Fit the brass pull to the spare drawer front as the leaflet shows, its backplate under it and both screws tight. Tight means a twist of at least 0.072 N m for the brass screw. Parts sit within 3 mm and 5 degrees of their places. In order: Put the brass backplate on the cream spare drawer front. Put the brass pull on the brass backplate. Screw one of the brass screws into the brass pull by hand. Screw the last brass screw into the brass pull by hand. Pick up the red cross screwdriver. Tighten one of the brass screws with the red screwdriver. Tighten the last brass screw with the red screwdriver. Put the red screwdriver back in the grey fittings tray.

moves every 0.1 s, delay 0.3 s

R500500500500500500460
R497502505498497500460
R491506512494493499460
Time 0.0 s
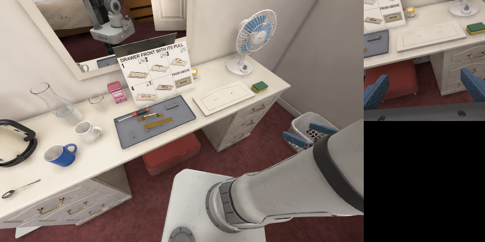C555 R599603313472554580595503531110e545513259

R486511519491489499460
R483513524489487500460
R482513526489485500500
R480513526489484499500
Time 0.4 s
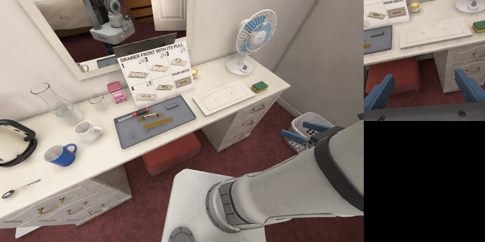C555 R596606317466560573592505539083e546513260

R478513526490484499500
R477514527490484499500
R476514527490484497500
R474514527490484496500
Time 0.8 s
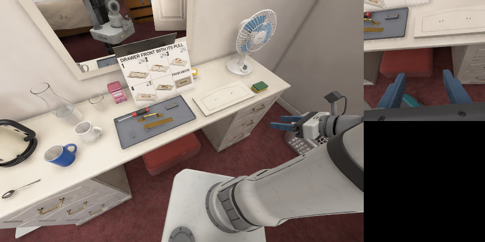C555 R587611328452570552581512558052e552513264

R472513527491484495500
R471514528492484495500
R468514528492484494500
R465514527493484493500
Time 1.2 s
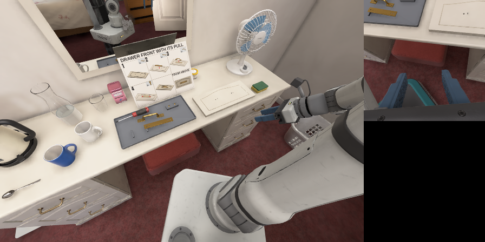C555 R576617340446579529566518573052e556514272

R461514527494484492500
R459514526495484492500
R457514525496484491500
R455514524498484491500
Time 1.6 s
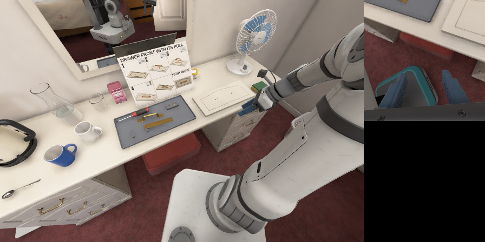C555 R561624351450587507549521585052e556516283

R453513522499485491500
R452513519499485492500
R450512516500486492500
R449512514502487493500
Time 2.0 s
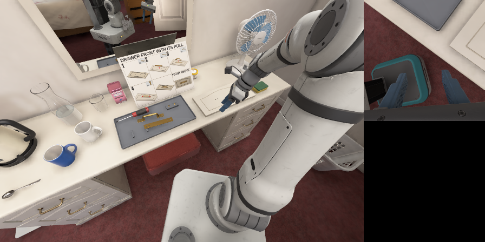C555 R542630361463593492531520593052e550519294

R448511511503487493500
R448511509503487493500
R448511507503487494500
R447511505503488495500
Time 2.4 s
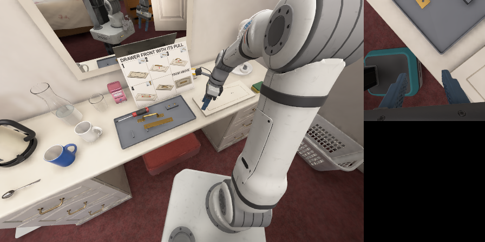C555 R521635367476596487513516598052e540522302

R447510502504488495500
R446510498504488495500
R446509495505488496500
R446509493505489497500
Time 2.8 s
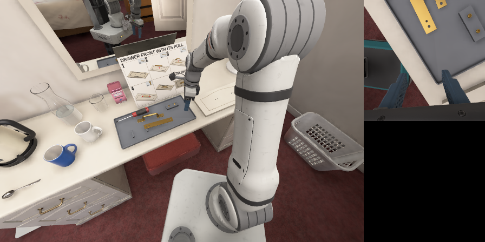C555 R499640369487599488496511599052e529525306

R447509491505489497500
R447509491505489497500
R451508491505490498500
R457507492504491498500
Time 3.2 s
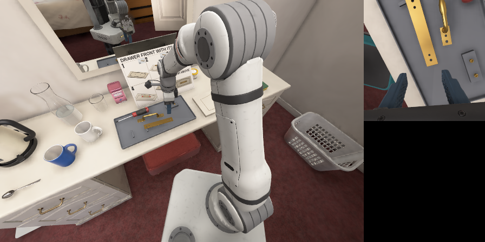C555 R476644366495600494480505598052e516529307

R467506494503493498500
R478504496502495499500
R488502498
hold
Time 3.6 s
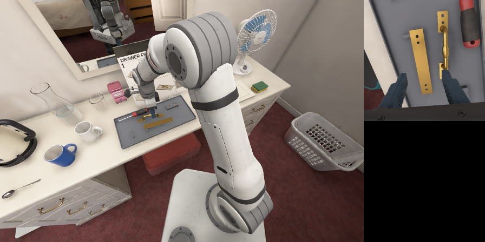C555 R458647363500600499467501595052e505533306

R499500500500500500500
hold
hold
R501501500500500500490
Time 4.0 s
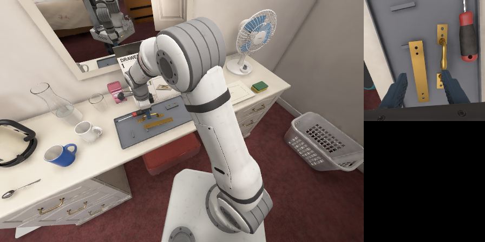C555 R455647362500600500465500594052e503534306

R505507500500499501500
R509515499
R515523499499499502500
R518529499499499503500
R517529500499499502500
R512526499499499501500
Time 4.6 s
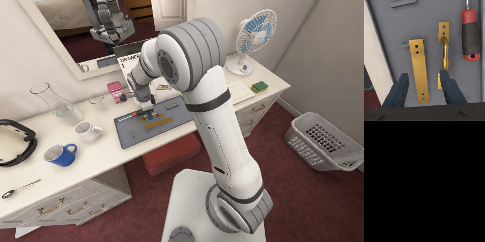C555 R457652362499600500465500593042e504535308

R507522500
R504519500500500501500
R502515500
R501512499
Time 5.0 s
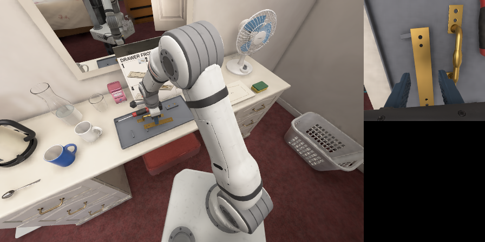C555 R463663362496600498463500593042e504538313

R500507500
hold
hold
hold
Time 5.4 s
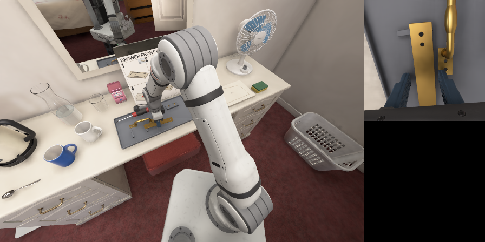C555 R464669362496600498463500593042e502540315

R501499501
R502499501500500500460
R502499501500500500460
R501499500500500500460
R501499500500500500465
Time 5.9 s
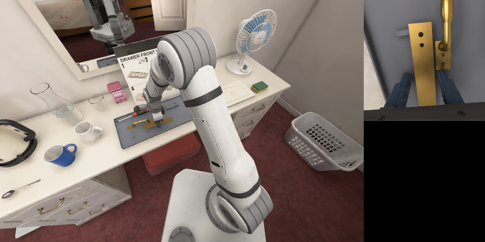C555 R464670362496600498463500593042e503540315

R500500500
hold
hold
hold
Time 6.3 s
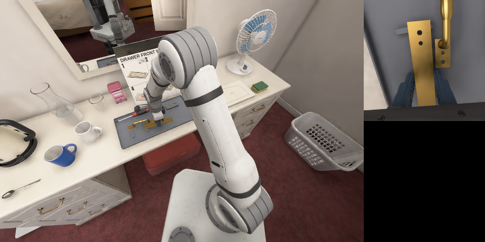C555 R465669362496600498463500593029e503540315

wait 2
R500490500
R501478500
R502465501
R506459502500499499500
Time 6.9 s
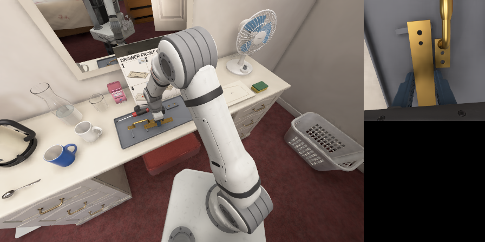C555 R465668362496600498463500593029e503540315

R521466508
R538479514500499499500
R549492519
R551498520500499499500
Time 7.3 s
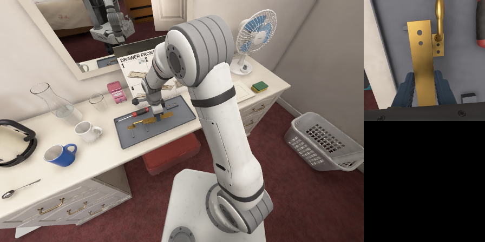C555 R469653364496600499462500593029e510532309

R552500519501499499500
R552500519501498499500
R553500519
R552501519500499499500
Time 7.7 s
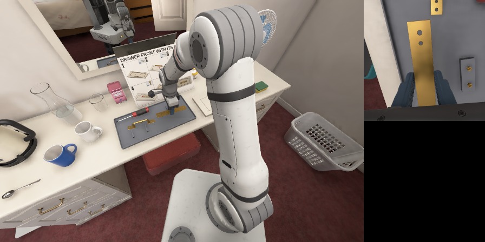C555 R489652372497600499461500592029e520530311

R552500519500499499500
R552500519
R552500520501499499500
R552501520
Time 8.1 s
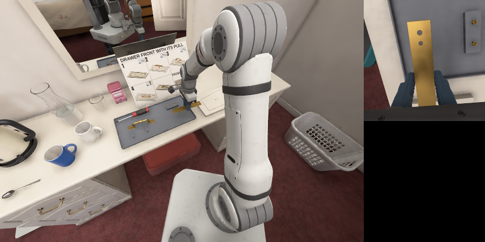C555 R511652380497600499459500591029e530531315

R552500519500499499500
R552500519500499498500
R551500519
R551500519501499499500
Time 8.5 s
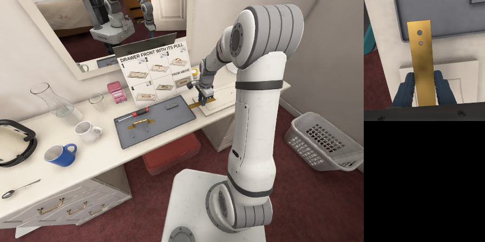C555 R533652389498600499458500591029e540533319

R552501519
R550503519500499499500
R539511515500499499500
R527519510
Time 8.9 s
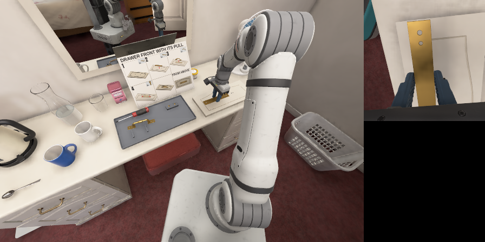C555 R555652397499600500457499590029e550537324

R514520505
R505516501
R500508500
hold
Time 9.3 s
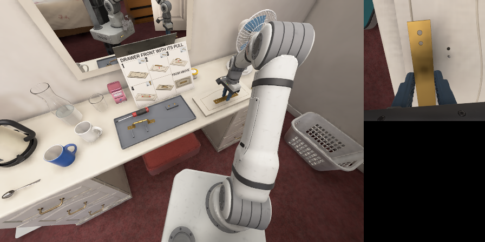C555 R568659402499600500456500590029e556543330

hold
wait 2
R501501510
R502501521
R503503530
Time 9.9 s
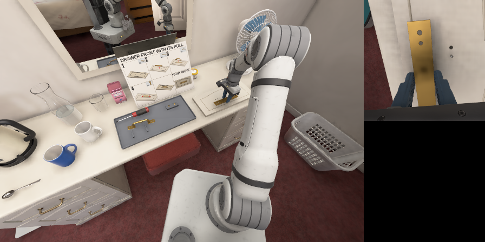C555 R568661402500600500456500590029e556544331

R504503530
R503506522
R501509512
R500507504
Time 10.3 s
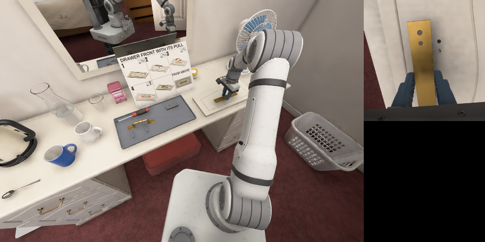C555 R569662411500600500456500590029e557552337

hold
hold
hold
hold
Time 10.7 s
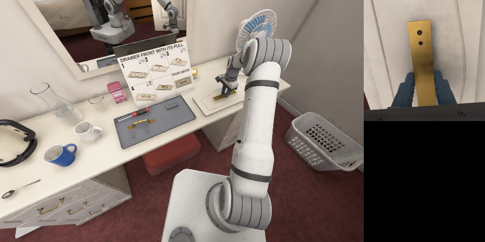C555 R569665416500600500456500590029e557555340

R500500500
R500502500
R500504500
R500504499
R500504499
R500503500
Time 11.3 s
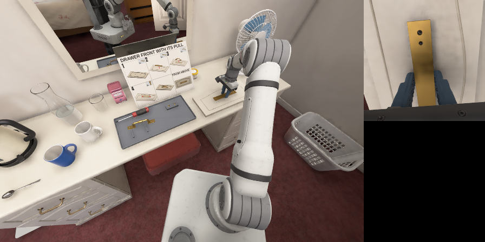C555 R569666416500600500456500590029e557556340

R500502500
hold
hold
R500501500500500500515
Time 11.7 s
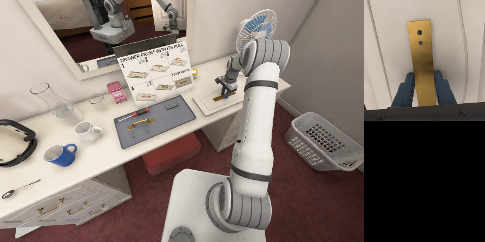C555 R569667416499600500456500590029e558556341

R500501500500500500511
hold
hold
hold
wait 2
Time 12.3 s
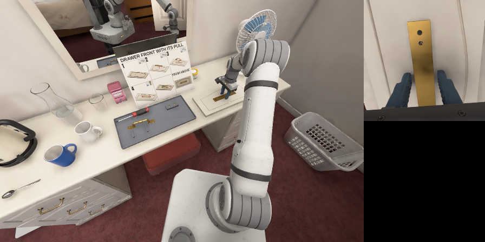C555 R569667416499600500456499590040e558556341

hold
R500491500
R499479499501500499504
R494468497502501498500
R485467493503501497500
R469478487503502497500
R455491481504502497500
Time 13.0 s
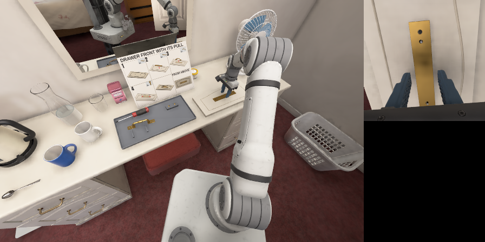C555 R568660415501600502456499590043e556551337

R449498478504501497500
R449498478504501497500
R449498478504502497500
R448499478504502497500
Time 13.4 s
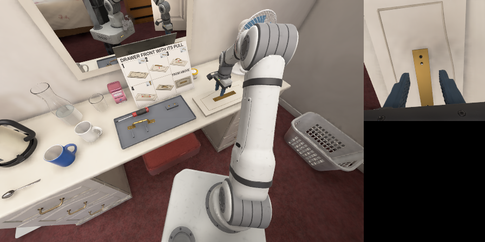C555 R552654408505600507458496591044e547541329

R448499478504501497500
R449499478504501497500
R449499478503502497500
R449499478503502498500
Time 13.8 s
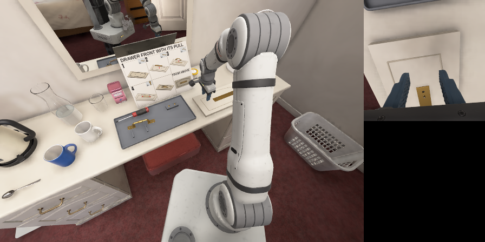C555 R530654399511599513460492591044e535535322

R449499478504501498500
R449499477504501497500
R448499478504502497500
R448499478504502498500
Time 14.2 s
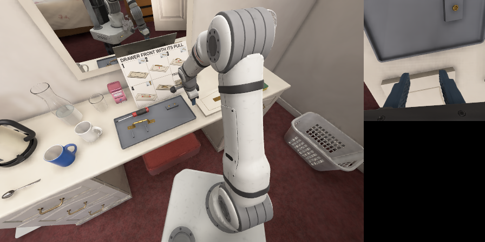C555 R509653389515597518462489592044e523533316

R449499478504501498500
R449499477504501497500
R449499478504502497500
R449499478504502498500
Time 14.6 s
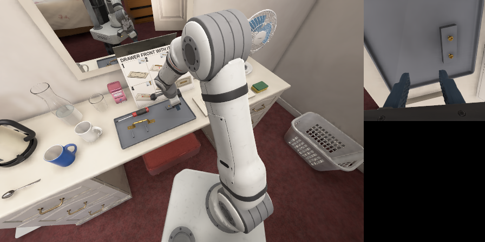C555 R487653380520595524464485592044e511533310

R449499478504501498500
R449499477504501498500
R448499478505501497500
R448499478505502497500
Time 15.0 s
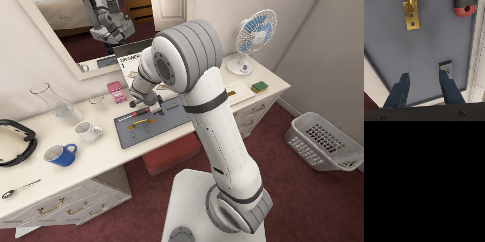C555 R466652370524593529465481592044e499535305

R449499478504502498500
R451499478504501498500
R456499480504501498500
R461500483503501498500
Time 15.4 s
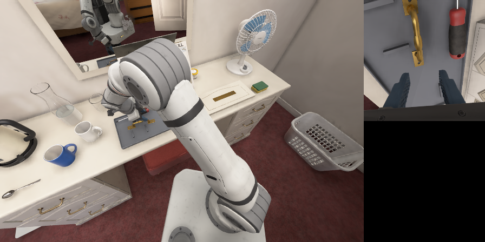C555 R444652361529589534466476591044e486541300

R472499488502501499500
R483499493
R492500497501500500500
hold
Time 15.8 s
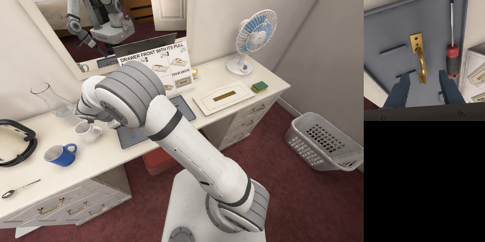C555 R428652353532587538467473590044e476548296

hold
R501499500
hold
hold
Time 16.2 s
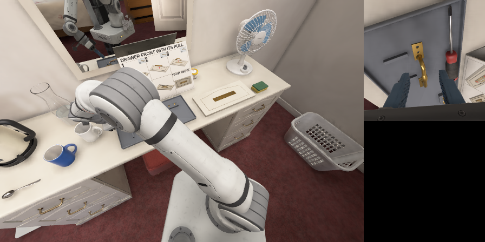C555 R426652352532586539467472590044e475549295

R507503503500500500483
R515507507
R523510510
R525513511500499500500
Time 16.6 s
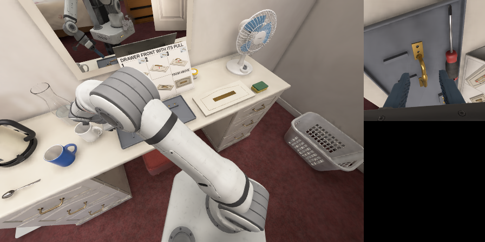C555 R427652353532586539467472590044e475549296

R522514511
R517515510
R512516508
R508516507
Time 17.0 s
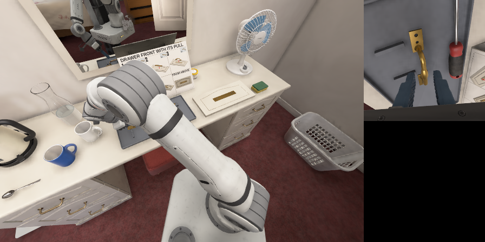C555 R436657357532586539466472590027e478547299

R506514506
R505511505
hold
hold
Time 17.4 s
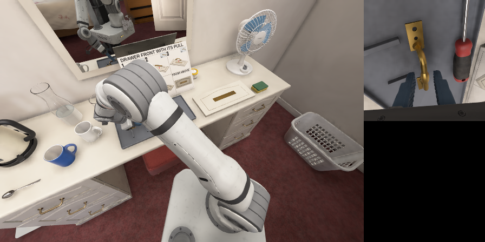C555 R440664361532586539466472590027e478550302

R500500500
R500500500499500500473
hold
R500500500500500500500
hold
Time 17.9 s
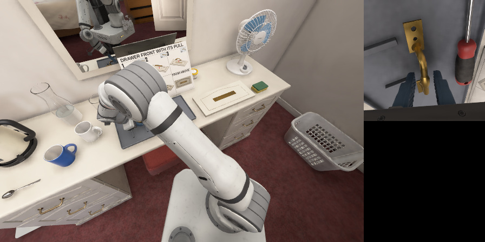C555 R441665361532586539467472590027e478550303

hold
hold
hold
hold
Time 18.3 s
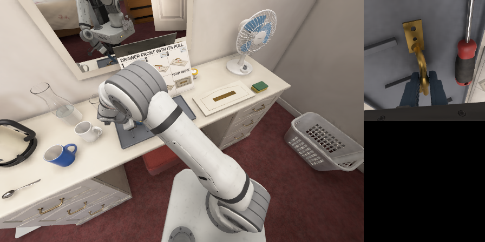C555 R441665361532587538466472590013e478550303

R500490500
R500479500
R502465501
R508460503500499500500
R524469509
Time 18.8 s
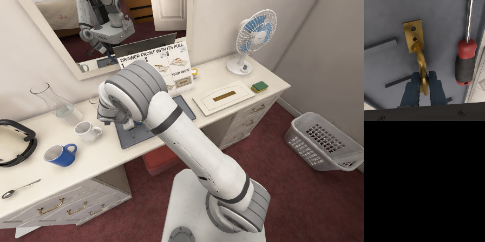C555 R441663361532587538466472590013e480548302

R541484515500499500500
R550494519
R551497519500499499500
R551499519500499499500
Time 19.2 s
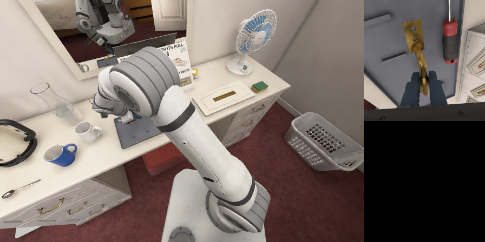C555 R448650364531587539465472590013e489539301

R551500519499499499500
R552499519499499500500
R552499519500499500500
R552499519500499500500
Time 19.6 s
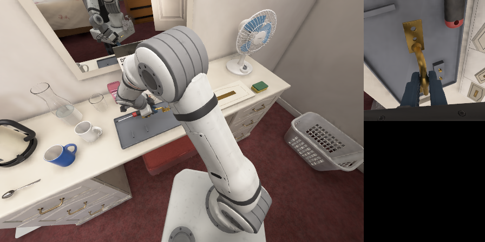C555 R469649372531587539464473589013e500534304

R551499519500499499500
R551499519500499499500
R551499518
R551499518500499500500
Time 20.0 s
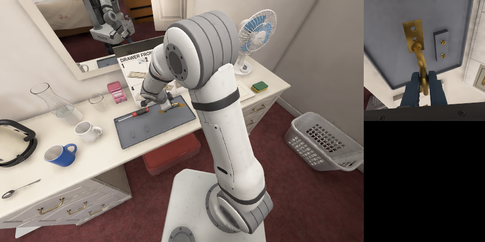C555 R491649380530587539462474589013e512530307

R551499519500499500500
R552500519500499499500
R552499519500499499500
R551499519
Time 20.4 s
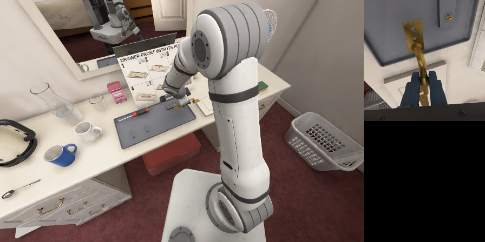C555 R513649388530587539461474588013e522529310

R551499519500499500500
R552500518
R552499518500499500500
R551499519500498499500
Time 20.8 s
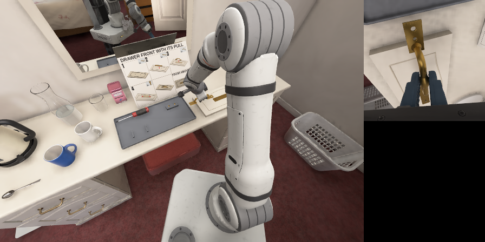C555 R534649397530587539460474588013e532530314

R549502518
R539511514
R527518510500500500500
R513520505
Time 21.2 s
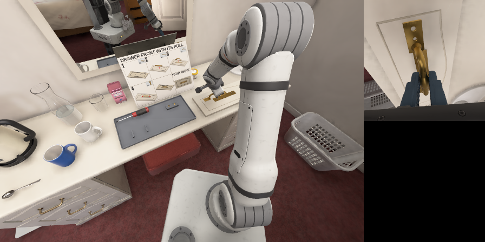C555 R556649405529587540457475587013e543532318

R505515502
R500508500
hold
hold
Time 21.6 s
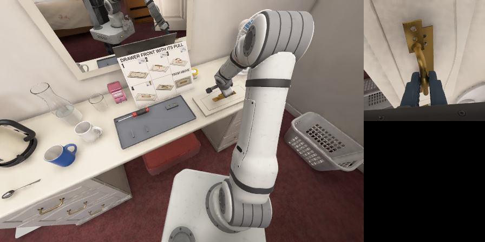C555 R566656409529587539457475587013e547537324

hold
R500499499
R501499500
R504499505
R507500511
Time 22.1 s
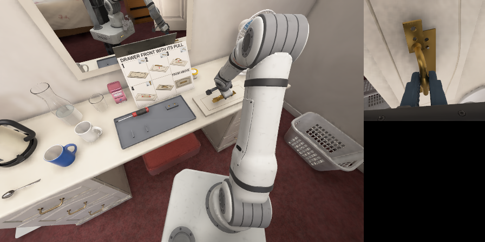C555 R566658409529587539457475587013e547537325

R509501516
R509501517
R507502512
R505503507
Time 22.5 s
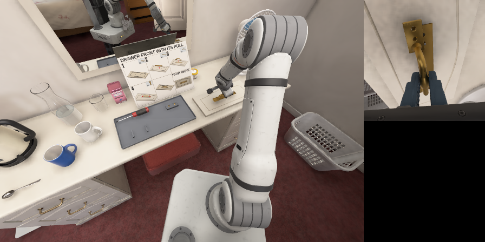C555 R568658413529587539457475587013e548539327

hold
hold
R500499500
hold
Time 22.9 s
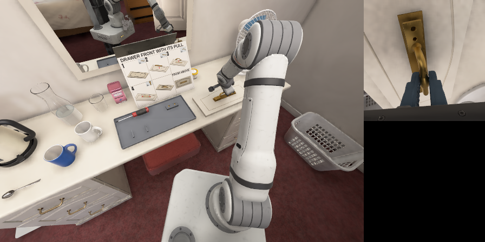C555 R571659416529587539457475587013e549542329

hold
R500501500
R500503500
R500504500
R499504499
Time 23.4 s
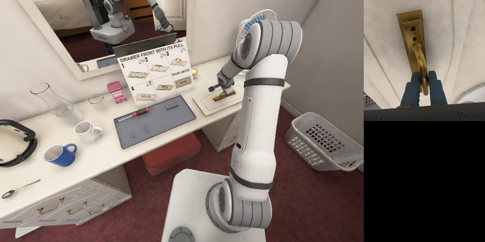C555 R571659417529587539457475587013e549542330

R499503499
R500503499
hold
hold
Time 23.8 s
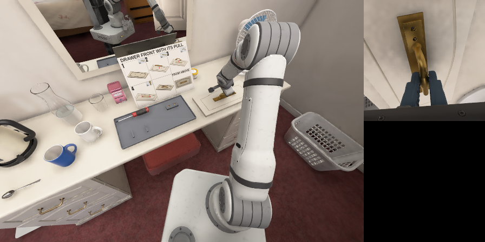C555 R570661417529587540457475587013e549543330

R500499500
hold
hold
hold
hold
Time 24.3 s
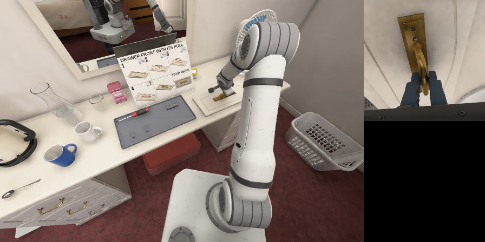C555 R570661417529587540457475587013e549543330

hold
R500500500500500500514
R500500500500500500513
hold
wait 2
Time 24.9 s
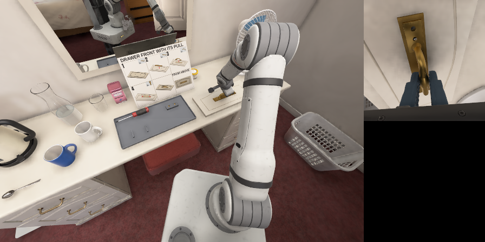C555 R570661417529587539457475587023e549543331

hold
R497491495
R493481491499498500496
R488474487496493499500
R484476487493489498500
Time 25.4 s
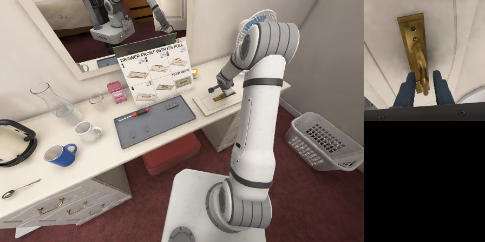C555 R570660416529587539457475587026e549542329

R474486489491486497500
R466496491490484497500
R461502492489483498500
R461503493490483499500
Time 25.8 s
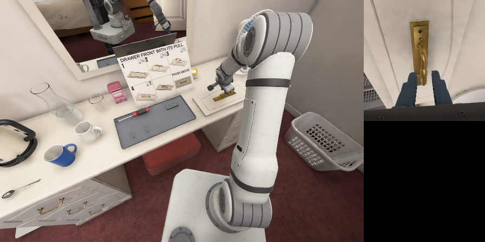C555 R563651411526590536445483582022e546536323

R461503493490483499500
R461503493491483499500
R461503493491483500500
R461502492491483500500
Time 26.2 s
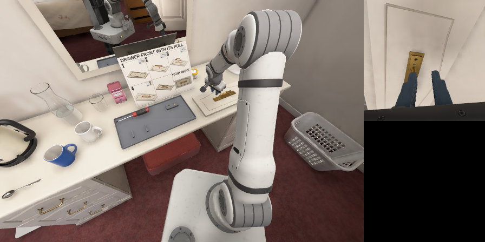C555 R546652408520594528426496567022e539536323

R461502493491483500500
R461503493492482501500
R461503493492482501500
R461502492492482501500
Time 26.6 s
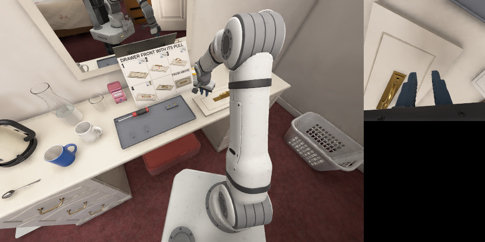C555 R530653405515597520411504546022e533537324

R461502493492482502500
R461503493493482502500
R461503493493482503500
R461502492493482503500
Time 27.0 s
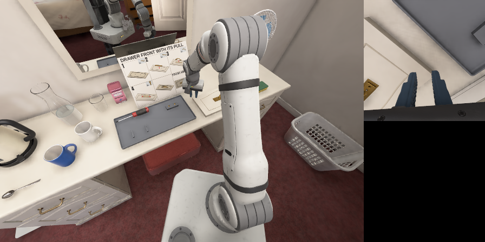C555 R513654401509599512402507520022e527539325

R463502492494483503500
R465502493495484503500
R472501495496487503500
R481501497497491502500
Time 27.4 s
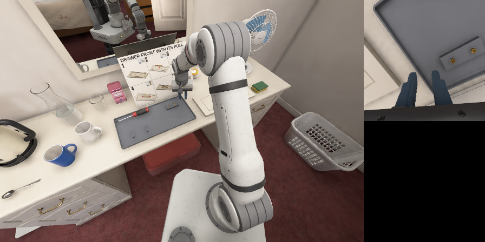C555 R497656398503600504400504494022e520542326

R490501498
R497500499
hold
hold
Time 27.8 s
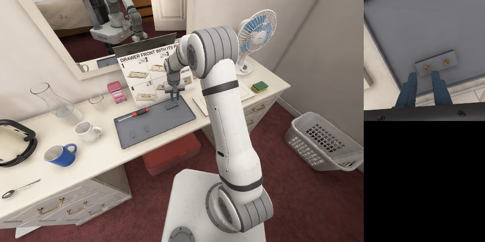C555 R488656397500600500402500480022e517544327

hold
R500508501
R499516502
R499520503
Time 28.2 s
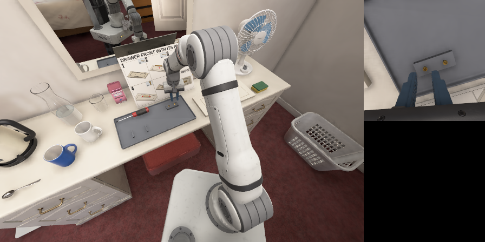C555 R488656397500600500402500480022e517544327

R499518502
R499515501
R499512500
R500506500
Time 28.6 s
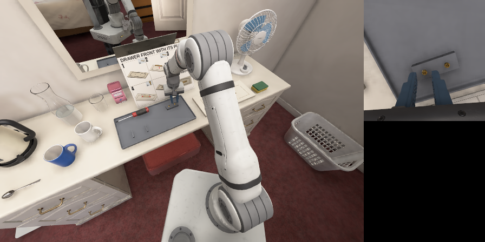C555 R488663398500600500402500480022e515548330

hold
hold
R500500500500499500478
hold
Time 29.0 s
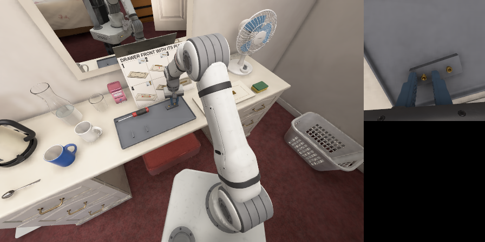C555 R488666398500600500402500480022e515549331

hold
hold
hold
hold
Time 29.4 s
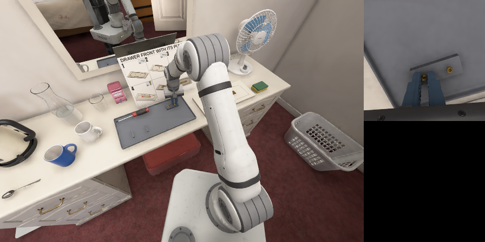C555 R488666398500600500402500479008e515549331

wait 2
R500492500
R500484500
R500475500500497500500
R502472500499493500500
R511469502499489500500
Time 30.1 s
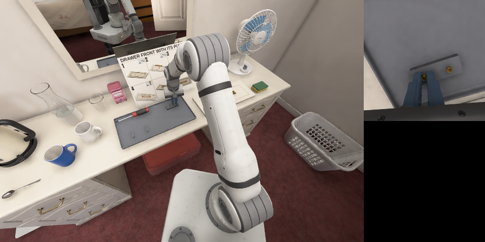C555 R488664398500600500402500479008e515548330

R523470504500486500500
R537480506500485500500
R548493507500485500500
R553500508499485500500
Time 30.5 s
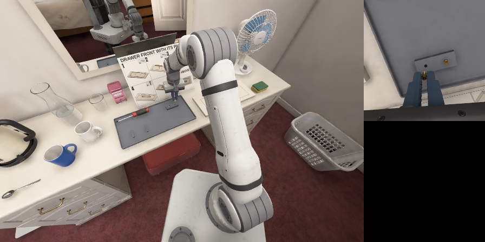C555 R491653398500600500405500467008e520542326

R554500508499485500500
R553499508500485499500
R553500508500485499500
R553500508500485500500
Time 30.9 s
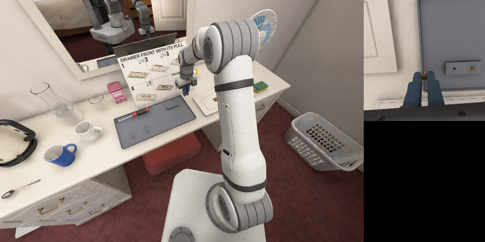C555 R511649401499600499415499447008e530540327

R554500508500485500500
R554500508500485500500
R551502507500486499500
R540511506500486499500
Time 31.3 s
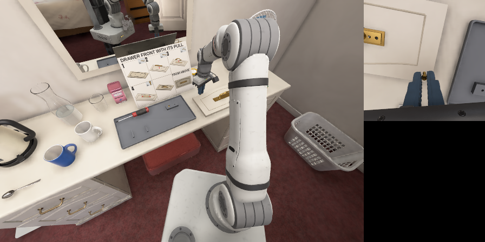C555 R533649405499600499429499430008e540540328

R526519504500487500500
R513520502500491500500
R505515500500494500500
R500508499
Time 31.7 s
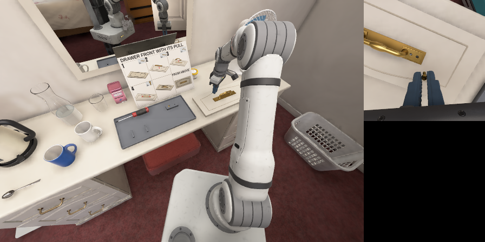C555 R552652408500600500445499416008e548544332

hold
R500500500
hold
hold
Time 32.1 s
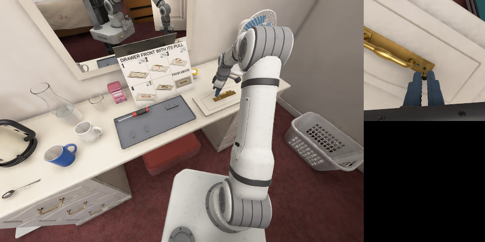C555 R554658408500600499452499412008e549546333

R500504500
R500508500
R500509500
R500506500501500499500
hold
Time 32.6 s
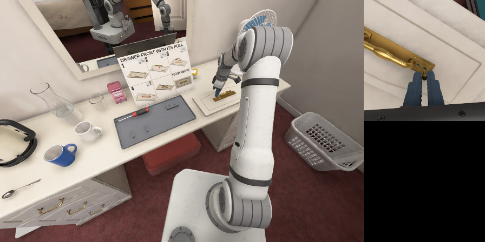C555 R554659408500600499452499413008e549547334

hold
R500500500
hold
hold
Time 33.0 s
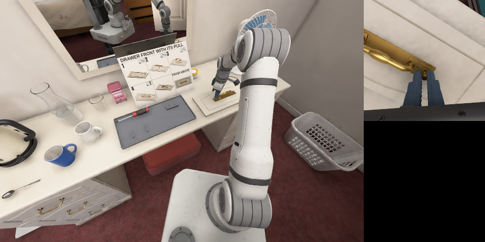C555 R554661408501600500451500413008e549547335

R500501500
R500503500
R500505500
R500505500
R500505500
R500505500
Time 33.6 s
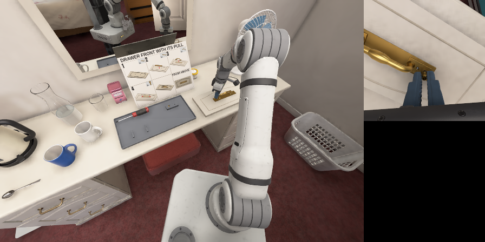C555 R554662408501600500451500413008e549548335

R500504500
R500503499
R500503500
R500500500
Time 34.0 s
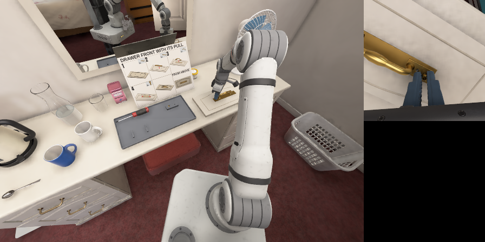C555 R554664408501600500451500413008e549549336

hold
hold
hold
hold
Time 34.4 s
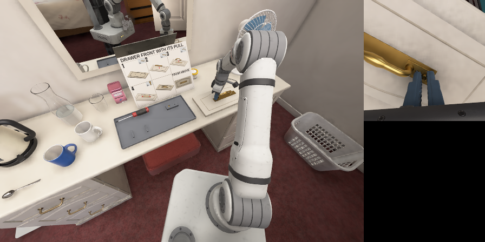C555 R554665408501600500451500413008e549549336

hold
R500500500500523500500
R500500500500545500500
R500500500500555500500
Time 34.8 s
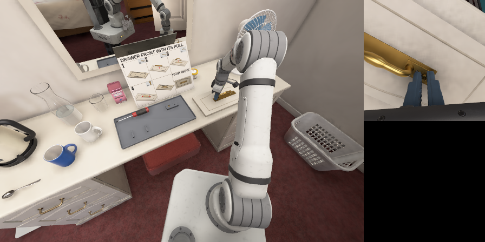C555 R554665408501600500451500413008e549549336

R500500500501556500500
R500500500501556500500
R500500500501556500500
R500500500500555500500
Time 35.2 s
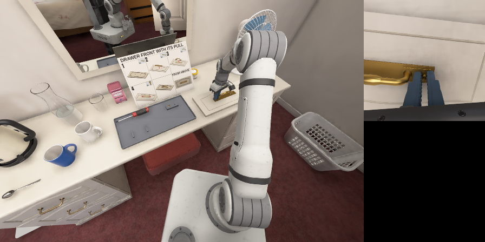C555 R554665408500600500410500457008e549549336

R500500500500555500500
R500500500501556500500
R500500500501556500500
R500500500501556500500
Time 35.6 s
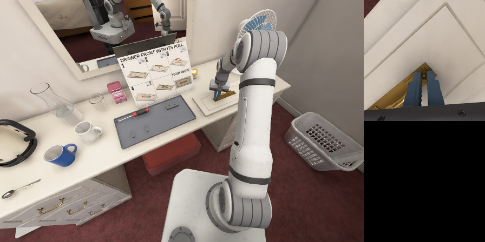C555 R554665408500600500407500536008e549549336

R500499500500556500500
R500500500500555500500
R500500500501555500500
R500500500501556500500
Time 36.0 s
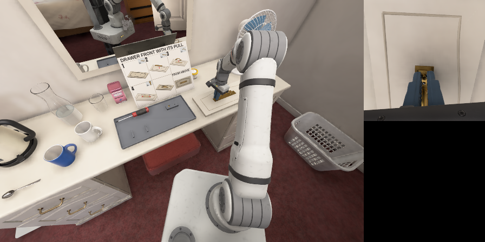C555 R554665408500600500463500593008e550549336

R500499500501556500500
R500499500501556500500
R500499500501556500500
R500499500500556500500
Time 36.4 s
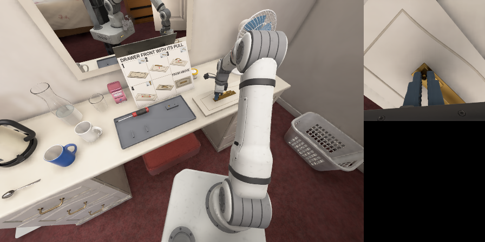C555 R554665408500600500542500591008e550549336

R500499500500552500514
R500499500500533500505
R500500500500513500500
hold
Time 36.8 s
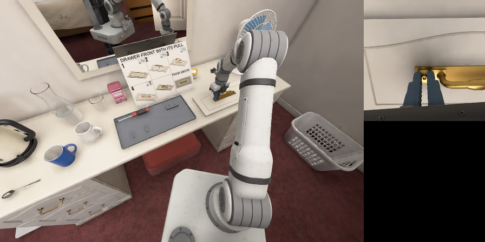C555 R554665408500600500595500533008e550549336

hold
hold
hold
hold
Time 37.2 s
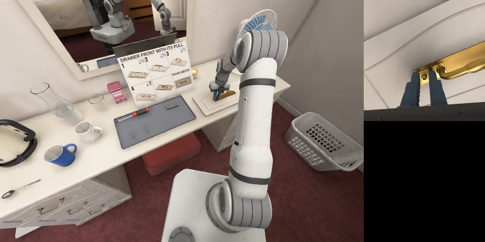C555 R554665408500600500599500513013e550549336

R500499500500477500500
R500499500500453500500
R500500500500443500500
R500500499500443500500
R500500499500443500500
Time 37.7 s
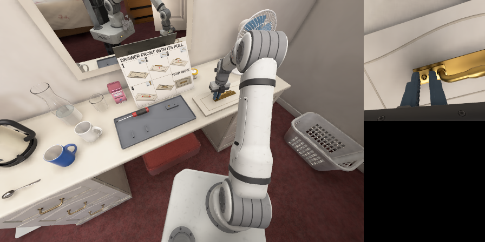C555 R554665408500600500590500544013e550549336

R500499500500443500500
R500500500499443500500
R500500500499443500500
R500500500500443500500
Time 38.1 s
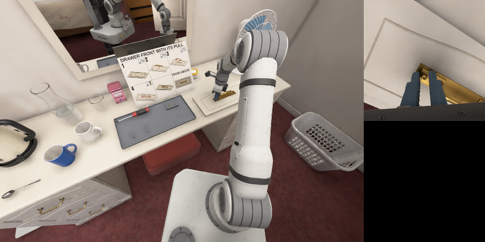C555 R554665408500600500528500596013e550549336

R500500500500443500500
R500500500499442500500
R500500500499442500500
R500499500500443500500
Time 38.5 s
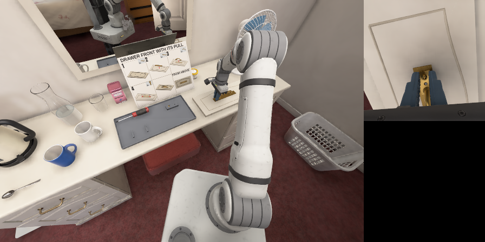C555 R554665408500600500448500585013e550549336

R500499499500443500500
R500500500500443500500
R500500500499443500500
R500500500499443500500
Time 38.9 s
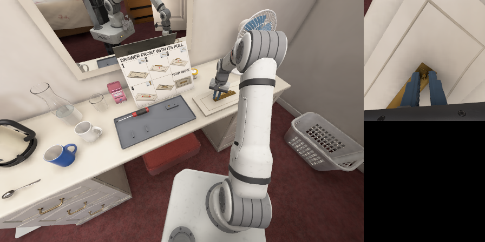C555 R554665408500600500402500518013e549549336

R500500500500443500500
R500500500500443500500
R500499500500443500500
R500499500499443500500
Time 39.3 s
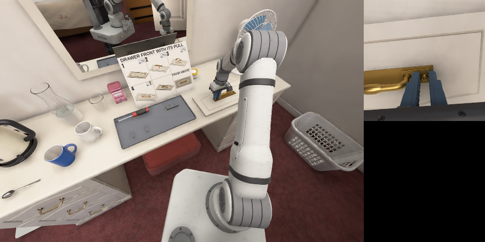C555 R554665408500600500420500439013e549549336

R500500499499442500500
R500500500500442500500
R500500500500443500500
R500499500500443500500
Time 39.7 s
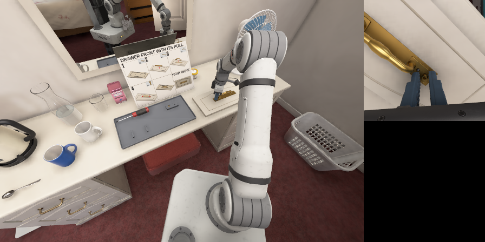C555 R554665408500600500492500400013e549549336

R500500500500443500500
R500500500500443500500
R500500499499447500500
R500500499499466500500
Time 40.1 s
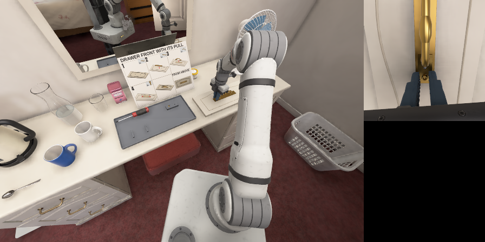C555 R554665408500600500568500427013e549549336

R500499500500487500500
hold
R500500500500500500487
R500500500
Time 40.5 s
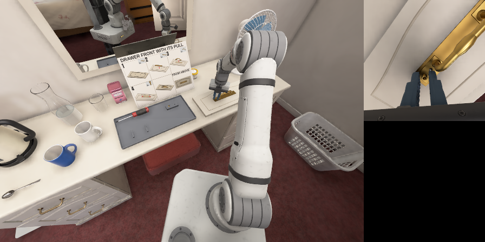C555 R554665408500600500595500470013e549549336

hold
hold
hold
hold
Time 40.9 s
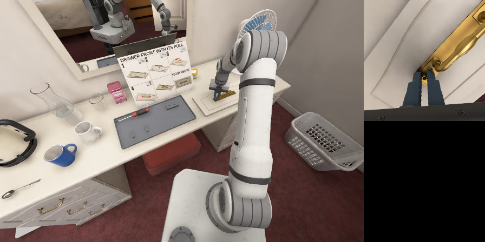C555 R554665408500600500595500470008e549549336

R500500500500523500500
R500500500501547500500
R500500500501557500500
R500500500501557500500
R500500500500557500500
R500500500500557500500
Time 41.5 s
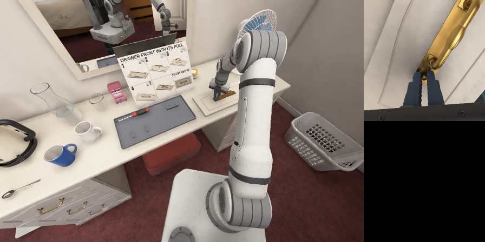C555 R554665408500600500574500433008e549549336

R500500500500557500500
R500500500501557500500
R500500500501557500500
R500500500500557500500
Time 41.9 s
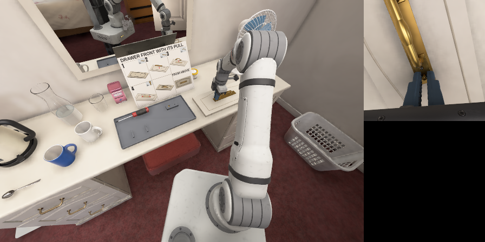C555 R554665408500600500500500400008e550549336

R500500500500557500500
R500500500500557500500
R500500500500558500500
R500499500500558500500
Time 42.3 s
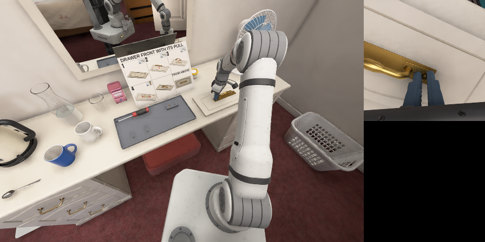C555 R554665408500600500426500432008e550549336

R500499500500557499500
R500499500501557499500
R500499500501557500500
R500500500501557500500
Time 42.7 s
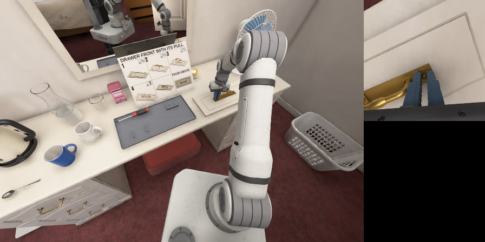C555 R554665408500600500400500510008e550549336

R500500500500557500500
R500499500500557500500
R500499500501557500500
R500499500501558500500
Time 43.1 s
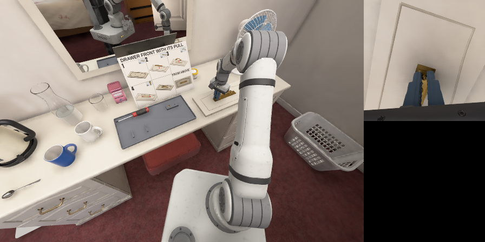C555 R554665408500600500440500580008e549549336

R500499500501558500500
R500499500500557500500
R500499500500557500500
R500499500501557499500
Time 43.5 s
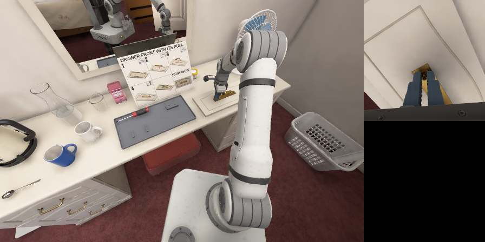C555 R554665408500600500520500598008e550549336

R500499500501557499500
R500499500501553500514
R500499500500534500505
R500499500500513500500
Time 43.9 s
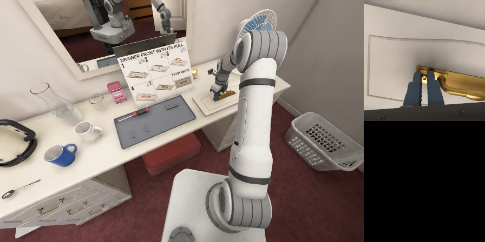C555 R554665408500600500586500551008e550549336

hold
R500500500500500500500
R500500500
hold
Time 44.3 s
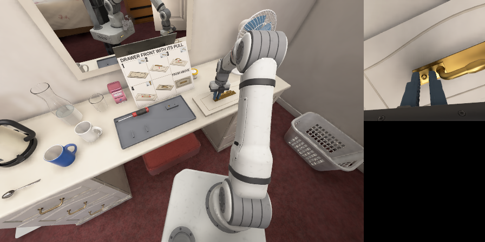C555 R554665408500600500599500513013e550549336

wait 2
R500500500500477500500
R500500500500454500500
R500500499500443500500
R500499499500443500500
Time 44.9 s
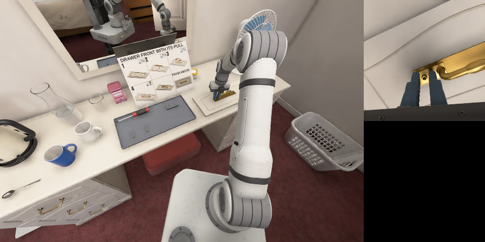C555 R554665408500600500599500516013e550549336

R500499500500443500500
R500500500499443500500
R500500500499442500500
R500500500499442500500
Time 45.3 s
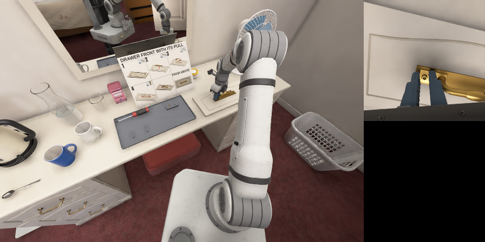C555 R554665408500600500556500583013e549549336

R500499500500443500500
R500500500500443500500
R500500500499443500500
R500500500499443500500
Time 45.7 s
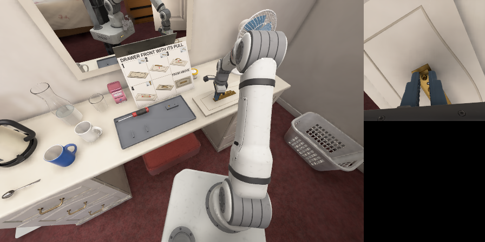C555 R554665408500600500476500597013e549549336

R500500500499443501500
R500499499500443501500
R500499500500443500500
R500500500500443500500
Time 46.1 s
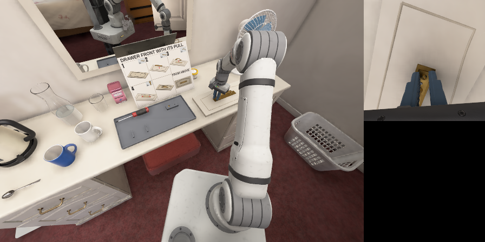C555 R554665408500600500412500548013e550549336

R500500500499442500500
R500500500500442500500
R500499500500443500500
R500500499500443500500
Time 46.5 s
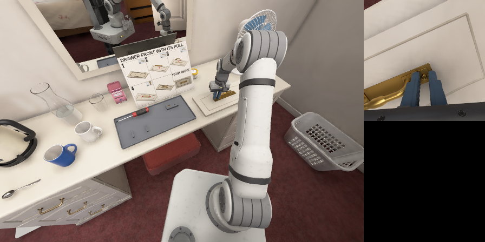C555 R554665408500600500406500467013e550549336

R500500500500443500500
R500500500500443500500
R500499500500443500500
R500499500499443500500
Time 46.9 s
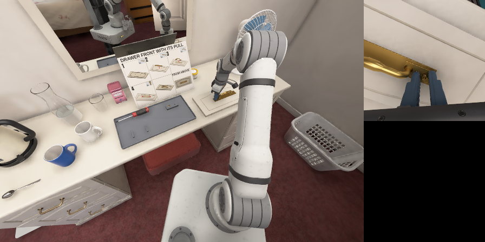C555 R554665408500600500462500408013e549549336

R500500500499443500500
R500500500500442500500
R500500499500442500500
R500499499500447500500
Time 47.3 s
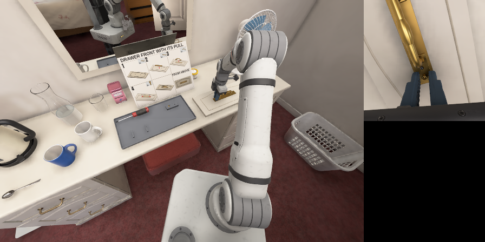C555 R554665409500600500542500409013e549549336

R500500500500466500500
hold
hold
R500499500500500500487
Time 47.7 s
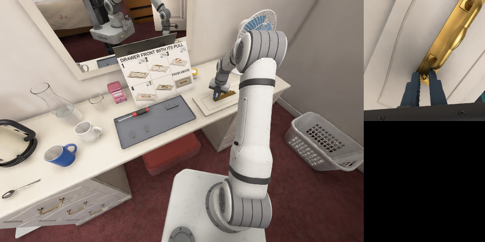C555 R554665408500600500594500466013e549549336

hold
hold
hold
hold
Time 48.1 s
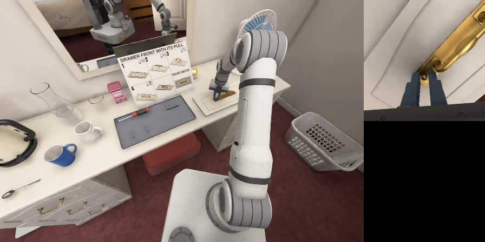C555 R554665408500600500596500470010e549549336

hold
R500500500500523500500
R500500500500547500500
R500500500501557500500
R500500500501557500500
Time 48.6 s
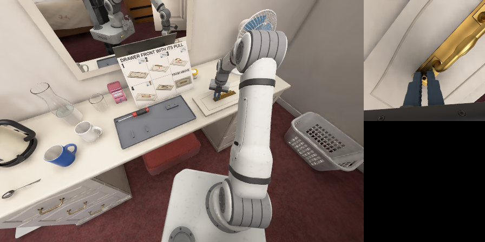C555 R554665408500600500595500467008e549549336

R500500500501557500500
R500500500500557500500
R500500500500557500500
R500500500500557500500
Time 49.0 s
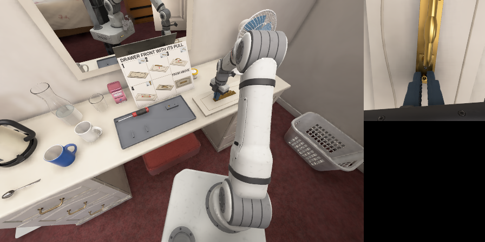C555 R554665408500600500541500409008e549549336

R500500500501557500500
R500500500501557500500
R500500500500558500500
R500500500500558500500
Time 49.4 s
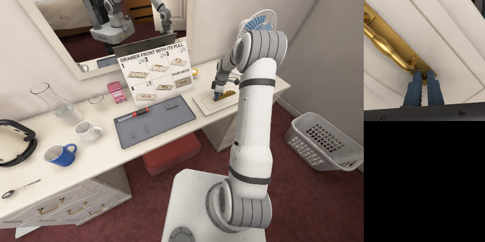C555 R554665408500600500460500408008e550549336

R500500500500557500500
R500500500500557500500
R500500500500557500500
R500500500501557500500
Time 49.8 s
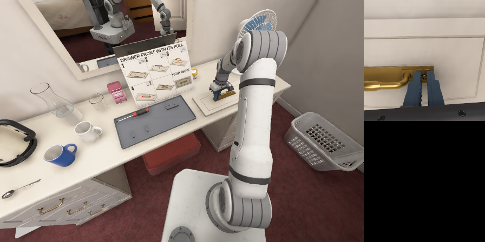C555 R554665408500600500405500469008e550549336

R500500500501557499500
R500500500500558500500
R500500500500558500500
R500500500500557500500
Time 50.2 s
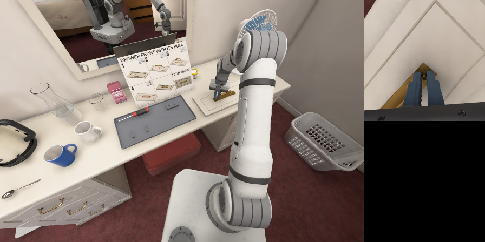C555 R554665408500600500413500549008e549549336

R500500500501557500500
R500500500501557500500
R500500500501557500500
R500500500500557500500
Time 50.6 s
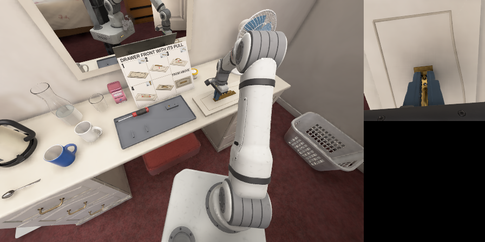C555 R554665408500600500478500598008e550549336

R500500500500557500500
R500500500500557500500
R500500500500558499500
R500500500500554499515
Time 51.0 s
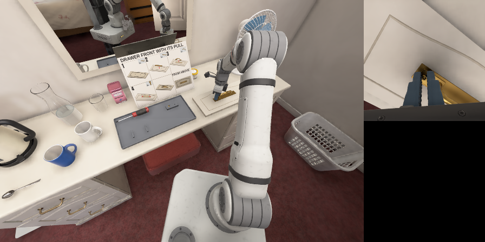C555 R554665408500600500558500582008e550549336

R500500500501534500505
R500500500501513500500
hold
hold
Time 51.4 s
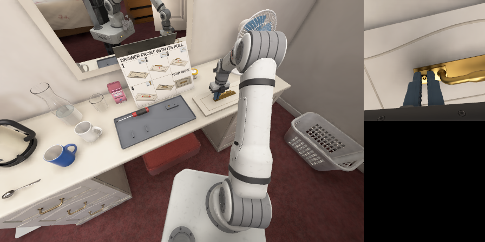C555 R554665408500600500598500517008e550549336

hold
R500499500
hold
hold
hold
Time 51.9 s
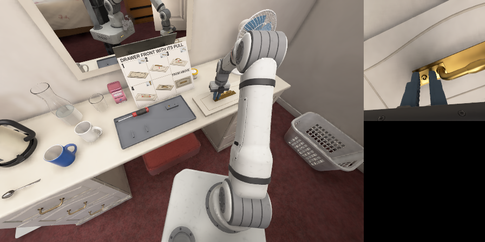C555 R554665408500600500599500513013e550549336

R500500500500477500500
R500500500500453500500
R500500500499443500500
R500499499499443500500
R500500500500443500500
R500500500500443500500
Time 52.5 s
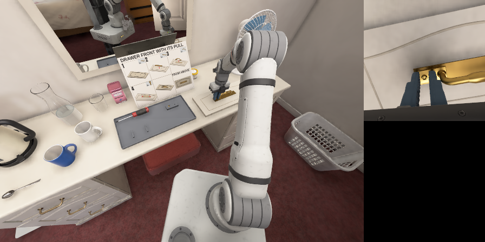C555 R554665408500600500585500553013e550549336

R500500500499443500500
R500499500499443500500
R500499499500443501500
R500500499500443501500
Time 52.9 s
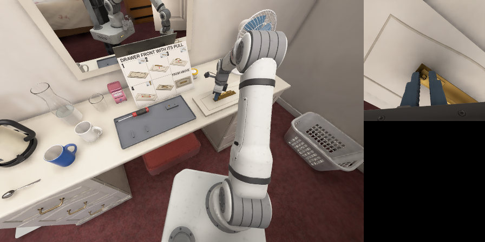C555 R554665408500600500518500598013e549549336

R500500500500442500500
R500500500499442500500
R500499500499443500500
R500500500500443500500
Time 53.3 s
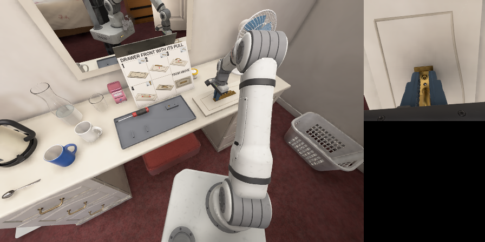C555 R554665408500600500439500579013e550549336

R500500500500443500500
R500500500500443500500
R500499500500443500500
R500500499499443500500
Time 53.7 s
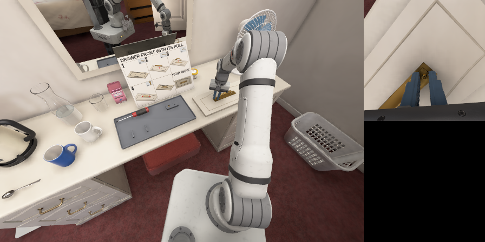C555 R554665408500600500400500508013e549549336

R500499500499442500500
R500500500500442500500
R500500500500443500500
R500500499500443500500
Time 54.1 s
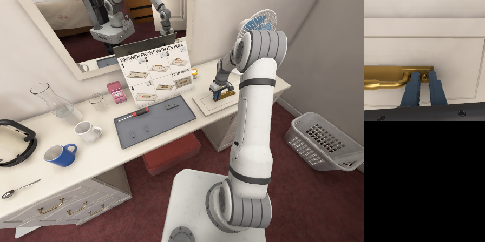C555 R554665408500600500427500431013e549549336

R500500500500443500500
R500499500500443500500
R500499500500443500500
R500499500499443500500
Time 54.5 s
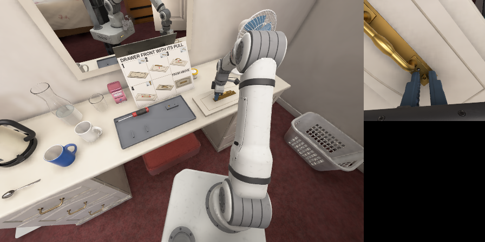C555 R554665408500600500502500400013e549549336

R500500500499443500500
R500500500500446500500
R500500500500466500500
R500499500500487500500
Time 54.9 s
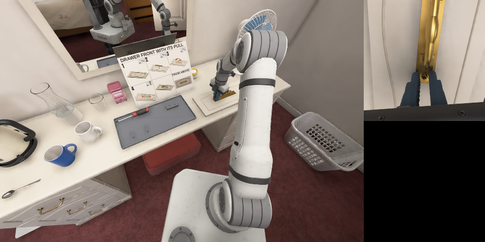C555 R554665408500600500576500434013e549549336

R500500500
R500500500500500500487
hold
hold
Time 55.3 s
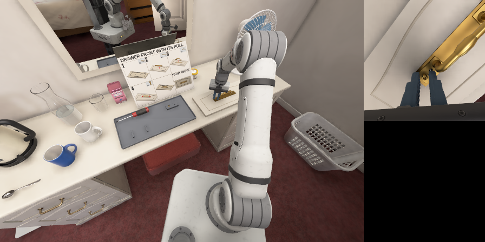C555 R554665408500600500596500470013e549549336

hold
hold
hold
hold
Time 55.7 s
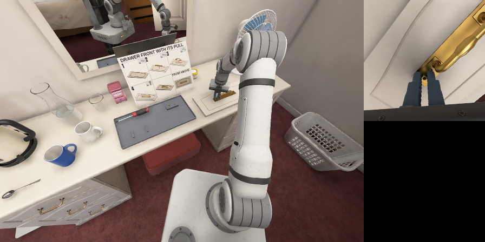C555 R554665408501600500595499470008e549549336

hold
R500500499500523501500
R500500499501546500500
R500500499501557500500
R500500500500557500500
R500500500500557500500
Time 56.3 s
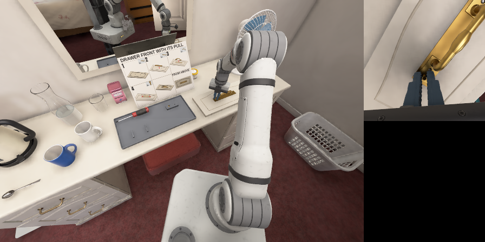C555 R554665408500600500581500441007e549549336

R499500500500557500500
R499500500500557500500
R499500500500557500500
R499500500501557500500
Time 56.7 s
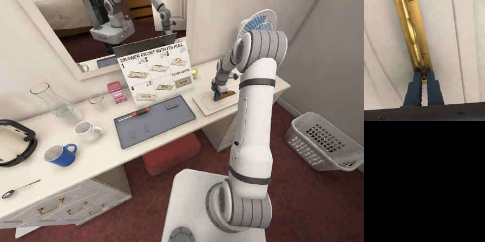C555 R554665408500600500511500401007e549549336

R499500500501557500500
R499500500500557500500
R500500500500558500500
R500500500501558500500
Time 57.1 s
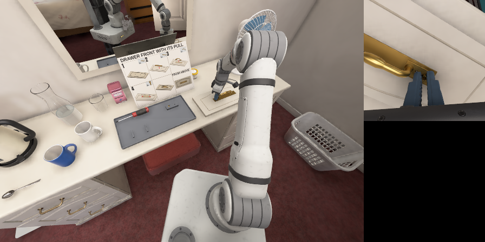C555 R554665408500600500434500425007e549549336

R500500500501557500500
R500500500501557500500
R500500500500557500500
R500500500500557500500
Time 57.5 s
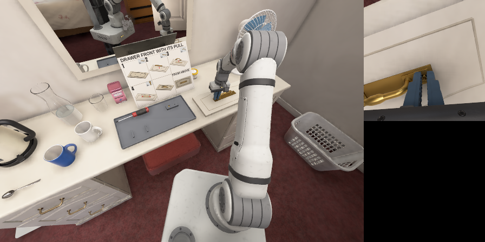C555 R554665408500600500400500499007e549549336

R500500500501557500500
R500500500501557500500
R500500500500557500500
R500500500500558500500
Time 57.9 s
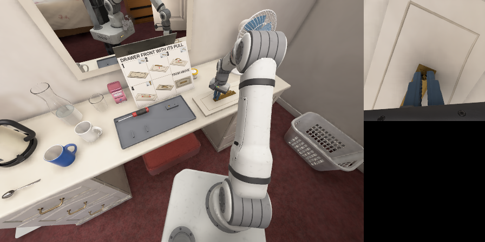C555 R554665408500600500432500573007e549549336

R500500500501558500500
R500500500501557500500
R500500500500557500500
R500500500500557500500
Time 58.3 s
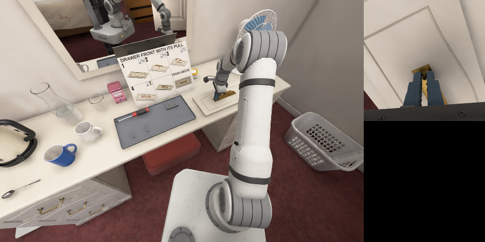C555 R554665408500600500509500600007e550549336

R500500500500557499500
R500500500500557499500
R500500500501553500515
R500500500501534500506
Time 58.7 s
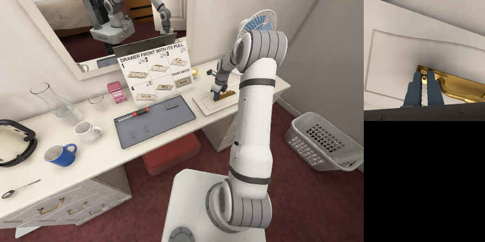C555 R554665408500600500580500560007e550549336

R500500499500513500500
hold
R500499500500500500500
hold
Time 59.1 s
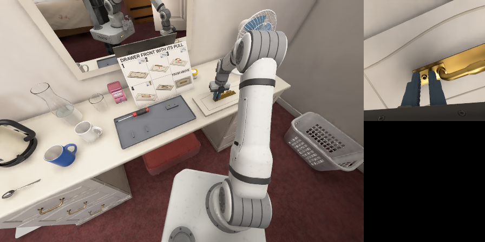C555 R554665408500600500599500513013e550549336

hold
hold
R500500500500477500500
R500500500500454500500
R500500500500443500500
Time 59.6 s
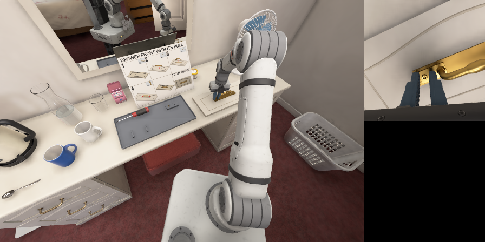C555 R554665408500600500599500513013e550549336

R500499500500443500500
R500499500499443500500
R500500499499443500500
R500500500500442500500
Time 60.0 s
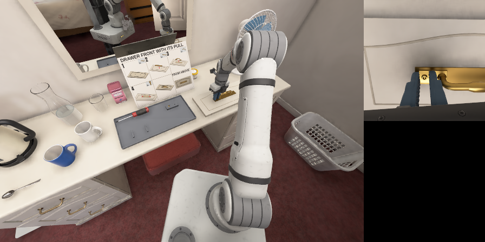C555 R554665408500600500572500570013e549549336

R500500500500442501500
R500499500499443500500
R500500500499443500500
R500500500500443500500
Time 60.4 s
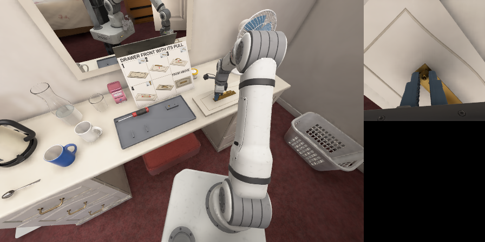C555 R554665408500600500496500600013e550549336

R501500499500443500500
R500499499500443500500
R500499500499443500500
R500500500499443500500
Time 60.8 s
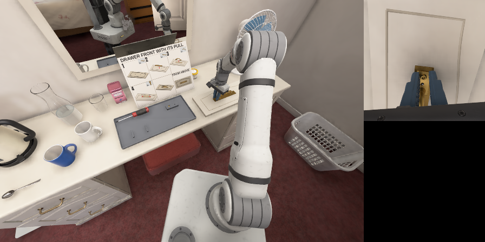C555 R554665408500600500424500565013e549549336

R500500500499443500500
R500500500500443500500
R500500500500442500500
R500500500500442500500
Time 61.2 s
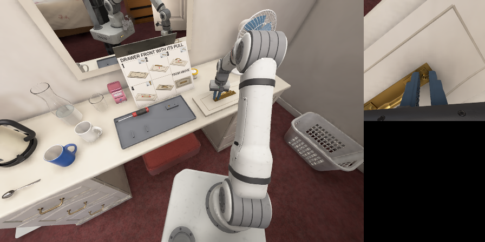C555 R554665408500600500401500487013e549549336

R500499500499443500500
R500499500499443500500
R500500500500443500500
R500500499500443500500
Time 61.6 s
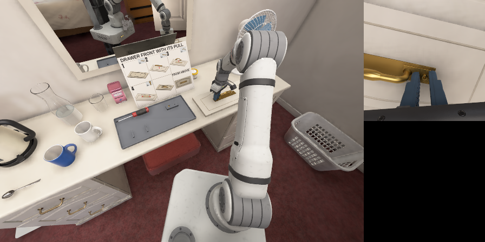C555 R554665408500600500444500417013e549549336

R500500499500443500500
R500500500499443500500
R500500500499443500500
R500499500500443501500
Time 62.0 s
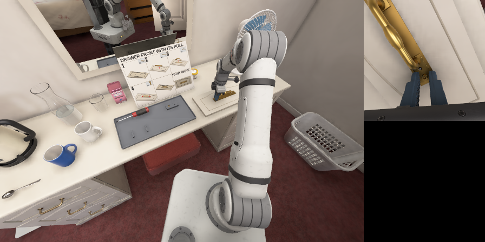C555 R554665408500600500523500403013e549549336

R500499500500446501500
R500499500500466500500
R500500500500487500500
hold
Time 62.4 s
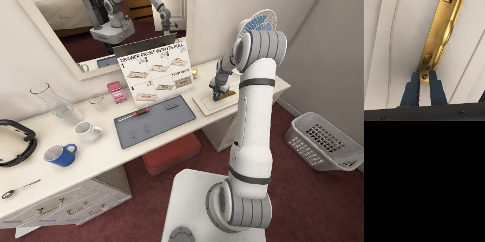C555 R554665408500600500587500451013e550549336

R500500500500500500487
hold
hold
hold
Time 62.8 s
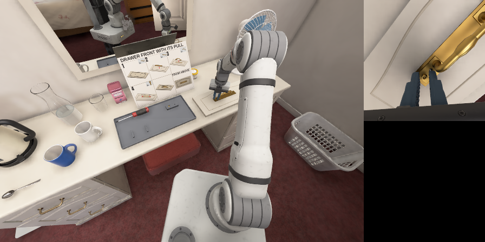C555 R554665408500600500596500470013e549549336

hold
hold
hold
hold
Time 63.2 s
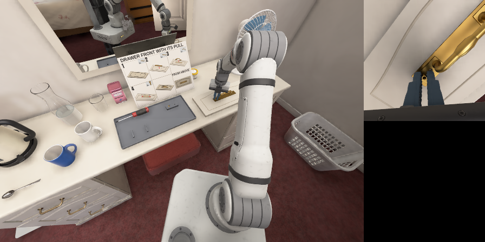C555 R554665408500600500595500470007e549549336

R500499500500523500500
R500499500500547500500
R500499500501557500500
R500500500501557500500
R500499500500557500500
R500499500500557500500
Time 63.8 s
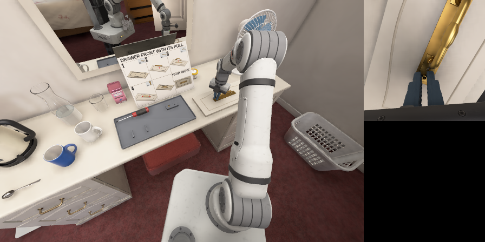C555 R554665408500600500567500426007e550549336

R500499500500557499500
R500499500500557499500
R500499500500557500500
R500499500501558500500
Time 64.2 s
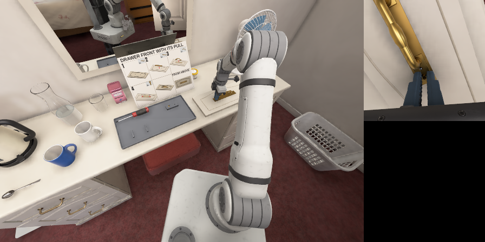C555 R554665408500600500490500400007e549549336

R500499500501558500500
R500499500501557500500
R500499500500557500500
R500499500500557500500
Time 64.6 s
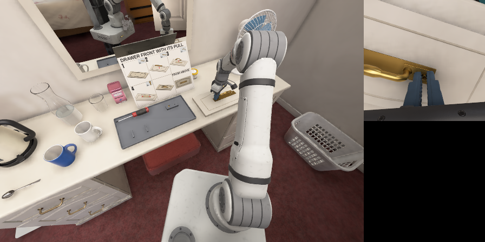C555 R554665408500600500419500441007e549549336

R500499500501557500500
R500499500501557500500
R500499500500558500500
R500499500500558500500
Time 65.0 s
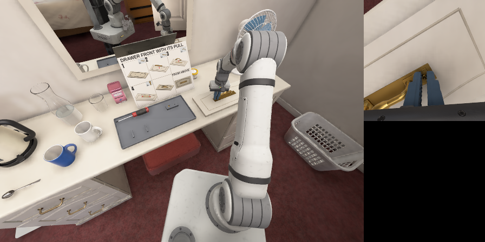C555 R554665408500600500402500520007e550549336

R500499500501557499500
R500499500501557499500
R500499500500557500500
R500499500500557500500
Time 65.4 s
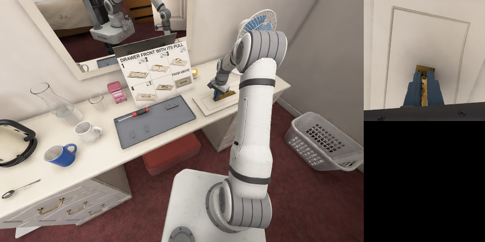C555 R554665408500600500449500586007e549549336

R500499500501557500500
R500499500501558500500
R500499500501558500500
R500499500500557500500
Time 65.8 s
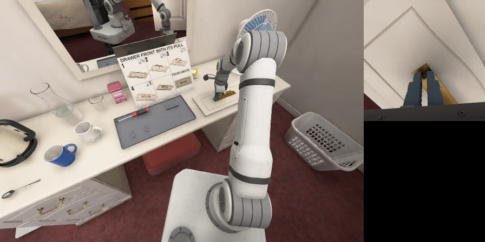C555 R554665408500600500530500596007e550549336

R500499500500557500500
R500499500500554500514
R500499500500534499506
R500499500500513499500
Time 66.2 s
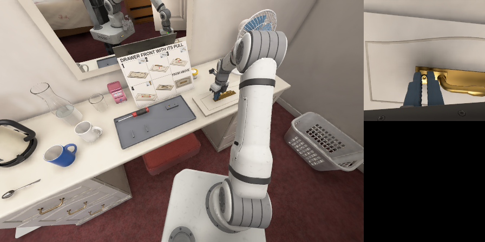C555 R554665408500600500591501542007e550549336

hold
hold
hold
R500500499500478500500
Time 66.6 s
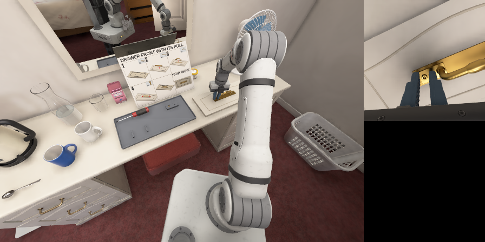C555 R554665409500600500599500512013e549549336

R500500499500456501500
R500500500500447501500
R500500500500447500500
R500500500500446500500
R500499500500446500500
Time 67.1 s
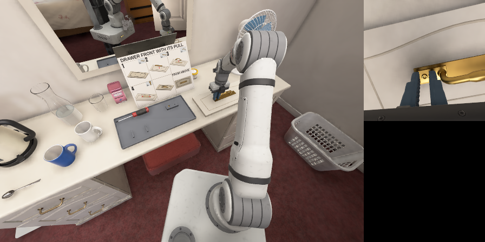C555 R554665408500600500586500550013e550549336

R500499500500447500500
R500499500499447500500
R500500500499446500500
R500500500500446500500
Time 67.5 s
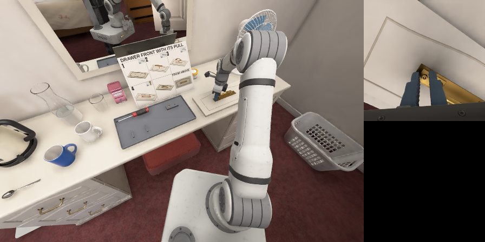C555 R554665408500600500526500597013e549549336

R500500500500447500500
R500499500499447500500
R500500500499446500500
R500500500500446500500
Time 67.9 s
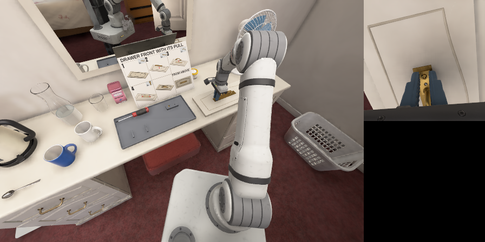C555 R554665408500600500450500587013e549549336

R500500499500447500500
R500499499499447500500
R500500500499446500500
R500500500500446500500
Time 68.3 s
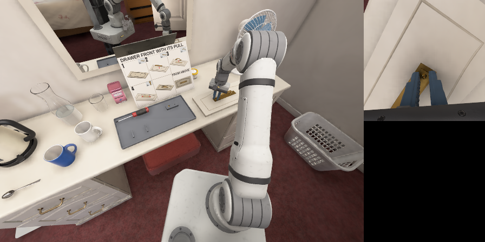C555 R554665408500600500404500527013e549549336

R500500500500447500500
R500499500499447500500
R500499500499446500500
R500500500500446500500
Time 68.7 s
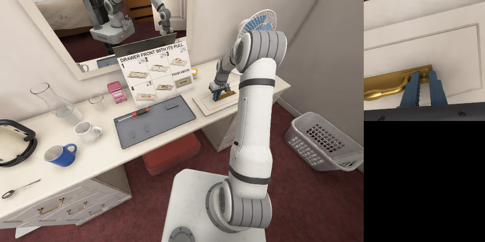C555 R554665408500600500413500451013e549549336

R500500500500447500500
R500500500500447500500
R500500500500446500500
R500499500499446500500
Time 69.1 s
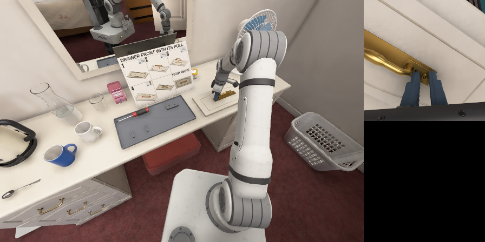C555 R554665408500600500473500404013e549549336

R500499500499447500500
R500500500500447500500
R500500499500446501500
R500499500500450500500
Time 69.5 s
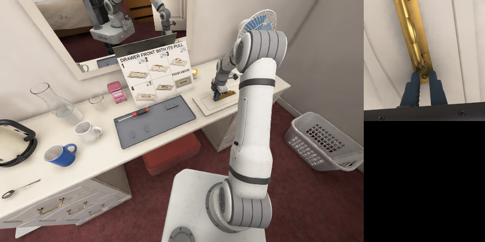C555 R554665409500600500549500413013e549549336

R500500500500468500500
hold
hold
R500499500500500500487
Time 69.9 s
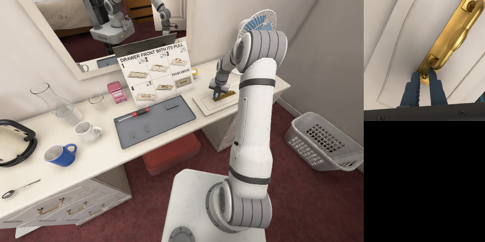C555 R554665409500600500594500467013e549549336

hold
hold
hold
hold
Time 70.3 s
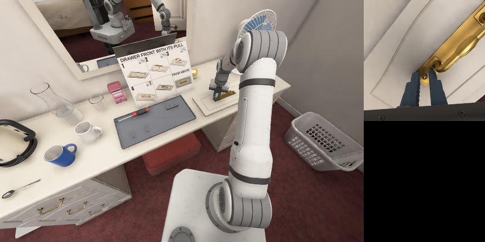C555 R554665408500600500596500472008e549549336

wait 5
R500499500500523500500
R500499500500546500500
R500499500501556500500
R500499500501557500500
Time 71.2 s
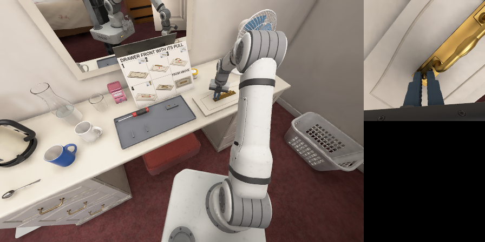C555 R554665408500600500595500469007e549549336

R500499500500557500500
R500499500500557500500
R500499500500557500500
R500499500501557500500
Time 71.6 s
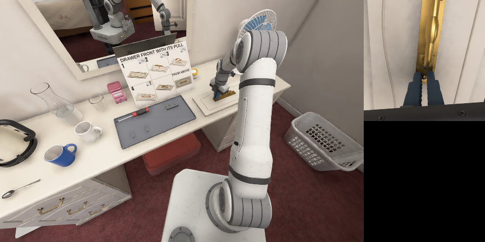C555 R554665408500600500543500410007e549549336

R500499500500556500500
R500499500500556500500
R500499500500557500500
R500499500501557499500
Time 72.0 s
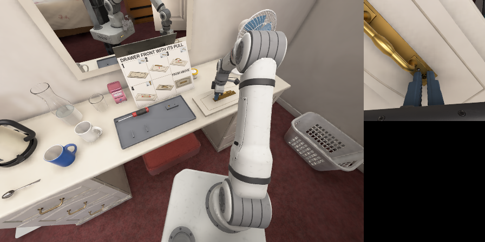C555 R554665408500600500462500408007e549549336

R500499500500557499500
R500499500500557500500
R500499500501557500500
R500499500501557500500
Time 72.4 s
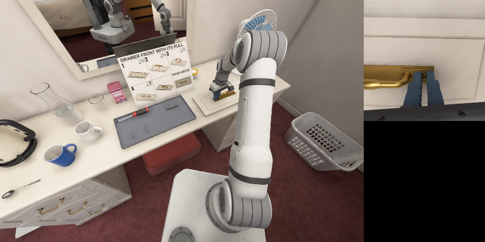C555 R554665408501600500406501465007e549549336

R500499500501556500500
R499499500500556500500
R499499500500557500500
R499499500501557500500
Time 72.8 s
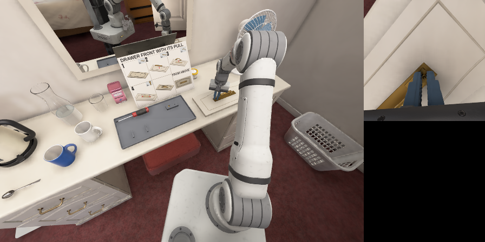C555 R554665408500600500411500546007e549549336

R499499500501557500500
R500499500501553500514
R500499500501534500505
R500499500500513500500
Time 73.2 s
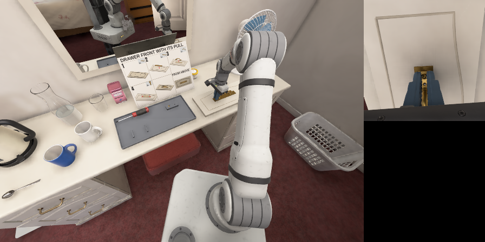C555 R554665408500600500473500596007e549549336

hold
hold
hold
hold
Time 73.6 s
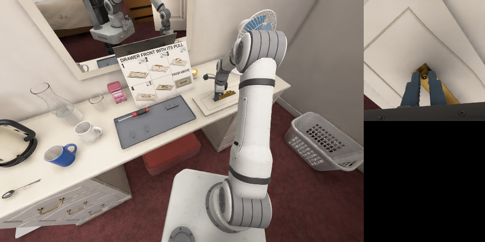C555 R554665409500600500514500599012e549549336

hold
hold
R501500499
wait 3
R499489500
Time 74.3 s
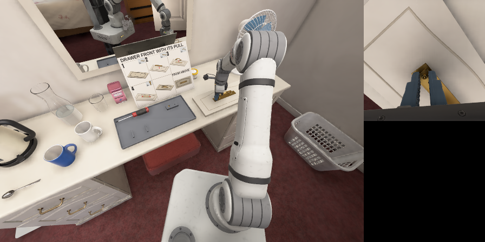C555 R554665408500600500514500599012e549549336

R499479500500498500509
R497470499500493500500
R493469498500487500500
R481478496500483500500
R468491494500481500500
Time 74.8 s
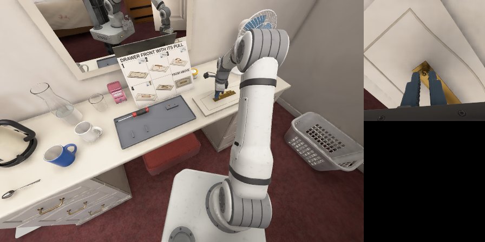C555 R554660408500600500511500599014e549546333

R459500493500481500500
R457502492500481500500
R457502491500481500500
R457502491500481501500
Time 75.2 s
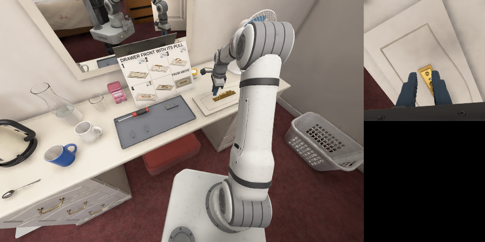C555 R544652406500600500486500599021e543542330

R457502491499481501500
R457502491499481500500
R456503492500481500500
R456503492500481500500
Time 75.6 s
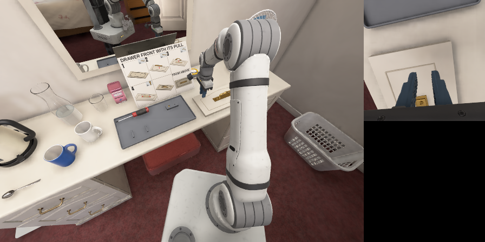C555 R526653403500600500459500591021e534541328

R457502491500481501500
R457502491500481501500
R457502491500481500500
R457502492500481500500
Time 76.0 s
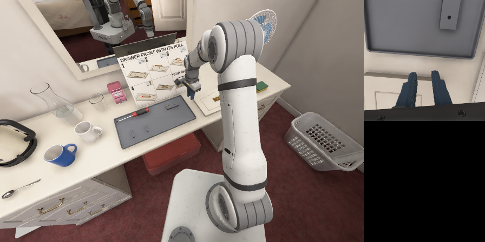C555 R508654399501600500436500576021e525541327

R459502492500482500500
R463502492500484500500
R472501494500488500500
R482501497499492501500
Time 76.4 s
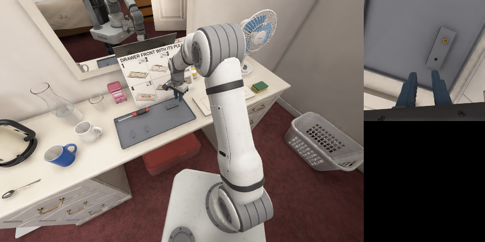C555 R490655395500600500417500556021e516543326

R491500499499496501500
R497500500
hold
hold
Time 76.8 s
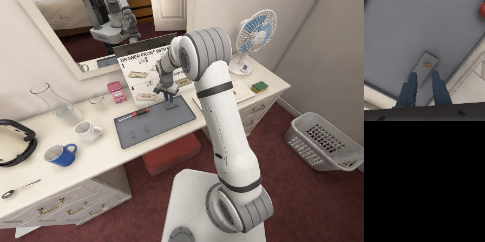C555 R479656393500600499409500542021e512544326

hold
hold
R500508499
R500516499
R500520500
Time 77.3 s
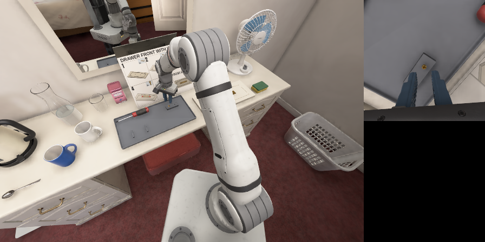C555 R479656393500600499409500541021e512544325

R500518500
R500515500
R500512499
R500507499
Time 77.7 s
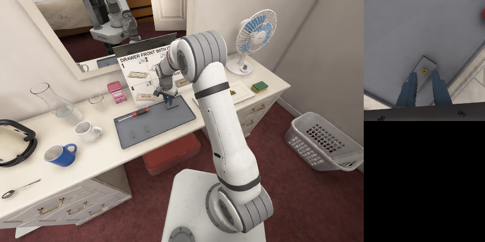C555 R479662393500600499409500541021e511548328

hold
hold
R500499500500500500478
hold
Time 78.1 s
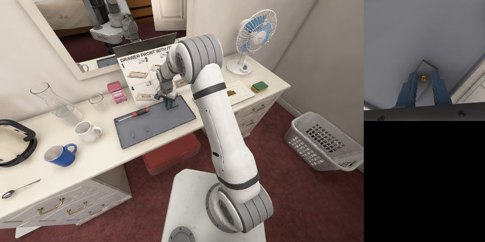C555 R479667393500600499409500541021e510549329

hold
hold
hold
hold
hold
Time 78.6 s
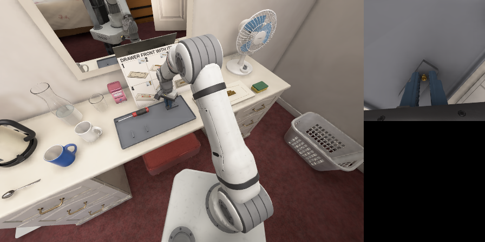C555 R479666393500600499409500541009e510549329

hold
R500492500
R500483500500499500500
R500474500501493500500
R502470500500487500500
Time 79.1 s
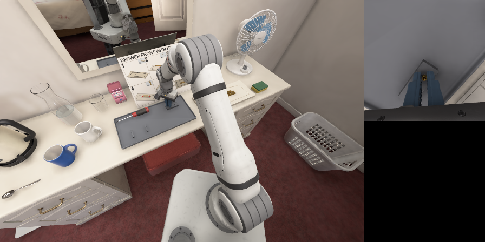C555 R479665393500600499409500541008e510549329

R506470502500484500500
R513474504499482500500
R524483507500481500500
R533492509500480500500
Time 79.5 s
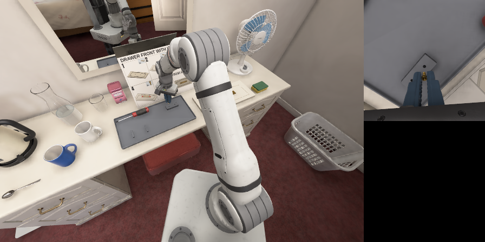C555 R480654393500600500404500527008e513543325

R539498510500480500500
R540500511500481499500
R540500512500481499500
R540499511500481500500
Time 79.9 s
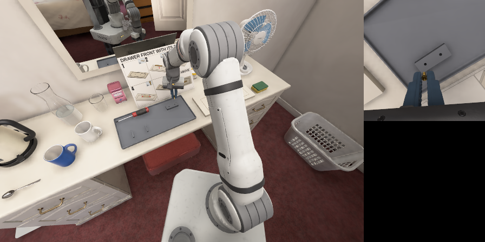C555 R492649397499600500400499498008e520540324

R540500511500480500500
R540500511500480499500
R540500511500481499500
R540500511500481500500
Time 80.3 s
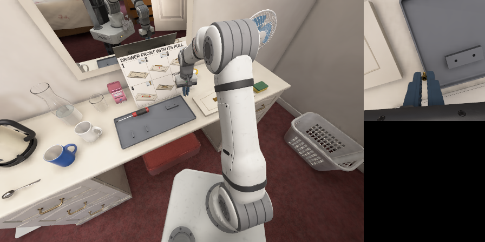C555 R509649402499600500405499470008e528540326

R540500511500481500500
R540500511500480500500
R540500511500480499500
R540499511500481499500
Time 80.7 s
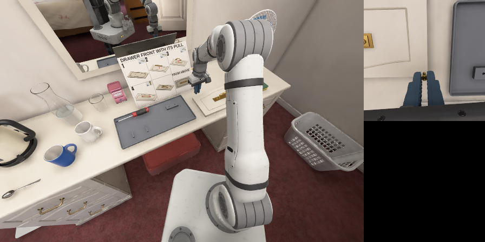C555 R526649407499600500417500444008e536541329

R540499512500481500500
R540500511500480500500
R540500511500480500500
R540500511500481500500
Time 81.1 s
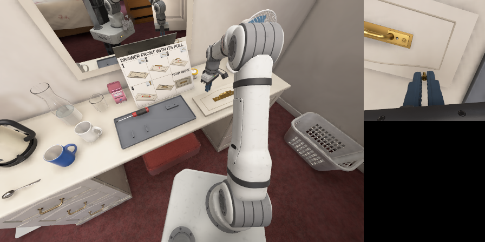C555 R543649412500600500436500423008e544544332

R540500511500481500500
R540500511500481499500
R540500511500481499500
R540500511500480500500
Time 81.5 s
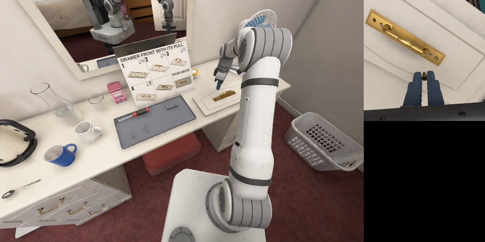C555 R560649416499600500461500408008e552548335

R539501510500480500500
R536503510500481500500
R529510508500481500500
R521518506500482500500
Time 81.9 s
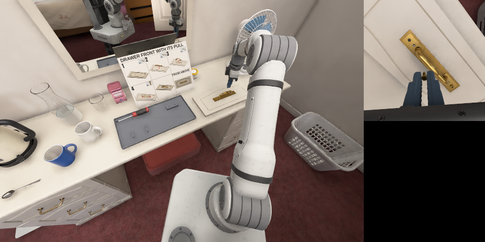C555 R576649421500600500489500401008e560554338

R511519503500486499500
R503516501501490499500
R500509500
hold
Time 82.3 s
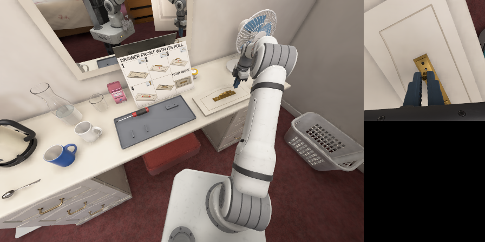C555 R586655424500600499514499401008e565561342

hold
R500499499
hold
hold
R500504501
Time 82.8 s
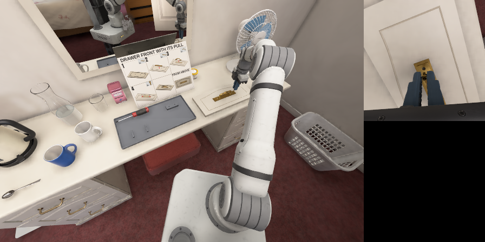C555 R586658424500600500518500402008e565561342

R500507501
R500508501
R500506501
hold
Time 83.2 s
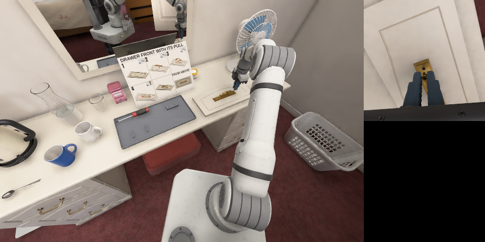C555 R586659424500600500518500402008e565562343

R500501500
hold
hold
R500501500
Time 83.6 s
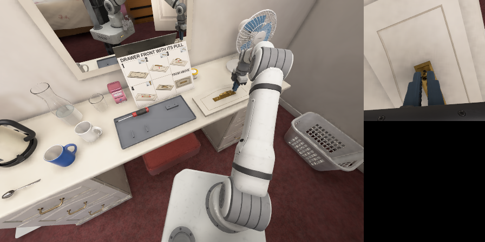C555 R586661425500600500518500402008e566563343

R500503500
R500504500
R500505499
R500505499
R500505500
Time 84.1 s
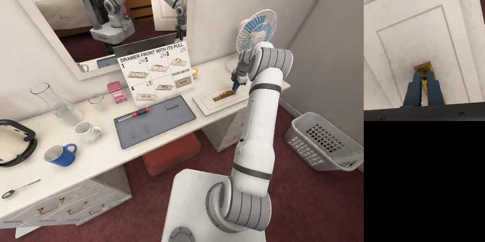C555 R586662425500600500518500402008e566564343

R500504500
R500504500
R500503500
R500500500
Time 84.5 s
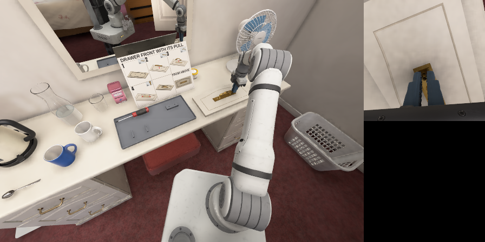C555 R586664424500600500518500402008e566565344

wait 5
R500500500500522500500
R500500500500545500500
R500500500500556500500
R500500500501556500500
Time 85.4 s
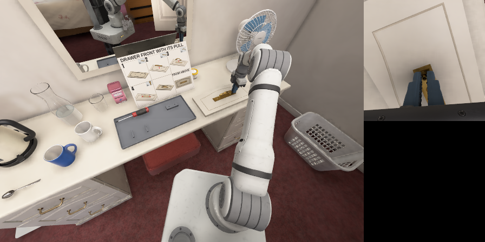C555 R586665425500600500515500401008e566565344

R500500500501556500500
R500500501501556500500
R500500501500557500500
R500500501500557500500
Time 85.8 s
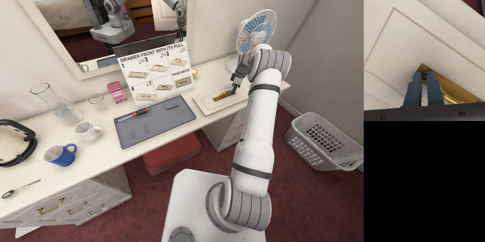C555 R586665424500600500440500420008e566565344

R500500501501556500500
R500500501501556499500
R501500501501557499500
R501500501501557500500
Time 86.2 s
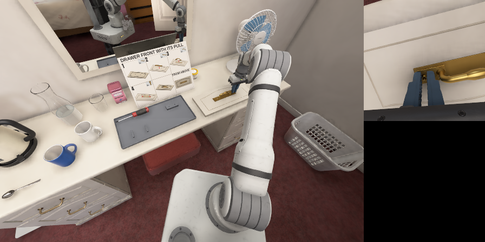C555 R586665424500600499400500490008e566565344

R501500501501556500500
R501500501501556499500
R501500501501557499500
R501500501501557499500
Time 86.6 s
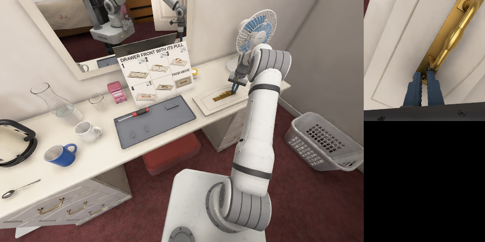C555 R586665424500600500425500566008e566565344

R501500500501556500500
R501500500501556500500
R501500500500556500500
R501500500500557499500
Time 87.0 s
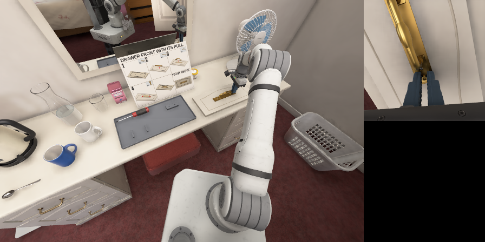C555 R586665425500600500498500600008e566565344

R501500500500557499500
R501500500501556499500
R501500499501556499500
R501500499500553500514
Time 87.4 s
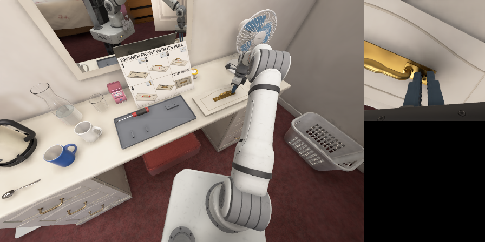C555 R586665425500600500572500569008e566565344

R500500499500534500505
hold
R500500499
hold
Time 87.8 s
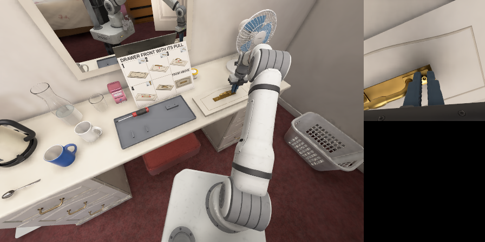C555 R586665425500600500600500500008e566565344

hold
R500500500500477500500
R500500500500454500500
R500500500499444500500
R500499500499443500500
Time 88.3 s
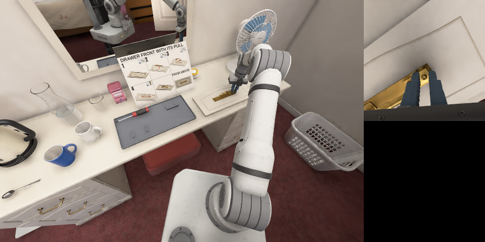C555 R586665424500600500600500499013e566565344

R500500500500442500500
R500500500500442500500
R500499499499443500500
R500499500499443500500
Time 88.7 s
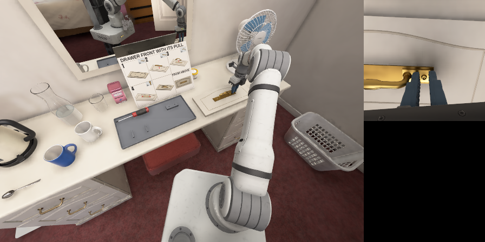C555 R586665425500600500570500572013e566565344

R500500500499443501500
R500500500499443501500
R500500500500443500500
R500499500500443500500
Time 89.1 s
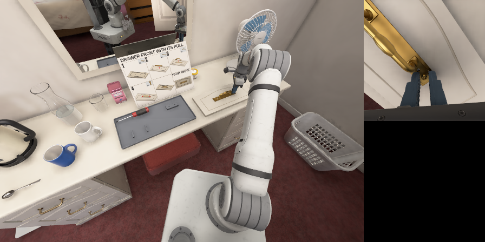C555 R586665425501600500494500600013e566565344

R500499499500443500500
R500500500499443500500
R500500500499443500500
R499500500499442500500
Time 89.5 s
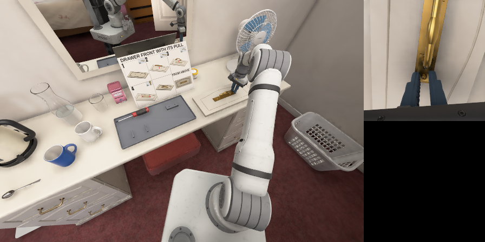C555 R586665425500600500422500562013e566565344

R500500499500442501500
R500500499500443501500
R500500500500443500500
R500500500499443500500
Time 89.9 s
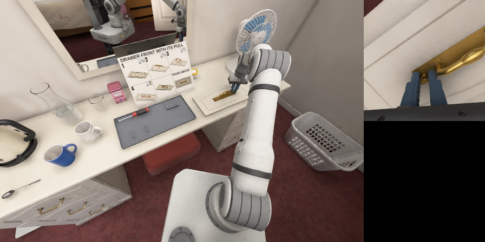C555 R586665425500600500401500483013e566565344

R500499500499443500500
R500499500500443500500
R500499500500443500500
R500500500500443500500
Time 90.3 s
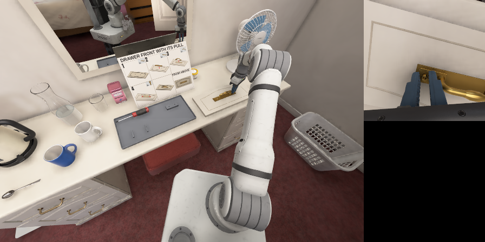C555 R586665424499600499446499416013e566565344

R500500500500442500500
R500500499500442500500
R500500499500443500500
R500500500499447500500
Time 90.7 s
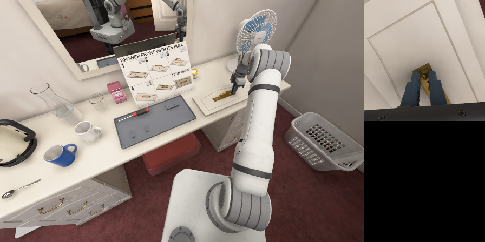C555 R586665425500600500526500403013e566565344

R500499500499466500500
R500499500500487500500
hold
R500500500500500500487
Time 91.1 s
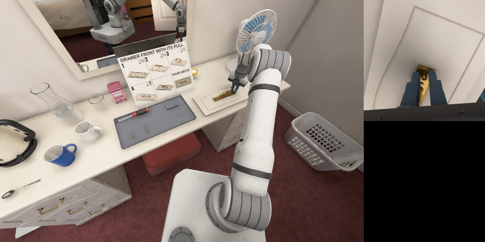C555 R586665425500600499586499450013e566565344

hold
hold
hold
hold
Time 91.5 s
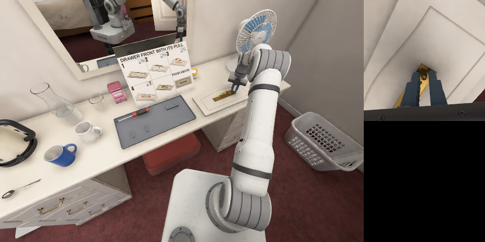C555 R586665425500600500589499454008e566565344

hold
R500500500500523500500
R500500500501547500500
R500500500501557500500
R500500500501557500500
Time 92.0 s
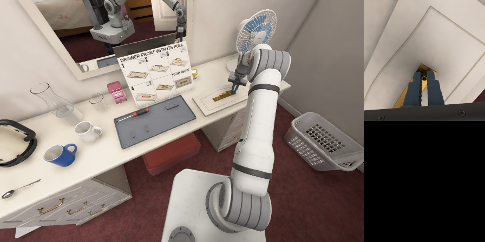C555 R586665425500600500583499444008e566565344

R500500500500557500500
R499500500500557500500
R499500500501557500500
R499500500501557500500
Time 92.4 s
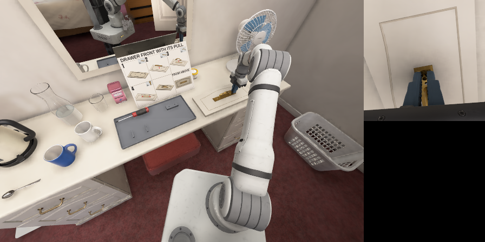C555 R586665425500600500514500401008e566565344

R499500500500557500500
R500500500500557500500
R500500500501558500500
R500500500501558500500
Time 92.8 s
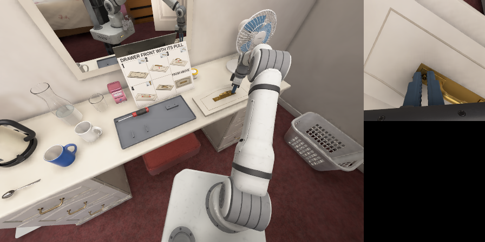C555 R586665424500600500436500423008e566565344

R500500500500557500500
R500500500500557500500
R500500500501557500500
R500500500501557500500
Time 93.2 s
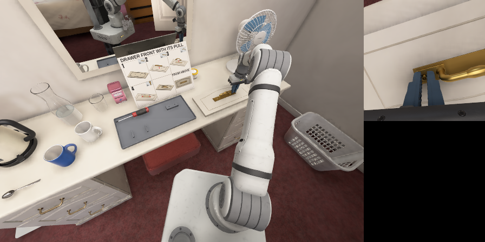C555 R586665424500600500400500496008e566565344

R500500500500557500500
R500500500500558500500
R500500500501558499500
R500500500501557499500
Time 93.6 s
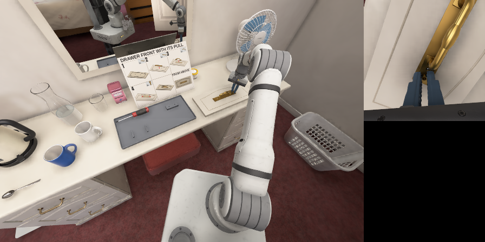C555 R586665424500600500430500571008e566565344

R500500500500557500500
R500500500500557500500
R500500500501557500500
R500500500501557500500
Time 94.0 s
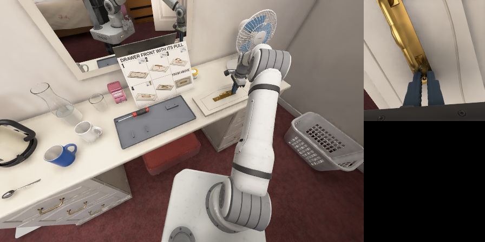C555 R586665424500600500506500600008e566565344

R500500500501557500500
R500500500500557499500
R500500500500558499500
R500500500501554500515
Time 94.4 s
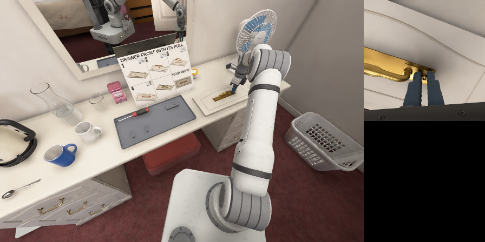C555 R586665425500600500578500563008e566565344

R500500500501534500505
R500500500500513500500
hold
hold
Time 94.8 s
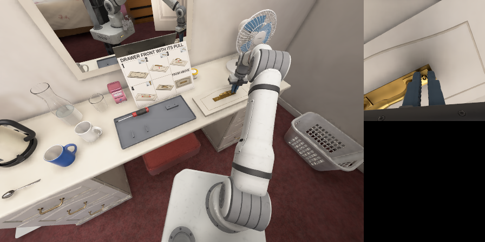C555 R586665425500600500600500497017e566565344

hold
R500499500500476500500
R500499500500453500500
R500499499500443500500
R500500499500443500500
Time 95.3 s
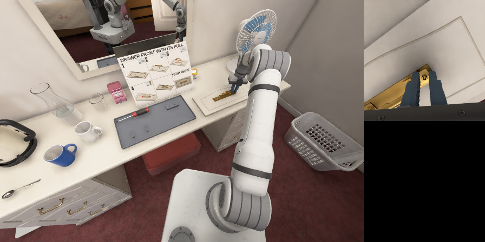C555 R586665425500600500600500498013e566565344

R500500500499443500500
R500500500499443500500
R500500500499443500500
R500499500500443501500
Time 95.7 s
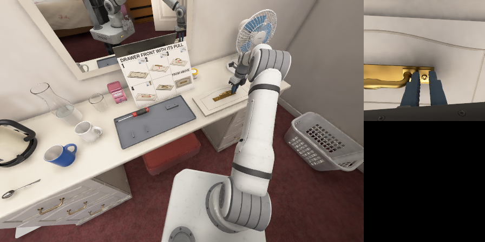C555 R586665424500600500570500572013e566565344

R500499500500443501500
R500500499500443500500
R500500499499442500500
R500500500499442500500
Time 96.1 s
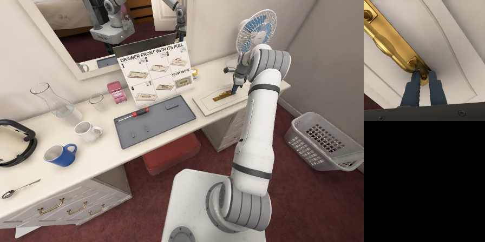C555 R586665425500600500494500600013e566565344

R500500500500443500500
R500499500500443500500
R500499500499443500500
R500500500499443500500
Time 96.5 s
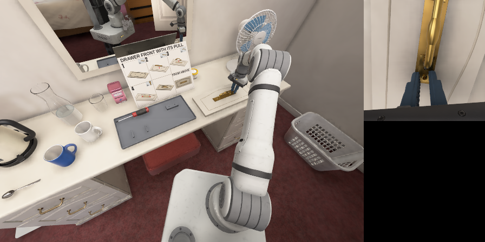C555 R586665425500600500422500562013e566565344

R500500500499443500500
R500499500500442501500
R500500500500442501500
R500500499500443500500
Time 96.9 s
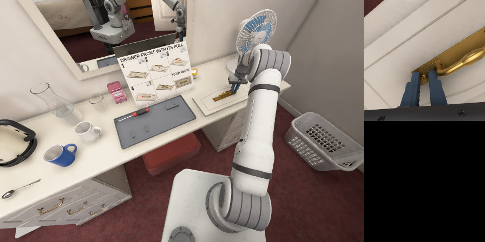C555 R586665424500600500401500484013e566565344

R500500499500443500500
R500499500500443500500
R500500500499443500500
R500500500499443500500
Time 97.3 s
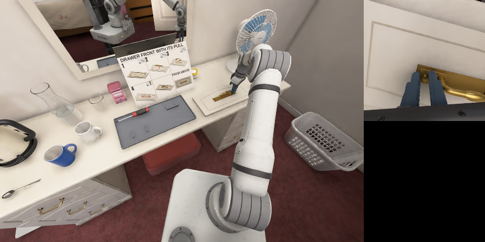C555 R586665424500600500446500416013e566565344

R500500500500443500500
R500499500500442500500
R500499500500442500500
R500500500500447500500
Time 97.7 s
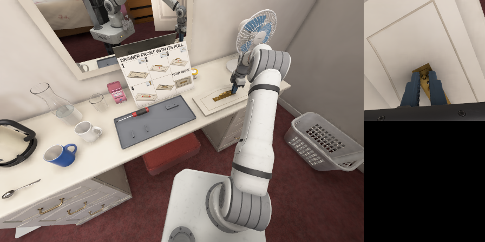C555 R586665424500600499526499403013e566565344

R500500500500466500500
hold
hold
R500500499500500500487
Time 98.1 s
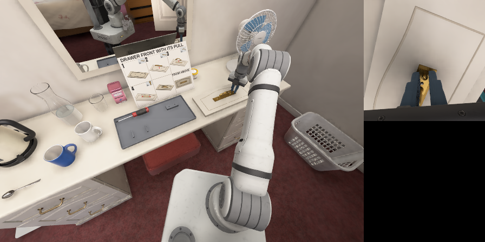C555 R586665425500600500587500450013e566565344

hold
hold
hold
hold
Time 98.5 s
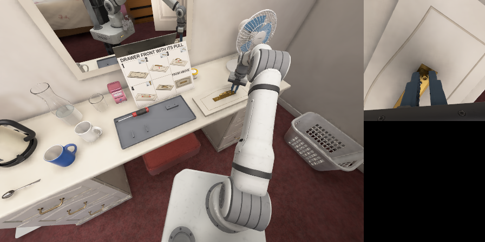C555 R586665424500600500589500454011e566565344

hold
R500499500500523500500
R500499500500547500500
R500499500500557500500
R500499500501557500500
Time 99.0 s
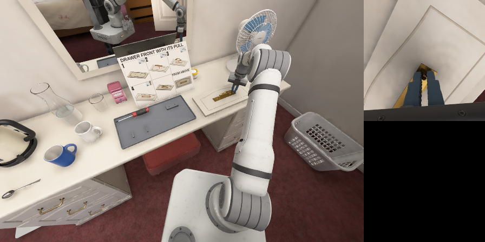C555 R586665424500600500588500452008e566565344

R500499500501557500500
R500499500501557500500
R500499500500557500500
R500499500500557500500
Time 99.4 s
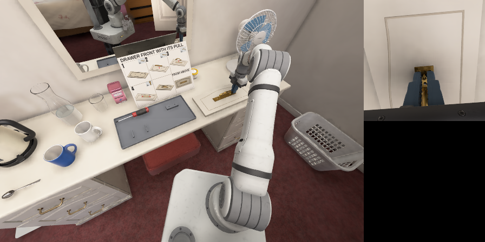C555 R586665424500600500525500403008e566565344

R500499500500557500500
R500499500500558500500
R500499500500558499500
R500499500501557499500
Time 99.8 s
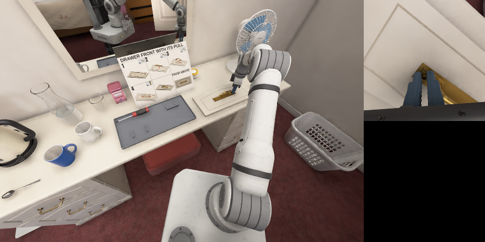C555 R586665424500600500445500417008e566565344

R500499500501557500500
R500499500501557500500
R500499500500557500500
R500499500500557500500
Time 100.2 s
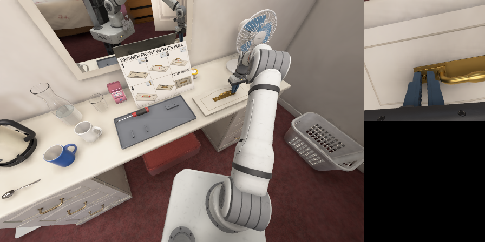C555 R586665425500600500401500485008e566565344

R500499500501557500500
R500499500501558500500
R500499500501558500500
R500499500500557500500
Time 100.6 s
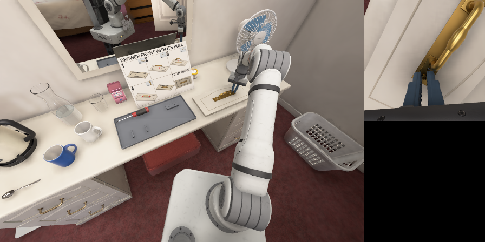C555 R586665425500600500423500563008e566565344

R500499500500557500500
R500499500501557499500
R500499500501557499500
R500499500501557500500
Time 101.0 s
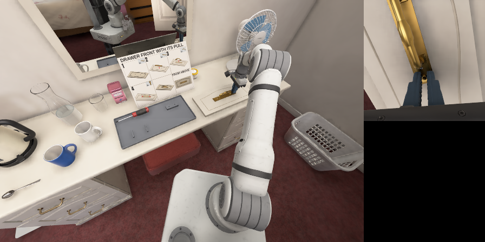C555 R586665424500600500495500600008e566565344

R500499500501558500500
R500499500501558500500
R500499500500557500500
R500499500500553500515
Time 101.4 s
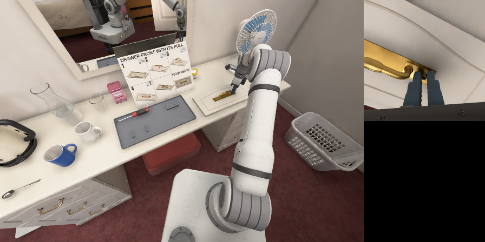C555 R586665424500600500571500571008e566565344

R500499500500534499505
R500499500501513499500
hold
R500500500500500500500
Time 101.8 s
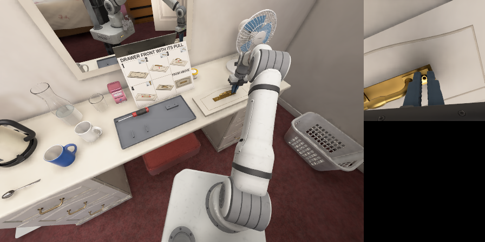C555 R586665424500600499600500500009e566565344

hold
hold
hold
R500500499500477500500
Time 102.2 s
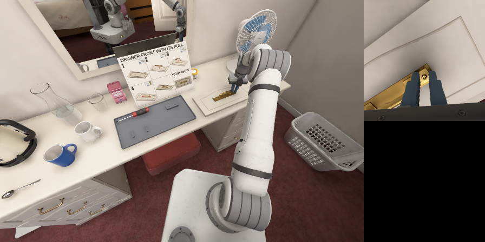C555 R586665425500600500600500495013e566565344

R500500499499453500500
R500499500499443500500
R500500500500443501500
R500500500500443501500
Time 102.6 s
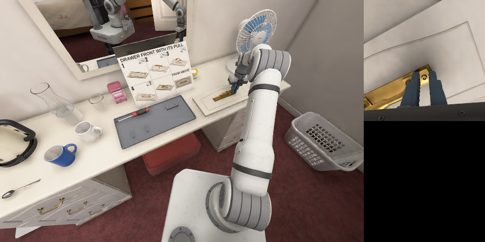C555 R586665424501600500596499527013e566565344

R500499500500443500500
R500499500499443500500
R500500500499442500500
R500500500499442500500
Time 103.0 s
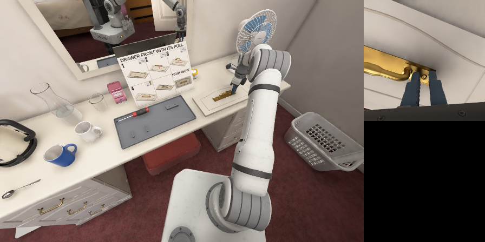C555 R586665425500600500544499590013e566565344

R500500499500443500500
R500499499500443501500
R500499500499443501500
R500500500499443500500
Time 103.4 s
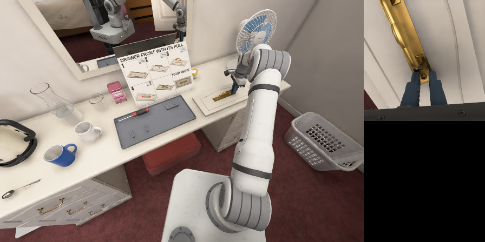C555 R586665425501600500463500593013e566565344

R499500500500443500500
R500499500500443500500
R500499500500442500500
R500500500499442500500
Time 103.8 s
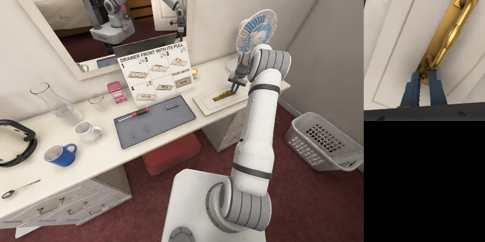C555 R586665424500600500406500535013e566565344

R500500499499443500500
R500500499500443500500
R500500500500443500500
R500499500499443500500
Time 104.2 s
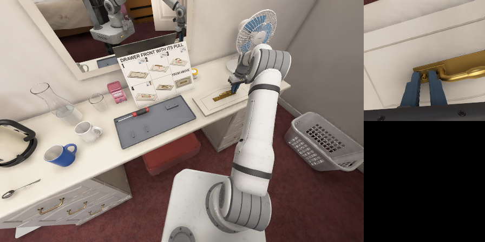C555 R586665424500600500411500454013e566565344

R500500500499443500500
R500500500500442501500
R500500500500442501500
R500499500500443500500
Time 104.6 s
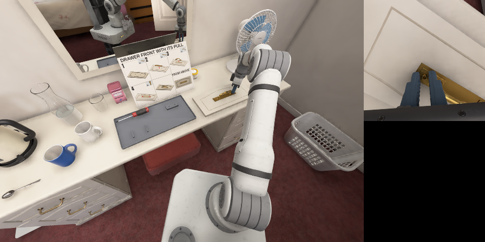C555 R586665424500600500475500403013e566565344

R500499500500443500500
R500499500500443500500
R500500500500447500500
R500500500500466500500
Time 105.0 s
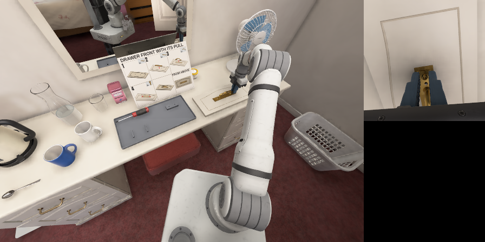C555 R586665425500600500555500417013e566565344

R500500499500487500500
hold
R500500500500500500487
R500499500
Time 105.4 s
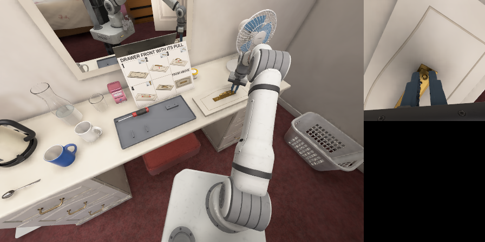C555 R586665425500600500589500454013e566565344

hold
hold
hold
hold
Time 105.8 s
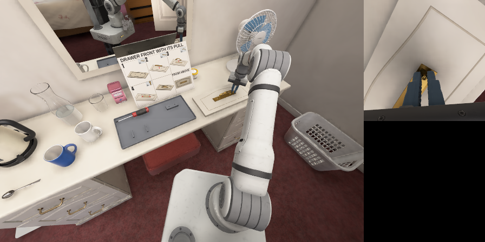C555 R586665424500600500589500454008e566565344

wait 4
R499499500500523500500
R499499500500546500500
R499499500500557500500
R499499500500558500500
R499499500501557500500
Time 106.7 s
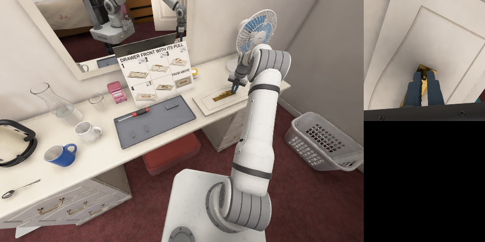C555 R586665424500600500570500429008e566565344

R499499500501557500500
R499499500500558500500
R499499500500558500500
R499499500501557500500
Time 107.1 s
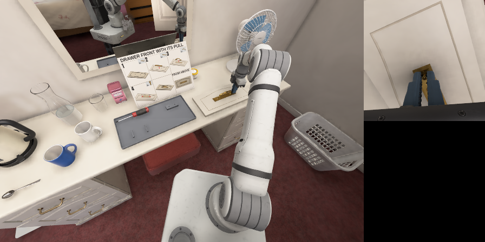C555 R586665424500600500494500400008e566565344

R499499500501557500500
R499499500500558500500
R499499500500558500500
R499499500501557500500
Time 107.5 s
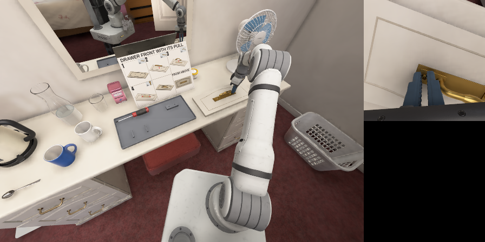C555 R586665424500600500422500438008e566565344

R499499500501557500500
R500499500501557500500
R500499500500557500500
R500499500500557500500
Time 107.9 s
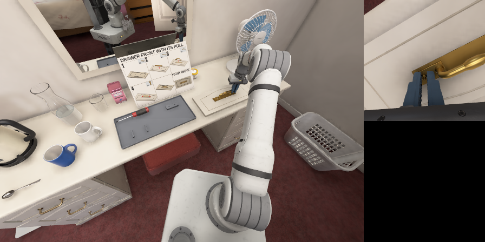C555 R586665424500600500401500516008e566565344

R500499500501558500500
R500498500501558500500
R500498500501557500500
R500498500500557500500
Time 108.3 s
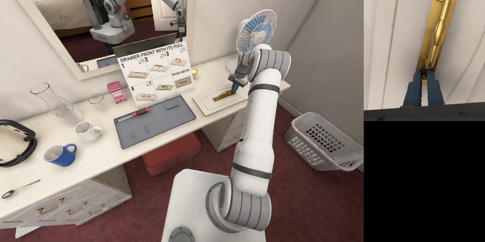C555 R586665424500600500446500584008e566565344

R500499500500557499500
R500499500501557499500
R500498500501557499500
R500498500501558500500
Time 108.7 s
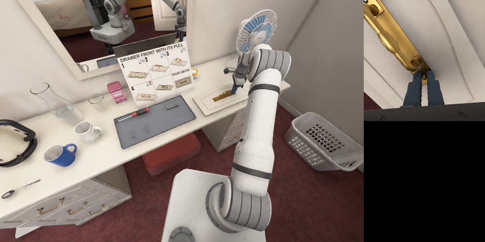C555 R586665424500600500526500596008e566565344

R500498500501558500500
R500498500501557500500
R500498500500553500515
R500499500500534500505
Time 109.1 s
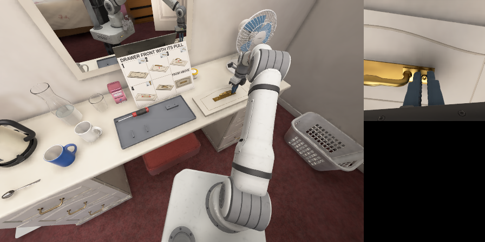C555 R586665424500600500589500545008e566565344

hold
R500499500500502499500
hold
R499500499500500500500
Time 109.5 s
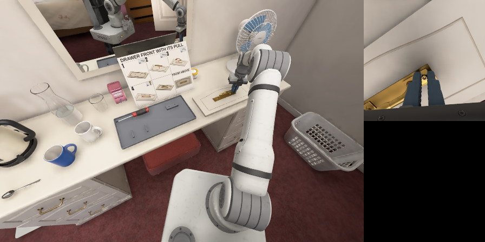C555 R586665425500600500600500495012e566565344

hold
hold
hold
R500500500500477500500
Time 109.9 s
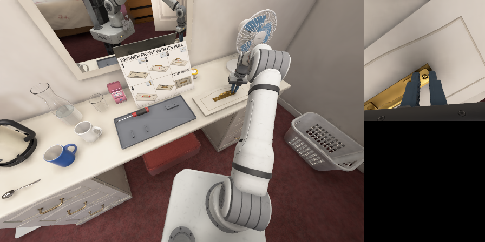C555 R585665424500600500600500495012e566565344

R500500500500453500500
R500500500500443500500
R500499500499443500500
R500499500499443500500
R500500500499443501500
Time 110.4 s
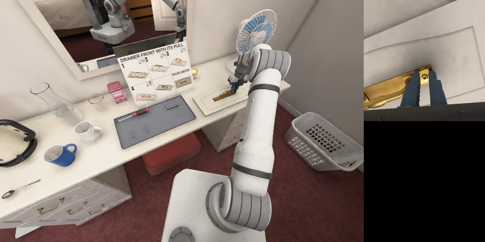C555 R586665425500600500593500537012e566565344

R500500499500443501500
R500500499500443501500
R500499500500442500500
R500500500499442500500
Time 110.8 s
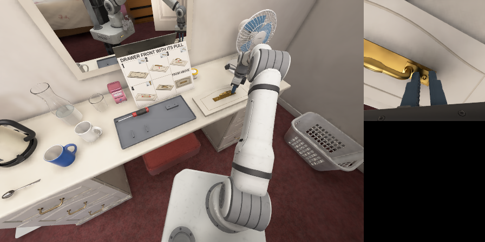C555 R586665425500600500535500594012e566565344

R500500500499443500500
R500500500500443500500
R500499500500443500500
R500499499499443500500
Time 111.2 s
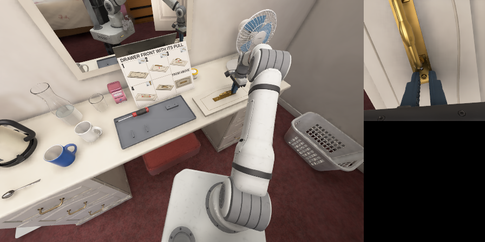C555 R586665425500600500453500588012e566565344

R500500500499443500500
R500500500500442501500
R500500500500442501500
R500499499500443500500
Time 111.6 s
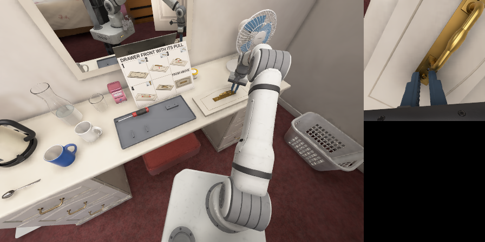C555 R586665425500600500403500525012e566565344

R500500500499443500500
R500500500499443500500
R500500500500443500500
R500499500500443500500
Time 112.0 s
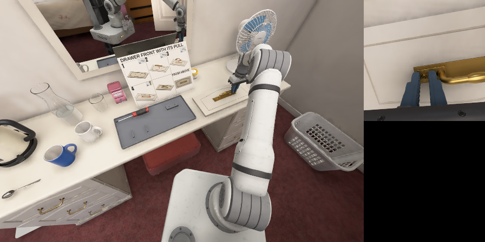C555 R586665424500600500417500445012e566565344

R500499500500443500500
R500500500500442500500
R500500500500442500500
R500499499500443500500
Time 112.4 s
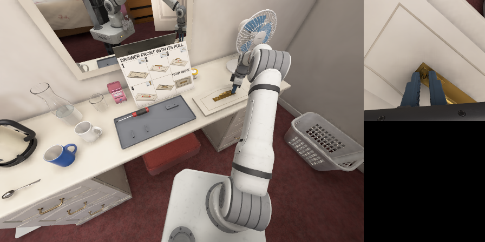C555 R586665425500600500485500401012e566565344

R500500499499443500500
R500500500499447500500
R500500500500466500500
R500499500500487500500
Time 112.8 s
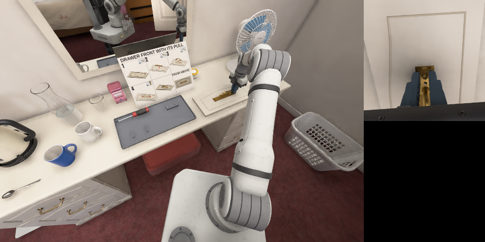C555 R586665424500600500563500423012e566565344

hold
R500500500500500500487
hold
hold
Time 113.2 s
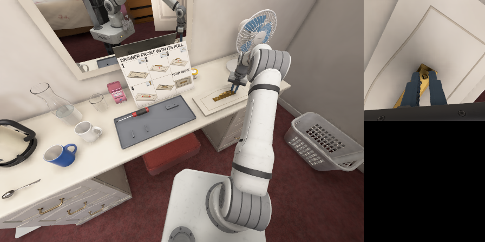C555 R586665425501600500589499454012e566565344

hold
hold
hold
R500500500500523500500
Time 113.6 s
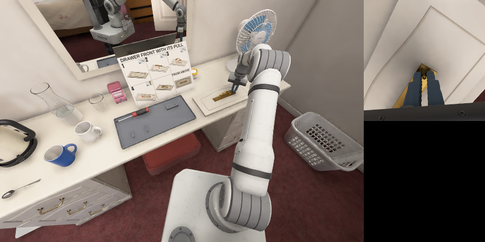C555 R586665425501600500589499454007e566565344

R500500500501546500500
R500500500501557500500
R500500500501557500500
R499500500500557500500
R499500500500557500500
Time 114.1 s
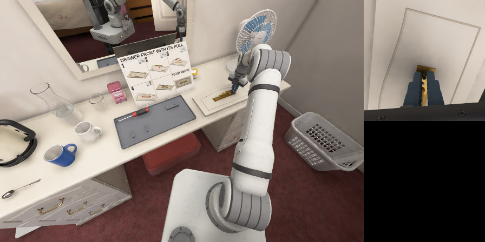C555 R586665425500600500553500416007e566565344

R499500500500558500500
R499500500501558500500
R499500500501557500500
R499500500501557500500
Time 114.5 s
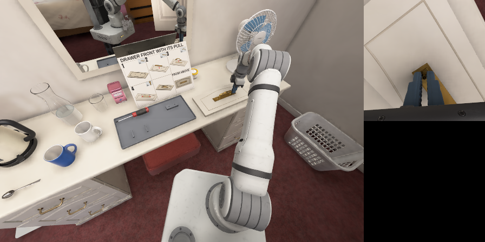C555 R586665424500600500473500404007e566565344

R499500500500557500500
R500500500500557500500
R500500500501557500500
R500500500501557500500
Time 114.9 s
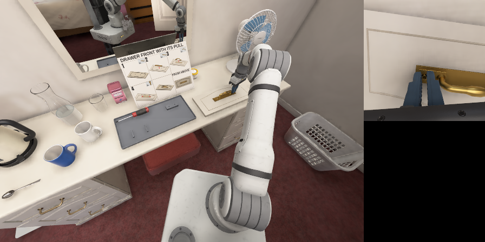C555 R586665425500600500411500455007e566565344

R500500500501558500500
R500500500500558500500
R500500500500557500500
R500499500501557500500
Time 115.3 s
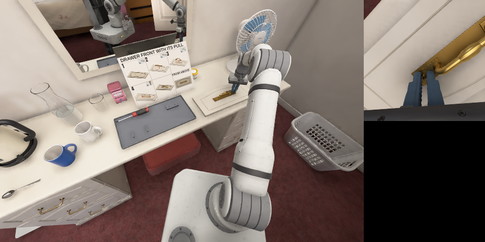C555 R586665424500600500407500537007e566565344

R500500500501557500500
R500500500501557500500
R500499500500557500500
R500499500500558500500
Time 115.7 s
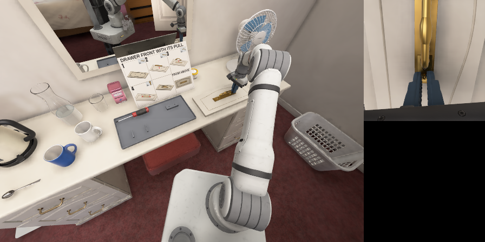C555 R586665425500600500465500594007e566565344

R500499500501558499500
R500499500501557499500
R500499500501557500500
R500499500501557500500
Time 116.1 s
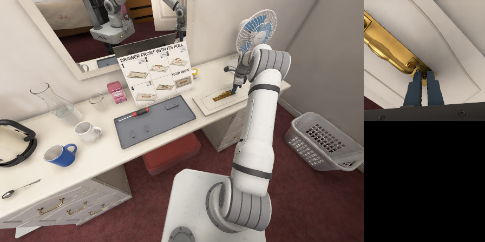C555 R586665424500600500546500589007e566565344

R500499500500557500500
R500499500500554500514
R500499500500534500505
R500499500501513499500
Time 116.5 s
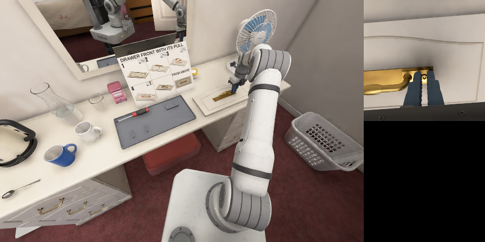C555 R586665424500600500597500526007e566565344

hold
R499500500500500500500
hold
hold
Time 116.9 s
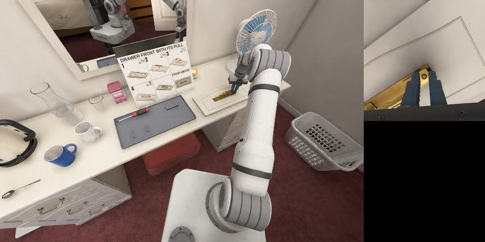C555 R586665425501600500600500495012e566565344

R500500499
hold
R500500500500496500500
R500500500500477500500
R500500500500456500500
R500499500499445500500
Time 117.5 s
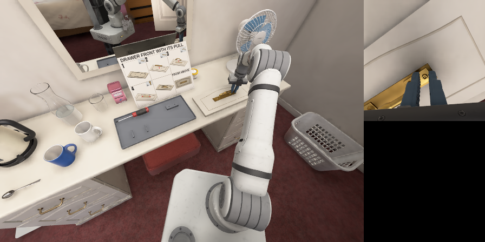C555 R585665424500600500600500496012e566565344

R500499500499443500500
R500500500500442500500
R500500499500442501500
R500499499499443501500
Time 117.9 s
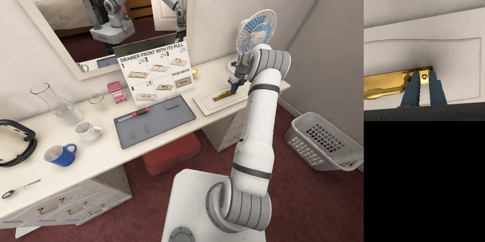C555 R585665425501600500583500555012e566565344

R500500500499443500500
R500500500500443500500
R500500500500443500500
R501499500500443500500
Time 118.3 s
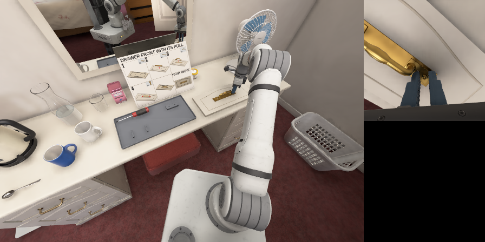C555 R586665425500600500515500599012e566565344

R500500500499442500500
R500500500499442500500
R500500500499443500500
R500499499500443501500
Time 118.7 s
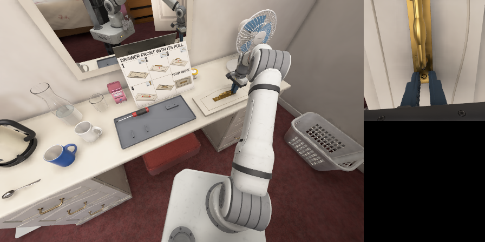C555 R586665425500600501436500577012e566565344

R500499499500443501500
R500499500500443500500
R500500500499443500500
R500500500499443500500
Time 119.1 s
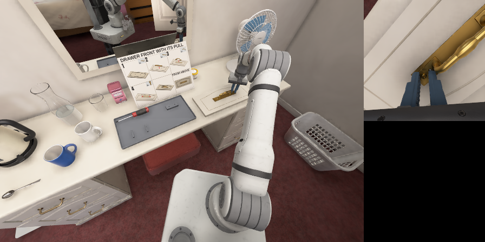C555 R586665424499600500400499504012e566565344

R500500500500442500500
R500500500500442500500
R500500500500443500500
R500500500500443500500
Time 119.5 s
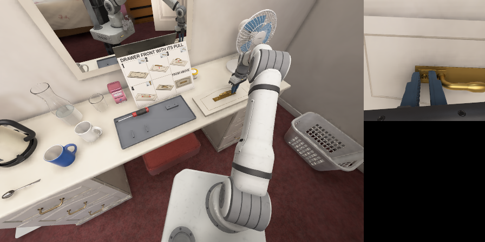C555 R586665425500600500430499429012e566565344

R500499499500443500500
R500499499499443500500
R500500500499443500500
R500500500500442500500
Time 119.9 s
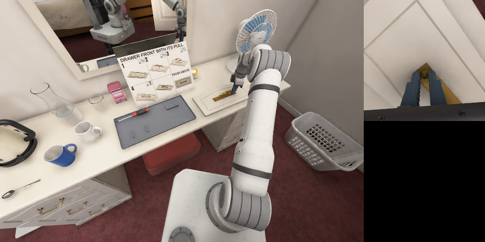C555 R586665425500600500506500400012e566565344

R500499500500446501500
R500499500500466500500
R500500500500487500500
hold
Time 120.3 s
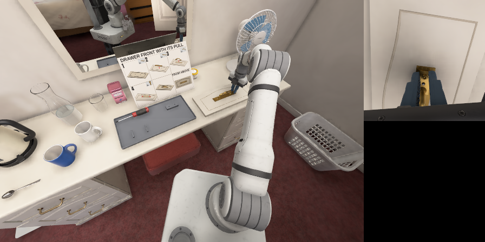C555 R586665424500600500578500437012e566565344

R500500499500500500487
R500500500
hold
hold
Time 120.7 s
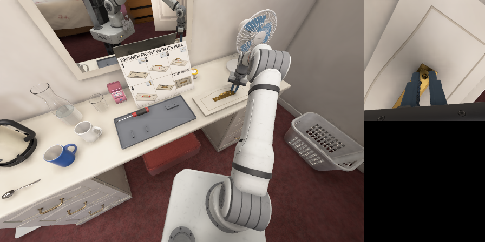C555 R586665425500600500589500455012e566565344

hold
hold
R500499500500523500500
R500499500501545500500
R500499500501555500500
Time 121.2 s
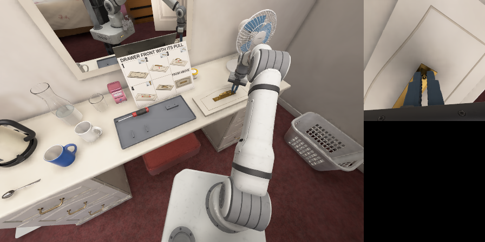C555 R586665424500600500589500455007e566565344

R500499500500555500500
R500499500500555500500
R500499500501555500500
R500499500501556499500
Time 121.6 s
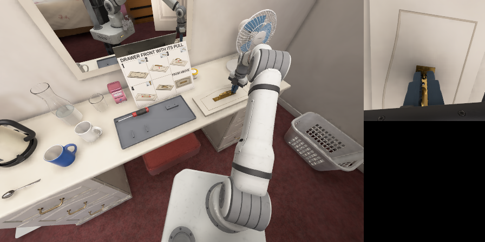C555 R586665424500600500546500411007e566565344

R500499500500556500500
R500499500500555500500
R500499500500555500500
R500499500500555500500
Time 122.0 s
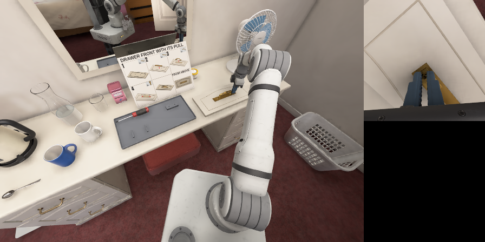C555 R586665424500600500468500405007e566565344

R500499500501555500500
R500499500501555499500
R500499500500556500500
R500499500500556500500
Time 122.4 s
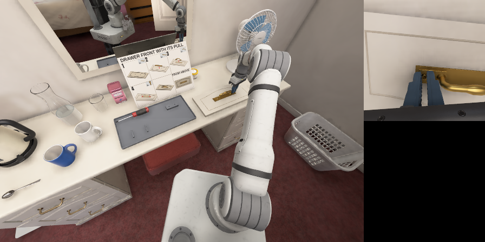C555 R586665425500600500409499458007e566565344

R500499500501555500500
R500499500501555500500
R499499500500552500514
R499499500500533500505
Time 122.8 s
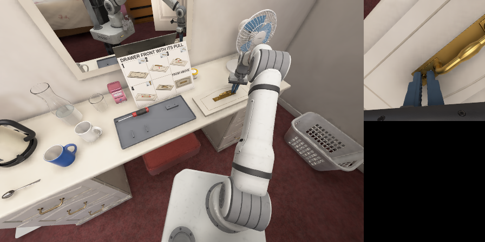C555 R586665425500600500407500537007e566565344

hold
R500500499500502500500
hold
hold
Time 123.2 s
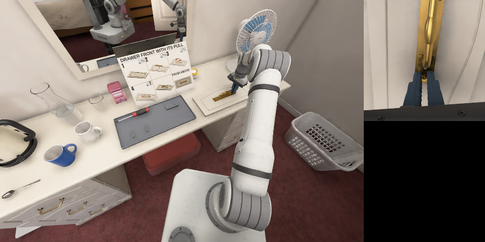C555 R586665425500600500443500582012e566565344

hold
R500489500500499500500
R500478500500498500500
R498470500500492502500
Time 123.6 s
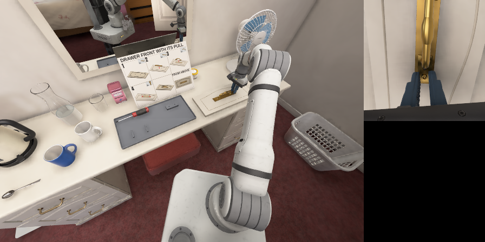C555 R586665425500600500443500582012e566565344

R495471498499485503540
R487479497498482504540
R478489494498481504540
R471497492499481505540
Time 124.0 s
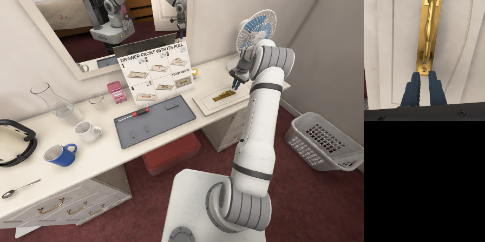C555 R585655424498600499434499575012e565561342

R468499491499481505532
R467500490499481505500
R467501491500481505500
R467500491500482505500
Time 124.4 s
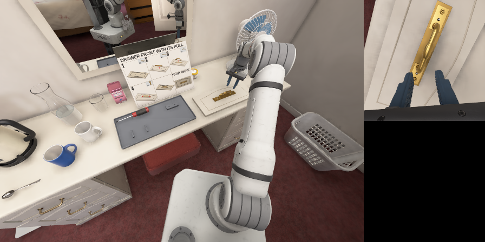C555 R574652421492600496416495554042e561557340

R467500491500482505500
R466500491500481506500
R467500491501481506500
R467500490501482506500
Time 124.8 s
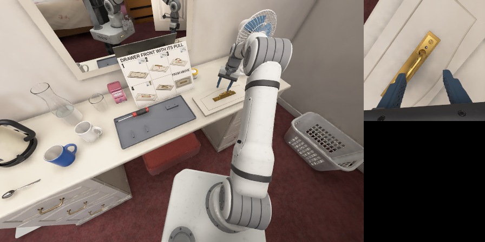C555 R560652417487599493405489530056e556554339

R467501490501482506500
R467500491502481506500
R467500491502481506500
R467500491502482506500
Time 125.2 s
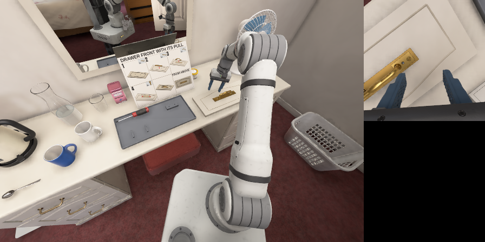C555 R546653413480598490402481503056e551551338

R467501491502482506500
R467500491503482507500
R467500490503482507500
R467500490503482507500
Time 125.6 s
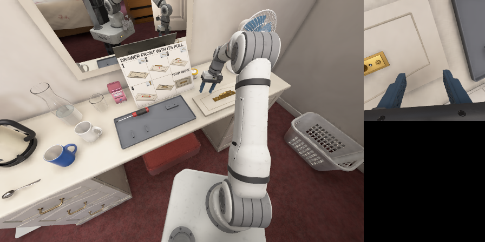C555 R532653409475596488407473476056e545550337

R467500491503482507500
R467500491504483507500
R467500491504483507500
R467500491504482507500
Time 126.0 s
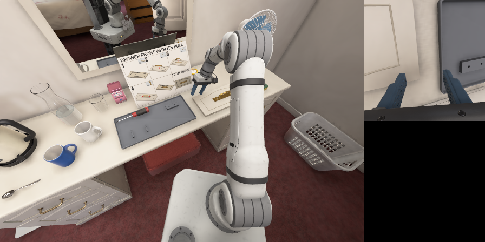C555 R518653405470594485420466451056e540549336

R467501491504482508500
R467500491505483508500
R468500491505483508500
R467500490505483508500
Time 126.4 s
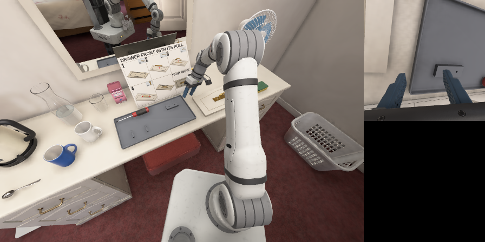C555 R504653401464592482439462430056e535549336

R467500491506483508500
R467500491506483508500
R467500491506484508500
R467500491506484508500
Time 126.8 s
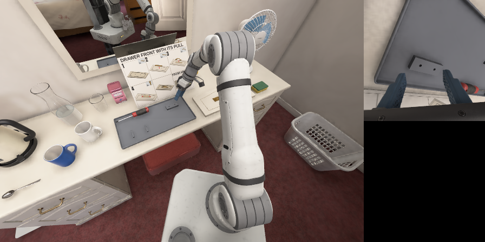C555 R490653397459589479463463415056e529549335

R467500490506484508500
R467500490507484509500
R467500491507484509500
R468500491507484509500
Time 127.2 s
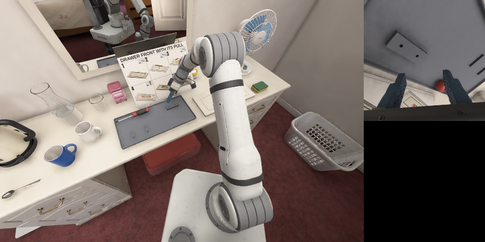C555 R476653394454586477489469406056e523550335

R467500491507484509500
R468500491508485509500
R467500491508485509500
R468500490508485509500
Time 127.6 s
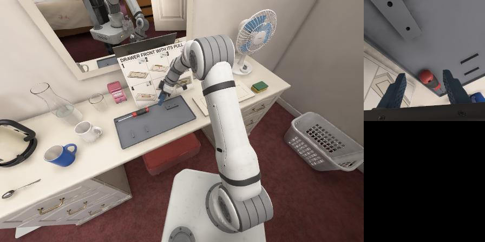C555 R462654390449582474515479403056e517552334

R469500491508486509500
R475499493507489507500
R482500495505492505500
R491500497502496503500
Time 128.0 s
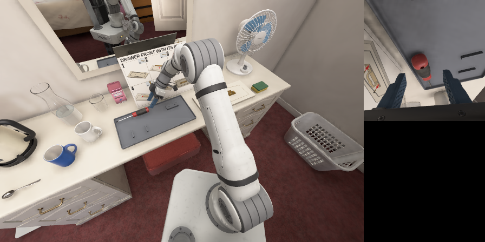C555 R448654386445578472538494408056e511554334

R497500499
hold
R500500500500500500500
hold
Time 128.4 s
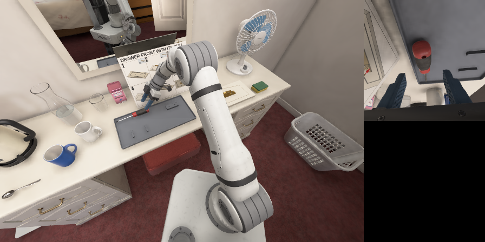C555 R443654384443577471545500411056e509555334

hold
R495505498500500500483
R490512496
R487517494
R488517494500501500500
R490516494
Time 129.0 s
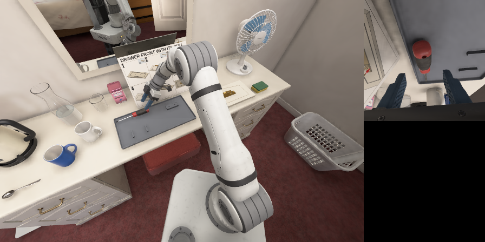C555 R442655384443577471545500411051e508556334

R491515495
R494512496
R496509496
R499507495
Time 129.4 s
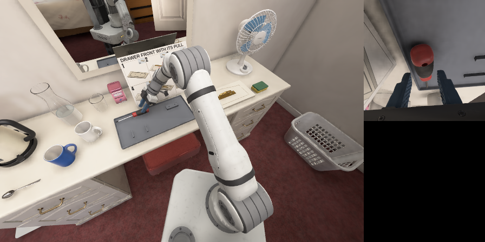C555 R437662382443577472544500410039e504560335

R501505495
R502505496
R501508497
R501508497499500499460
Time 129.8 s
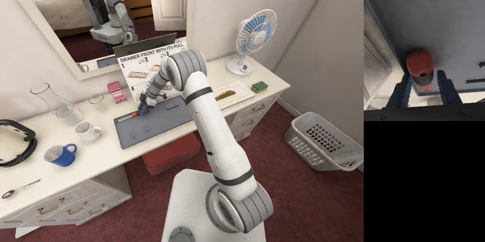C555 R436666380443577472544500410039e503561335

hold
hold
hold
hold
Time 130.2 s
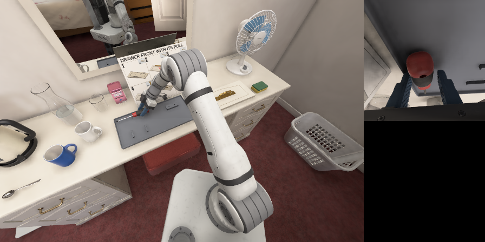C555 R436666380442577473544502410039e503560335

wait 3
R502504495
R502500496
R504498495498499498500
R505498496
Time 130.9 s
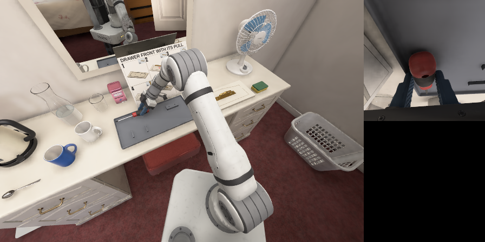C555 R436666381441576474543503410032e504560335

R506498497
R506500497500500500514
R503501498500500500509
R501500499
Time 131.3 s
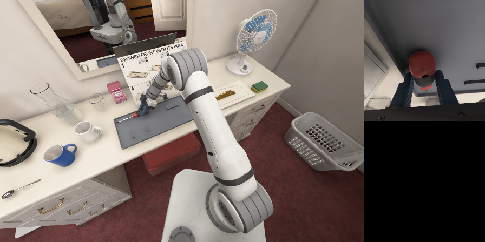C555 R437666379443577472544500410032e504559334

hold
R500500500
R500504500
R500507500500500500460
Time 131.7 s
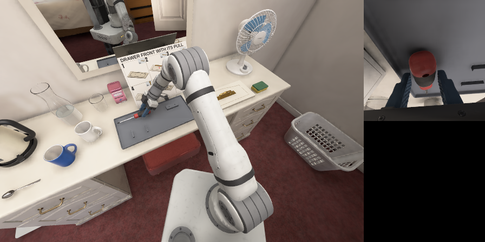C555 R439666378443577472544500410041e505559334

R500506500
hold
hold
hold
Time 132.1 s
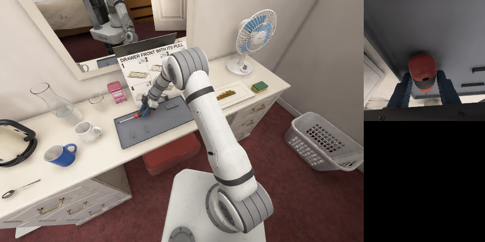C555 R439668378443577472544500410033e504560335

hold
R501492500
R502481501501499499500
R503467502504499498500
R507459504507498497500
R519457508510497496500
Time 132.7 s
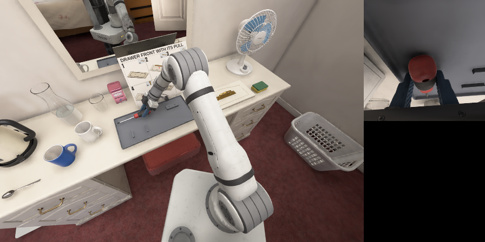C555 R439666378443577472544500410033e505557333

R532461513512496494500
R542469517514495492500
R548477518515494491500
R551481519516494491500
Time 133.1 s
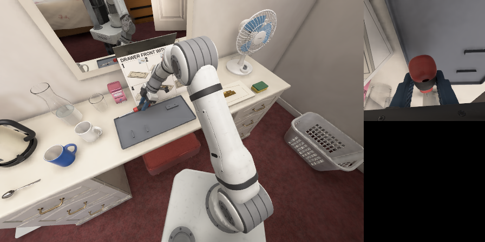C555 R445649381448583480547508412033e511545325

R552481519516494491500
R552481518515494490500
R552482517515493489500
R551482517515493489500
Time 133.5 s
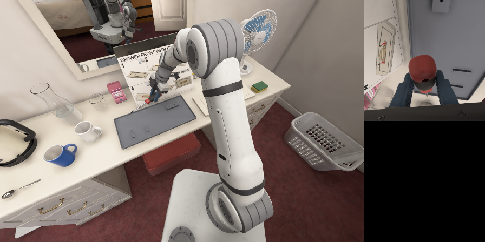C555 R465640388460591496556521420033e520535318

R551482516514494489500
R550483514514494488500
R550484513514494488500
R549484513514493488500
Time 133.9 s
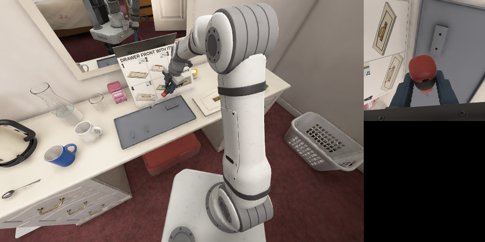C555 R486632396473595513567528431033e527529311

R548484513513493487500
R547486512513494487500
R546487511513494487500
R545488510513494486500
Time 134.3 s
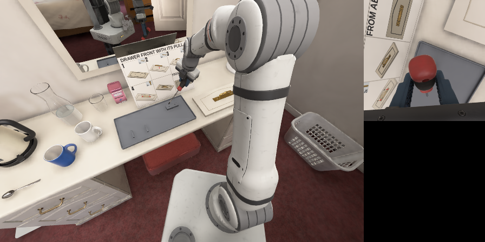C555 R507625401487594530578528444033e533524305

R544490509512495486500
R542492508512495485500
R541492507511495485500
R539493507511495486500
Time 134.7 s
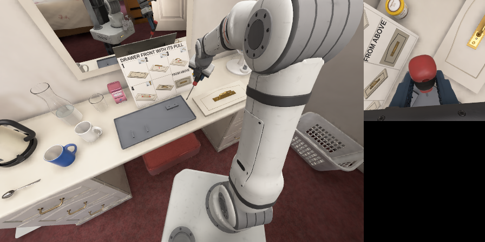C555 R526620406502588547587522456033e538521299

R537495506510495486500
R529504504508496488500
R520512503507498491500
R515517502505498493500
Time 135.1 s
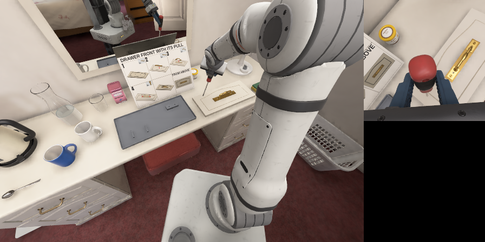C555 R543617409515578561593509465033e541520297

R510517501503498495500
R505514500502499497500
R501508500
hold
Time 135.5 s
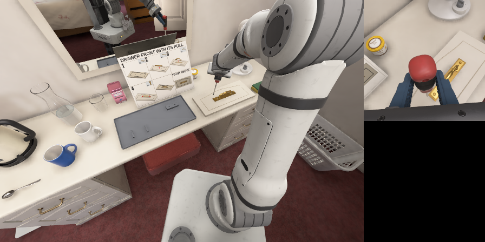C555 R551622410522570568595500469033e542521300

hold
R500500500
R501501499501500500500
R503502498
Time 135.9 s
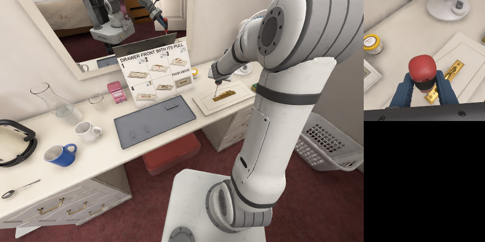C555 R552625410523568569595499470033e542522302

R504502497
R504502497
R504503498
R503503499
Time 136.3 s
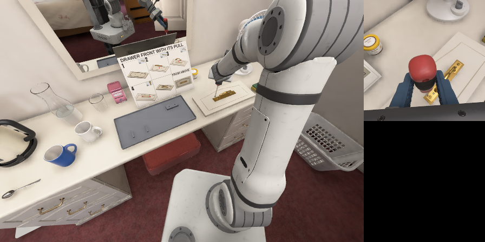C555 R553625410523568570595499470033e542522302

R501503500
R500503500
R500503499
R500503499
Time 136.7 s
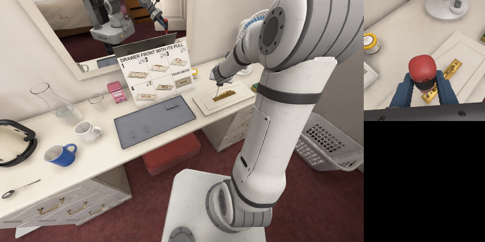C555 R554627409523568570595499470033e542522302

R500503500
R500503500
R500503500
R500500500500500500500
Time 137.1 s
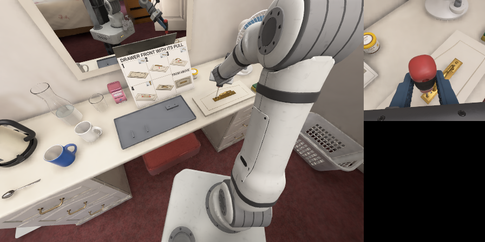C555 R554628409523567570595499469033e542523303

hold
hold
hold
hold
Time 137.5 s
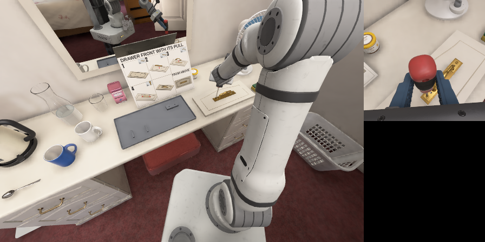C555 R554628409523567570595499470033e542523303

hold
R500501500
R500502500500501501500
R500502500500506501500
R500502500500512500500
R500503500500515500500
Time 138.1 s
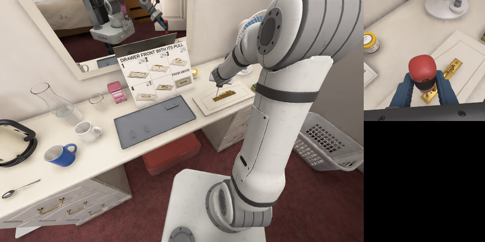C555 R554628409524567570595499469033e542523304

R500503500500515500500
R501503500500515501500
R501503500500515500500
R501503500500515500500
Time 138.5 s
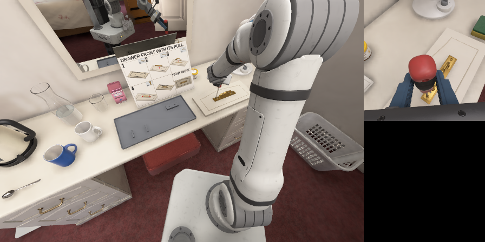C555 R554628409536567565588499452033e539524306

R501503500500516500500
R501503500500516500500
R501503500500515500500
R501503500500515500500
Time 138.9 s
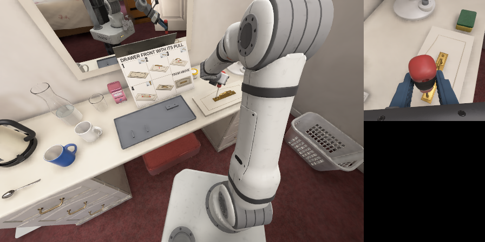C555 R555628409549567555575499434033e536526310

R501503500501515500500
R501503500501510500500
hold
hold
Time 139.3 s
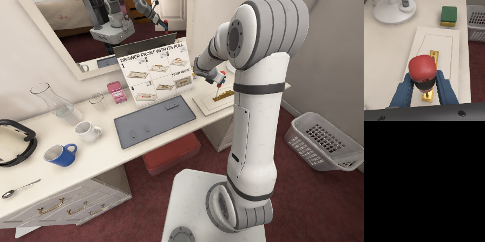C555 R555628409560568543560499420033e533530314

R501503501500501500500
hold
hold
R501502500500494500500
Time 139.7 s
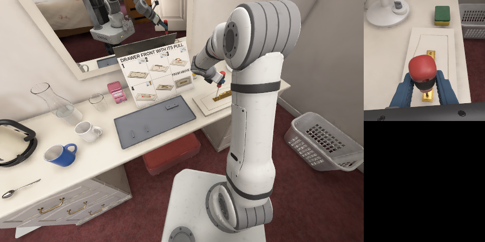C555 R555628409561567541557499418033e533530315

R501501501500489500500
R500500500500491500500
R500498500
R500495500
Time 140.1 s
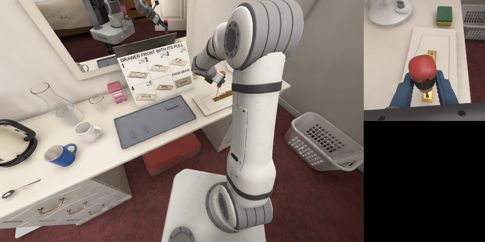C555 R555628409558567546563499422033e534529313

R501492499
R503491497
R504492495
R504496495
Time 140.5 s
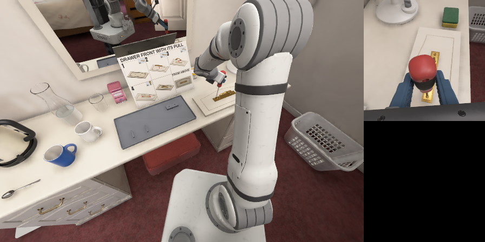C555 R555627409556567548565499424033e534528311

hold
hold
hold
R500489500
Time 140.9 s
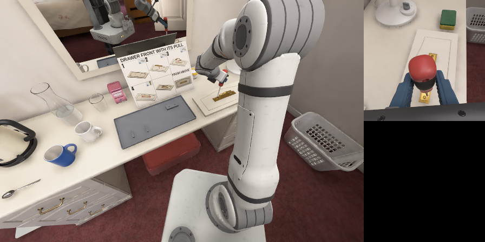C555 R556625407556567548565499424033e535526309

R502479502500499500500
R511475507500496501500
R523479514500493501500
R535487523500491500500
R542495528500489500500
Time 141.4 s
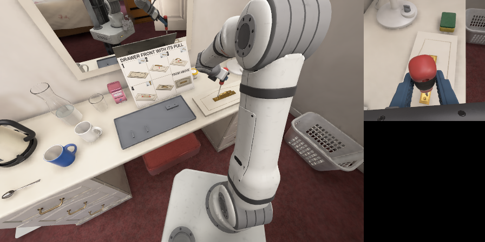C555 R557620408556568548566499425033e537524306

R545500530500488500500
R544503528500488500500
R533513521501491500500
R521523513501494499500
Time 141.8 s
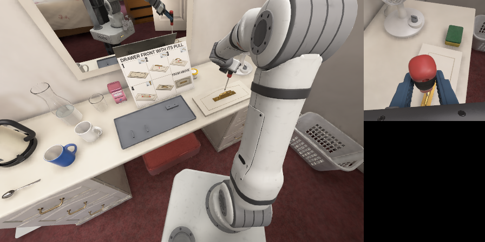C555 R572615418548568555576499435033e545526308

R509523506
R503517502500499500500
R500508500
R500503499
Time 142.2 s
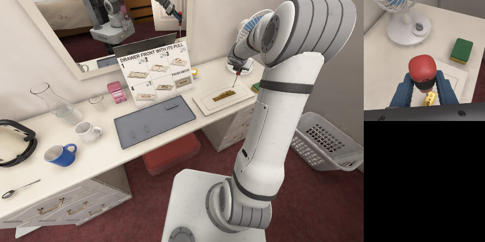C555 R584621426541568561583499445033e551530315

hold
hold
hold
R501500500500499500500
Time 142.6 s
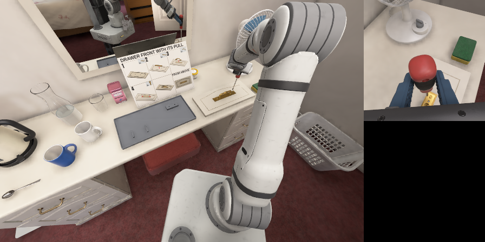C555 R584625426541568561583499445033e551531316

R502501499
R504503497500499500500
R503503497500499500500
R503503498
R502503499500499500500
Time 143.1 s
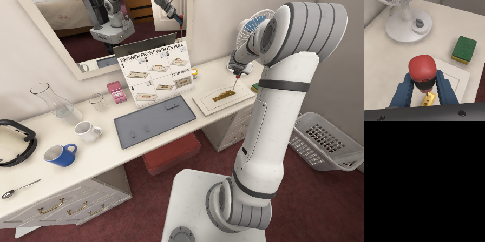C555 R585625426540568562584499446033e552531316

R501503499
R500503499
hold
R500502500
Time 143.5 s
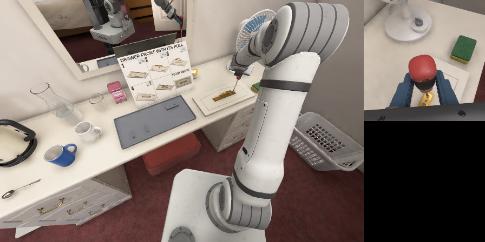C555 R586627425539568562585499447033e552531316

R500502500
R500503500
R499503500
R500500500
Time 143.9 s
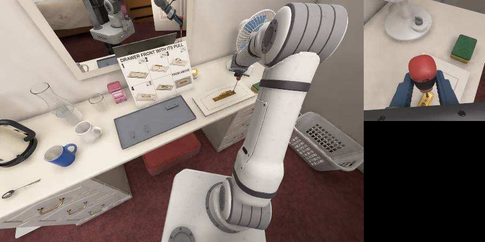C555 R586628425540568562585499447033e552531317

hold
hold
hold
hold
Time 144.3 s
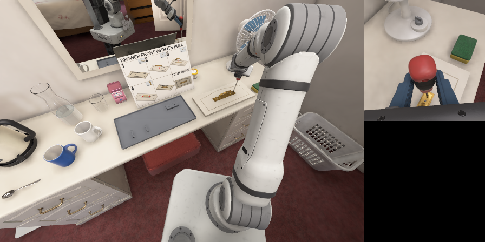C555 R586628425540568562585499447033e552531317

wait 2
R500502500500501500500
R500502500500505500500
R500503500500510500500
R500503500500513500500
R500503500500514500500
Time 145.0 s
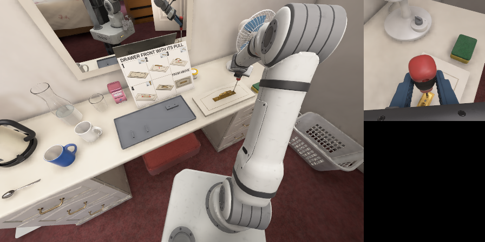C555 R586628425540567562584499446033e552532318

R501503500500514501500
R501503500500514501500
R501503500501513500500
R500503500501513500500
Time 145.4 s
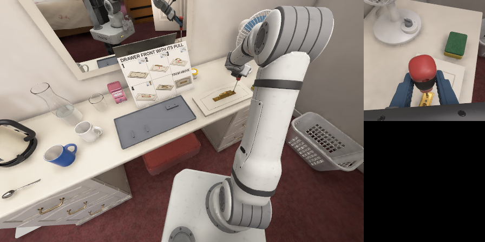C555 R586628425551567553573499431033e549534321

R501503500501514500500
R501503500500514500500
R501503500500514500500
R501503500501514500500
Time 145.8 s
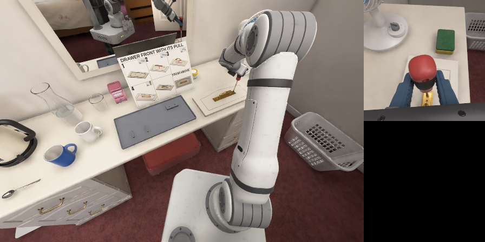C555 R586628425560567543558499419033e547537325

R501503499501514500500
R501503499501513500500
R501503500500508500500
hold
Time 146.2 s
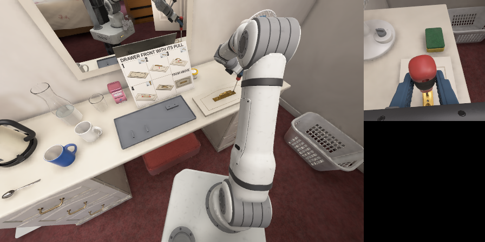C555 R586628425567568530542499409033e545541329

hold
R501502500500495500500
R501502500500489500500
R501500500500491500500
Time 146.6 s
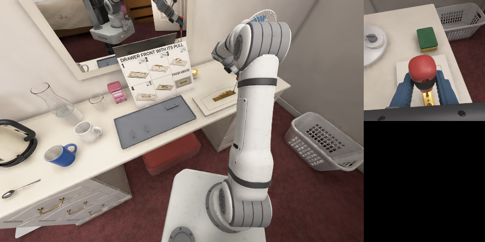C555 R586628425570568524533499406033e545543331

R500498501
R500495501
R500492500
R499491503
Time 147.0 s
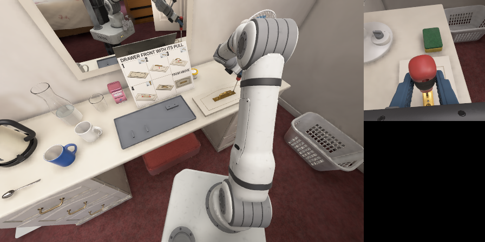C555 R586628425567568531543499410033e545540328

R497492507
R497496506
hold
hold
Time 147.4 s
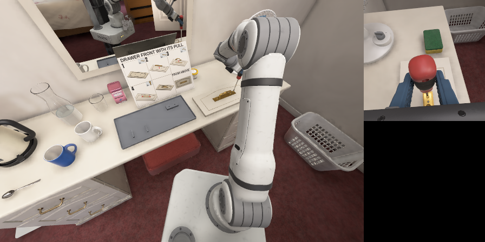C555 R586625426567568531543499410033e545540328

R500490500500500502500
R498480500499500504500
R489477496496500508500
R477482493494500512500
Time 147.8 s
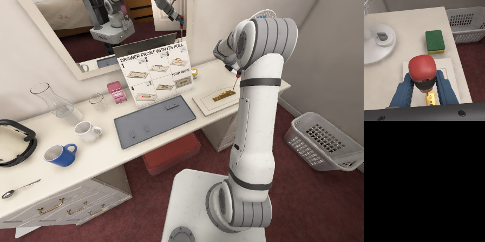C555 R585625427567568531543499410033e545540327

R461492489493500515500
R450502485492500516500
R444508482492500516500
R443509482492500516500
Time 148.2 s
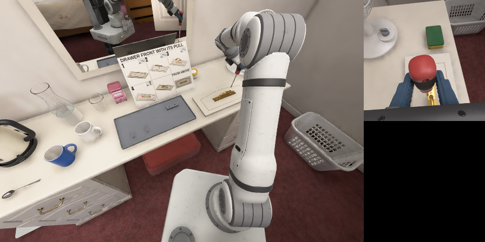C555 R579617425557578527543500410033e544536323

R443509481492500516500
R442510482492500516500
R443511482492501516500
R444512481493501515500
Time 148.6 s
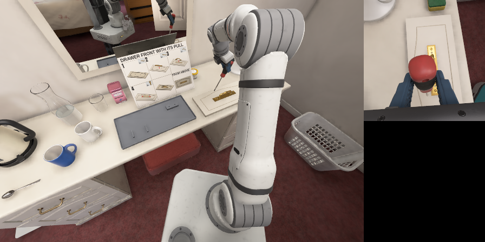C555 R555619418537591517544499410032e539534321

R444514481493500515500
R444514481493500515500
R444514481493500514500
R444515481493500514500
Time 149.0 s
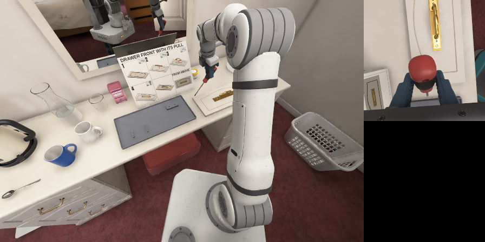C555 R532624410516598507543499410032e534534320

R444515481493500514500
R445515481494500514500
R445516481494500513500
R446516481494500513500
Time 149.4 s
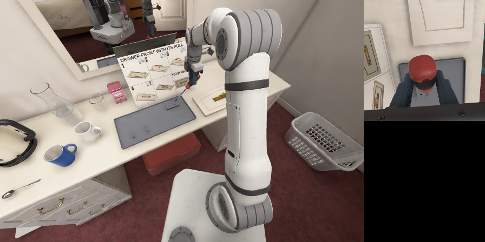C555 R508630402496600497544499410032e529535321

R446517481493500513500
R446517481493501513500
R446518481494501513500
R447518481494500513500
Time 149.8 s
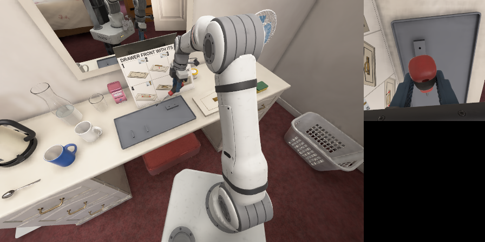C555 R485636394478597489544500410032e523538323

R447518481494500513500
R448518481494500513500
R450522482494500512500
R455527484495500511500
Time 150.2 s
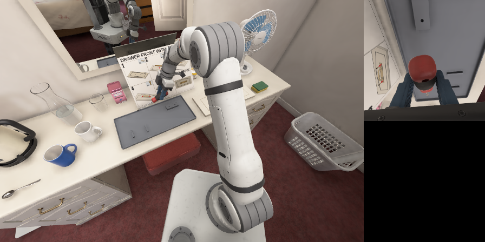C555 R462643387460590480544500410032e515543326

R468535488496500509500
R482538492497501506500
R492532496498501503500
R496523497
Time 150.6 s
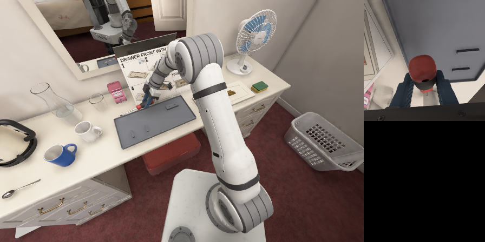C555 R442653379446580474545500410032e507552330

R498516498
R500512499
R500507500500500501500
hold
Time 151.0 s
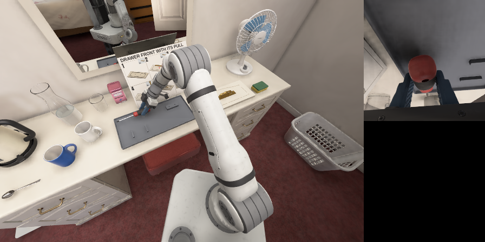C555 R439665378443577472544500410032e505558334

hold
hold
R500500500500500500514
R500500500500500500512
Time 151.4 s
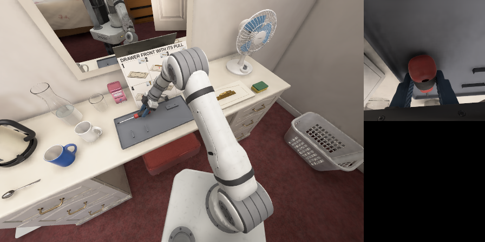C555 R439667378443577472544501410032e504559335

hold
hold
hold
hold
hold
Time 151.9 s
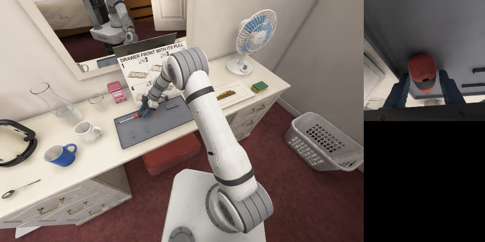C555 R439667378443577472544501410044e504559335

hold
R502490501
R505478502
R508464504504501498500
R510457503509502496535
R515453496514503494500
R521454487516504494500
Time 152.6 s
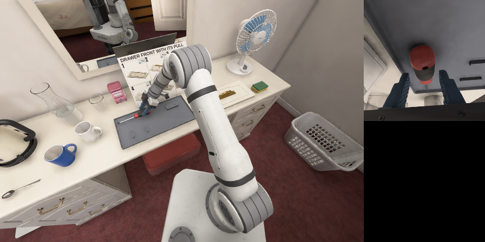C555 R440659379443578474543502410044e507554331

R524458482516504494500
R523463480515504494500
R519471484512503495500
R514479488509502496500
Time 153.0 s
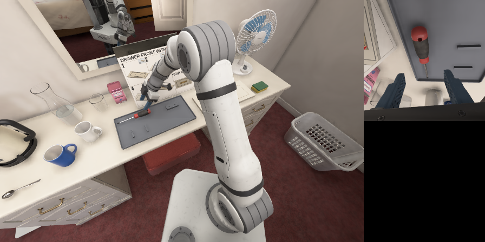C555 R448640375449586495539518410067e514534314

R508489494
hold
R500500500500500500500
hold
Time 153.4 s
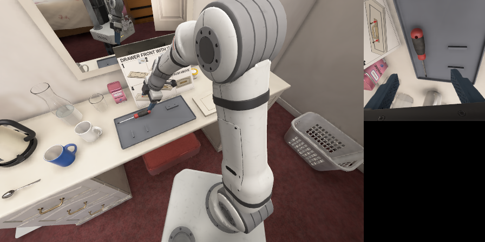C555 R455631370454588509537528412079e519525301

hold
hold
hold
hold
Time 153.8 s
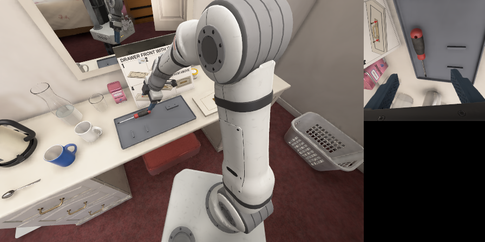C555 R455631369454588509537528412079e520524300

hold
hold
hold
hold
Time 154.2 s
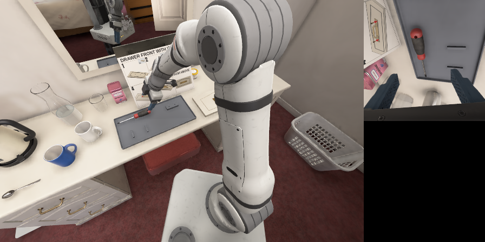C555 R455631369454588509537528412079e520524300

hold
hold
hold
hold
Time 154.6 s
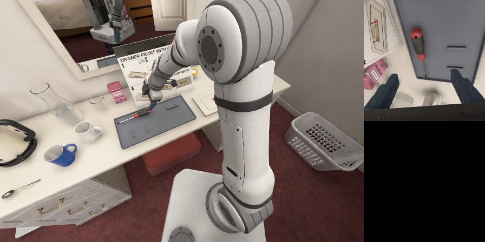C555 R455631369454588509537528412079e520524300

done
